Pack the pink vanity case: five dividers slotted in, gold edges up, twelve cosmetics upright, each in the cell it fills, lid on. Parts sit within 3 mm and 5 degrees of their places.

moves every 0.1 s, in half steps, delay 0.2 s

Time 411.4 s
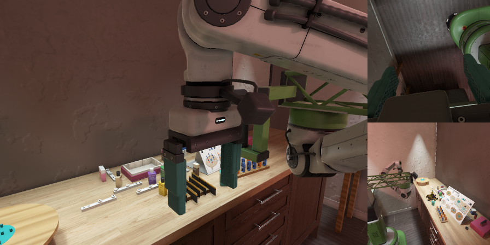C512 R506540324500600500580500560094e584510316

hold
R500496500
R500490500e500490500
R500480500e500478500
R500468500e501468498
R502460501e500460500
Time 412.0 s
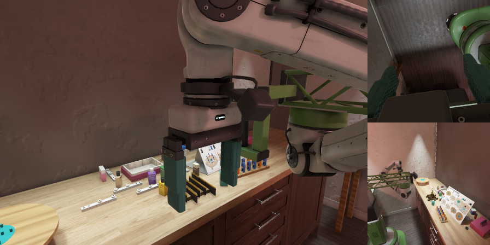C512 R506539324500600500580500560094e584510316

R502452501e499456502
R500446500e497454503
R500448500e497454503
R500458500e500458500
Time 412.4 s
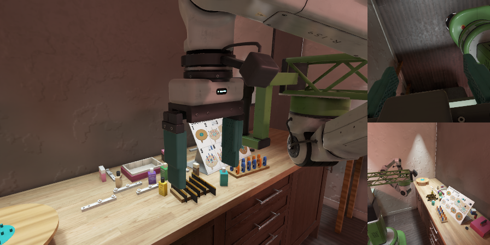C512 R507530324500600500580500560094e584502316

R500460500e501460498
R500458500e500458500
R500458500e500458500
R500458500e500458500
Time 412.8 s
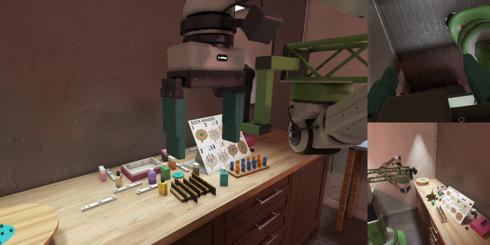C512 R506520324500600500580500560094e583492316

R500456500e500456500
R500454500e500456500
R500458500e500458500
R500458500e500460500
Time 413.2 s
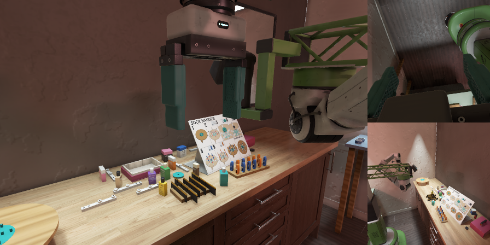C512 R506511324500600500580500560094e583483317

R502460501e500460500
R502458501e500460500
R500460500e500460500
R500460500e500460500
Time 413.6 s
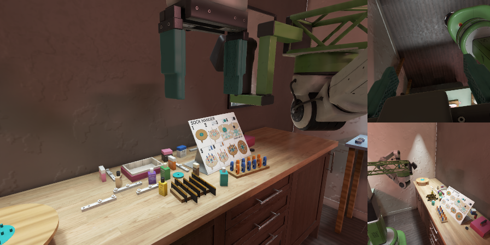C512 R507502324500600500580500560094e583474317

R500462500e500460500
R500462500e501460498
R500456500e500456500
R500456500e500456500
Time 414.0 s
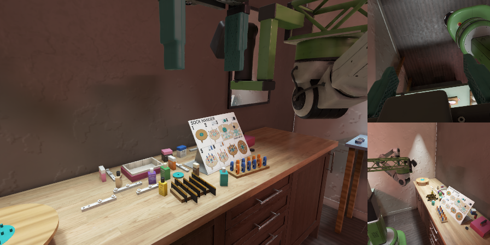C512 R506494324500600500580500560094e583466317

R502462501e501460498
R500472500e503464497
R500482500e503476499
hold
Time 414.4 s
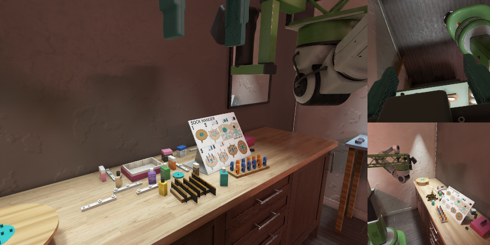C512 R507485324500600500580500560094e583457316

hold
hold
hold
hold
hold
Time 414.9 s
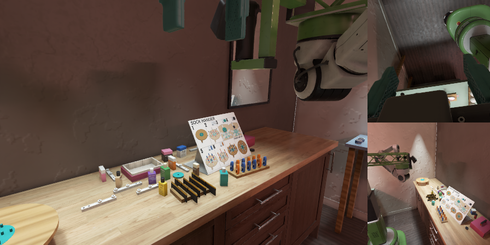C512 R506484324500600500580500560094e584454316

hold
R498500499
R496502498497500501500
R495504496495498502500e497506497
R493504495495498502500e495508496
R492506494493498501500e493508495
R490506494492498503500e491508496
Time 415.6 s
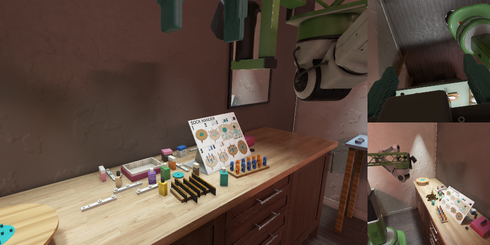C512 R506485324499600498579502561094e583455316

R486508492490498504500e491510496
R484510491490496504500e489512495
R482510492489496506500e487514495
R479510489486496507500e487516495
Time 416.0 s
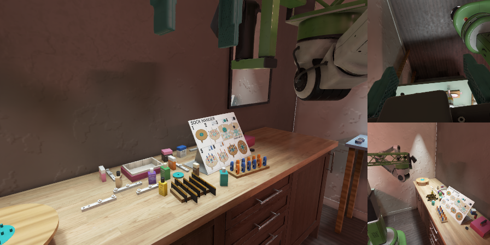C512 R503486322497600493578507562094e582457315

R477508488485496509500e484516496
R473508487485496509500e483518495
R471508486485494511500e481520494
R469506487482494512500e481520494
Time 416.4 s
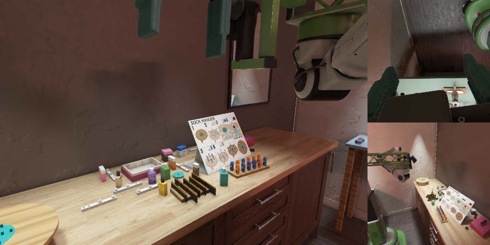C512 R499488320493598483576516563094e579460314

R467506486481492514500e481522494
R463502484482492516500e478524495
R459502483481492518500e478528495
R457498484481490520500e476528496
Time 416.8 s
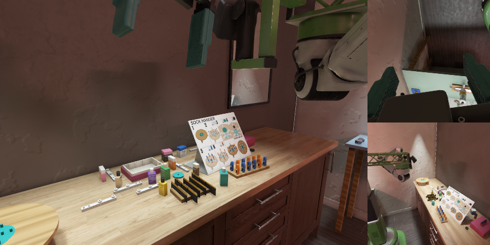C512 R492490317486594471571531564094e575464313

R456494486482490523500e476528496
R453488487480490526500e474534495
R453486487481488529500e473534497
R452484486483486530500e472534499
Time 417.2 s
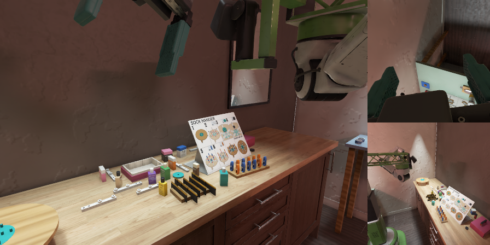C512 R483490313475587457561548563094e570470312

R452478486482486532500e470536500
R453472487483486534500e470540500
R454468490484486537500e471536503
R457464488486484539500e470538505
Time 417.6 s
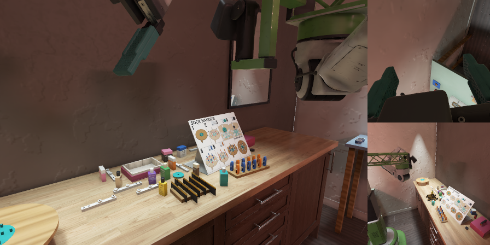C512 R473486310462574444542568560094e563478312

R459460489486482544500e467544506
R463456489488482545500e466546508
R470452489489482547500e463544510
R477448488491480548500e469546511
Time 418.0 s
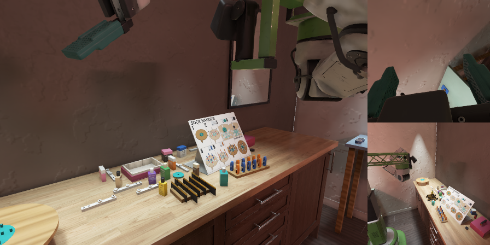C512 R464479308451554432513582556094e557486312

R484446487492478551500e466544514
R490448487494478552500e465548516
R500446485493478553500
R511450483495476552500
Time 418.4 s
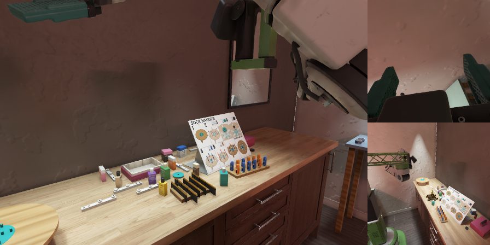C512 R458468305447532421476583550094e550496315

R520456478496474550500e463562526
R526470470494470545500e458580532
R530494460492466534500e468568530
R535508452489464521500e478558526
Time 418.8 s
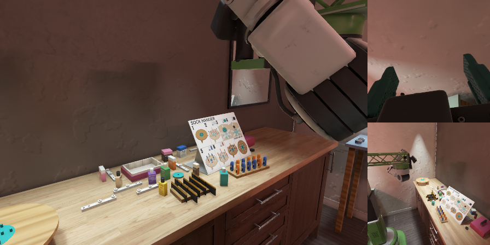C512 R460457301453509412438568540094e544504318

R533532447489460506500e482562527
R530546450487458495500e483562530
R527548461487456486500e479556535
R517542485489458485500e465550548
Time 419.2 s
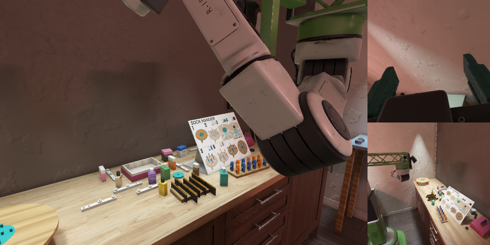C512 R467459292477497403420558517094e538518324

R502528516497464488500e446538566
R488516543503472493500e432522580
R480512557507476494500e428512589
R477516564509478493500e432508595
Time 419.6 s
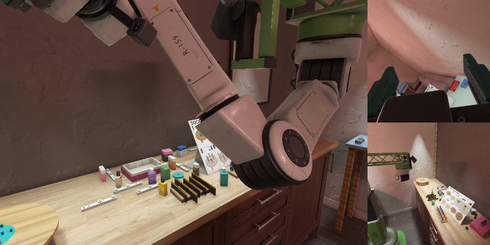C512 R470467288505491400424565490094e531528334

R476522572511480489500e439508598
R478528578510482487500e447510601
R480532583511482485500e455510602
R482536588510482482500e462510606
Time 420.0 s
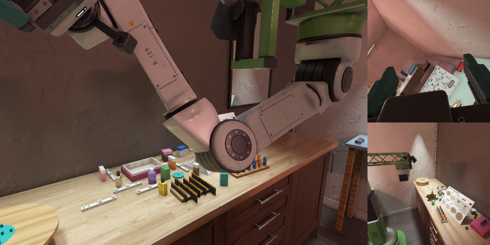C512 R466471301521497402430569483094e517531353

R484536595510482482500e470508607
R486538600509484480500e477508607
R488538606507486477500e485510607
R490538611505486474500e492510607
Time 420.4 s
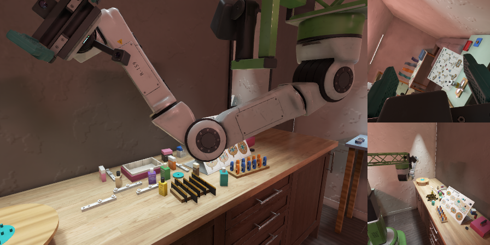C512 R462478319533501406441578480094e509533375

R495534615503488473500e499510606
R497532616503490471500e504508604
R497528610505492472500e510502600
R494526593515498474500e509490597
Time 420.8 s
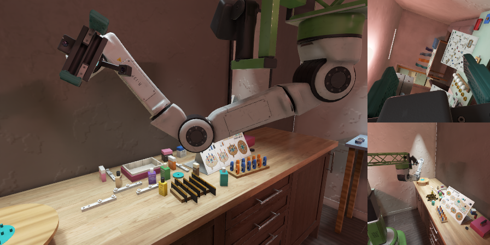C512 R460486343542497409459588478094e507535398

R488522560530506476500e507474587
R479522528541514480500e502462572
R474526511548520483500e502456562
R470534509551524487500e504454558
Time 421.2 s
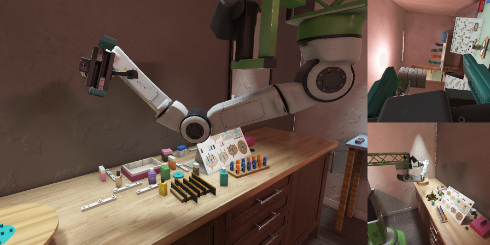C512 R459492362542499409478597488094e509534418

R469540517549526486500e505454556
R467548527547526485500e510456554
R467554536547528487500e513456556
R470556546546530489500e516458555
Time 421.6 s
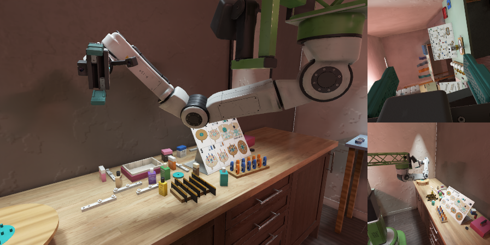C512 R453499365529527408490596526094e510524431

R472560556544530488500e518462551
R474562563540532487500e521462552
R475562570540532488500e523464549
R478560578538530488500e523466542
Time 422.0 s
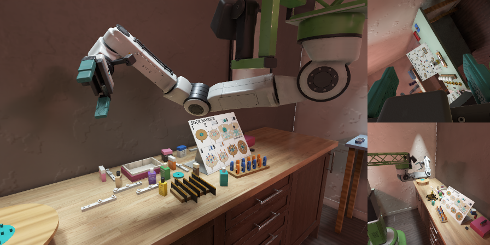C512 R446511374514555417508583556094e513515442

R482560584537530490500e525464543
R486560590535530489500e528466542
R493558595533530490500e527470539
R496556596532530490500e526474535
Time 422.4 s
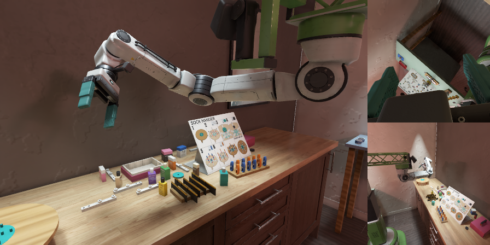C512 R441524390503575434530563572094e518508452

R500552598532528492500e530470537
R505548597529526493500e529472534
R509544597527526492500e526476531
R512538594525524493500e523474527
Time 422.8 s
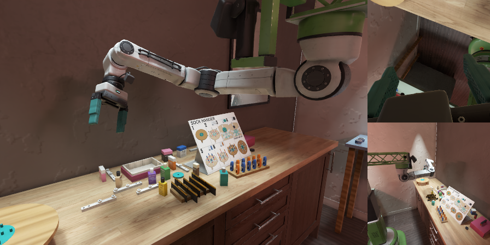C512 R440536410497588453550542576094e524502459

R516540591523522492500e529476525
R518534590522522494500e527476524
R520530587522520494500e524482521
R522526581520518493500e521486517
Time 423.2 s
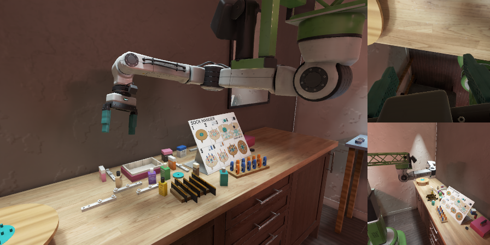C512 R443546431495595470565526572094e529497465

R522522577518518494500e519484517
R524522571515516495500e523482516
R523518564515514495500e522484514
R522516557513512495500e520490510
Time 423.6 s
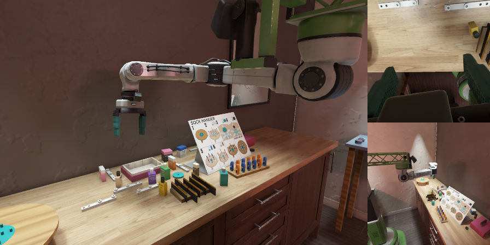C512 R447552448497599485576513564094e534493470

R518510549512510497500e516488509
R519512543510510498500e511492509
R516508535508508497500e510492506
R514506528507506499500e510492506
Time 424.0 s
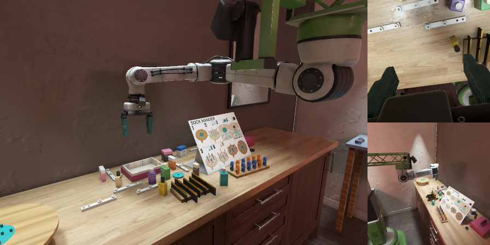C512 R452555460499600494581504558094e538491472

R509504519504504500500
R507502514503502499500
R503500508
hold
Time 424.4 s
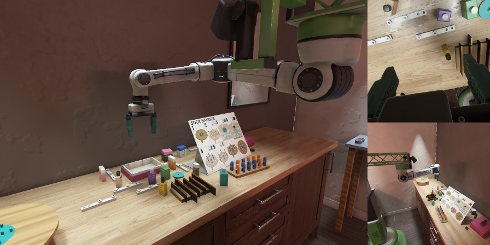C512 R454557467500600499584501554094e540489473

hold
hold
R527518498500502500460
R555538497500502500460
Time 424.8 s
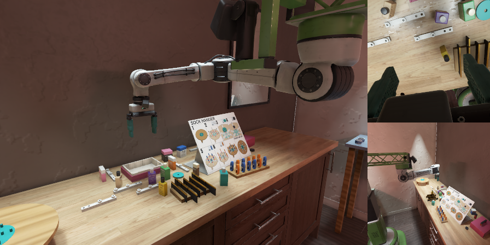C512 R455557468500600500584500554094e540489474

R581556499500500500460e567514541
R590562499e578514541
R597568497500500500460
R598570498500500500460
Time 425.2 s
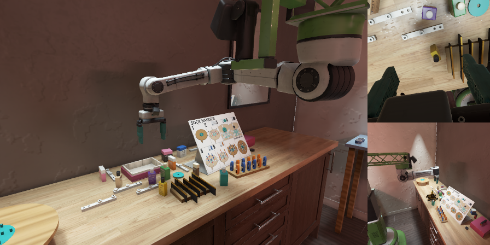C512 R467566468500600500585500553088e549491479

R597568497500500500460
R597568497500500500460e577526524
R597568497500500500466e575526518
R598568498e576530515
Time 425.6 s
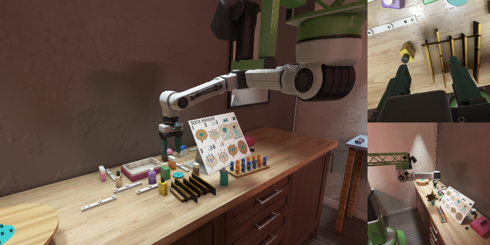C512 R487580467499600500585500553052e566497487

R597568497e576536510
R593564496e578534507
R578554496e562530502
R557540498e546522500
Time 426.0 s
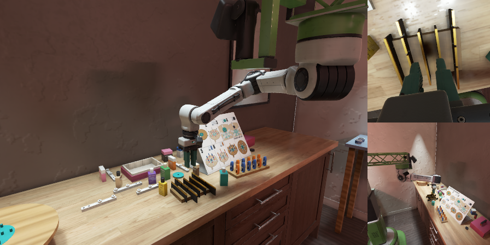C512 R508595467499600501585500553022e583503490

R530522500e524510499
hold
hold
R500498500
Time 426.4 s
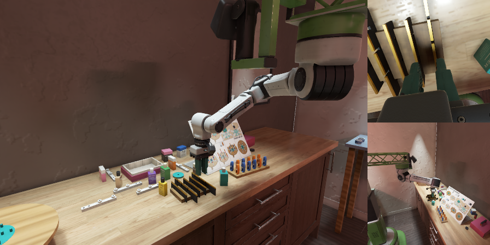C512 R518602466499600500585500553022e593508490

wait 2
R508520508
R512542512
R511552509
R506546502
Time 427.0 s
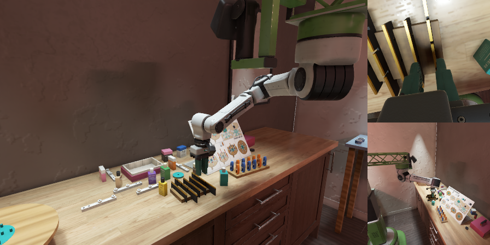C512 R519603467500600501585500553022e593509490

R500532500
R498518499
hold
hold
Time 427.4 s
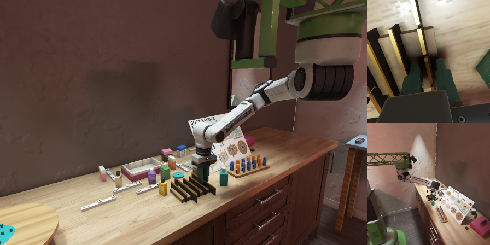C512 R520613468500600500585500553022e594516489

hold
hold
R500500500500502500478
hold
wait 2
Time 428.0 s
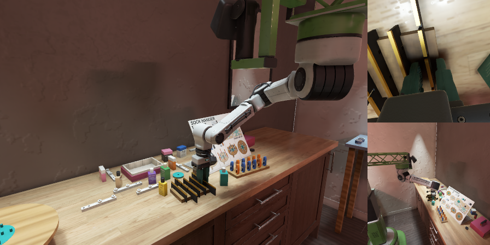C512 R520614468500600500585500553022e594516489

hold
hold
hold
hold
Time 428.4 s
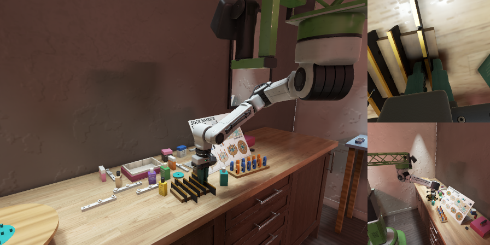C512 R520614468500600500585500553009e594517489

R500496500
R500478500e498480504
R500460500e500464506
R500446500
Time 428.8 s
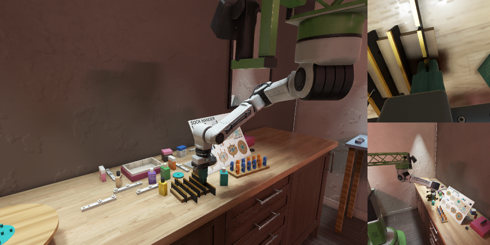C512 R520614468500600500585500553003e594516489

R498440499498496499500
R474424500499476497500
R445414501501452498500
R410430501500432500500
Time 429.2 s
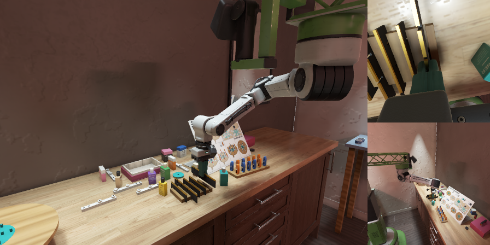C512 R520603468499600500584500554003e595508490

R386458504500420500500
R375484504500414500500e382482481
R379496503502414501500
R386502504501414503500
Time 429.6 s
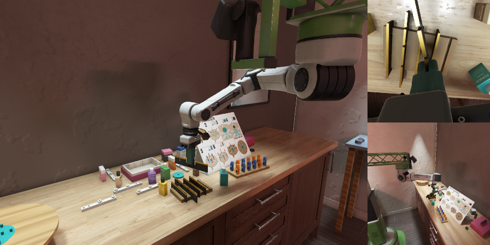C512 R503590468500600500553500585003e579498490

R389506501499412502500e408518466
R393506503502412501500e409520459
R399506503502414501500e415522455
R417504502502428501500e428522459
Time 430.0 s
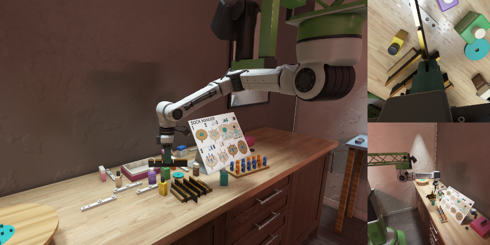C512 R478590469500600499492501600003e557500483

R438504502501446503500e449514468
R467502501499470502500
R488496503500488500500
hold
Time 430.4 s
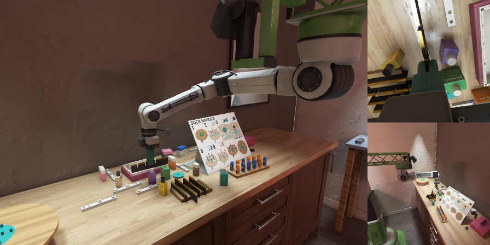C512 R460591469500600500443500582003e541504475

hold
R503500499
B504499500
B510496500
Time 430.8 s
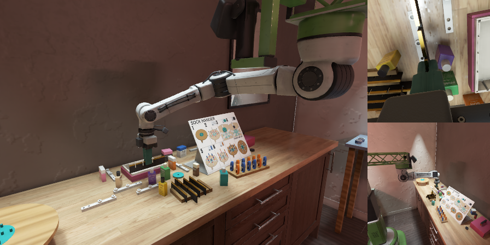C512 R458591470500600500439500579003e540504474

B516493500
B522491500
B526489500
B529488500
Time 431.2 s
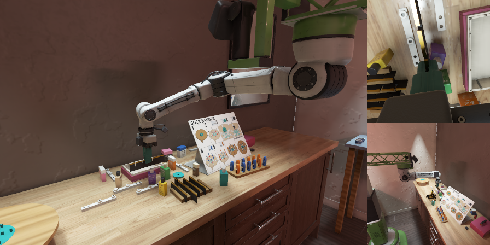C512 R457591475500600500439500579003e539504478

B531487499
B532487499
B530488500
B527489500
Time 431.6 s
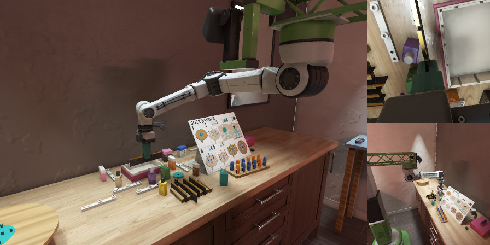C512 R454591489500600500439500579003e536504491

B523491500
B517494500
B510496500
hold
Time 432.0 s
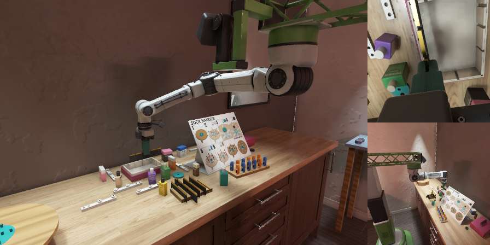C512 R450591501500600499439500579003e532504503

hold
hold
hold
hold
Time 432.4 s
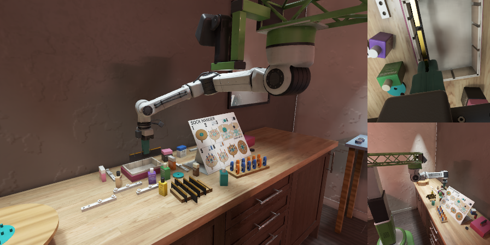C512 R450591502500600500439500579003e531504506

hold
R500520500498500504500
R498542499496500505500
R498554499495500507500
R498550499495500507500
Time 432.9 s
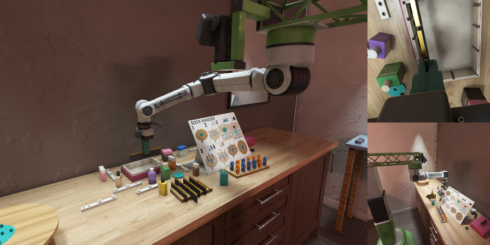C512 R450592502499600499439500579003e532505506

R499536502498500506500
R499524502e499510497
R500514500
R502512501
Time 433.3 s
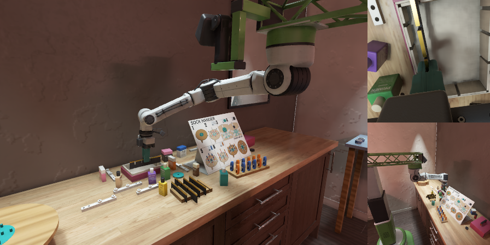C512 R450603502495600496439500579003e533513506

R502514501502500496500
R501518498505500493500
R498526495506500492500
R499532497
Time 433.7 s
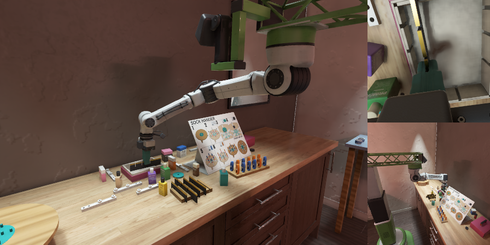C512 R450606502495600496439500579003e532514505

R499532497501500498500
R499524497
R498512499
R498504499500500500500
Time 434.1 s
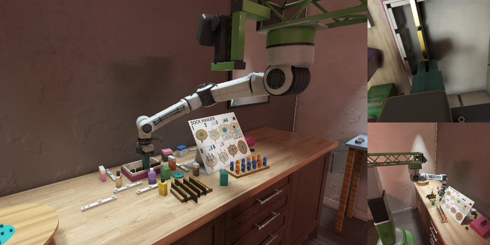C512 R449612502499600499439500579003e528518501

hold
hold
R499502497500500500519
hold
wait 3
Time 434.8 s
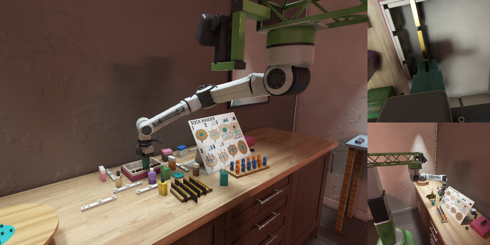C512 R449614502500600499439501579003e528519501

hold
hold
hold
R502484501
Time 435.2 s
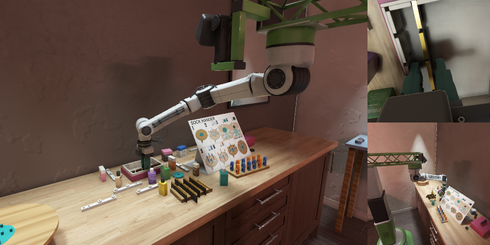C512 R449614502500600499439501579022e528520500

R502456501e505466513
R511428489500512500500e520446526
R529410471500532500500e534434538
R556420445500552500500e553434544
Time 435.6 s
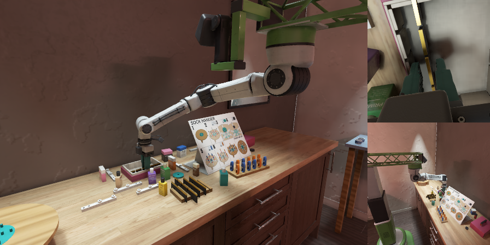C512 R449610502500600499439500579022e528517502

R579448425500566500500e558452542
R593478413499574497500e561490536
R597498408499580497500e572556530
R595504408498584499500e571576523
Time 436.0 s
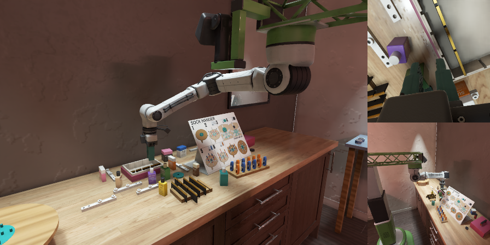C512 R460595492499600500468499595022e538504510

R593508409500586500500e556566512
R592514411500588500500e543556505
R589514412498590499500e539558499
R582520419498586499500e534566492
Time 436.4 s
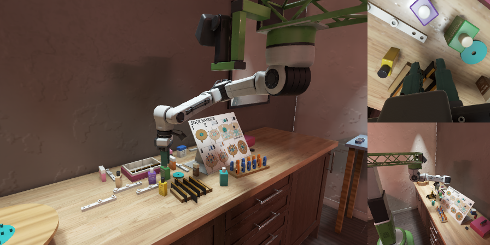C512 R480595473499600500527500596022e552515515

R562530439499574497500e525568487
R540532462498554499500e519554486
R519522482500528500500e510532491
R505508493500510500500
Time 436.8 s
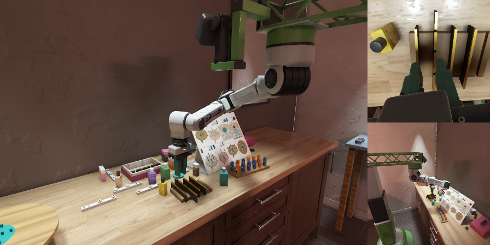C512 R496599457500600500577500564022e559528514

R501500498
hold
R501506503
R504524506
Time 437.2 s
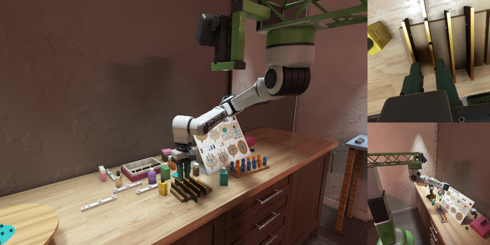C512 R498602454500600500585500553022e560533513

R508542508
R506548502
R502544501
R500528500e498508495
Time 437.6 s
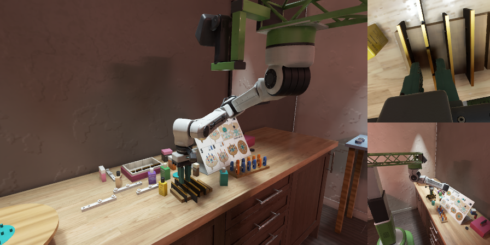C512 R499607455500600500585500553022e562535512

R500514500
R500506500
hold
hold
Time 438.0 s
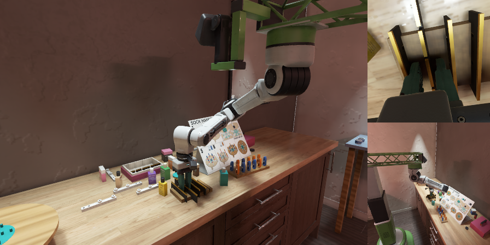C512 R499614455500600500585500553022e562538511

R500498500500500500478
hold
hold
hold
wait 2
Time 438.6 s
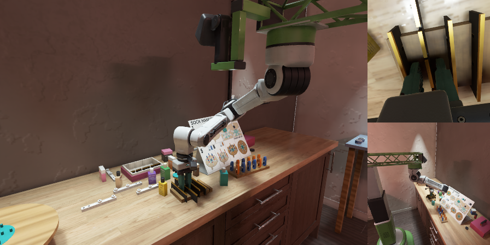C512 R499614455500600500585500553017e562538511

hold
hold
hold
R500484500
R500466500
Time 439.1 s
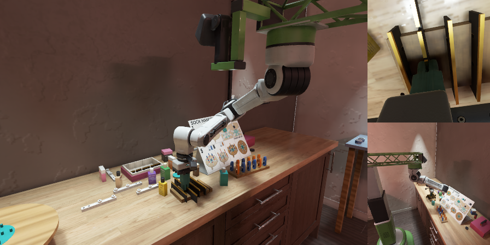C512 R499614455500600500585500553003e562538511

R500450500
R501442498
R488428512500488500500e488446519
R468412530500472500500e478424521
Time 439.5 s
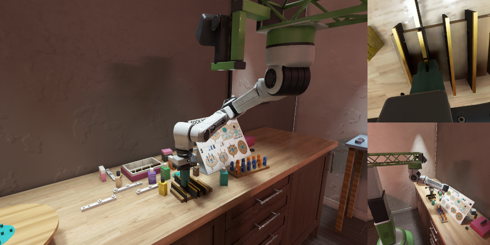C512 R499608455500600500585500553003e562535512

R443420554501456498500
R423444574501446498500
R411470588500440500500
R405484592500434500500e460454496
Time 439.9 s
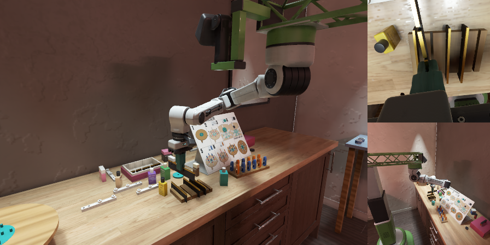C512 R493592461500600500574500568003e559522516

R405494592500430500500e454464490
R405496592499428502500e451476484
R405500592501424503500e447486478
R405502592501422503500e434490470
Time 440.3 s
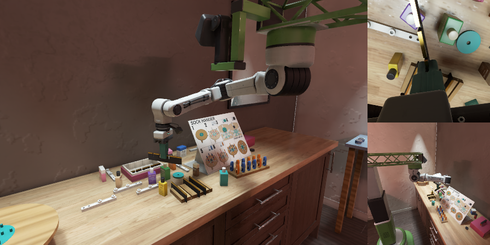C512 R473587480501600500535500594003e550512515

R409512588502422501500e427500461
R415524584502422501500e425514451
R433540567502428501500e435526449
R457554545502440501500e449534455
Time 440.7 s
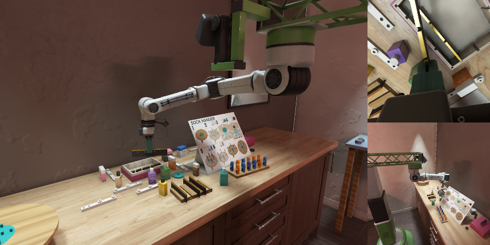C512 R453588500500600499480501598003e537510509

R479552524502458501500e470532468
R492528510504480502500
R501508503502494501500
hold
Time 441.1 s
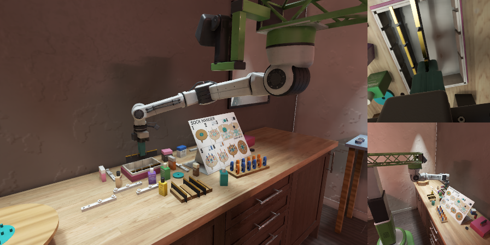C512 R443598510500600499441501581003e525516499

hold
R500514500496500505500
R500526500494500510500
R502528501494500508500
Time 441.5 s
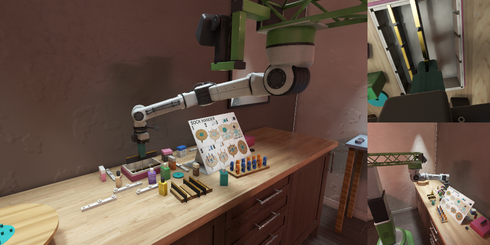C512 R443599510500600500439500579003e525517499

R503520499
R502514501
R502514501
R500514500502500496500
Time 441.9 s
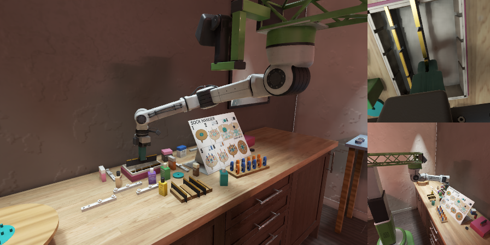C512 R443604510495600496439500579003e528521500

R499518497505500493500
R499526497508500492500
R499532497
R501530498
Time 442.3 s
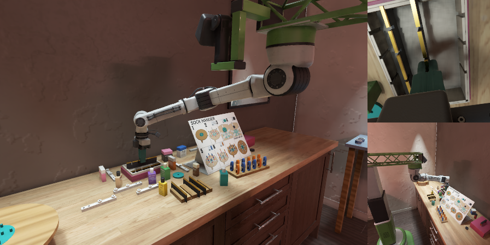C512 R443607510497600498439500579003e525522498

R500524500501500498500
R500514500
R501504498500500500500
hold
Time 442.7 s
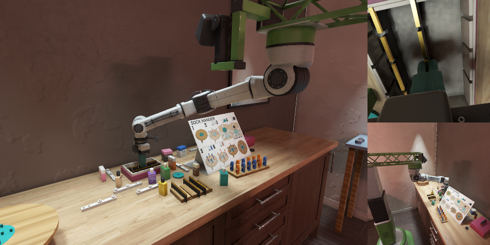C512 R443613510500600500439500579003e522526493

hold
R501504498500500500519
hold
hold
hold
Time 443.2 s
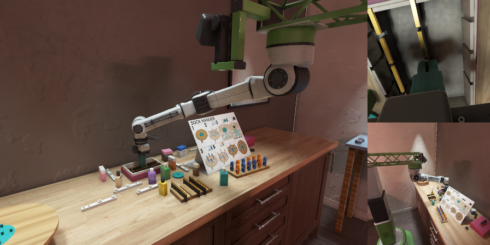C512 R443614510500600500439500579003e522526493

hold
hold
hold
hold
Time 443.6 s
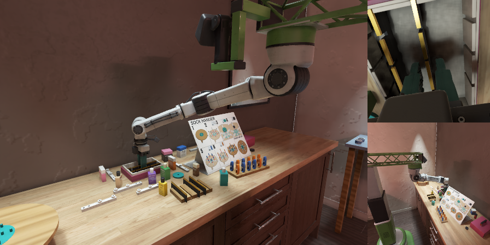C512 R443614510500600500439500579022e522527493

R500492500
R500468500e505476515
R504442500500498500500e514458530
R522418488500486500500e538446553
R547412472498470499500e565444566
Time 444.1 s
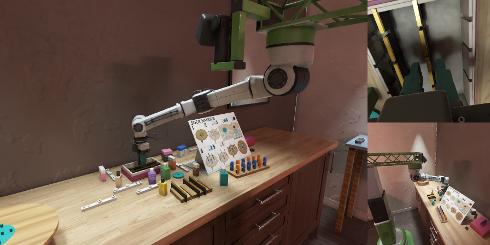C512 R443610510500600501439500579022e523525494

R573432455498460499500e580454568
R593460444498454499500e583466561
R605486436498448499500e589478552
R610498434498442499500e586488543
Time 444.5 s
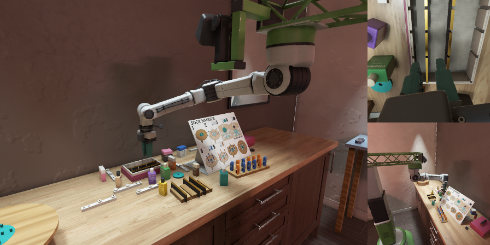C512 R454595503500600500423500564022e535514507

R612506430501438498500e579492533
R613508428501436498500e569488527
R613510428498432499500e562486522
R614510431498430499500
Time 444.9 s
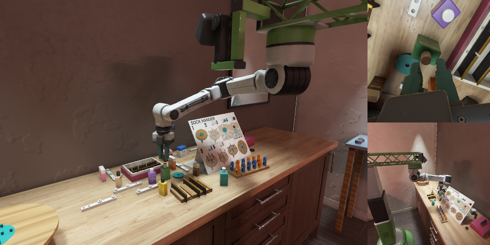C512 R477594489500600501404499526022e553510516

R612512430498428499500
R609516431499428497500
R590526445499436497500
R564534462498450499500
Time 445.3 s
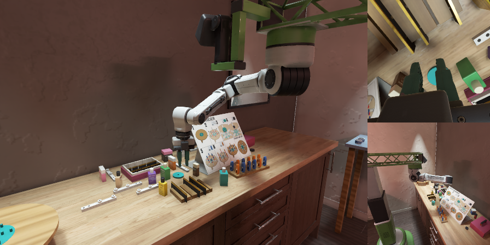C512 R501597474500600500403500475022e566508520

R533528477498470499500
R513512490500488500500
hold
hold
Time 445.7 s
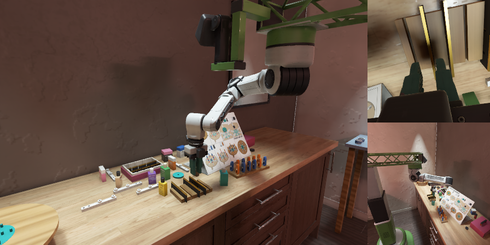C512 R512602467500600500415500447022e570510521

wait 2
R494520498
R493540495
R495548496
R499544497
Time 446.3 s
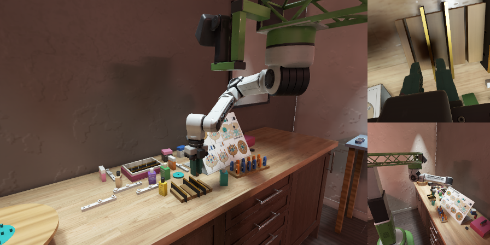C512 R512604467500600500415500447022e570511521

R500532500
R500518500
hold
hold
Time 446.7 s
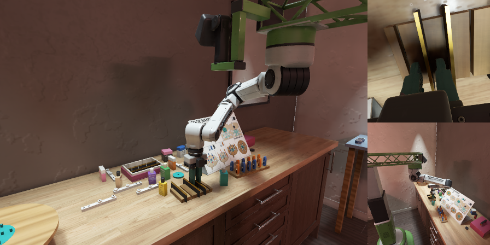C512 R511613466500600500415500447022e569518519

hold
R500500500500500500478
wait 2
R501498498
hold
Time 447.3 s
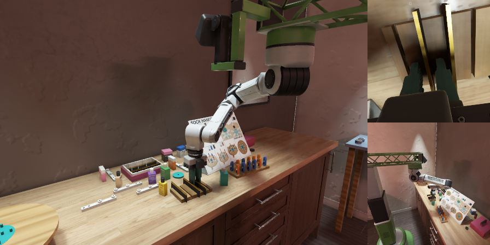C512 R511614467500600500415500447022e569519519

hold
hold
hold
R500488500
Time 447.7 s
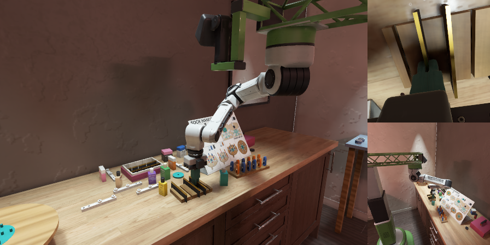C512 R511614467500600500415500447003e569519519

R500470500e496472505
R500452500
R500444500
R487432505500516500500
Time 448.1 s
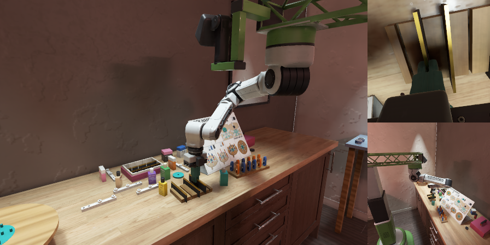C512 R511610467500600500415500447003e568516520

R464414513500542500500
R438416524501566498500
R414440533501580498500
R404468538500586500500e451502488
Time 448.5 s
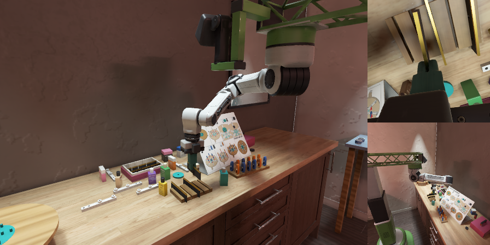C512 R506594469500600500406500465003e568507521

R404484538499588502500e450512485
R407492537499588502500e449518483
R409496536500588500500e447518482
R412498535502588501500e444516479
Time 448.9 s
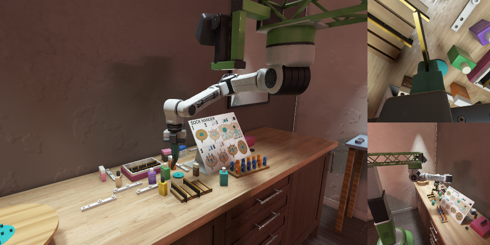C512 R486588476500600500404500527003e559506519

R414498533502588501500
R417498532502588501500
R420500531500588500500
R420500529501586503500e448512469
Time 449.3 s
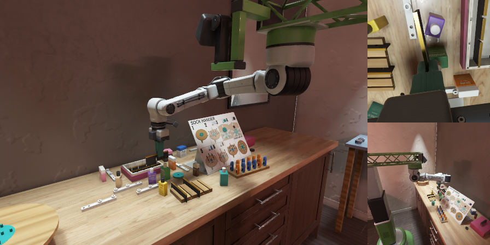C512 R468587484501600500440501580003e548510514

R422502530502586501500e443506465
R424504531502588501500e438506461
R427508530502588501500e442514456
R430518527501588503500e442518452
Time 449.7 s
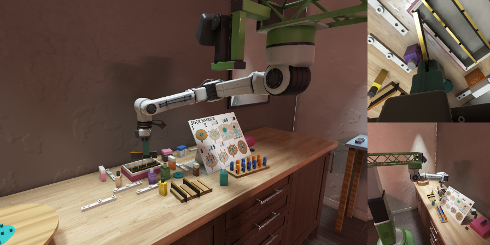C512 R451588490501600499499501600003e536513507

R436532523501588503500e440522447
R450542520502580501500e453526448
R471544512502566501500e469526461
R487534505502544501500
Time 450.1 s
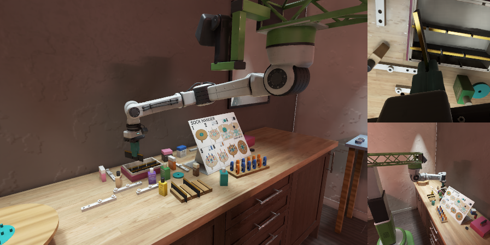C512 R437593496500600499560500580003e523517497

R497516503502520501500
hold
hold
hold
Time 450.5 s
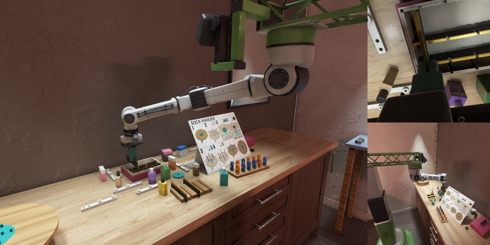C512 R434599497500600500579500561003e518521491

hold
hold
R500498500
hold
R500498500
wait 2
R499514502508500508500
R499528502514500512500
R502530501
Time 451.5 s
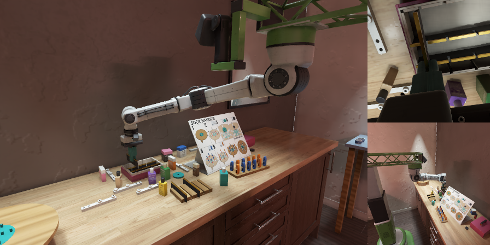C512 R434599497500600500579500562003e518521491

R501520498
R501516498
R501514498
R500514500495500496500
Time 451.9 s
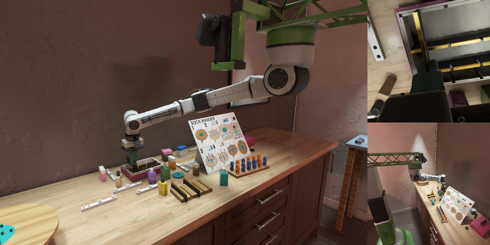C512 R434604497495600506579500562003e521524493

R499516502490500492500
R499524502490500492500
R500532500493500495500
R500530500
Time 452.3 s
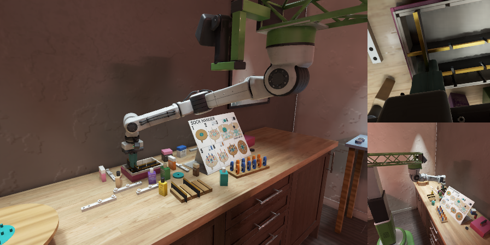C512 R434607497498600503579500562003e518526489

R500524500
R500512500
R500504500
hold
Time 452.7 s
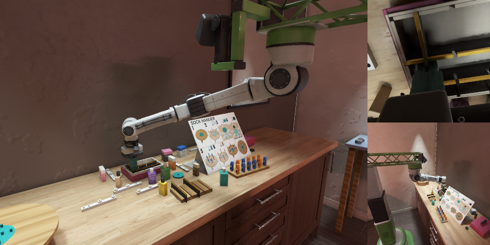C512 R434613497500600500579500562003e515529484

hold
R500502500500500500519
hold
hold
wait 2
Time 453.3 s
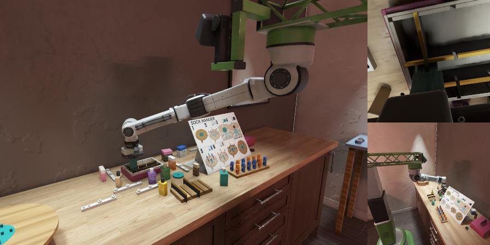C512 R434614497500600500579500562003e515529484

hold
hold
hold
R500482500
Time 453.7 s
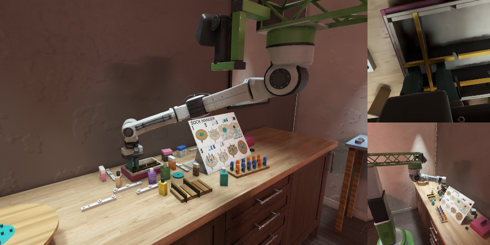C512 R434614497500600500579500562022e515529484

R500454500e509472525
R510436491500502500500e526462546
R532432475e546466565
R553436462498502499500e559472570
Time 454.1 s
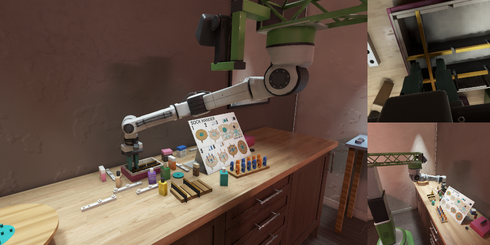C512 R434608497500600500579500561022e516527486

R573452446500502500500e569482568
R588472431500504500500e573496559
R601484421498504499500e574504551
R607486415498506499500e567506541
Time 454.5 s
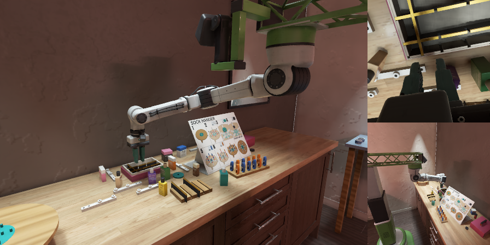C512 R446597488499600501580500560022e528521500

R611488412499506497500e562510533
R611488412499506497500e555512525
R608498413498506499500e547516518
R607514415498506499500
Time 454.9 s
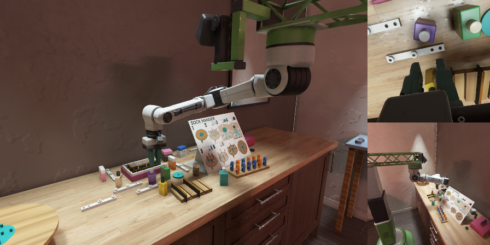C512 R468593470499600501582500557022e542522509

R585534432
R554552455499504497500
R526546479
hold
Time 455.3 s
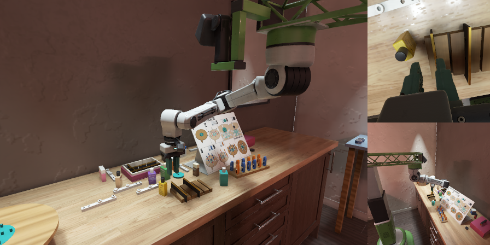C512 R488598455499600500584501554022e552528512

hold
hold
R503520503e504504500
R507542505e508514497
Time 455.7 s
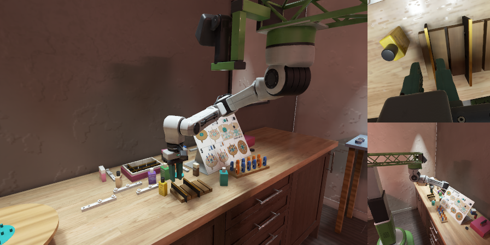C512 R490602453500600500585500553022e553532511

R505550504
R502546501
R500532500
R500518500
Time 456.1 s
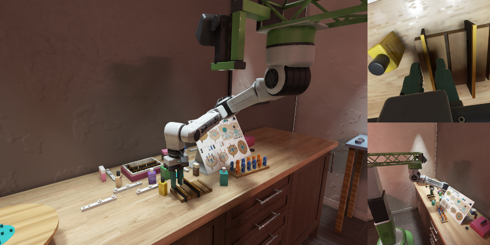C512 R491610454500600500585500553022e554535510

hold
hold
hold
R500500500500500500478
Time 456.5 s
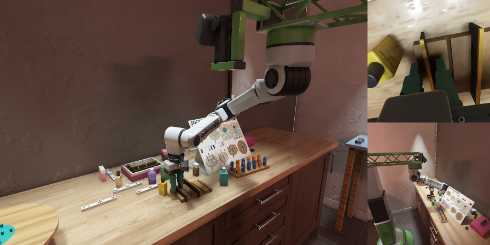C512 R491614454500600500585500553022e554537509

hold
hold
hold
hold
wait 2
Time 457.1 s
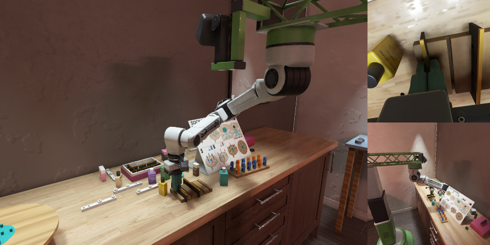C512 R491614454500600500585500553004e554537509

hold
R500488500
R500468500
R500452500e497472512
R500444500e496468514
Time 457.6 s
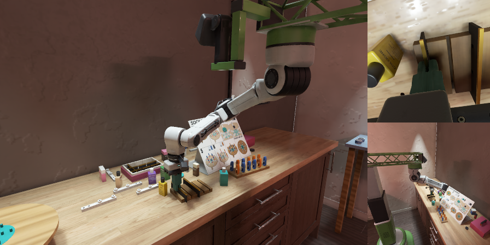C512 R491613454500600500585500553003e554537509

R492434508500482500500e491454516
R481420520500454500500e483430519
R466422535500432500500e479414519
R452442547500420500500
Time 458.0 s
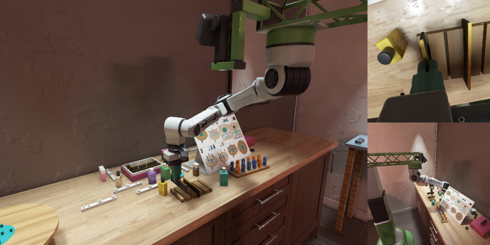C512 R490602455500600500582500557003e553530511

R444464555500416500500
R444478557500416500500
R443488554500416500500
R445494553500416500500e474466494
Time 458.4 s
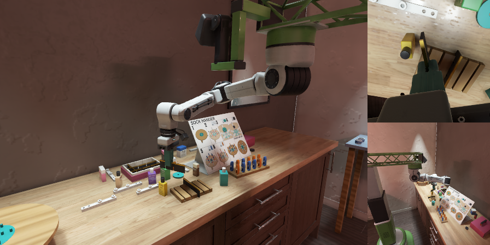C512 R481589464500600500540500592003e549515514

R448496552500416500500
R450496551502416501500
R451498549502414501500
R452498547500414500500e473488487
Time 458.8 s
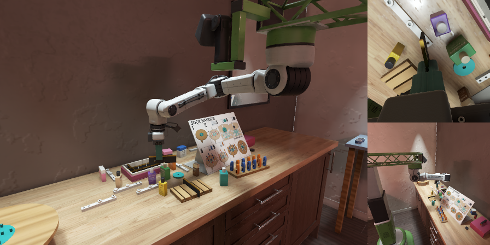C512 R469587475501600499480501598003e544508513

R452500547500416500500e469488485
R453500545499416502500e474496485
R454502543499414502500e475500483
R455502546502414501500e472500479
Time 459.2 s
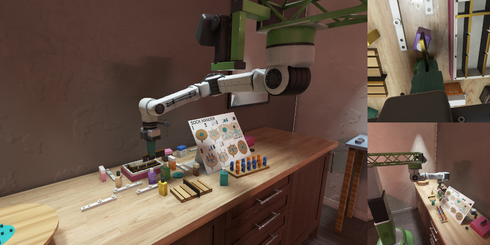C512 R459587486501600500427501569003e538506510

R456512542502416501500e464510476
R457514541502416501500e467514475
R462522538502416501500e470518474
R466532534500416500500e471524471
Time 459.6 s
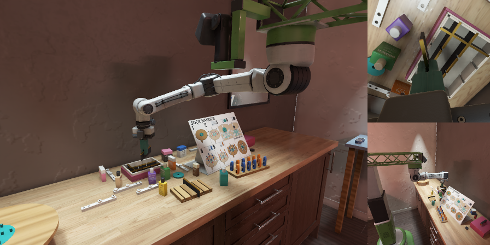C512 R449589495501600500401501514003e531507505

R475538524499422502500e476526475
R486538514501436503500e485524483
R495526507502456501500
hold
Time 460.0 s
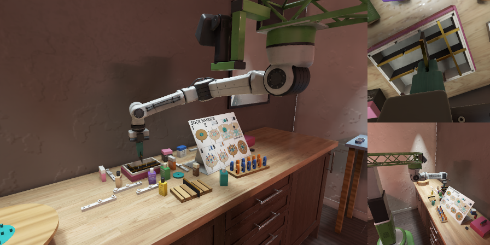C512 R442595502501600500410500456003e524512500

R500502500500494500500
hold
hold
hold
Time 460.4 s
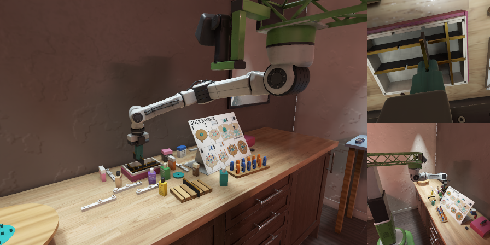C512 R441599503500600500421500439003e523514498

R503514499508502506500
R503528499514502512500
R503528497511500509500
R501520498
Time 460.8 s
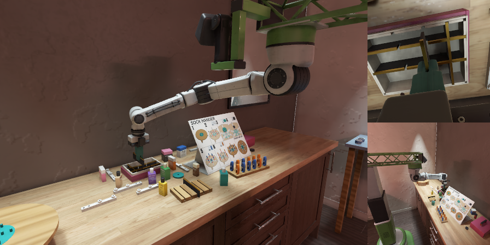C512 R442601503498600504421501439003e524514499

R501516498
R503514499
R500512500495500496500
R499516502490500494500
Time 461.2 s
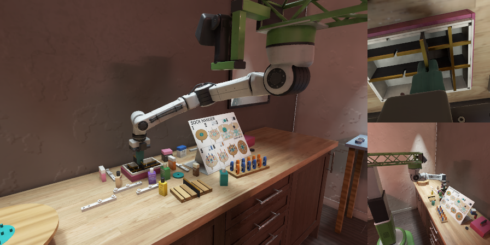C512 R442605502495600507421500439003e526517499

R499524502490500494500
R500532500493500495500
R500530500497500497500
R500526500
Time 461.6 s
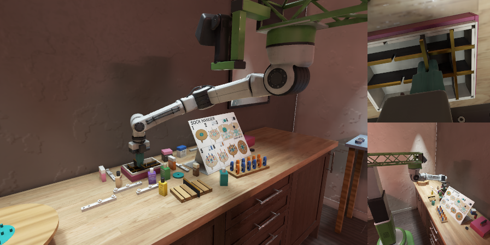C512 R442610503499600501421500439003e523520496

R499512502e496502494
R500504500e496496498
hold
hold
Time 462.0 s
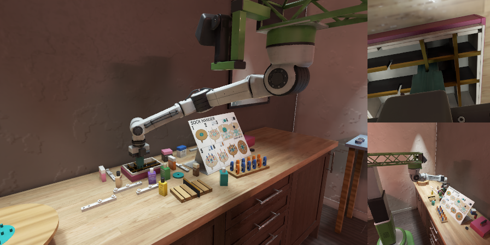C512 R442614503500600500421500439003e521523493

R500500500500500500519
hold
hold
hold
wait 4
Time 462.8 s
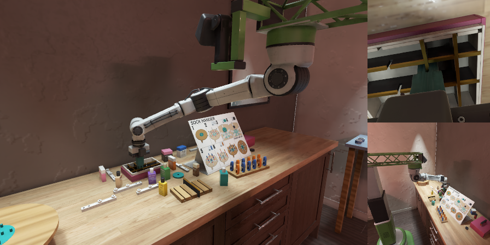C512 R442614503500600500421500439006e521523493

hold
hold
R500484500
R500456500
R511430494
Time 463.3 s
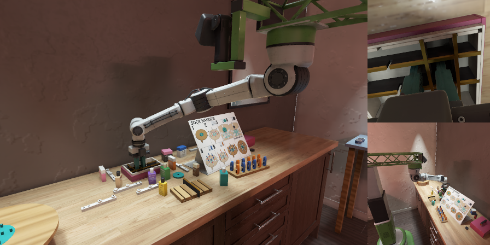C512 R442614503500600500421500439022e521523493

R530416480e541440552
R558422466500502500500e561438562
R582446450498504499500e574452561
R599474440498504499500e579472555
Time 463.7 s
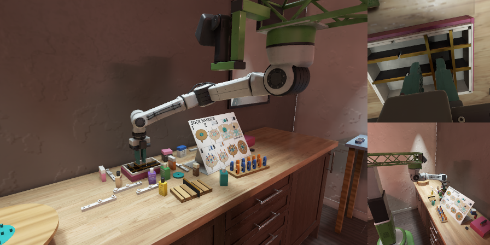C512 R444601501500600501421500439022e526515500

R605492436499504497500e576486545
R608502435499504497500e570494536
R606508434498504499500e566498530
R606510434498504499500e559500525
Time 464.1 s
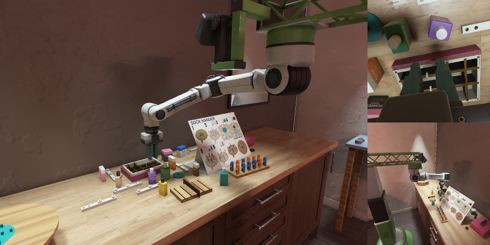C512 R463594489499600501419500441022e542508512

R606512434499506497500
R605512436
R605514436498504499500
R589522444498504499500
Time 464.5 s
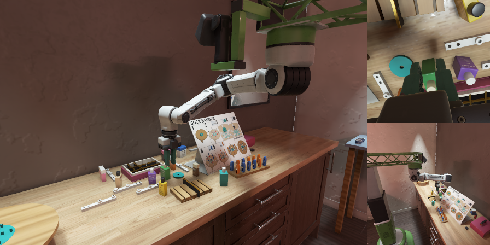C512 R485596476500600501417500444022e555508517

R563532459500504500500
R536532476
R517516490
hold
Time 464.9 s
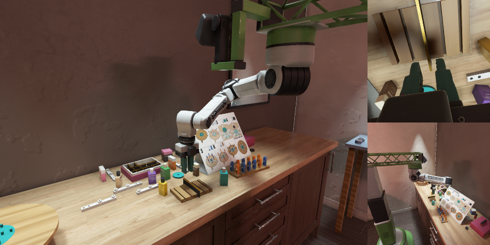C512 R503600464500600500416500446022e564514519

R500500500
hold
hold
R495520496
R494540493
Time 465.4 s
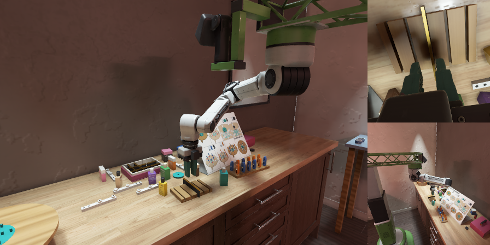C512 R505602463500600500415500447022e565516519

R495548496
R498544499e492524492
R500532500
R501518498
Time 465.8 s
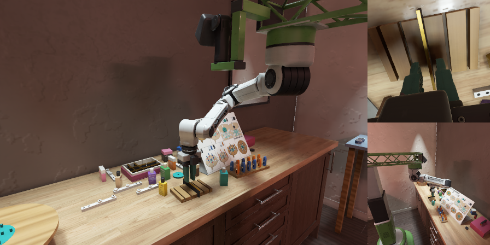C512 R505609462500600500416500447022e563521517

hold
R500502500
hold
hold
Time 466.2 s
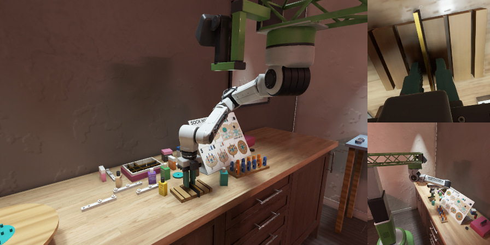C512 R504614462500600500416500446022e562523517

R500498500500500500478
hold
hold
hold
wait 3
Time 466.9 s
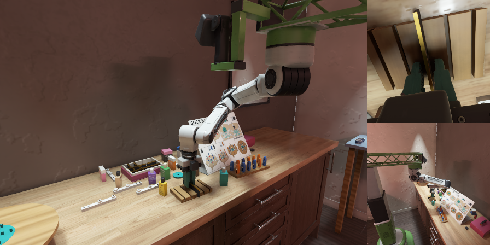C512 R504614462500600500416500446014e562523517

hold
R500496500
R500476500
R499450502500506500500
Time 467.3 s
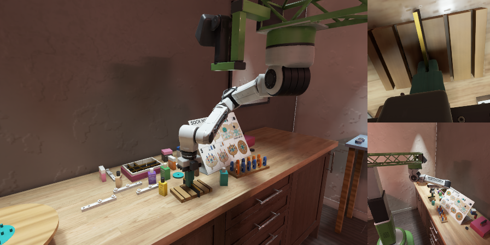C512 R504614462500600500416500446003e562523517

R490420509500530500500
R476402520498558499500
R459408535498578499500
R445430548501586498500e494472504
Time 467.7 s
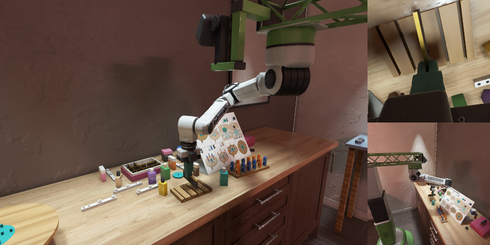C512 R503601464500600500409500460003e564518518

R435454557501588498500
R431470560500586500500
R434484559500586500500
R435490557502586501500
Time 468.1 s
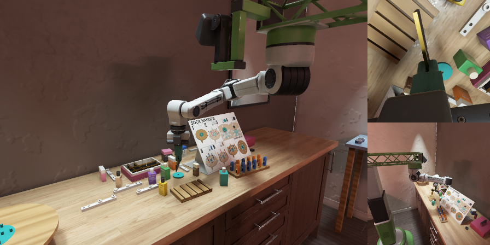C512 R491588474501600500402501521003e563513519

R437496558502588501500e470510489
R437500556500588500500e468508489
R438502554500588500500e465514485
R439502552502586501500e461512484
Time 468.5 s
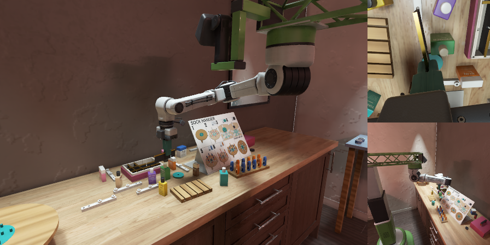C512 R477586487501600500434501575003e558515517

R442502551502586501500e462512482
R444504550502588501500e458510480
R444510550502588501500e462514477
R445518548502588501500e459516474
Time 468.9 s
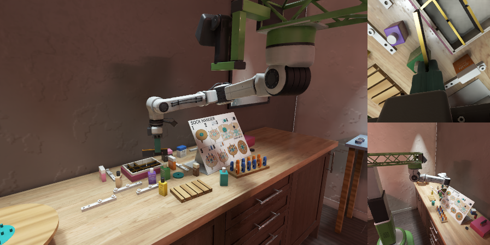C512 R465587498501600499492501600003e549518514

R452528543502586501500e458520471
R459538535502584501500e460524470
R472542525501574503500e473528476
R486540514501558503500e485526483
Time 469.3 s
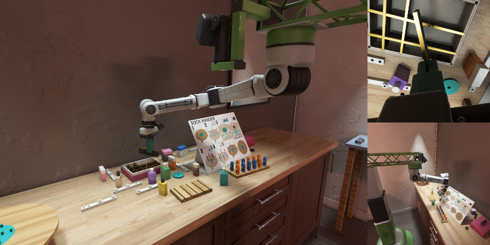C512 R454592507501600499553500585003e540521508

R494524504502532501500
hold
R500500500
hold
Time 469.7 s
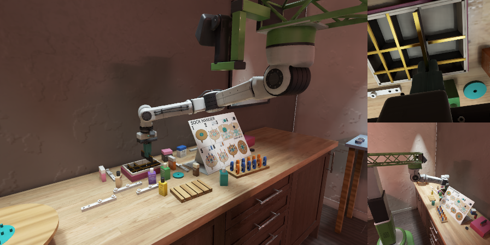C512 R451599510500600500579500561003e536526504

R502502501
R500514500508500508500
R500526500514500512500
R501526498
R501520498
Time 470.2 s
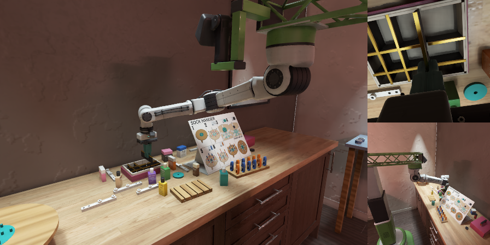C512 R451600510498600502579500561003e537527504

R500516500
R501514498
R500514500495500496500
R499516502490500492500
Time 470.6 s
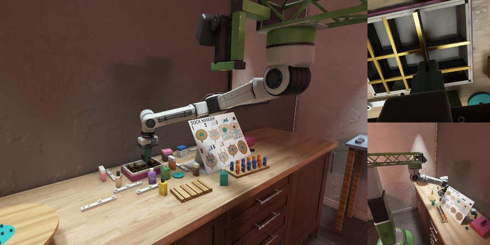C512 R451605510495600506579500561003e538530504

R497524501490500494500
R499532502493500495500
R500530500
R500522500
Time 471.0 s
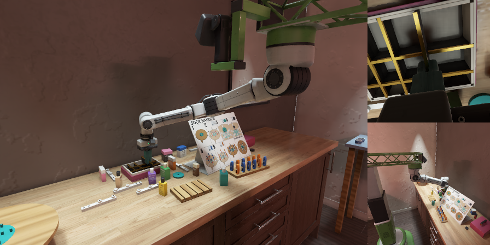C512 R451609510499600501579500561003e535531501

R500512500
R500504500
R500502500
hold
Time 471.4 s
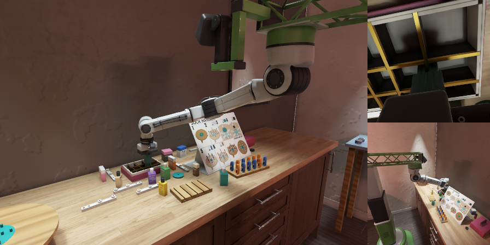C512 R451614510500600500579500561003e533534499

R500502500500500500511
hold
hold
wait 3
R500494500e500490504
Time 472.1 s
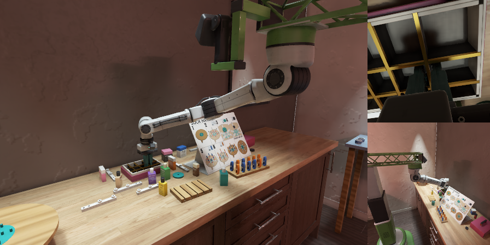C512 R451614510500600500579500561014e533534499

R500470500
R500448500
R500458500
hold
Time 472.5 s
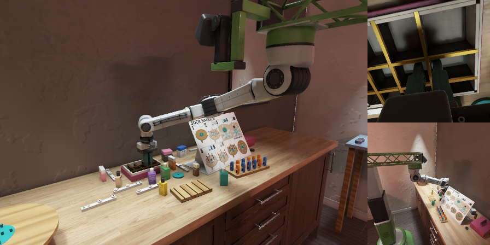C512 R451610510500600500579500561014e533532500

hold
R500498500
R504492502500500500540
R512466514500498500540
R525440532500496500540
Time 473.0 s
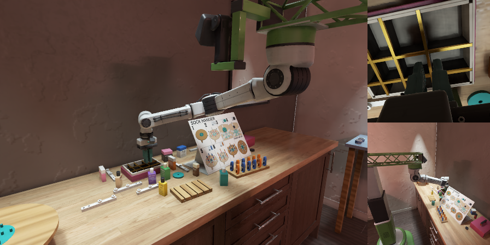C512 R451607510500600500579500561014e534530501

R550442562500494500540e556466543
R573460585500494500540e569472546
R584480600500492500540e574484542
R585494603500490500536e569490533
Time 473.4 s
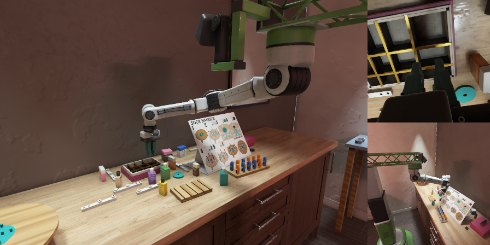C512 R456597517500600500577500563023e541525507

R587502604500490500500e565494527
R587502604500490500500e556496521
R587504604500492500500e551494517
R583502602500492500500
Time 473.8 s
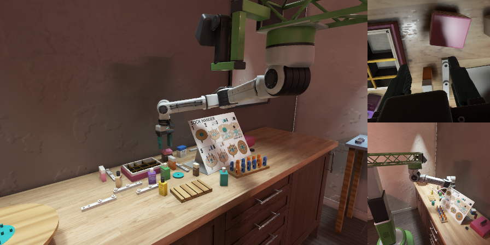C512 R474595539499600500573500568059e556523515

R570502586
R554502564501496498500
R529500534
hold
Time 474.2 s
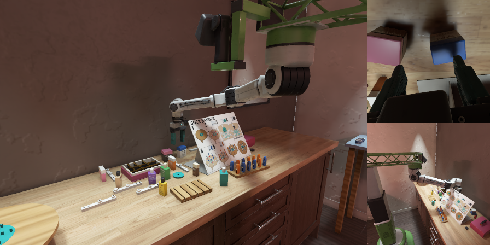C512 R491596559499600500569501572068e565522518

R500500500
R500500500
Re502492501
Re498474506
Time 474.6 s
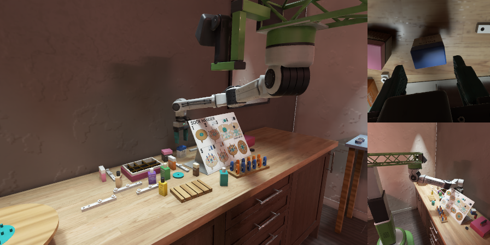C512 R495596564500600500569500573068e566522518

Re492454510
Re490440509
Re484438506
Re480440502
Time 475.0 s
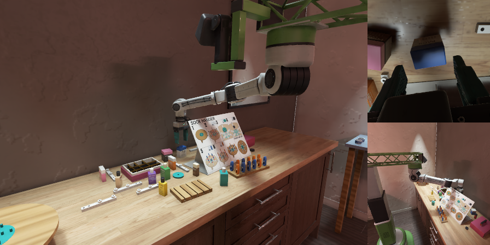C512 R495596564500600500569500573068e565517519

Re475442498
Re472448495
Re466452492
hold
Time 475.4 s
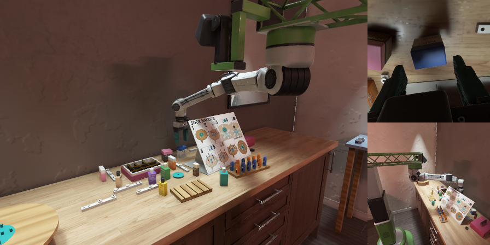C512 R495596564500600500569500573068e561504519

hold
Re449454481
Re434442472
Re451462477
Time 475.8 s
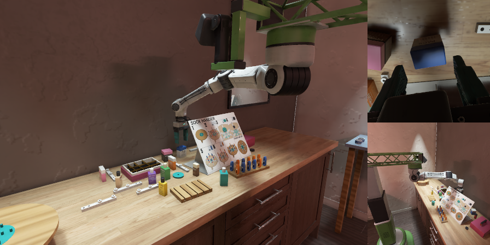C512 R495596564500600500569500573068e556498518

hold
hold
hold
hold
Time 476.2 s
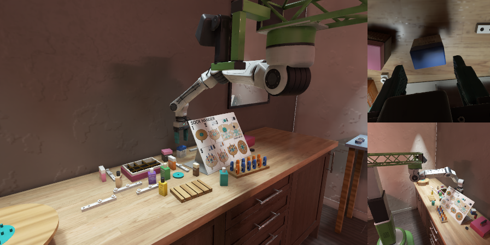C512 R495596564500600500569500573068e547490514

hold
R501520498
R501542498e504542506
R499554497e510556508
R500548500499500502500e513552505
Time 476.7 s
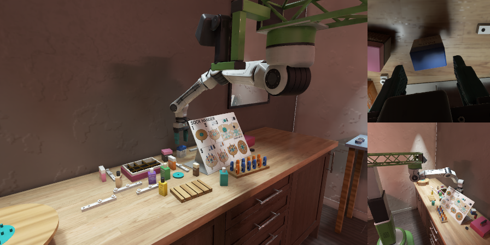C512 R495599564500600500569500573068e547491514

R500534500e512538503
R500518500e504522502
R500506500e504510502
hold
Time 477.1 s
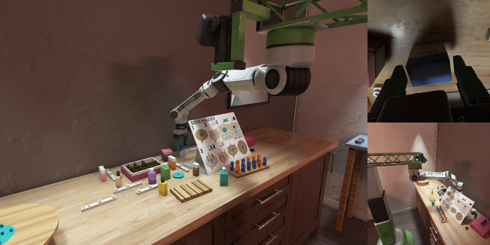C512 R495608564500600499569501573068e549502515

hold
hold
R500498500500500500460
R500500500500500500460
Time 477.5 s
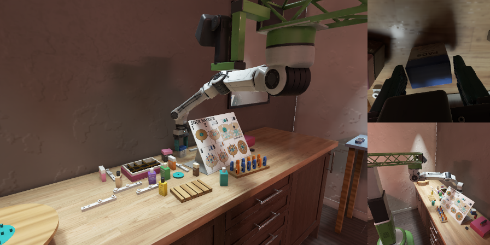C512 R495608564500600500568501573068e549503516

R500500500500500500460
R500498500500500500460
R500498500500500500460
R500498500500500500490
R501496498500500500490
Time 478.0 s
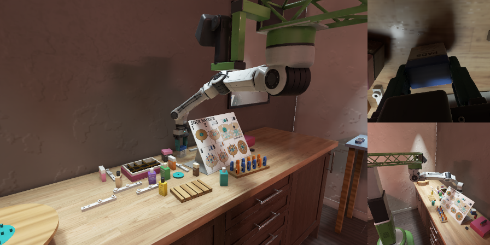C512 R495608564500600499568501573055e549504516

R501486498500500500490
R500470500e513480505
R497436497500502500500e529464514
R492404488500504500500e549454518
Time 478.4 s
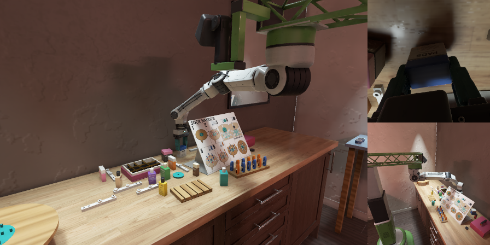C512 R495607564500600499568501573055e549502516

R480390474500504500500e538442512
R468398458500504500500
R449422435500506500500
R438452415498506499500
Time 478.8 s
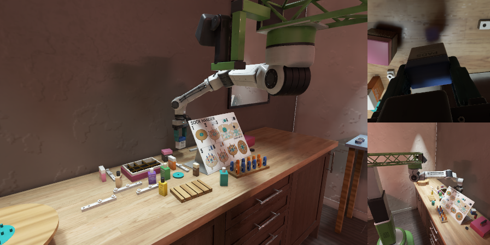C512 R493590561500600500570500571055e557493518

R429484405498506499500e452474480
R427506404500508500500e445486477
R427518404500508500500e441500475
R427524404500508500500e442510473
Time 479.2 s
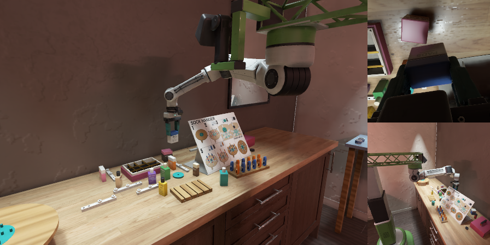C512 R480579545500600500573500568055e552483516

R427530406500506500500e435516468
R433534411499506502500e439522470
R450540433499506502500e453524474
R468540458500506500500
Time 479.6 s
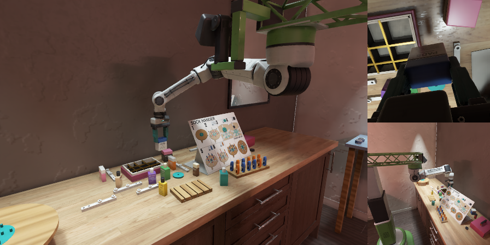C512 R465584525500600500577500564055e539485510

R484526480
R494508493
hold
hold
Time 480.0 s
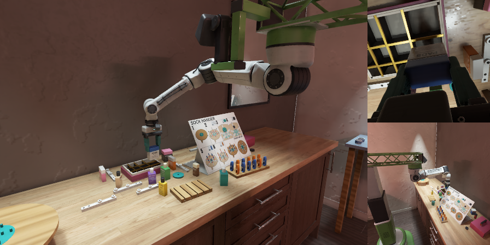C512 R457592515500600500579500561055e531490505

R502516501
R502534501
R500538500
R498530499e501534503
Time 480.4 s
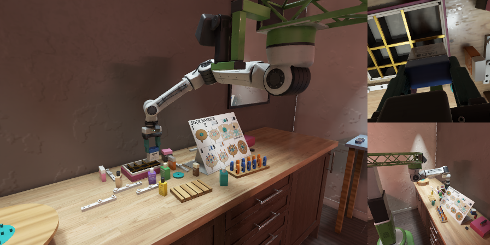C512 R457594515500600500579500561055e531491505

R500534500e505540504
R502544501
R500538500
R500524500
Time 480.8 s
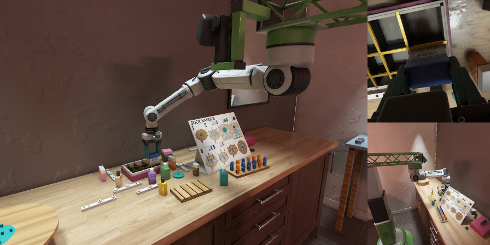C512 R457602515500600500579500561055e530498505

R500514500
hold
hold
R500502500500500500510
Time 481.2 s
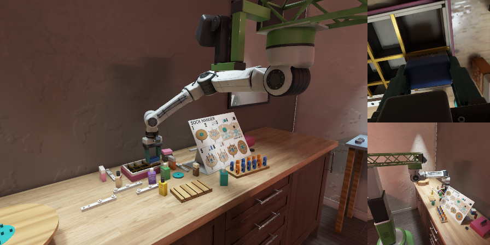C512 R457607515500600499579500561055e530503505

hold
hold
hold
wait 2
R500494500
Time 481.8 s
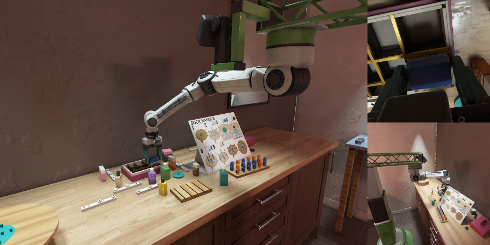C512 R457607515500600499579500561065e530504505

R500468500
R505438504500502500500
R530428528500510500500e534440523
R558436553500520500500e558438533
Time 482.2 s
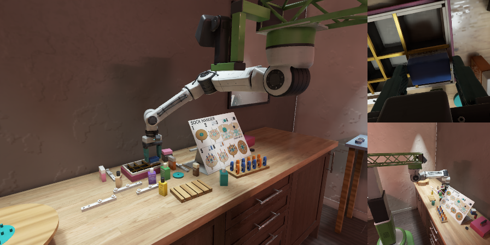C512 R457603515500600499579500561065e530502505

R578446572500530500500e575446538
R588458580500534500500e576458536
R591462584500538500500e576460530
R591464584498540499500e572466524
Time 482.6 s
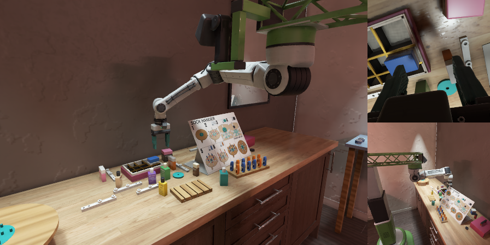C512 R469590527500600500588500547065e541490512

R591464584498542499500e568470520
R591464584500544500500e567468515
R591464582501546498500e567482515
R590464581501548498500e574498516
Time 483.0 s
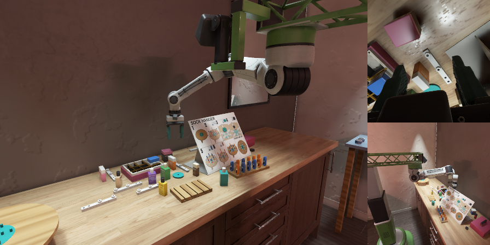C512 R488583544499600499598501519065e557482517

R589464583500548500500e569498512
R591464584500550500500e557488504
R591464584500552500500e544490503
R588464580500550500500e539490501
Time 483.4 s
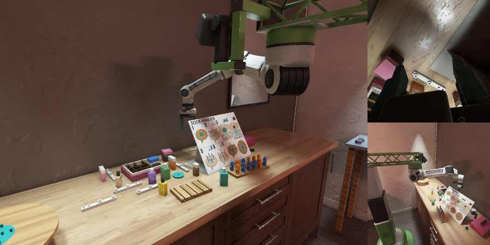C512 R508575562499600500599501484065e572480520

R574468568500542500500
R554476551501532498500
R530490528501518498500
hold
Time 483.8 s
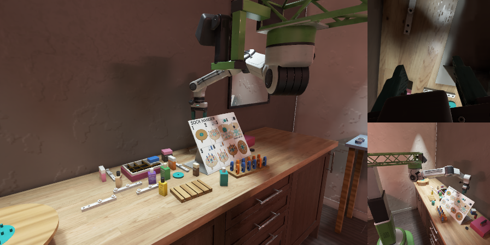C512 R525568578499600500588500452065e580478520

hold
R500498500500500500500
hold
B501499500
B505491500
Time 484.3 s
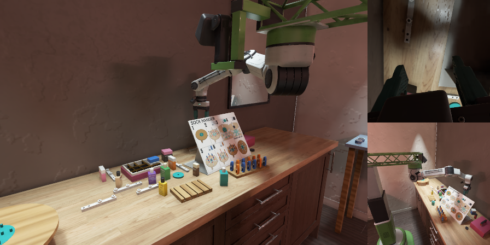C512 R527567580500600500585500448065e581478521

B511478500
B517466500
B521459499
B521457500
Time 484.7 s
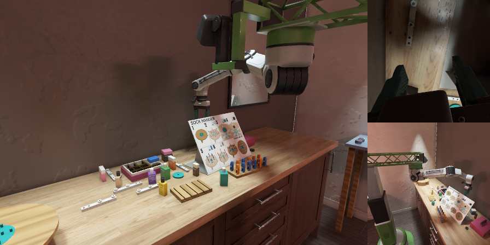C512 R529567585500600500585500448065e584478525

B519462500
B514472499
B507486499
hold
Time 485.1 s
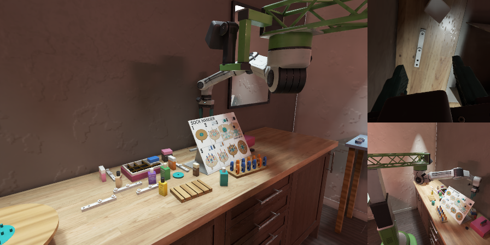C512 R538567603500600500585500448065e593478543

hold
hold
hold
hold
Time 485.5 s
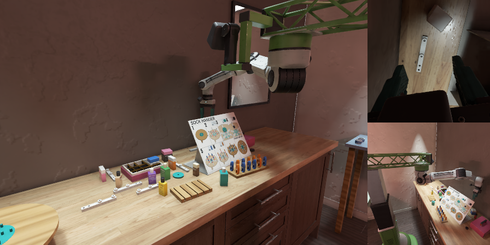C512 R540567606500600500585500448065e594478546

hold
hold
R524520504500506500467
R550544510500514500500
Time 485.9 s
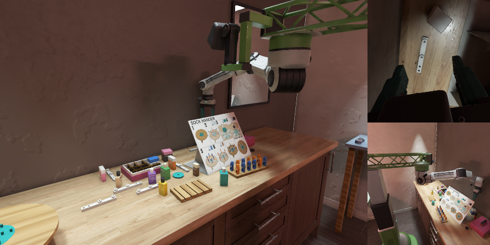C512 R540567606500600500585500447065e595478547

R576566516500524500500
R584576516500532500500
R590580518500536500500e553552503
R588578517500534500500
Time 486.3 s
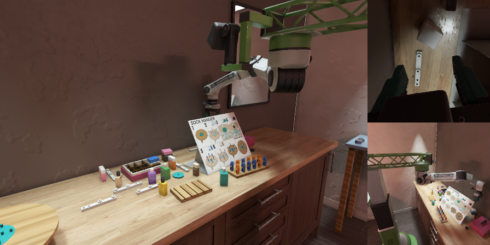C512 R552578609500600500578500437065e600482547

R572564515500526500500
R552546511503516499500
R528524505
R510508502500502500500
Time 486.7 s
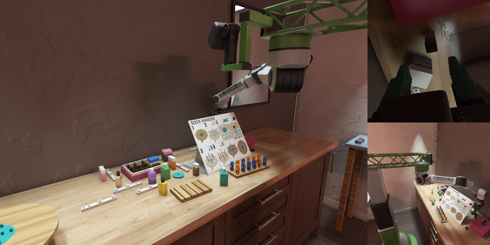C512 R568593612500600499562500422050e609493548

hold
hold
hold
hold
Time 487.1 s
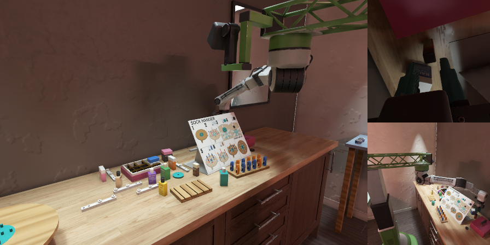C512 R570595612500600500561500421032e610495548

R501518498500496500500
R501540498500492500500
R501552498e501548498
R501548498e501548498
R501534498
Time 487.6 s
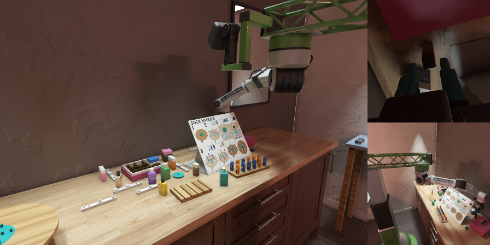C512 R571600612500600500563500423032e610499548

R500518500
R500506500
hold
hold
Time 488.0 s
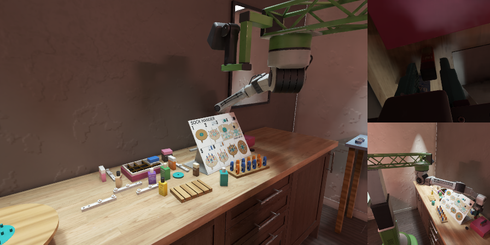C512 R571606612500600500563500423032e609506548

R500500500500500500468
hold
hold
hold
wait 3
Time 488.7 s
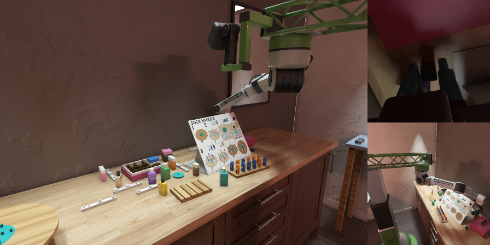C512 R571607612500600500563500423023e609506548

hold
R500492500
R500482500
R496452498500496500500
R490412494500492500500e517436501
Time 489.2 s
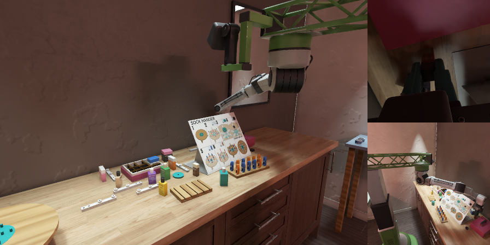C512 R571606612500600500563500423019e609506548

R470392483500486500500e512418498
R441400469500482500500e497424497
R417430455500480500500e478444500
R398460444500478500500e462466502
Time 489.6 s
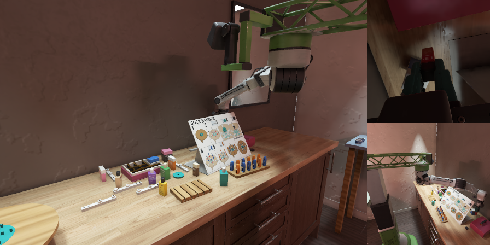C512 R568591611500600500568500426019e612494547

R391486435498476499500e452480502
R391496429498476499500e449490503
R396498422499476502500e450486501
R400498417499474502500
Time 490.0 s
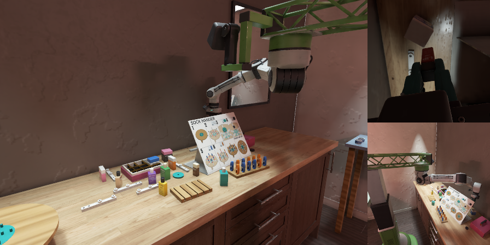C512 R548581599500600500579500438019e606485547

R404498413500474500500
R408498410500472500500e447494497
R408500408500472500500e441494495
R411500407500472500500e438496494
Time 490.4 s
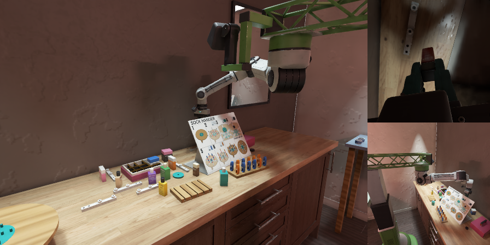C512 R526581582500600500589500454019e595483547

R412500405499470502500e437498491
R412498405499470502500e431504489
R411498407500470500500e426506484
R412498405500468500500e423508481
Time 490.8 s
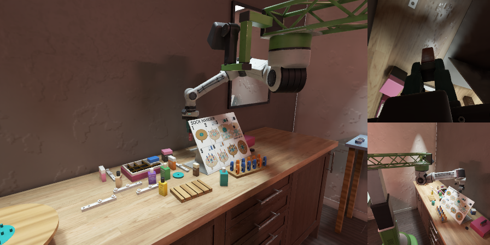C512 R507581563500600500597500474019e582482546

R412498405500468500500e423510477
R412498405500468500500e416516472
R409500406500468500500e417516465
R411500407499468502500e415516460
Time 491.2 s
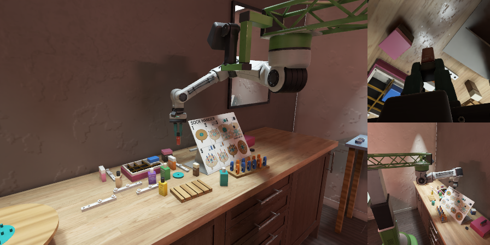C512 R488580543500600500600500497019e566484542

R412498405499468502500e415516454
R412496405500466500500e414520447
R412498405500466500500e414524440
R412500405500466500500e416524432
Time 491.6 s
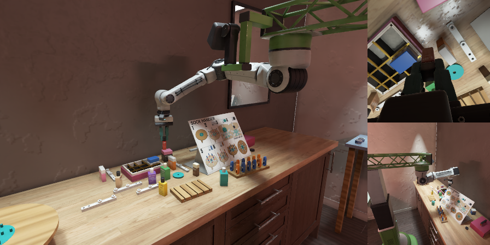C512 R469580523500600500598500520019e548487534

R412500405499466502500e418528427
R412502405499466502500e420528417
R422512418502468501500
R440526436502472501500
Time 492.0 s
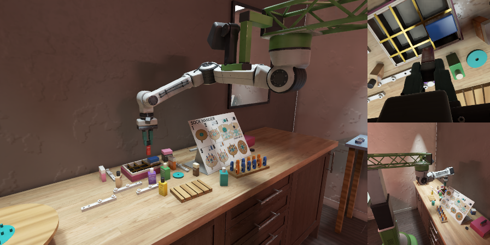C512 R450580502500600499590500544019e530493519

R464528461499482502500
R485514483499492502500
R497502497
hold
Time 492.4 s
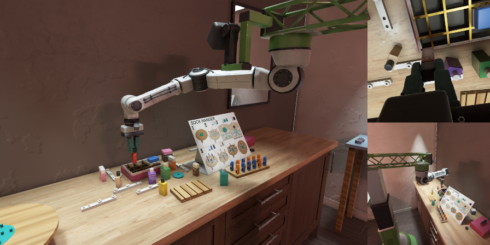C512 R437585489500600500579500561019e518500505

hold
R500518500
R499536502
R500546500
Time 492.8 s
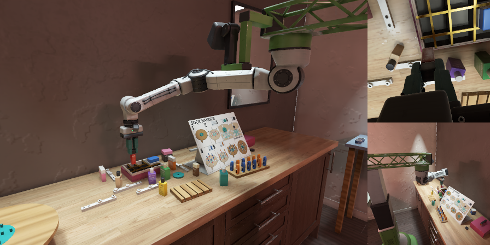C512 R437586488500600500579500562019e518501504

R499542502e493520486
R502536501e492516488
R499530502e497520492
R502536501e497528492
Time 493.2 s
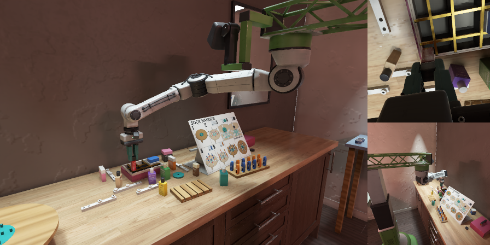C512 R437595488500600499579500561019e517506502

R500542500e496532488
R500538500e496528488
R501528498e498520490
R500512500e497504492
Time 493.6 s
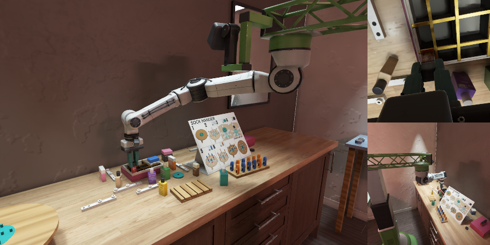C512 R437603488500600499579500561019e516511500

Re499500497
hold
hold
R500502500500500500510
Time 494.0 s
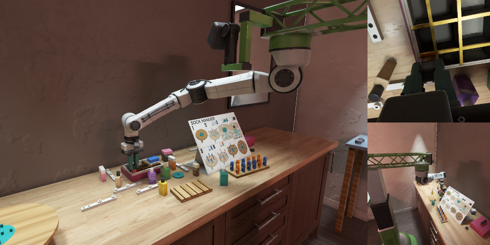C512 R437605488500600500579500561019e516513498

hold
hold
hold
hold
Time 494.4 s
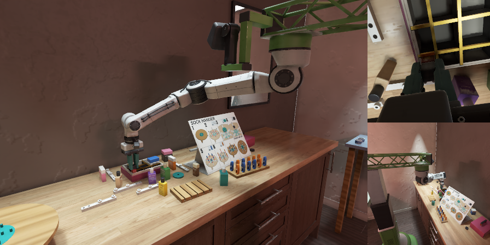C512 R437605488500600500579500562021e516514498

hold
R502494501
R501468498
R500446500
R500456500
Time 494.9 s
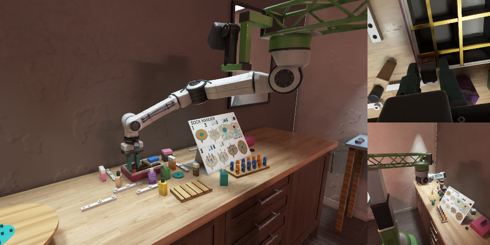C512 R437605488500600500579500561029e516514498

hold
hold
R500498500
R503498503500500500539
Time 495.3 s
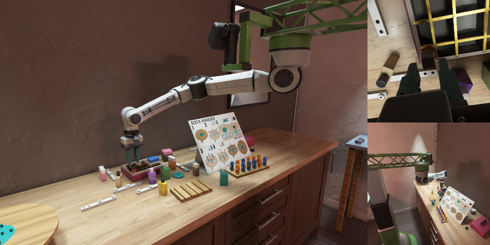C512 R437598488500600500579500561029e517509501

R518498529500502500500
R537498561500504500500e532486554
R554496590500508500500e547480574
R562496601500512500500e557480578
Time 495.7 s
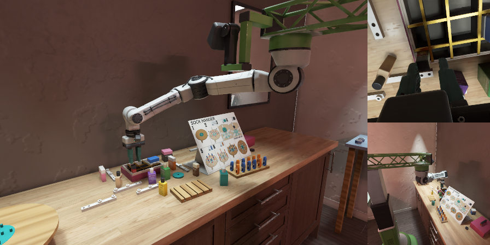C512 R439598493500600500579500561029e518509503

R565496609500514500500e560484575
R565496609500514500500e563484567
R566498608500514500500e565488562
R565496609500514500500e564490555
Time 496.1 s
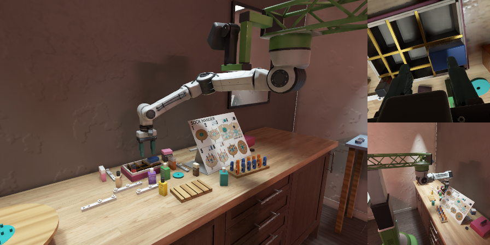C512 R452597514500600500584500554056e529504519

R566498608500512500500e558494548
R563496604500510500500e558492542
R553498587500508500500
R540498566501506498500
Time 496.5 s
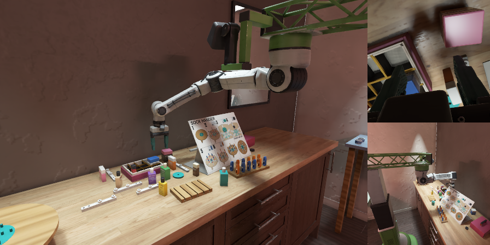C512 R466596537500600500589501546068e543502531

R522498535
hold
R501500498500500500500
R501500498
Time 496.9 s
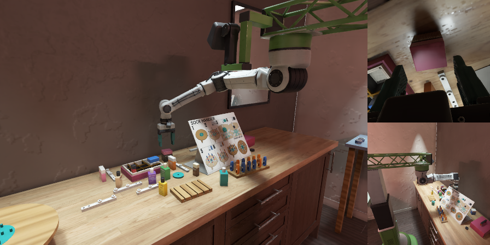C512 R473596549500600500591500542068e550502536

R500502500
R499520502
R499542502
R500552500e487534490
R500548500e491528490
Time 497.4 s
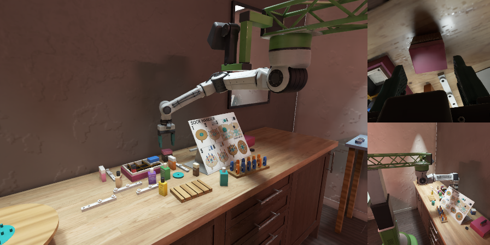C512 R473599549500600500591500542068e550503536

R500534500e492520492
R500518500
R500506500
hold
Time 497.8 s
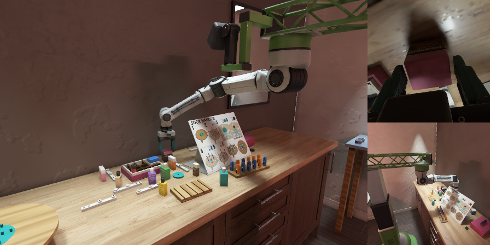C512 R473608549500600500591500542068e548510534

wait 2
R500498500500500500460
R500498500500500500460
R500498500500500500460
hold
R500500500500500500460
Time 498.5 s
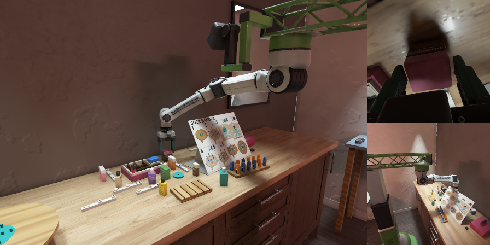C512 R473609549500600500591500542068e548510534

R500500500500500500460
R501500498500500500490
R501500498500500500490
R500494500500500500490
R500482500
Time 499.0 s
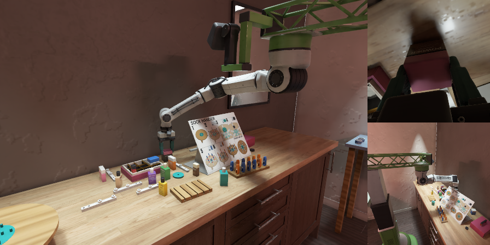C512 R473608549500600500591500542055e548510534

R495454496500498500500
R485418485500492500500e504446506
R467402465500488500500e486440496
R447410441500484500500e465448481
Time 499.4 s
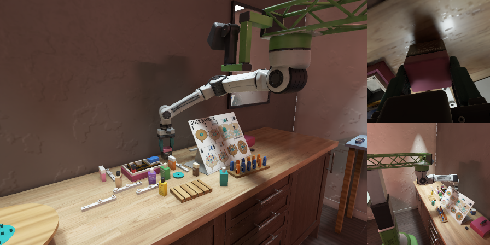C512 R472602548500600500590500544055e549508534

R430434423500482500500e446468464
R419454414500480500500e430486449
R426478422500482500500
R445502440500486500500
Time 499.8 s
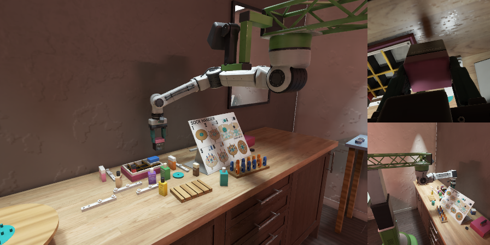C512 R460585535500600500584500554055e542497531

R467514465500492500500
R486508486500496500500
R497502497
hold
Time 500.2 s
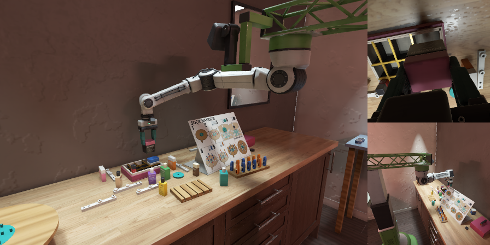C512 R450586524500600500579500561055e532500522

hold
R500520500
R502540501
R502552501e491530490
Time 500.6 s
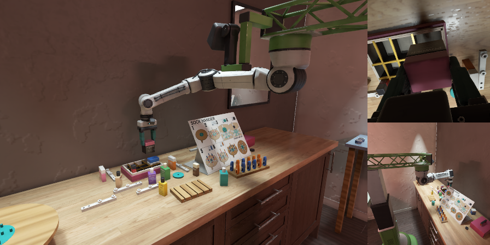C512 R449586524500600500579500561055e531500521

R501548498e489530489
R499538497e491526490
R502532501e492522492
R499534502e496520490
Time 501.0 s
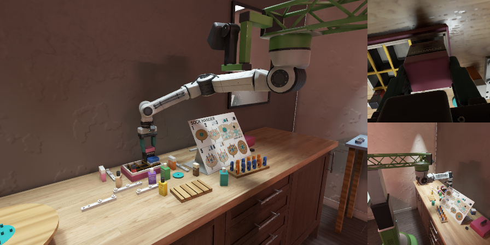C512 R449597524500600500579500561055e530506519

R501544498
R500538500
R502526501
R500512500
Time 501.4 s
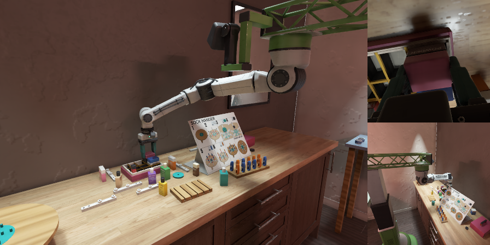C512 R449605524500600500579500561055e528512517

hold
hold
R500502500500500500510
hold
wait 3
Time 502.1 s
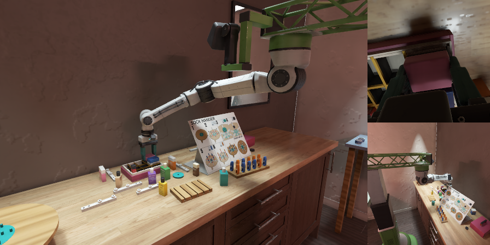C512 R450607524500600500579500562055e528514516

hold
R501492498
R501460498
R507430505e513450527
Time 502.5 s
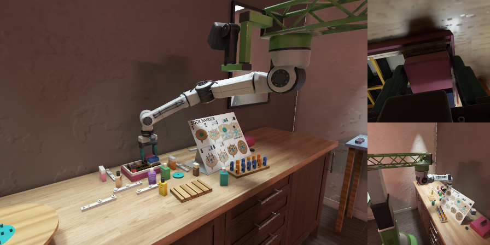C512 R449607524500600500579500562065e528514516

R536432532500494500500e538444550
R571456558498486499500e567452569
R593480578498480499500e586468575
R602494583500476500500e595476570
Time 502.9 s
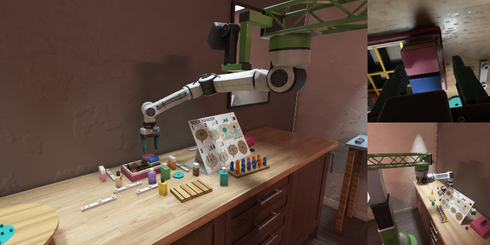C512 R454596529500600500577500564065e532506522

R604500584500474500500e596484561
R604500584500474500500
R604502584498472499500e590488544
R604502584500470500500e587486536
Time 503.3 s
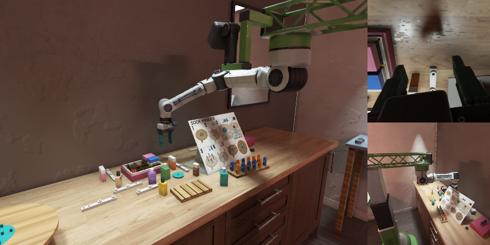C512 R475594546500600500564500576065e551500536

R604502584501470498500e583492530
R604500584501470498500e582498526
R601500585500468500500e578500522
R601502585500466500500e576500516
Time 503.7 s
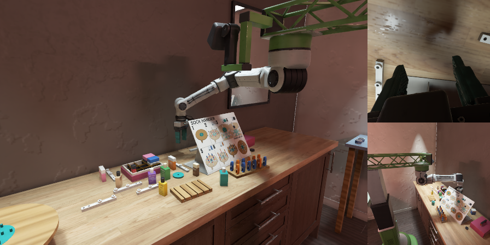C512 R497595564500600500546500589065e570498545

R603500586500466500500e571500512
R604502584500464500500e566502508
R604500584500464500500
R602500583500464500500
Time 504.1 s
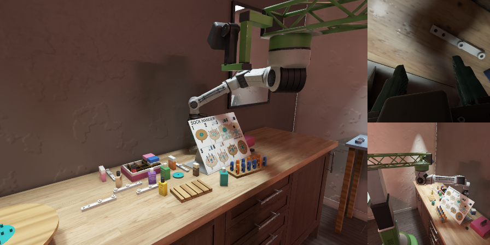C512 R519595582500600500523500597065e587498548

R602500584500464500500e548514500
R599502580501464498500e538516498
R586502570503468499500e527512498
R566502554500474500500
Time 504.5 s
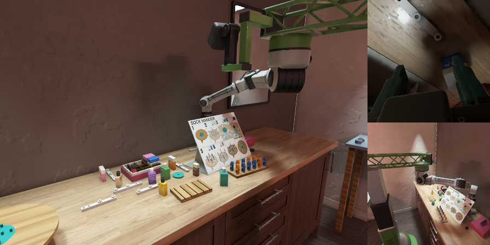C512 R541595600500600499497501600065e599501549

R537498531500484500500
hold
hold
hold
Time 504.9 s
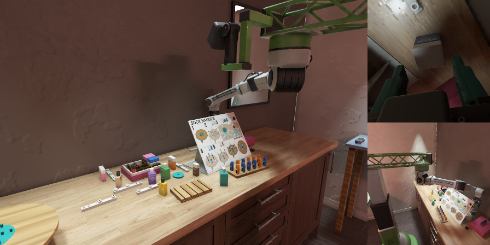C512 R552596609500600499481501598065e603504548

R498520499500502500495
R499542497
R499554497
R500548500
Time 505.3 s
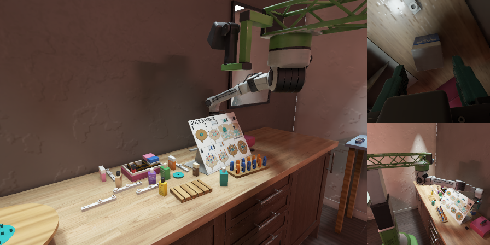C512 R552598609500600499482500598065e603504548

R500534500
R500518500
R500506500
hold
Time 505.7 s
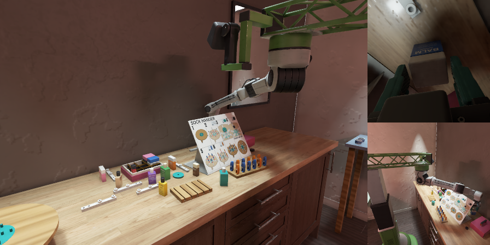C512 R552607609500600499482501598060e600512548

hold
R500498500500500500460
R500498500500500500460
R500500500502500501460
hold
R500498500500500500460
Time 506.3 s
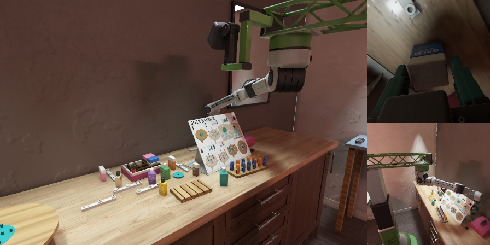C512 R552608609500600499482501598060e600513547

R500498500500500500490
R500496500500500500490
R503488499500500500490e500486504
R498470499
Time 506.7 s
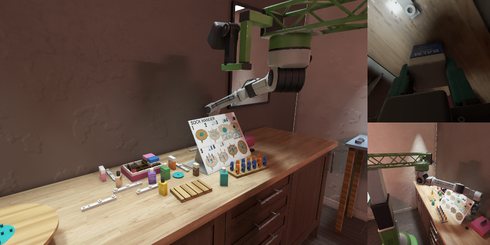C512 R552608609500600500482500598047e600513547

R492432494500492500500
R479396487500484500500e517428505
R456390475500478500500
R427404461498474499500
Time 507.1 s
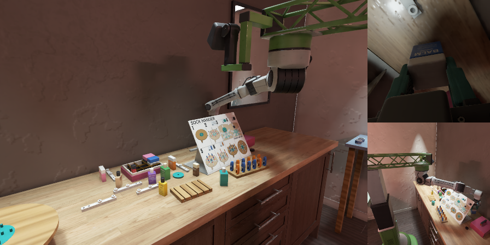C512 R551601609500600500480500598047e602507548

R407434448498472499500e461458501
R393454440500470500500e445472501
R387476438500468500500e436486497
R389486439500468500500e430498497
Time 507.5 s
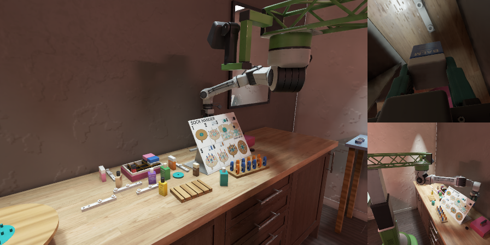C512 R537581601500600500463500593047e599494549

R410506450500472500500e439512496
R438520466499478502500e456520497
R470520483499488502500e477512497
hold
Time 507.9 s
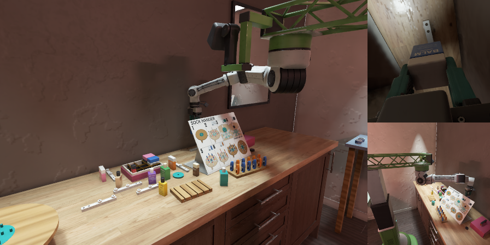C512 R515578589500600500443500582047e586493548

hold
hold
hold
B500503500
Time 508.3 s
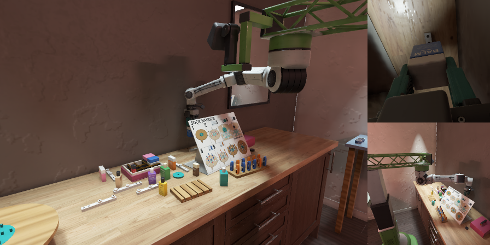C512 R511581587500600500439500579047e583495547

B499510500
B498517499
B497524499
B496530499
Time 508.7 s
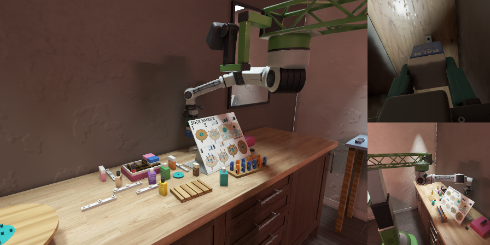C512 R509581585499600500439500579047e582495546

B495537499
B494543499
B493547499
B493551499
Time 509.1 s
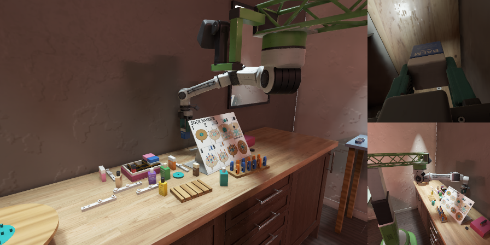C512 R499581575499600500439500579047e573495537

B493554499
B492556499
B492558498
B492559498
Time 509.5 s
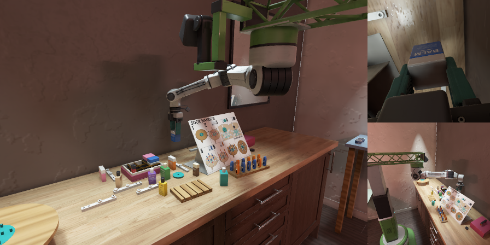C512 R484581559500600500439500579047e557495522

B492558499
B493556499
B493553499
B493550499
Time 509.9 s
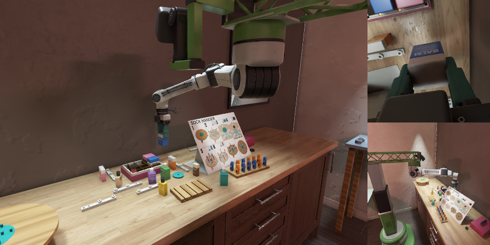C512 R466581542500600500440500580047e540495504

B494546499
B494541499
B495535499
B496528499
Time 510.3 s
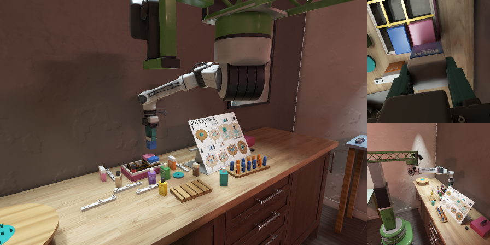C512 R451581528500600500440500580047e524495489

B497522500
B498515500
B499508500
hold
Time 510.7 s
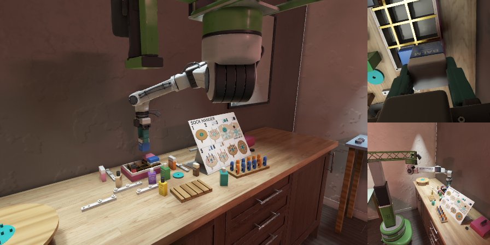C512 R443581520500600500440500580047e515495480

hold
R499500497
R484504485500498500500
R473512476500496500500
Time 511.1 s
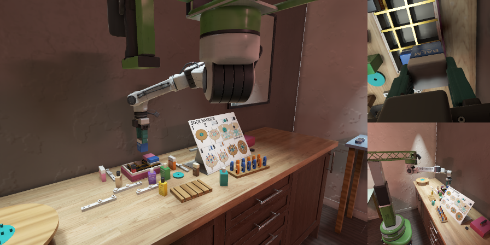C512 R443581519500600500440500580047e514495478

R478530480
R490552492
R500562500e488536497
R500560500e486534497
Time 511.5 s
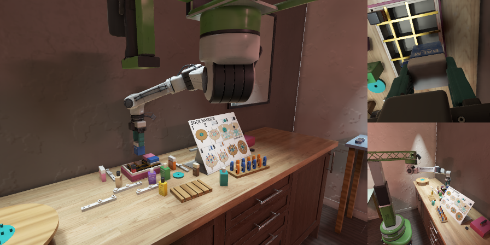C512 R439586515500600500439500579047e511497478

R501546498e488524497
R501536498e490522498
R502534501
R500542500
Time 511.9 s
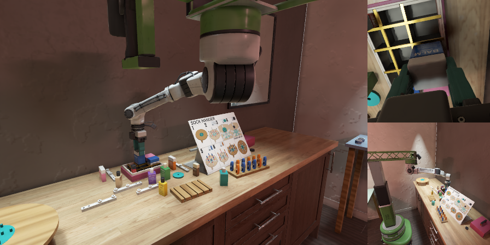C512 R439598515500600500439500579047e508504477

R501538498
R500526500
R500512500
hold
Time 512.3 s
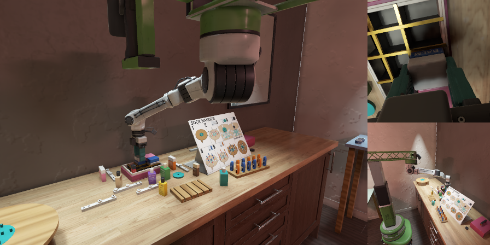C512 R439606516500600500439500579047e507510477

hold
R500502500500500500521
hold
hold
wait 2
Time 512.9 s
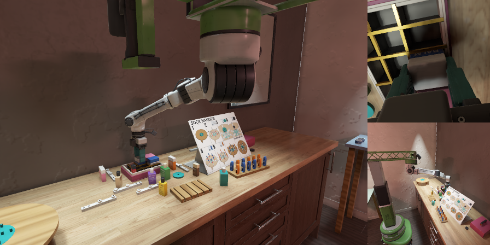C512 R439606516500600500439500579047e506511476

hold
hold
hold
R501480498
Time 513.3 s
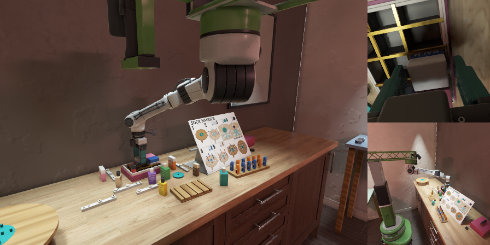C512 R439607516500600500439500579068e506511476

R500446500
R477432487e499456504
R441448459500502500500e465464495
R407474435500504500500e431484485
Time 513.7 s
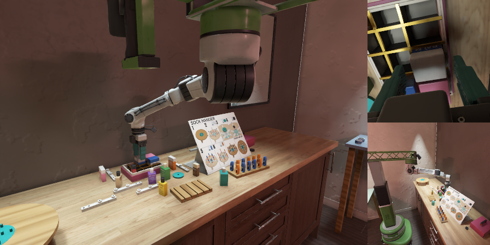C512 R438600516500600500439500579068e508508477

R393494427500506500500e415500475
R390504424500506500500e407514467
R388506423500506500500e407518459
R401506430500506500500e412520456
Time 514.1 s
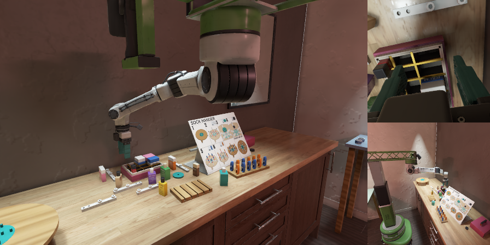C512 R419595502500600500441500581068e496504474

R419506444500504500500e426516458
R448502464500504500500
R477500482
hold
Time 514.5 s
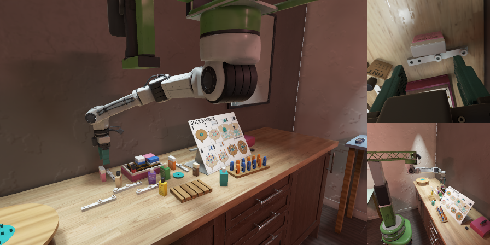C512 R400596489500600500444500583068e478507465

hold
hold
hold
hold
hold
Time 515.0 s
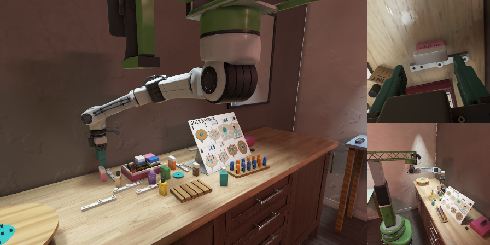C512 R398597488500600500445500583068e475508463

R498520499
R497542501
R497554501
R499548502
R502534501
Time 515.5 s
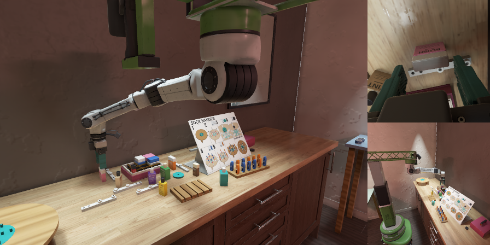C512 R398602488500600499445501583068e474511462

R500518500
R500506500
hold
hold
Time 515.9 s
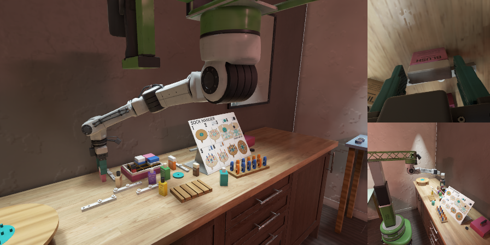C512 R398609488500600500445500583068e472517460

R502498501502500501460
R500498500500500500460
R500500500500500500460
R499500497500500500460
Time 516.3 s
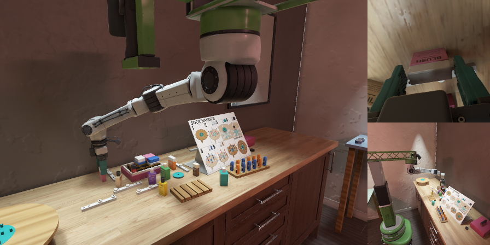C512 R398609488500600500445500583068e472517460

R502500501500500500460
R502498501500500500490
R500496500500500500490
R500488500500500500490
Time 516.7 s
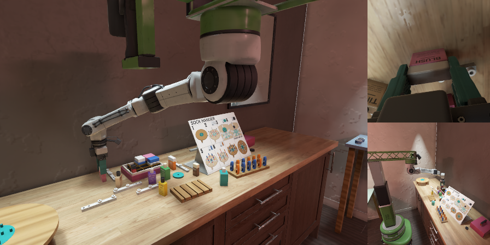C512 R398609488500600500445500583055e472517460

R502472501500502500500e503476510
R512438503500514500500e524450527
R525408508500530500500e545428539
R552404516500544500500e569422549
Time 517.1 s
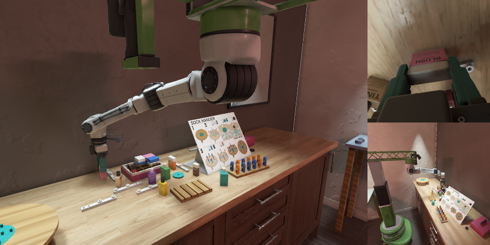C512 R398605488500600500446500584055e473515461

R575418523498552499500e583426550
R596440530498556499500e594434544
R608458532498560499500e601444538
R613476534498564499500e601460532
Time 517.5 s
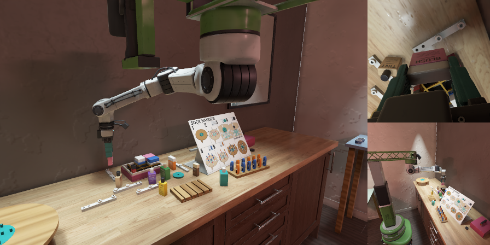C512 R410587492499600501476499597055e486500470

R615486535498566499500e598466524
R615492535500570500500e601468517
R616496533500572500500e597472511
R615500535500572500500e590478506
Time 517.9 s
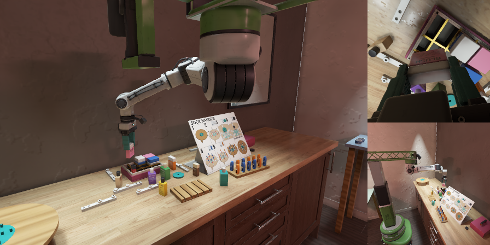C512 R434582499500600500523500597055e507490477

R609504535498570499500e582480500
R585516525498560499500
R556526516500546500500
R526522506500526500500
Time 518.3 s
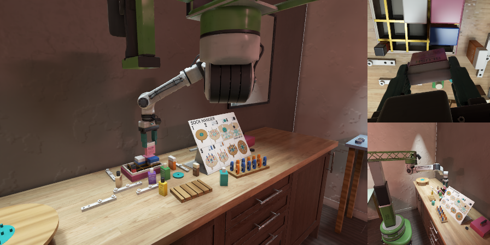C512 R457583507500600500568500573055e527485478

R510508502
hold
R500498500
R498502499
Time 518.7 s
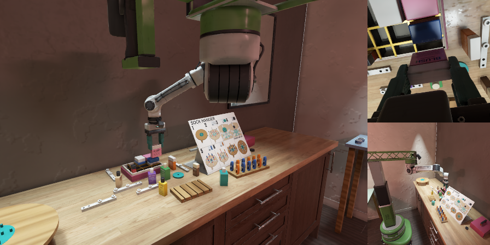C512 R462586508500600500579500561055e532486478

R498520499
R500540500
R499550502e488530504
R499548502
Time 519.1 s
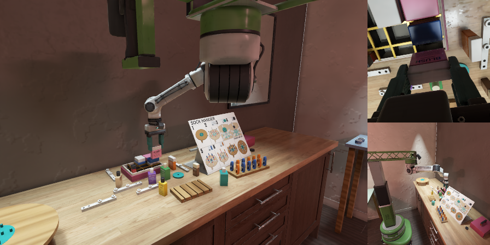C512 R462589508500600500579500561055e532487479

R499538502
R503532499
R502536501
R500544500
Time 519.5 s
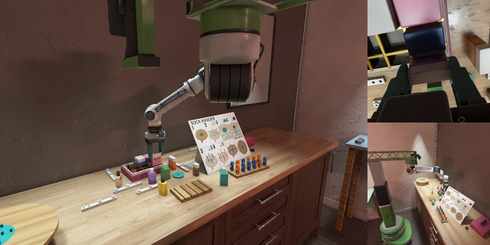C512 R462598508500600500579500561055e529494479

R498538499e489522500
R501526498
R500512500
hold
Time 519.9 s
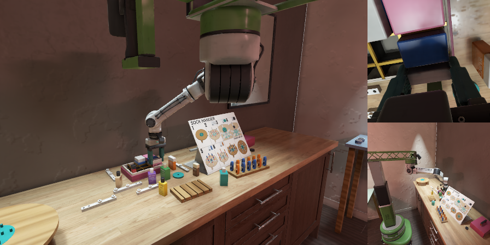C512 R462607508500600500579500561055e528500479

hold
R500502500500500500510
hold
hold
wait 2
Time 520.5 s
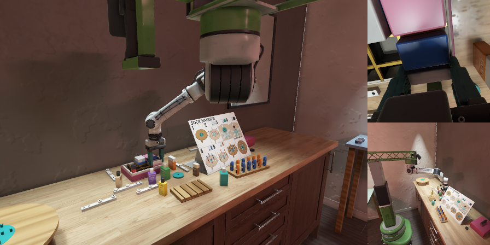C512 R462607508500600500579500561055e527500479

hold
R500492500
R500458500
R500430500
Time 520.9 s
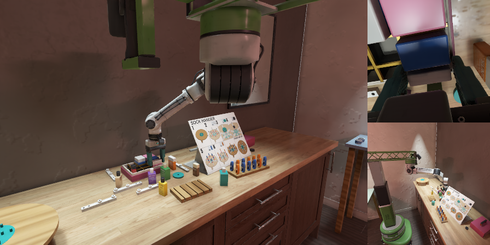C512 R462608508500600500579500561065e527501479

R501444498
R501480498500500500500
hold
hold
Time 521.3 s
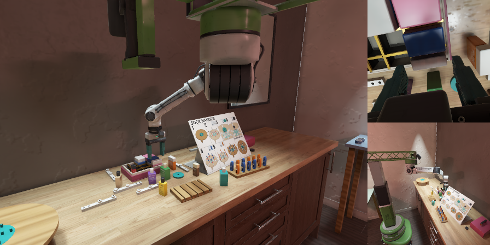C512 R462598508500600500579500561065e530494479

R533498492504498501467e531484497
R571496483507498505500e568468492
R602494476510496508500
R614496472512494509500
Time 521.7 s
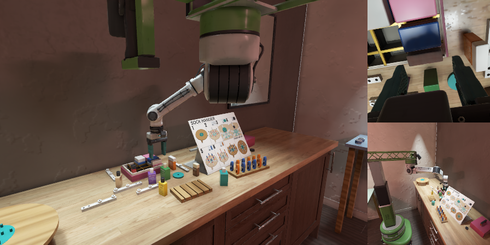C512 R467597507499600502578499562065e532493479

R621498471513492511500e648498458
R621496471514492514500e654512443
R621496471514494514500
R616494473513494511500
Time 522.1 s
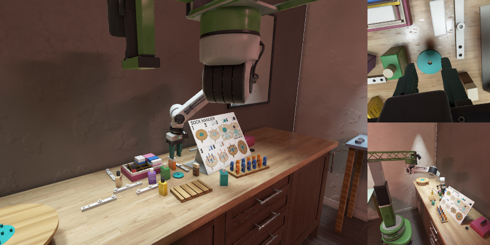C512 R491597502491599511576500565032e557488473

R598496476510494508500
R572498481507496505500e572508443
R539500490e541506467
R514500497e513506488
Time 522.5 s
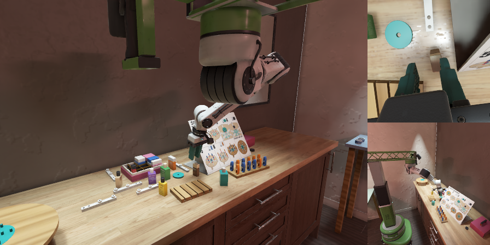C512 R513596496483597518573500569032e585489458

hold
hold
hold
hold
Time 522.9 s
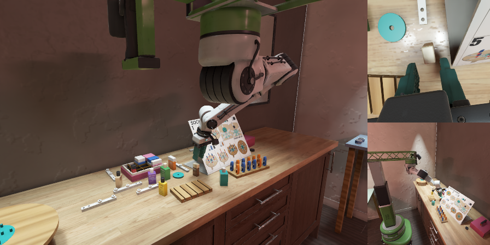C512 R516596495483597519572499569032e590490454

R496520505500508500500
R492540510499516502500
R489550511499512502500
R491546512
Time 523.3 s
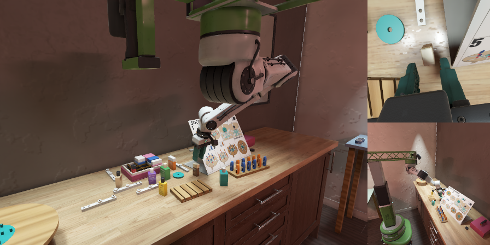C512 R516598496483597519575500566032e590492454

R493532506
R497518503e497524501
Re504516495
R500502500
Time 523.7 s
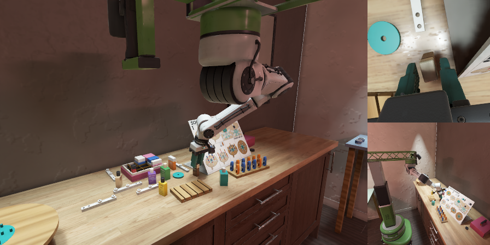C512 R514607498484597520577500563032e588502456

hold
hold
R500500500500500500468
hold
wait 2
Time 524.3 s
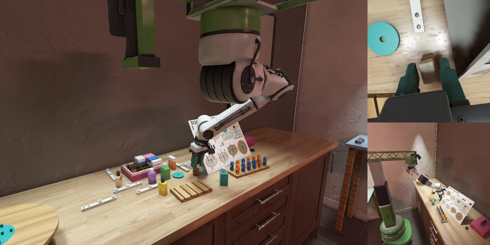C512 R514607498484597520577500563032e589504455

hold
hold
hold
hold
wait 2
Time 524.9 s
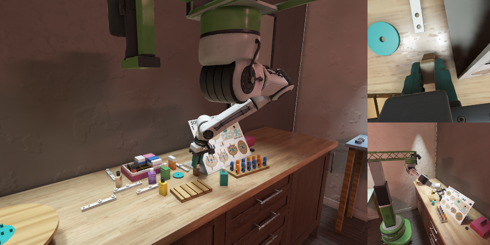C512 R514607498483597520577500563019e589504455

R500496500
R501486498
R498470499500498500500
R487438499499486497500
R471408497495470496500
R442404494494456493500e438380536
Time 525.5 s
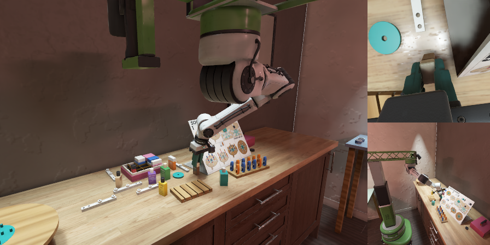C512 R514604498483597520577500564019e589502455

R415418492494446493500e418404545
R393440492495440491500e414454548
R384460493496438490500e407484551
R378478492496436490500e391496553
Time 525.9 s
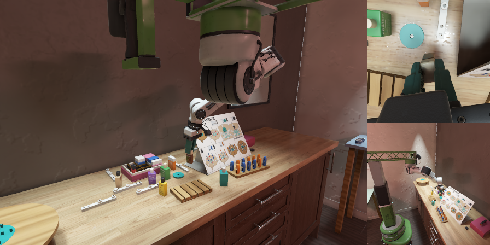C512 R503586497483598512555500583019e578481462

R378484492498432488500e381498550
R378490492500428489500e378506542
R380494493501426487500e375514534
R379498495503426488500e374520525
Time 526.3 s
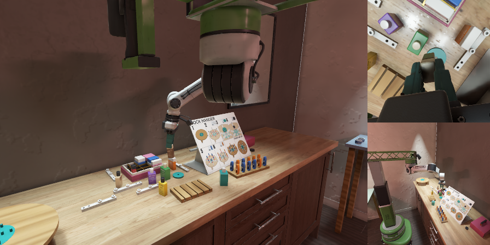C512 R478580496487599502511500599019e556479472

R384502495504426489500e373522516
R409516496506438491500
R441526498505452493500
R474520500503474497500
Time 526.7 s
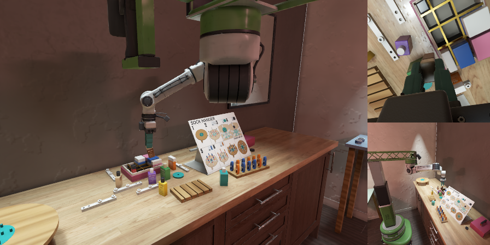C512 R452580495496600498458500591019e529483478

hold
hold
R502500501500500500500
hold
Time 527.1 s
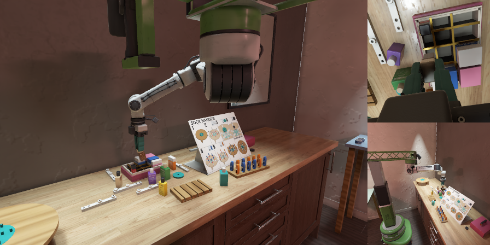C512 R444584494500600500439500579019e520487479

hold
R497500497492500510500
R492504493483500521500
R490504492479500526500e546530503
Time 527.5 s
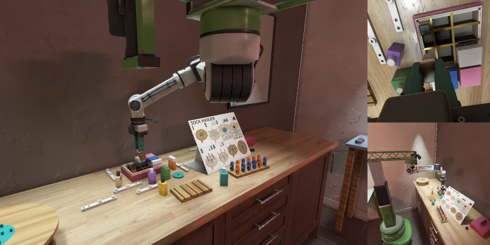C512 R444584494500600500439500579019e520487479

R490506494481500525500e542534502
R493520495489500517500e525534501
R499538497e508534501
R501546498e495528502
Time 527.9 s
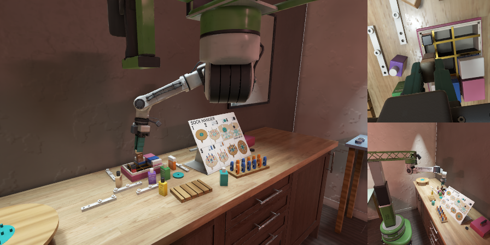C512 R442585493484598487439500579019e528493479

R500544500
R500538500
R500532500
R500536500
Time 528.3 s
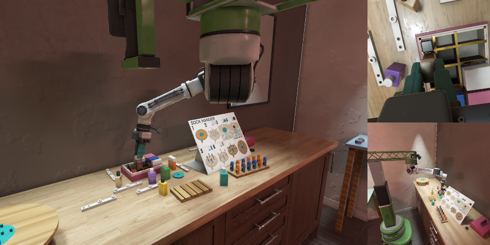C512 R442594493481597485439500579019e528500479

R500544500e490524498
R501540498
R500526500
R501514498
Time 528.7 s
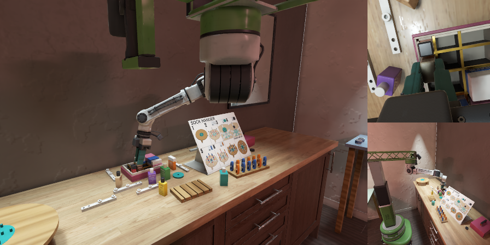C512 R442602493481597485439500579019e527505479

hold
hold
R501506498500500500510
hold
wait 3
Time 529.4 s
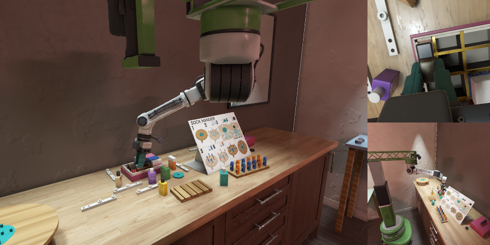C512 R442605493480597485439500579019e526507479

hold
R499482502
R499452502
R523438485505512493500e520440504
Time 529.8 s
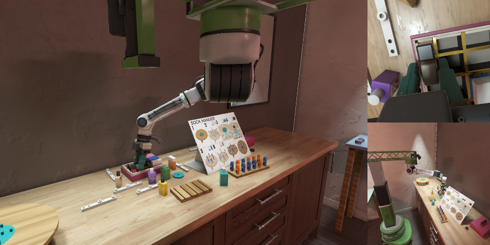C512 R442606492481597485439500579029e526508479

R560450457512534481500e534420501
R584468441515548474500e536424497
R580484444513548473500e517444496
R560496457509538478500e503468497
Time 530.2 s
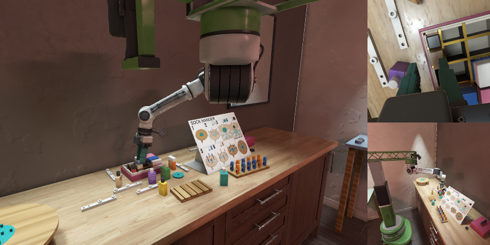C512 R448596489485599491448500585029e531497479

R530500478503520486500e496484499
hold
hold
R500500500500500500500
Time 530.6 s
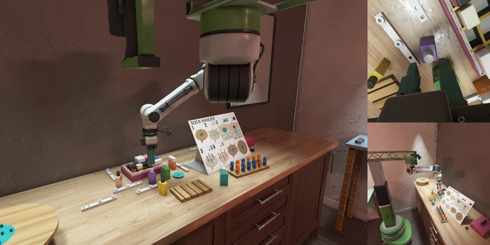C512 R460594480499600501472499596029e533488479

R500500500
hold
R498508499
R498526499500504500500
R500544500
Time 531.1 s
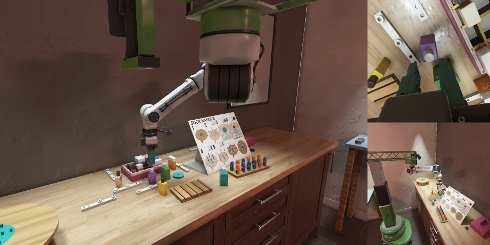C512 R460594480500600500472500596029e533488479

R500550500
R500544500
R499528502
R500514500
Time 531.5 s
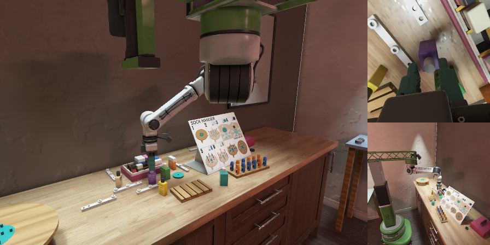C512 R460603480500600500474500597029e532495479

R500504500
hold
hold
R500500500500500500471
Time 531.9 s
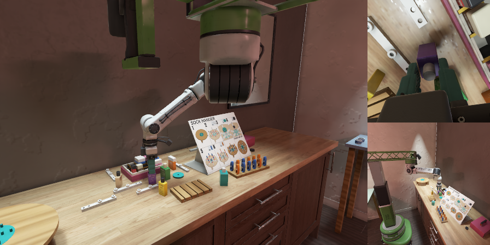C512 R460606480500600500474500597029e531498479

hold
hold
hold
hold
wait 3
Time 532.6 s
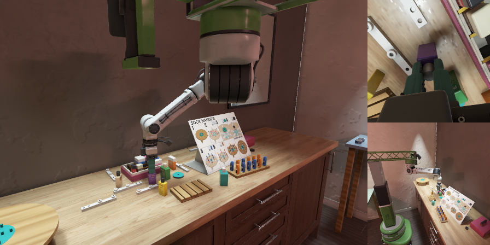C512 R460606480500600500474500597016e531498479

R501498498
R501490498
R500476500500502500500e498478499
R497444503500518500500e507458499
R493412506500540500500e510440496
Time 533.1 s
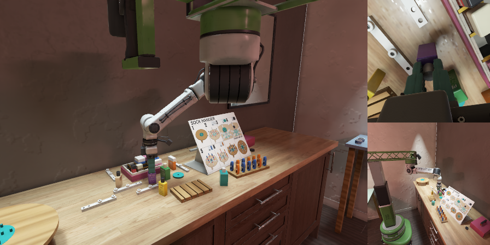C512 R460605480500600500474500597015e531498479

R482398519500558500500e502438494
R465406529498568499500e485448494
R447428546498574499500e465470497
R435458554500576500500e446496500
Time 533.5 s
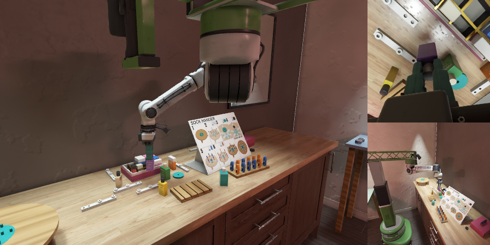C512 R457587483500600500506500600015e532487479

R431484561500576500500e437512501
R433500560500574500500e429520500
R447512546502562501500
R467522528502546501500
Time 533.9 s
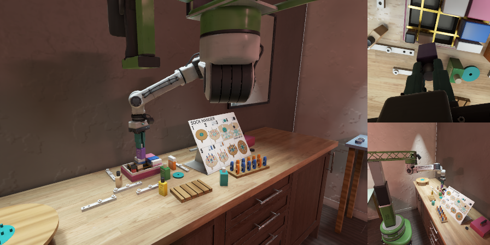C512 R444580494500600499558500582015e522484478

R486520514502526501500
R496510505500510500500
hold
hold
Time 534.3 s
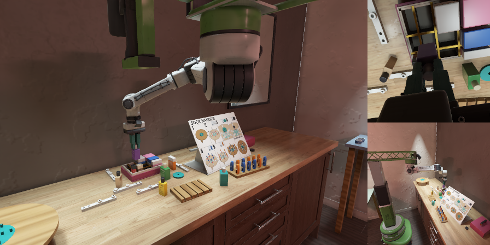C512 R438583500500600500579500562015e513489478

R500520500
R500540500
R500552500
R500548500502500501500e489528500
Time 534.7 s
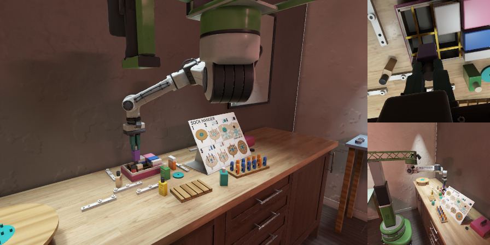C512 R438586500500600500579500561015e513491478

R500540500e492520499
R500530500e494518500
R502534501
R501544498
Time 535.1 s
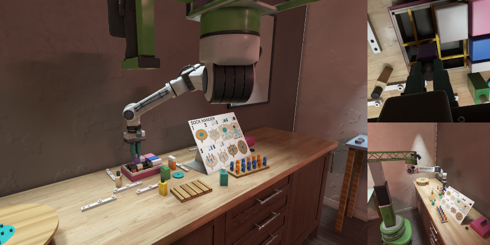C512 R437596500500600500579500561015e511497478

R500538500
R500526500
R500512500
hold
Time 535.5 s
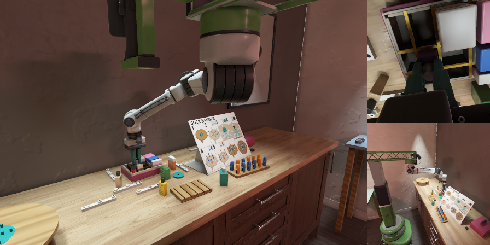C512 R438604500500600500579500561015e510503478

hold
R500500500500500500514
hold
hold
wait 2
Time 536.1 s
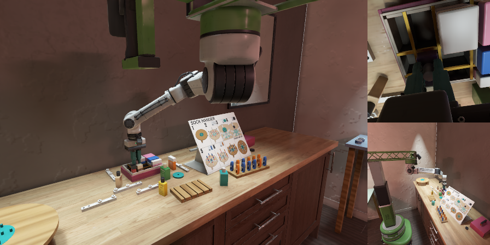C512 R438605500500600500579500561015e509504478

hold
R501484498e502484501
R501456498e506462502
R516440481500484500500
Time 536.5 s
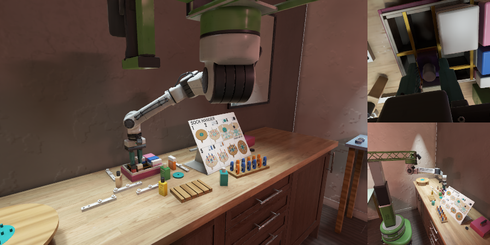C512 R438605500500600500579500561029e509504478

R545448447500456500500
R568466422500430500500e575452506
R574484411500416500500e570458502
R571496412498410499500e556466499
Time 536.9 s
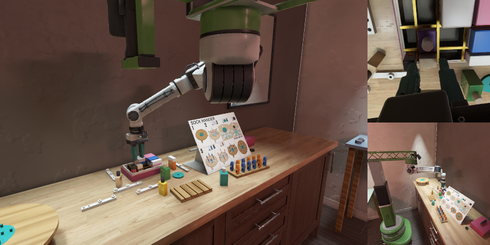C512 R444594493500600501564499576029e516495479

R569500418498410499500e551470497
R566498421498410499500e543476495
R563498424498410499500e541474495
R561498427500410500500e531474493
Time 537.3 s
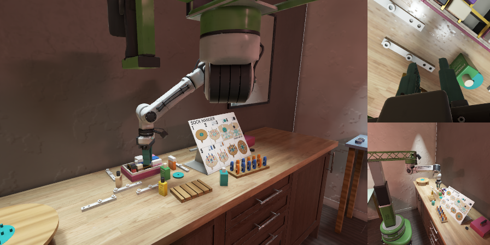C512 R459593475500600501505499600029e529487479

R560498431500410500500e537488493
R553498437498418499500e543506495
R542500450498432499500
R526500467500454500500
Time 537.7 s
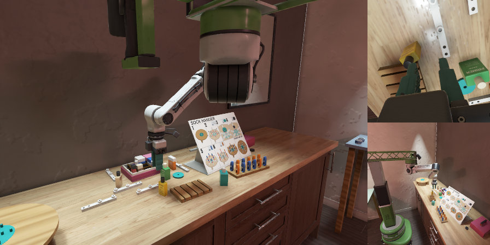C512 R471593460500600500443499582029e537482477

R512500485
hold
hold
R500498500500500500500
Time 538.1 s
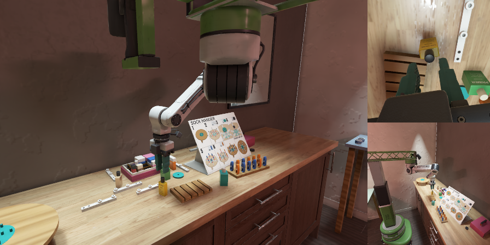C512 R476593454500600500423500563029e542483477

R500510500
R498532499
R498546499
R500550500
R500540500e508558501
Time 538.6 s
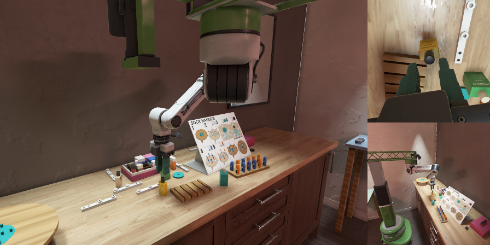C512 R476595454500600500423500563029e541486477

R500526500e517548500
R500512500e513530499
Re506510500
hold
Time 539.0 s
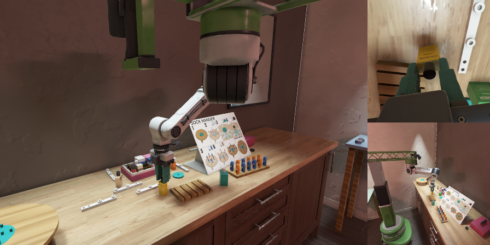C512 R476604454500600500423500563029e543497478

hold
hold
hold
R500500500500500500470
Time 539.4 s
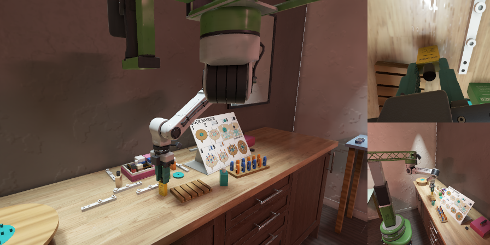C512 R476605454500600500423500563029e543498478

hold
hold
hold
hold
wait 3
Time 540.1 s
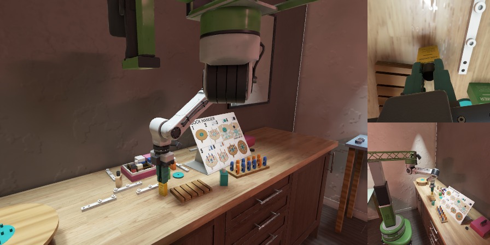C512 R476605454500600500423500563016e543498478

R501498498
R501488498
R499470502
R490434509500504500500
R479402520500506500500
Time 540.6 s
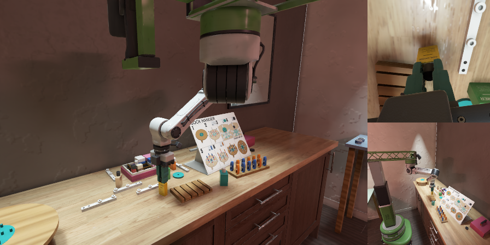C512 R476604454500600500423500563015e543497478

R458398539499508497500
R437416557499508497500
R417442573500510500500e444458499
R411462583500512500500e438484503
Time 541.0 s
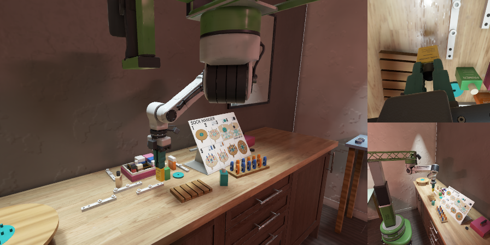C512 R471587459500600500425500566015e542482477

R405478587500512500500e429508506
R405490587500512500500e424524506
R405494587502512501500e423530504
R410500585502512501500e420536501
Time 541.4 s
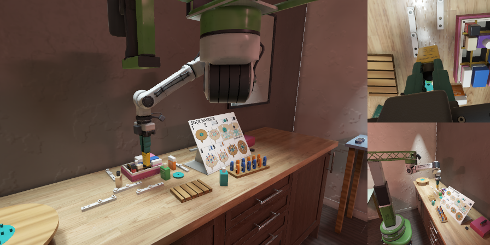C512 R453578475500600499431501572015e529478477

R428516568502510501500e430538498
R452528545502508501500e445538498
R478522523
R493508508502502501500
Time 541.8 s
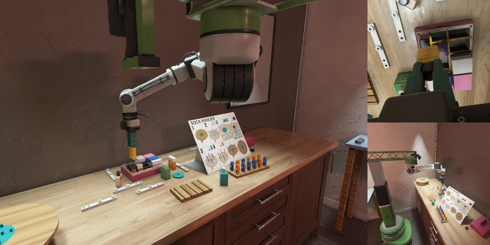C512 R435578492500600499437501578015e512485477

hold
hold
R502522501
R502544501
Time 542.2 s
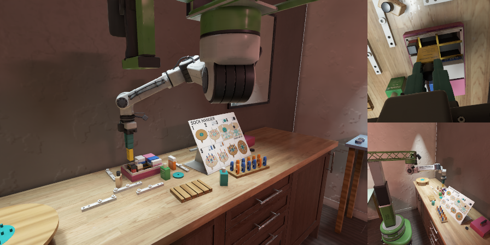C512 R431581495500600500439500579015e509488477

R501556498
R501552498e489532500
R501540498e492520499
R500532500
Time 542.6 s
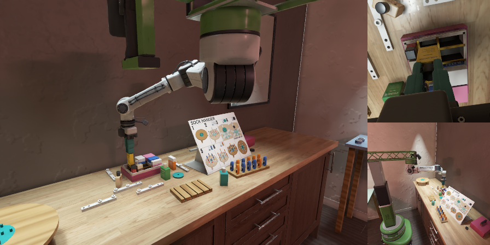C512 R432589495500600500439500579015e508494477

R500534500
R501544498
R500538500
R500526500
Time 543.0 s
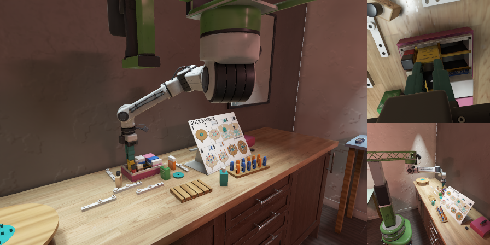C512 R432597495500600500439500579015e506499477

R500512500
hold
hold
R500502500500500500510
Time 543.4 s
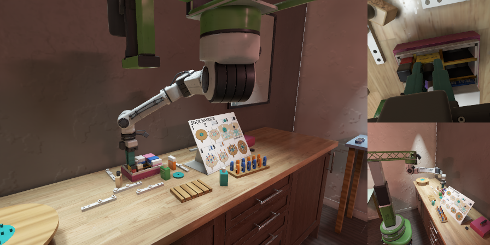C512 R432603495500600500439500579015e505503477

R500502500500500500507
hold
hold
R500498500
hold
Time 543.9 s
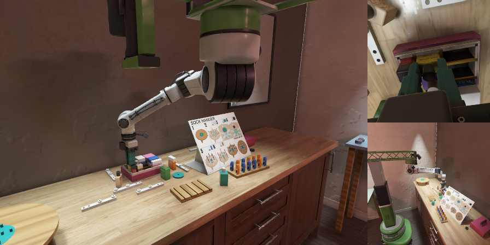C512 R432604495500600500439500579025e505504477

R500482500e502482501
R500454500e507462503
R500450500
R500472500
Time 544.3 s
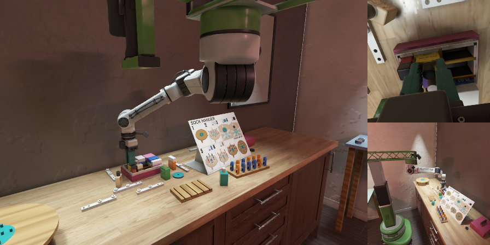C512 R431601495500600500439500579022e505502477

R501494498500500500500
hold
hold
R533498515500520500510
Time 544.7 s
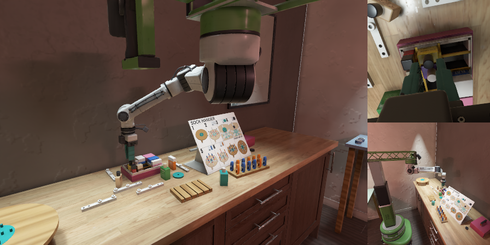C512 R431596495500600500439500579022e506498477

R565498530500542500500
R586498538500562500500e569486510
R587498537500576500500e566480507
R584498538500584500500e563480504
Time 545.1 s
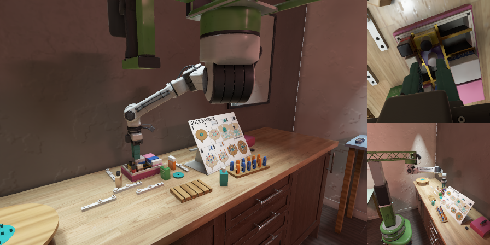C512 R440596499500600500456500590024e512497478

R582500537500584500500e558484501
R578498536498584499500
R578496536500584500500
R586498538500584500500e557492497
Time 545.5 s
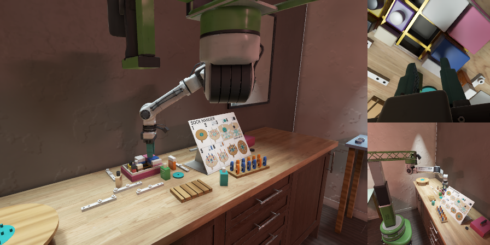C512 R458596507500600500514500599032e525493479

R590498540500580500500e553490495
R580498536500564500500e548488493
R564498528500544500500
R536498517500524500500
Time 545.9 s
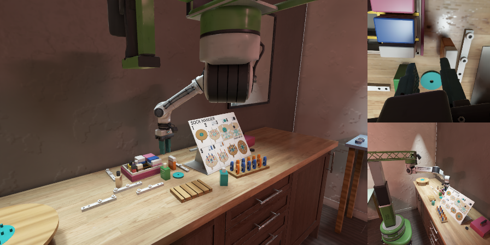C512 R476595515500600500567500574032e538491478

hold
R500500500
hold
R500502500
R500520500
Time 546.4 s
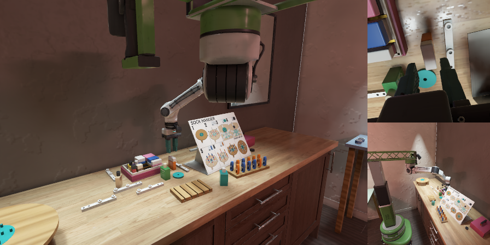C512 R482595518500600500578500563032e543490478

R497540501500498500500
R498550499
R500548500e488534504
R500534500e490520503
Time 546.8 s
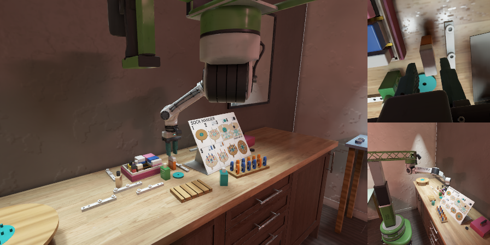C512 R482601518500600500577500563032e542494478

R499518502
hold
R501502498
hold
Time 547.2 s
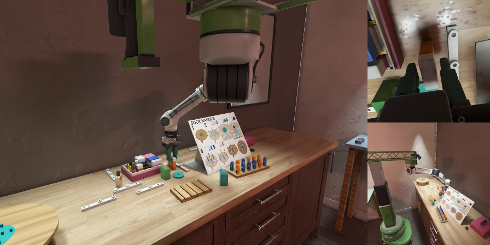C512 R482607518500600500577500563032e540499478

hold
R500498500500500500468
hold
hold
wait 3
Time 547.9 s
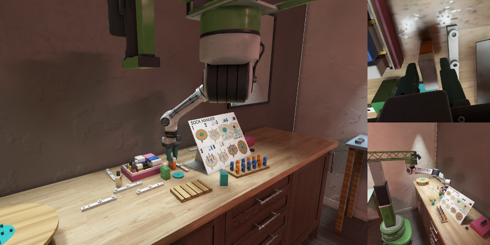C512 R482607518500600500577500563028e541499478

R500498500
R500488500
R498470499
R494432500
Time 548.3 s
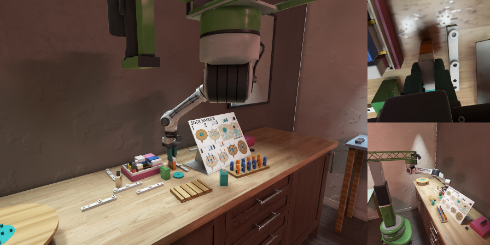C512 R482607518500600500577500563019e541499478

R482398502e501434496
R451392504e475436499
R419412504498502499500e443460503
R392450502e416488505
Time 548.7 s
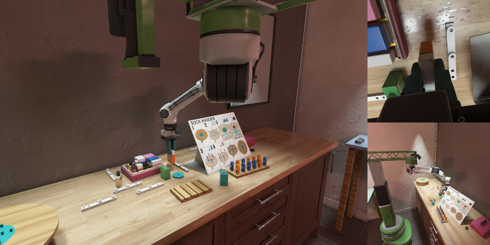C512 R481594519500600501577500563019e542490478

R376480498e399512505
R371498483e394520501
R374500465502502501500e401516495
R379500452e409514490
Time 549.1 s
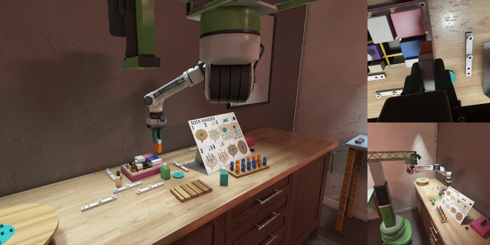C512 R459582519500600499578500563019e526487479

R386502446e415516486
R406500450500502500500e427510484
R430500459e441506485
R462500476
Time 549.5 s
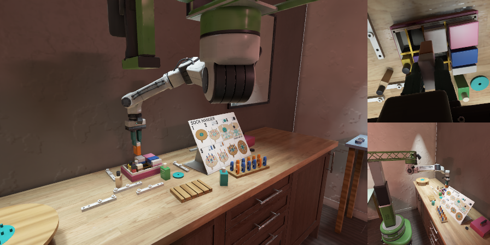C512 R434582510500600500579500562019e506490477

hold
hold
hold
R499524502
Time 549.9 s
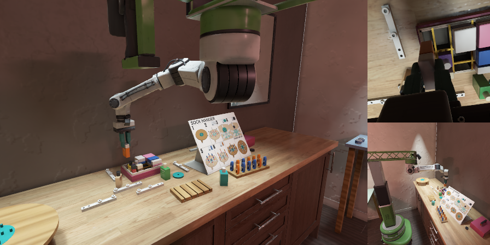C512 R424582505500600500579500561019e498491475

R499550502
R500562500
R502558501500500500500
R502544501e491528496
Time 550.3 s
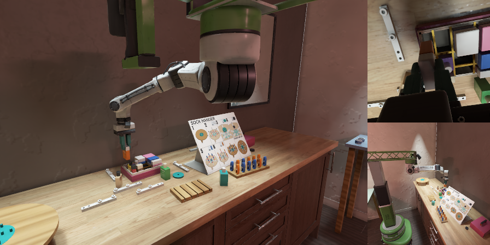C512 R424588505500600500579500561019e497495475

R500534500e491518496
R498534499e489522496
R500544500e491532494
R500538500e491524494
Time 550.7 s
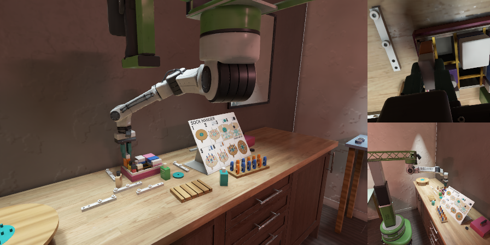C512 R424598505500600500579500561019e495502474

R500528500
R500512500
hold
hold
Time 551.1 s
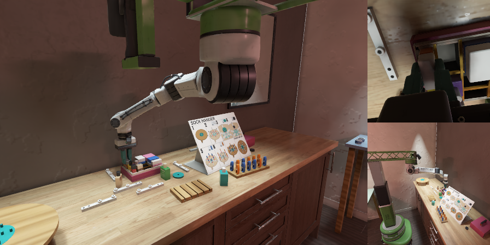C512 R424606505500600500579500561019e493507473

R502504501500500500510
hold
hold
hold
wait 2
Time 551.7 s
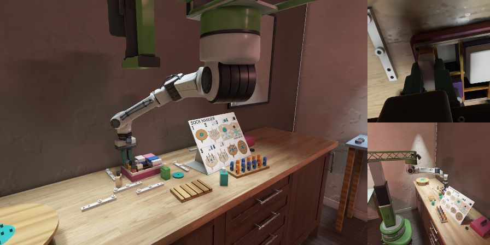C512 R424606505500600500579500561023e493507473

R500476500
R500438500
R501422477500486500500
R498440439500462500500
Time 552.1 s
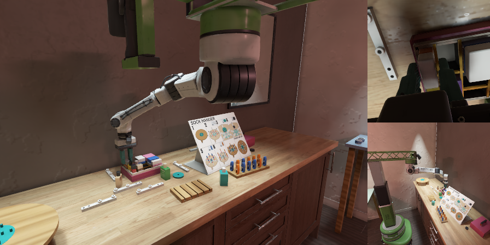C512 R424603505500600500579500561029e493507473

R499470409500440500500e517454507
R501490401500428500500e510462502
R501498401498422499500
R498502407498422499500
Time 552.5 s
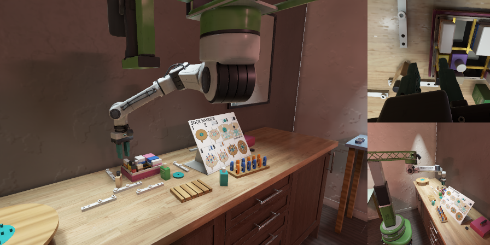C512 R424592492500600501556499583029e499496475

R499502422500432500500e496492499
R500502440500446500500e494492498
R500500461498466499500e496498499
R500500483498486499500e498500499
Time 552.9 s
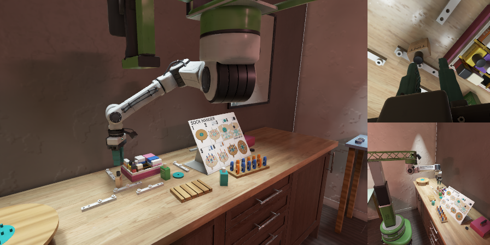C512 R424593474500600501507499600029e499492475

hold
R500500500499500502500
R500500500
R500500500500500500500
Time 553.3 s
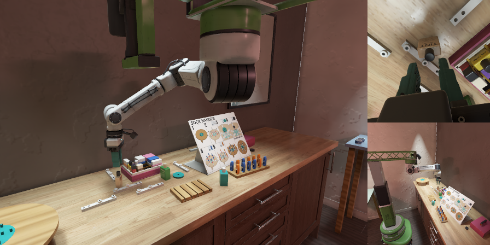C512 R424593470500600500496500600029e498492475

R500510500
R499530502
R499544502500502500500
R499548502
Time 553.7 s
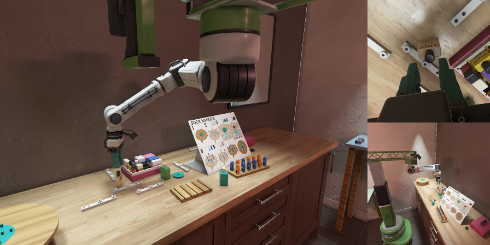C512 R424595470500600500496500600029e498492475

R500540500e486524497
R500526500
R500512500
hold
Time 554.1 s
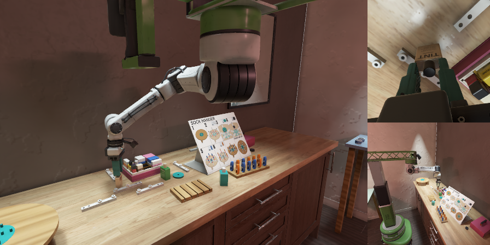C512 R423604471500600500497500600029e497499474

hold
hold
R500498500500500500471
hold
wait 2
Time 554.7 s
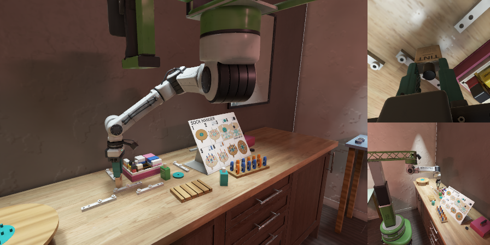C512 R423605471500600500497500600029e496500474

hold
hold
R500494500
R500482500
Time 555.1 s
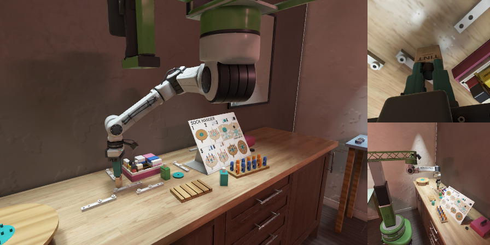C512 R423605471500600500497500600015e496500474

R504454501500508500500
R508418507500522500500e524442505
R522398521500536500500e538428507
R538398539500548500500e553424506
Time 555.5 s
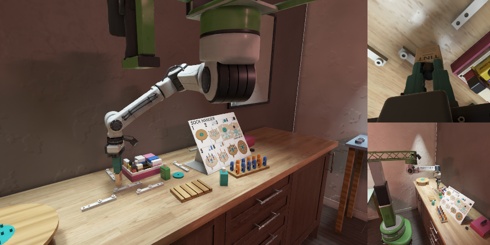C512 R424598471500600500501500600015e497497475

R556418559498554499500e566440507
R570446573498558499500e571458507
R581472584499562497500e569474506
R584486587501566498500e567486505
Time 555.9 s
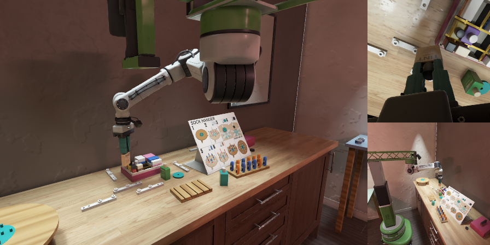C512 R433579480500600500536500593015e508482476

R573502576500560500500e554498504
R552520553500548500500e533504503
R531522532500532500500e514510503
R512512513
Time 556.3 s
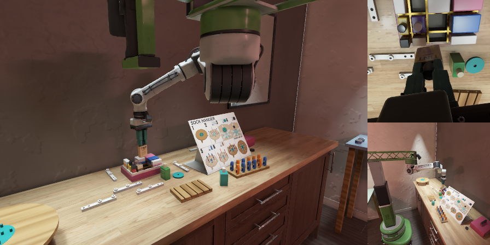C512 R449578497500600499572500569015e522479477

hold
hold
hold
R500524500
R498550499
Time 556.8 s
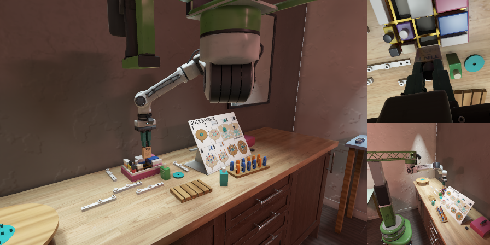C512 R451580500500600499579500561015e524480478

R498562499500502500500
R498556499
R500544500e488524502
R500534500
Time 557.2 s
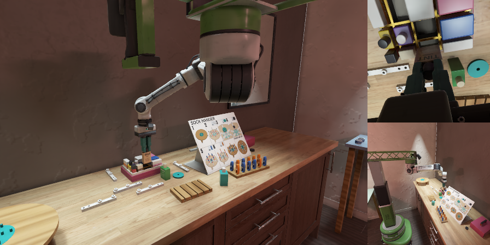C512 R451589500500600499579500561015e522486479

R500536500
R500542500
R500538500
R500526500
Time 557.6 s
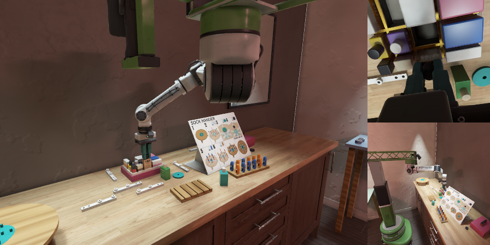C512 R451598500500600499579500561015e520492479

R500514500
hold
hold
R500504500500500500514
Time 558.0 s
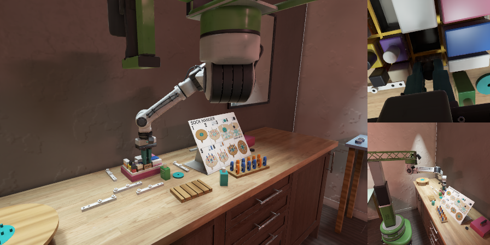C512 R451603500500600499579500561015e519497479

hold
hold
hold
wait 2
R501480498
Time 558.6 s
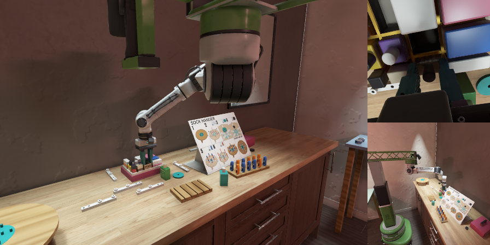C512 R451604500500600499579500561029e519497479

R501450498e507458499
R510438496500484500500
R530452490500454500500
R545474484500432500500
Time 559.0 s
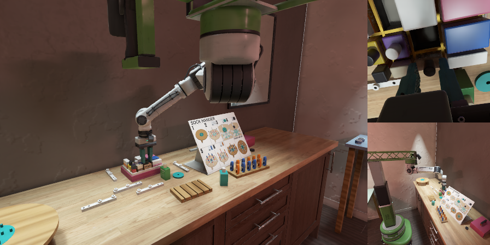C512 R451599500500600499579500561029e520493479

R548486482500424500500e542476497
R546494482500422500500
R543498483500422500500
R541500484500422500500e534490496
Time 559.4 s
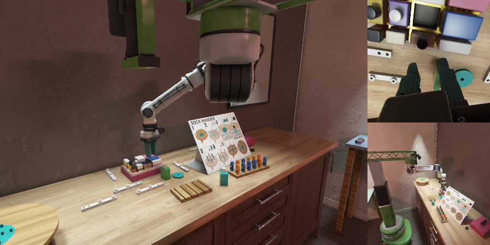C512 R459592497500600500547500588029e529486479

R538500485500422500500e530484495
R538500485500422500500e530486495
R538502485500422500500e530490495
R533502487500430500500e524490494
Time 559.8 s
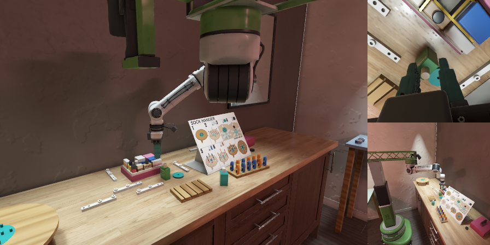C512 R467592494500600500491500600029e536484478

R526500489500444500500
R517498494500464500500
R508500497500484500500
hold
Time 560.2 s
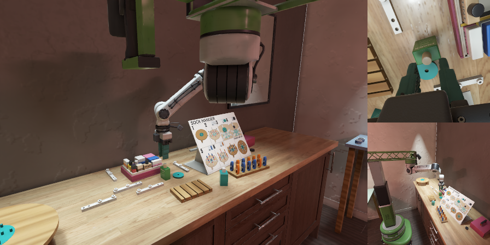C512 R474592491500600500444500583029e542481477

hold
hold
R498520499
R498542499500498500500
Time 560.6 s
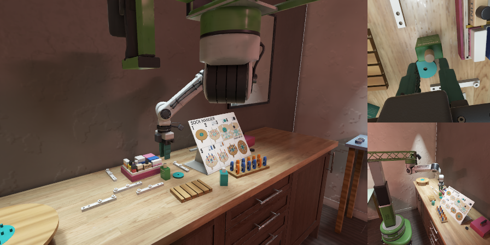C512 R475593491500600500439500579029e542481476

R498552499e501552507
R500546500e511560504
R500532500e507546503
R500518500
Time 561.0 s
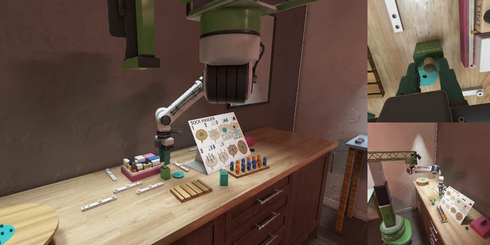C512 R475601491500600500438500578029e542488478

R500508500
hold
hold
hold
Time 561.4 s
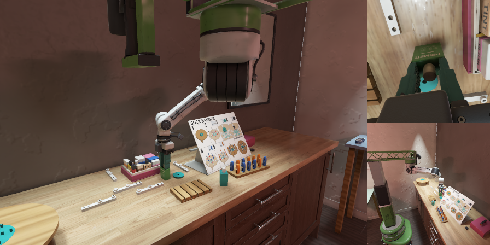C512 R475605491500600500438500578029e543494478

R500498500500500500471
hold
hold
hold
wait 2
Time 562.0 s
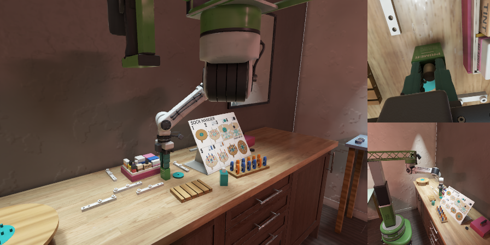C512 R475605491500600500438500578017e543494478

R500494500
R500482500
R496450500
R491406501
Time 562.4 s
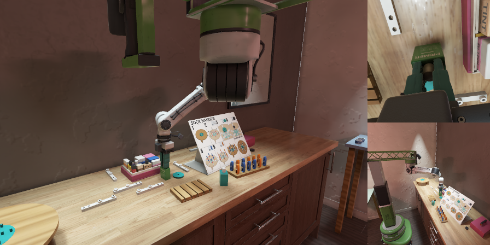C512 R475604491500600500438500578016e543494478

R466388499e488422491
R432400499e454440497
R396432506e419470504
R378468525e395508510
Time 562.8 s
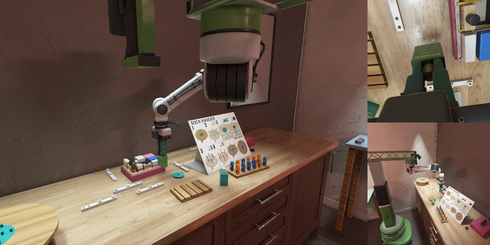C512 R470585491499600500438499578016e543483477

R373494544e387534509
R377502565e385550504
R396500573e396546495
R422500566e413540491
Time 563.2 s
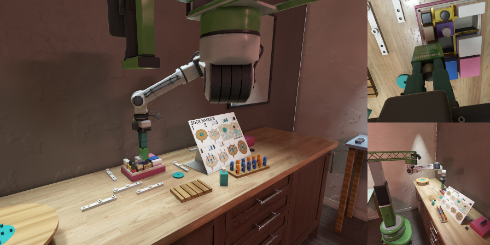C512 R445580497500600499438501578016e523483478

R451498547e441526492
R478498523
hold
hold
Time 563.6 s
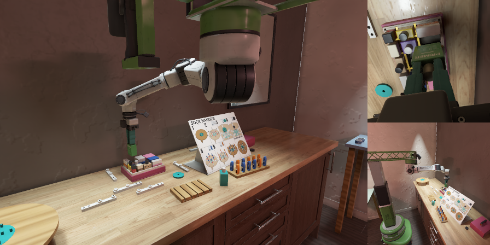C512 R430579509500600499438500578016e505491477

hold
R500524500
R501550498
R501564498
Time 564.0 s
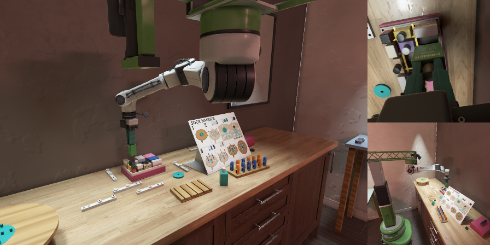C512 R430580509500600500438500578016e504491476

R501558498e490532498
R501546498
R500534500
R502536501
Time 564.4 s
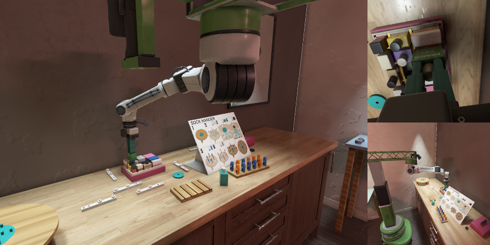C512 R430593509500600500438500578016e502499476

R501544498
R500538500
R500526500
R500512500
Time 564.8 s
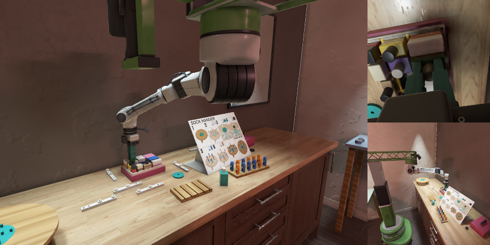C512 R430601509500600500438500578016e501505476

hold
hold
R501504498500500500513
hold
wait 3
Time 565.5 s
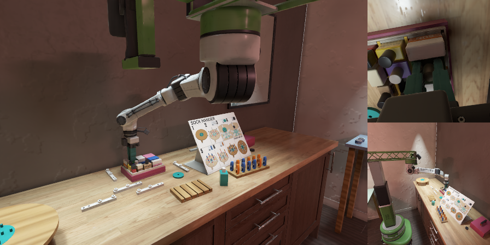C512 R430603509500600500438500578016e500507475

hold
hold
hold
R502482501
R500452500e507464505
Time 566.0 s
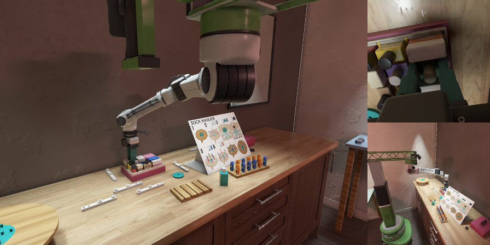C512 R430604509500600500438500578029e500507475

R524438494500504500500
R568450480500508500500
R606470471500512500500e608444519
R624486465500516500500e611446512
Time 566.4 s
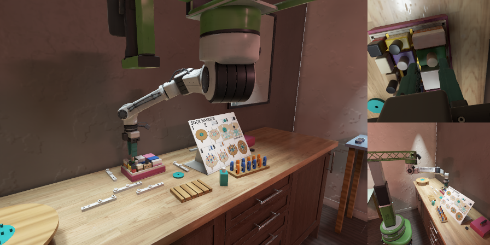C512 R434595508500600500439500579029e503501476

R628496460498518499500e615456503
R632500460498520499500e616462495
R631500462498522499500e613464487
R630500461498522499500e611470480
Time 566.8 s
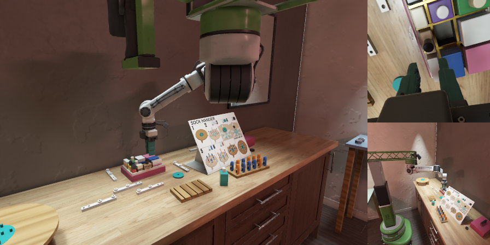C512 R459592501500600501449499586029e527490479

R630500461498522499500e612472472
R629500463500524500500e607474465
R630500461500526500500e622494454
R630500461498526499500e628508443
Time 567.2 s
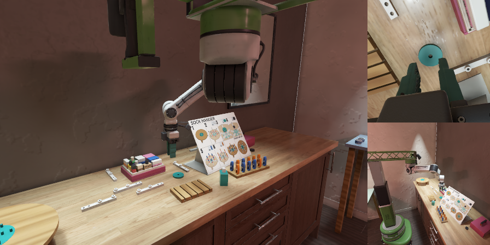C512 R487592493500600500464500593029e551483475

R629502463498526499500e616500436
R629500463500524500500e612500424
R629500463500526500500e618510409
R629500463500528500500
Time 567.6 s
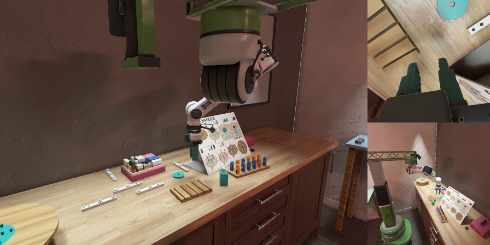C512 R514592485500600500482500598029e576482463

R615500466500524500500
R595500471498520499500
R564500480498514499500e538502448
R529500492e522508472
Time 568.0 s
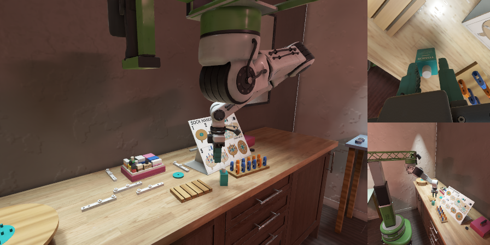C512 R539592477500600500500500600029e598482444

hold
hold
hold
R498520499
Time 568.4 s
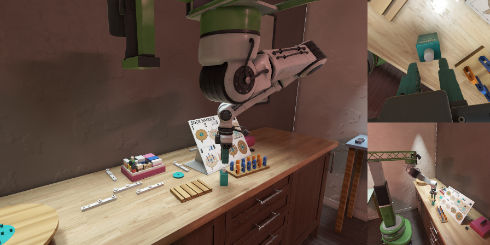C512 R545592476500600500505500600029e603482437

R497542501
R497552501
R498548499
R500534500
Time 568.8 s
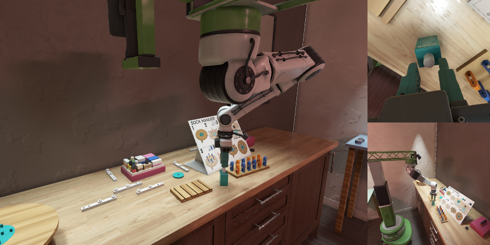C512 R545598476500600500505500600029e603487438

R500518500e507528494
Re508520490
hold
R500500500
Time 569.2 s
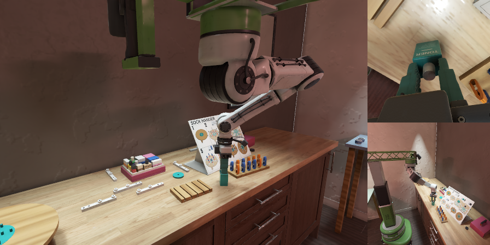C512 R545604476500600500505500600029e603494439

hold
hold
hold
R500500500500502500471
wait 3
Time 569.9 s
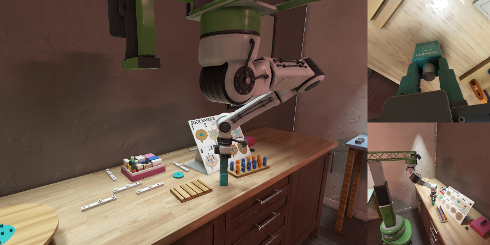C512 R545604476500600500506500600029e604496438

hold
hold
hold
hold
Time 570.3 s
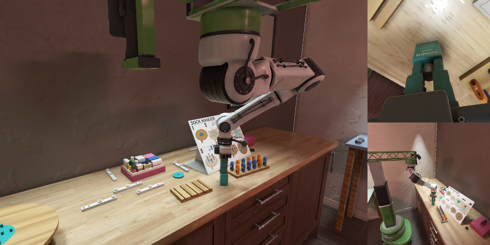C512 R545604476500600500506500600016e604496438

R500492500
R501482498
R494452500500502500500
R484414502500508500500
R457396505500514500500e480422512
R426406507500520500500e465436533
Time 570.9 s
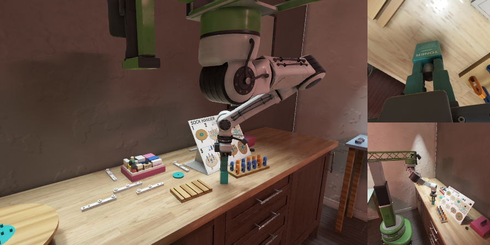C512 R544600476500600500506500600016e604492437

R399432511500522500500e446468560
R383462512498522499500e435498577
R374484514500524500500e420518587
R370496519500526500500e409528589
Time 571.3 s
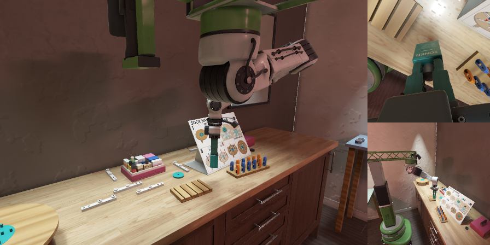C512 R530581477500600500519500598016e597480444

R371498526500528500500e405528583
R373498531501528503500e398530573
R376500537501528503500e395526564
R377500544500530500500
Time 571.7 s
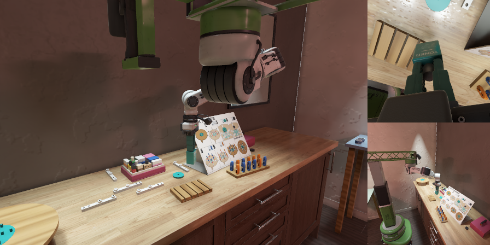C512 R504579482501600500537500593016e579484462

R379500549500530500500
R381500551502530501500
R383498555502532501500e389520529
R384498559502532501500e379516523
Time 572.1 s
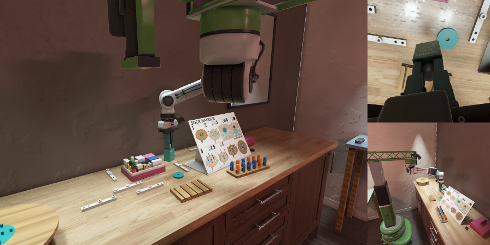C512 R477579491500600499557500582016e556490474

R394498555502530501500e389518514
R416500544502524501500e409518507
R445500530502516501500e444514501
R477498515e474504500
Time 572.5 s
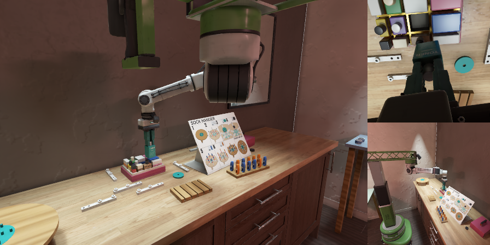C512 R453579502501600500574500567016e532495479

hold
R502496501
hold
hold
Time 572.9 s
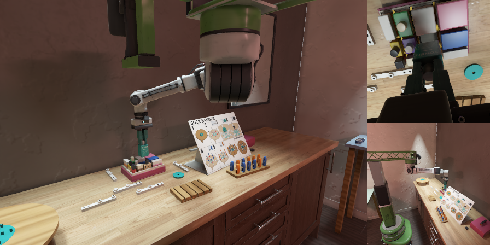C512 R446579506500600500579500562016e524496479

R500524500
R499548502
R499562502498500499500
R501558503e493532497
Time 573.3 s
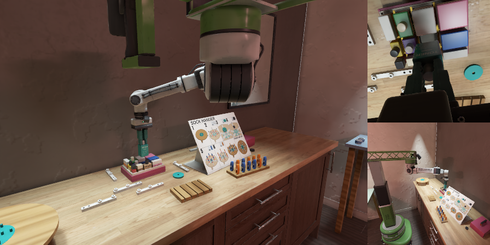C512 R446581506500600500579500562016e524497479

R502546501e494524498
R500532500e492518499
R501536498e494522498
R500542500e493526497
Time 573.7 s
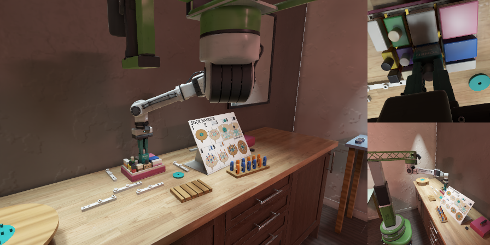C512 R446593507501600499579500562016e522505479

R500538500e493524497
R500526500
R500512500
hold
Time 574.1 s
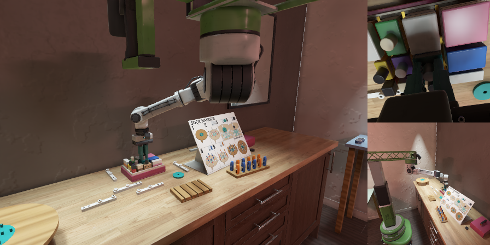C512 R446601507501600499579500562016e520510479

hold
R501500498499500502512
hold
hold
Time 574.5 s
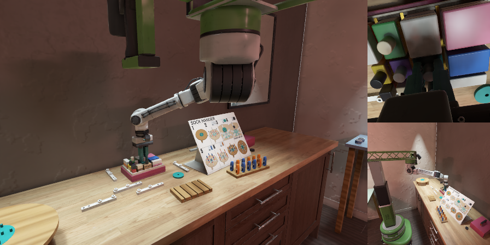C512 R446603507501600500579500562016e520511478

hold
hold
hold
hold
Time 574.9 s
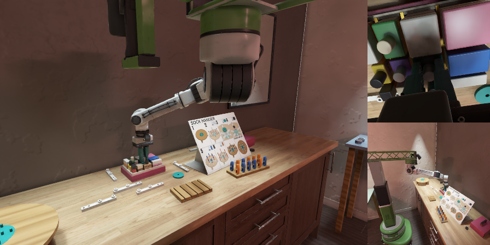C512 R446603507500600499579500562023e520511478

hold
R500484500
R500454500
R517428511e526452506
R545418527e545440505
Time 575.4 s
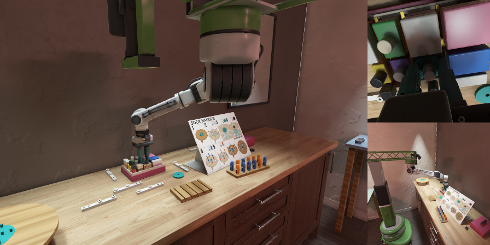C512 R446602507500600499579501562028e520510478

R572418541
R588422550500498500500
R595430553
R597430554501496498500e566454490
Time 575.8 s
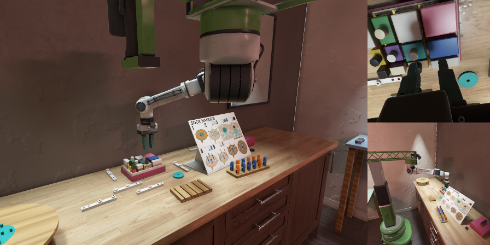C512 R454586512500600500579501562028e529499479

R597430554e561456488
R597432554500498500500e557462486
R588438550500498500500e546466486
R571452539
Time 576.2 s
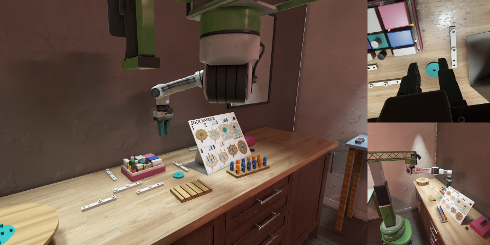C512 R474571523500600500577500564028e544491477

R543468526500498500500
R519486512
R503496503
hold
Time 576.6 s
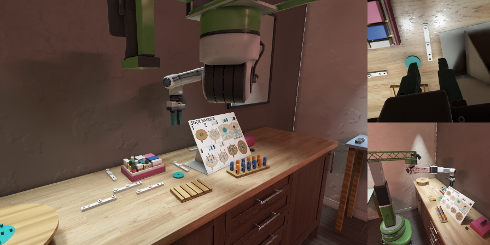C512 R489560531500600500576500565028e552486475

hold
B500498500
B501493500
B502484500
B504476500
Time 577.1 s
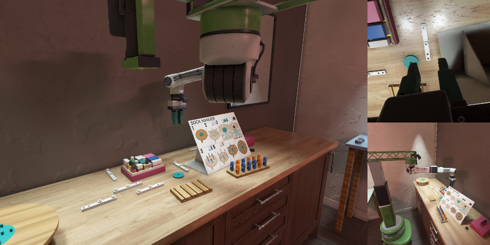C512 R490560532500600500576500565028e553485475

B505468500
B505461500
B506455500
B507449499
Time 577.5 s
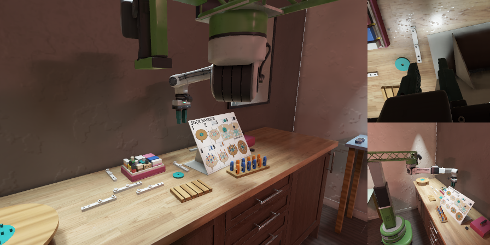C512 R497560539500600500576500565028e560485482

R500500500 B508444499
B509440500
B509438500
B509438499
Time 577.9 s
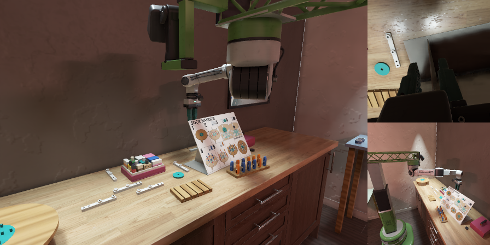C512 R514560555500600500576500565028e576485498

B509438499
B509439500
B508441500
B507445499
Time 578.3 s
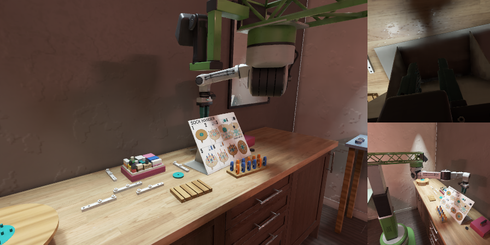C512 R534560574500600500576500565028e596485517

B507450499
B507456500
B506463500
B504470500
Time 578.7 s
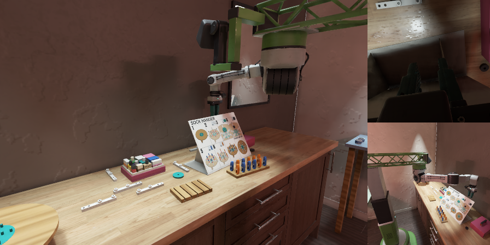C512 R552560591500600500576500565028e614485534

B503478500
B502486500
hold
hold
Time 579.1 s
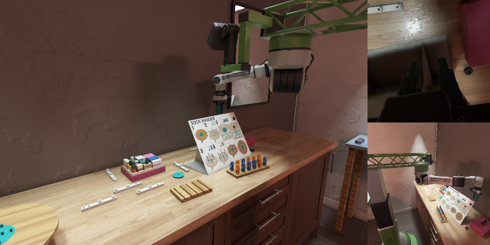C512 R561560600500600500576500565028e624485543

hold
hold
hold
hold
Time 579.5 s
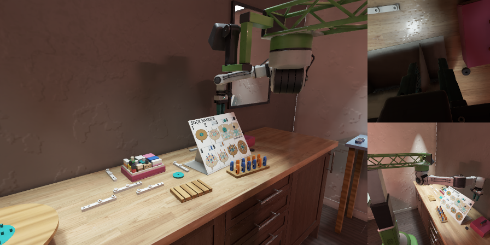C512 R562560601500600500576500565028e625485544

R525516514
R552534527500498500500
R577552539
R587558547500498500500e520540497
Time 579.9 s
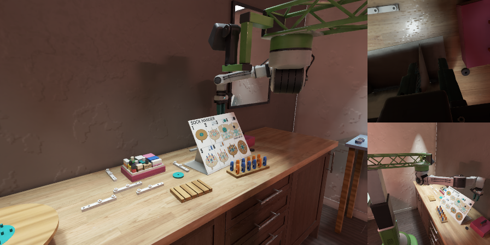C512 R564561602500600500576500565028e625486544

R592564551500496500500e514538497
R592562549
R592562549502496501500
R589560548
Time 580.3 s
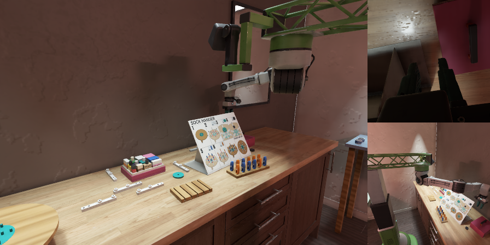C512 R581573612500600499575501566028e629495543

R573548539501498498500
R553536529501498498500
R528518515
hold
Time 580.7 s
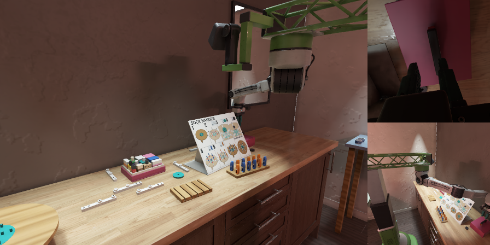C512 R599586621499600499574501568028e629505543

hold
hold
hold
hold
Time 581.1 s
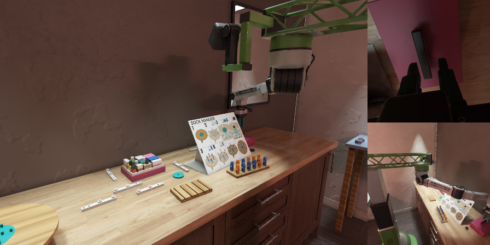C512 R603588623500600500573500568028e627508544

R499498502
hold
hold
R500500500
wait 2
R491520494500498500500e495504502
R485542490
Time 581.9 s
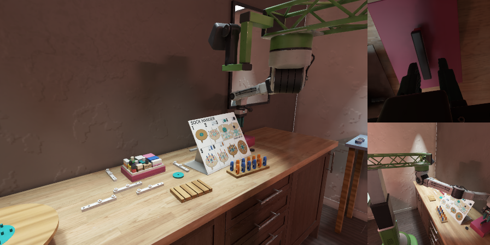C512 R603588624500600500573500568028e627508544

R487554490500498500500
R496550494
R501538498
R500520500
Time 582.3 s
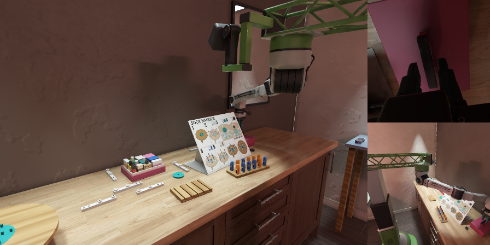C512 R601595622500600500572500569028e626511544

hold
R500500500
hold
hold
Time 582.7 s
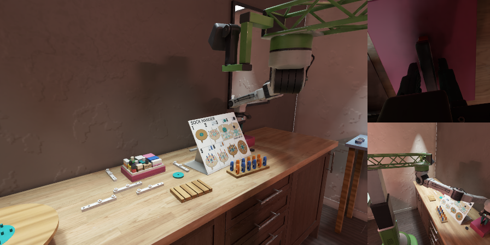C512 R601601622500600500572500569028e624515544

R500500500500500500472
hold
hold
hold
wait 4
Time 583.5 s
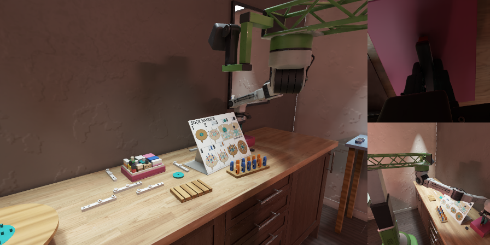C512 R601601622500600500572500569016e624515544

R500492500
R500480500
R502450501500488500500e514464501
R501408503500466500500e524440499
R504380512500446500500e514434503
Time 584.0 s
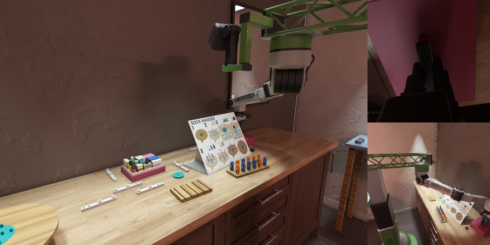C512 R601598622500600500572500570015e624514544

R504374529500430500500e486442508
R490390537500420500500e459454516
R467412530500416500500e444466517
R443442503500416500500e468478509
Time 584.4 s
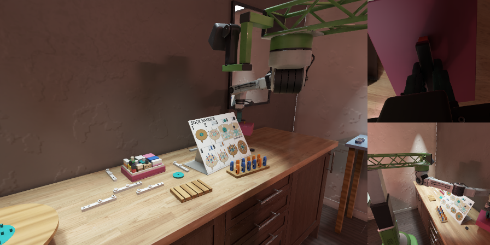C512 R601574626500600500536500593015e626502544

R423468467500418500500e510478497
R413484438500422500500e533474492
R405490424500426500500e532476489
R399492417500436500500e517480494
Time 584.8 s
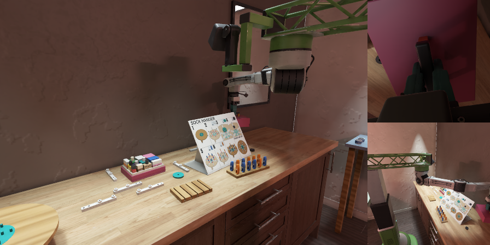C512 R588564624500600500476500597015e621496546

R397492417499456502500e503482499
R395492416499476502500e490488503
R395492416e478490506
R395492416e469488507
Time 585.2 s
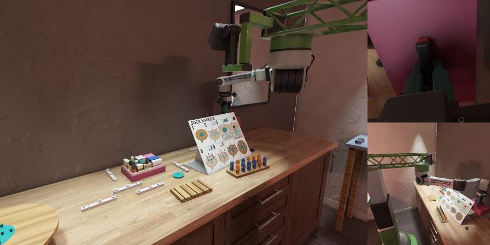C512 R567562607500600500440500580015e625491545

R397490417e460488510
R397492417e453490510
R397492417e444492510
R397492417e436492509
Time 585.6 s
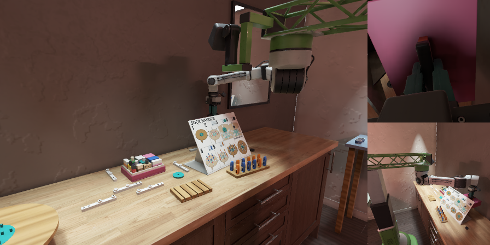C512 R545561590500600500438500579015e619489546

R397490419e431490507
R399492417e422494506
R399492417e419496503
R399492417e415498499
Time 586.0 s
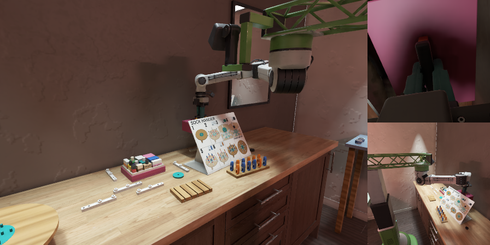C512 R523560572500600500439500579015e606487548

R397490419e408498494
R397490419e406500489
R397490417e403502484
R399492417e404500477
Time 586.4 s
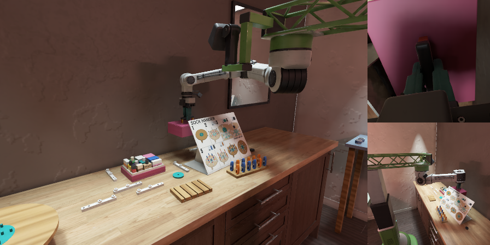C512 R501559555500600500439500579015e588486547

R399490417e398504471
R397492417e399502462
R397494417e397506455
R398498419e398506447
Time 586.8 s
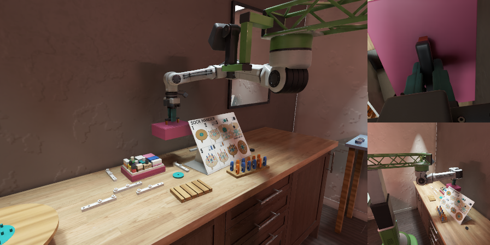C512 R480557538500600500439500579015e567487543

R399506417e397518440
R402522421e402524433
R409544426e407538429
R425564440e427548435
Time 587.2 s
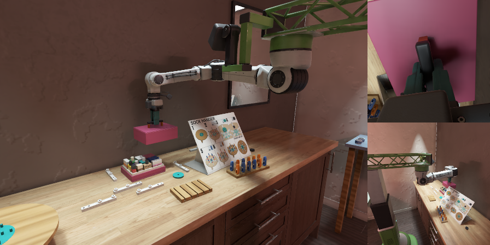C512 R458558520500600500439500579015e545489532

R453576462e452548453
R479566483
R495536496
hold
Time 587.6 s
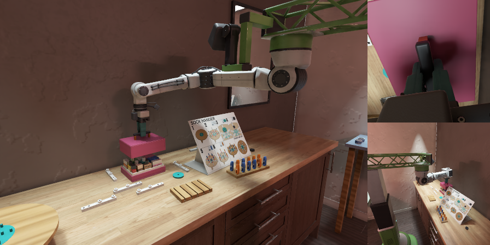C512 R444572509500600500438500579015e529498518

R502498501
hold
R500508500
R500532500
R502554501
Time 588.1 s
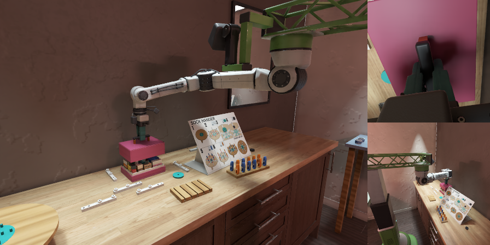C512 R444575509500600500438500579015e528501517

R502562501
R500556500e494530489
R501542498e489520489
R500526500500500500500
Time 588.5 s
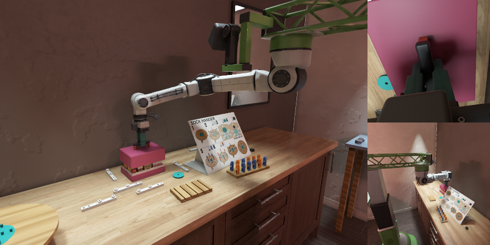C512 R444585509500600500439500579015e528507516

R503518499
R502512501
hold
R500502500
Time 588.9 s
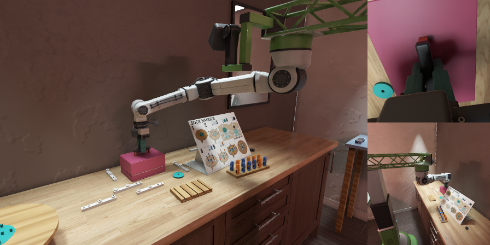C512 R444592509500600500438500579015e527511514

hold
hold
R500504500500500500510
R500504500500500500509
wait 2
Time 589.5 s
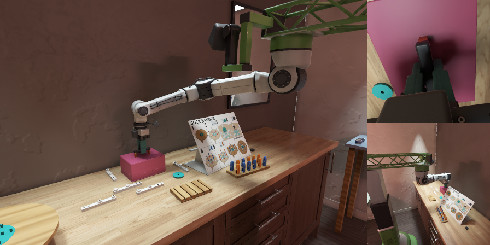C512 R444593509500600500438500579015e527511514

hold
hold
R500486500
R500456500
R502430501
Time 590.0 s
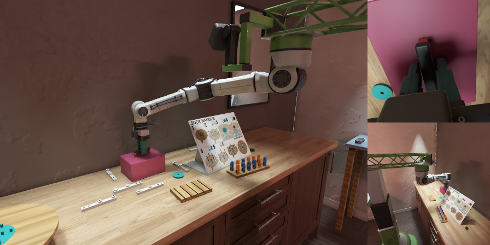C512 R444593509500600500438500579024e527512514

R502420501e506448513
R501420498
R501420498
R500436500
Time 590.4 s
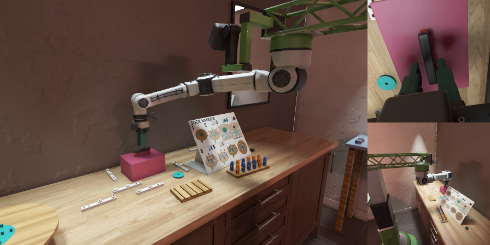C512 R444581509500600500438500579024e528505516

R500462500
hold
hold
hold
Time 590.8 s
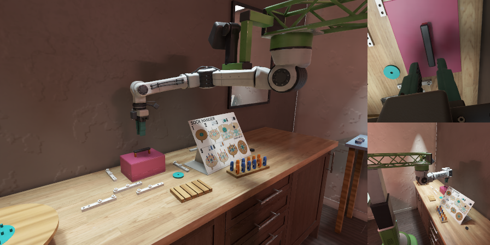C512 R444568509500600500438500579024e529498518

hold
hold
hold
hold
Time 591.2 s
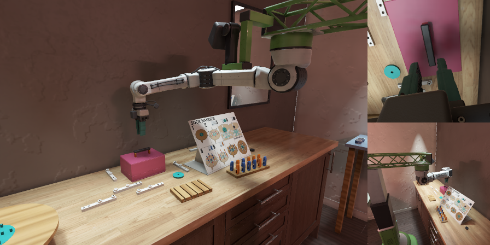C512 R444568509500600500438500579024e529498518

hold
hold
hold
hold
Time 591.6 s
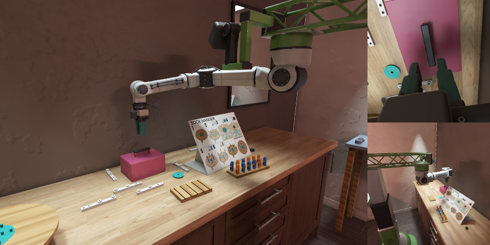C512 R444568509500600500438500579024e529498518

done
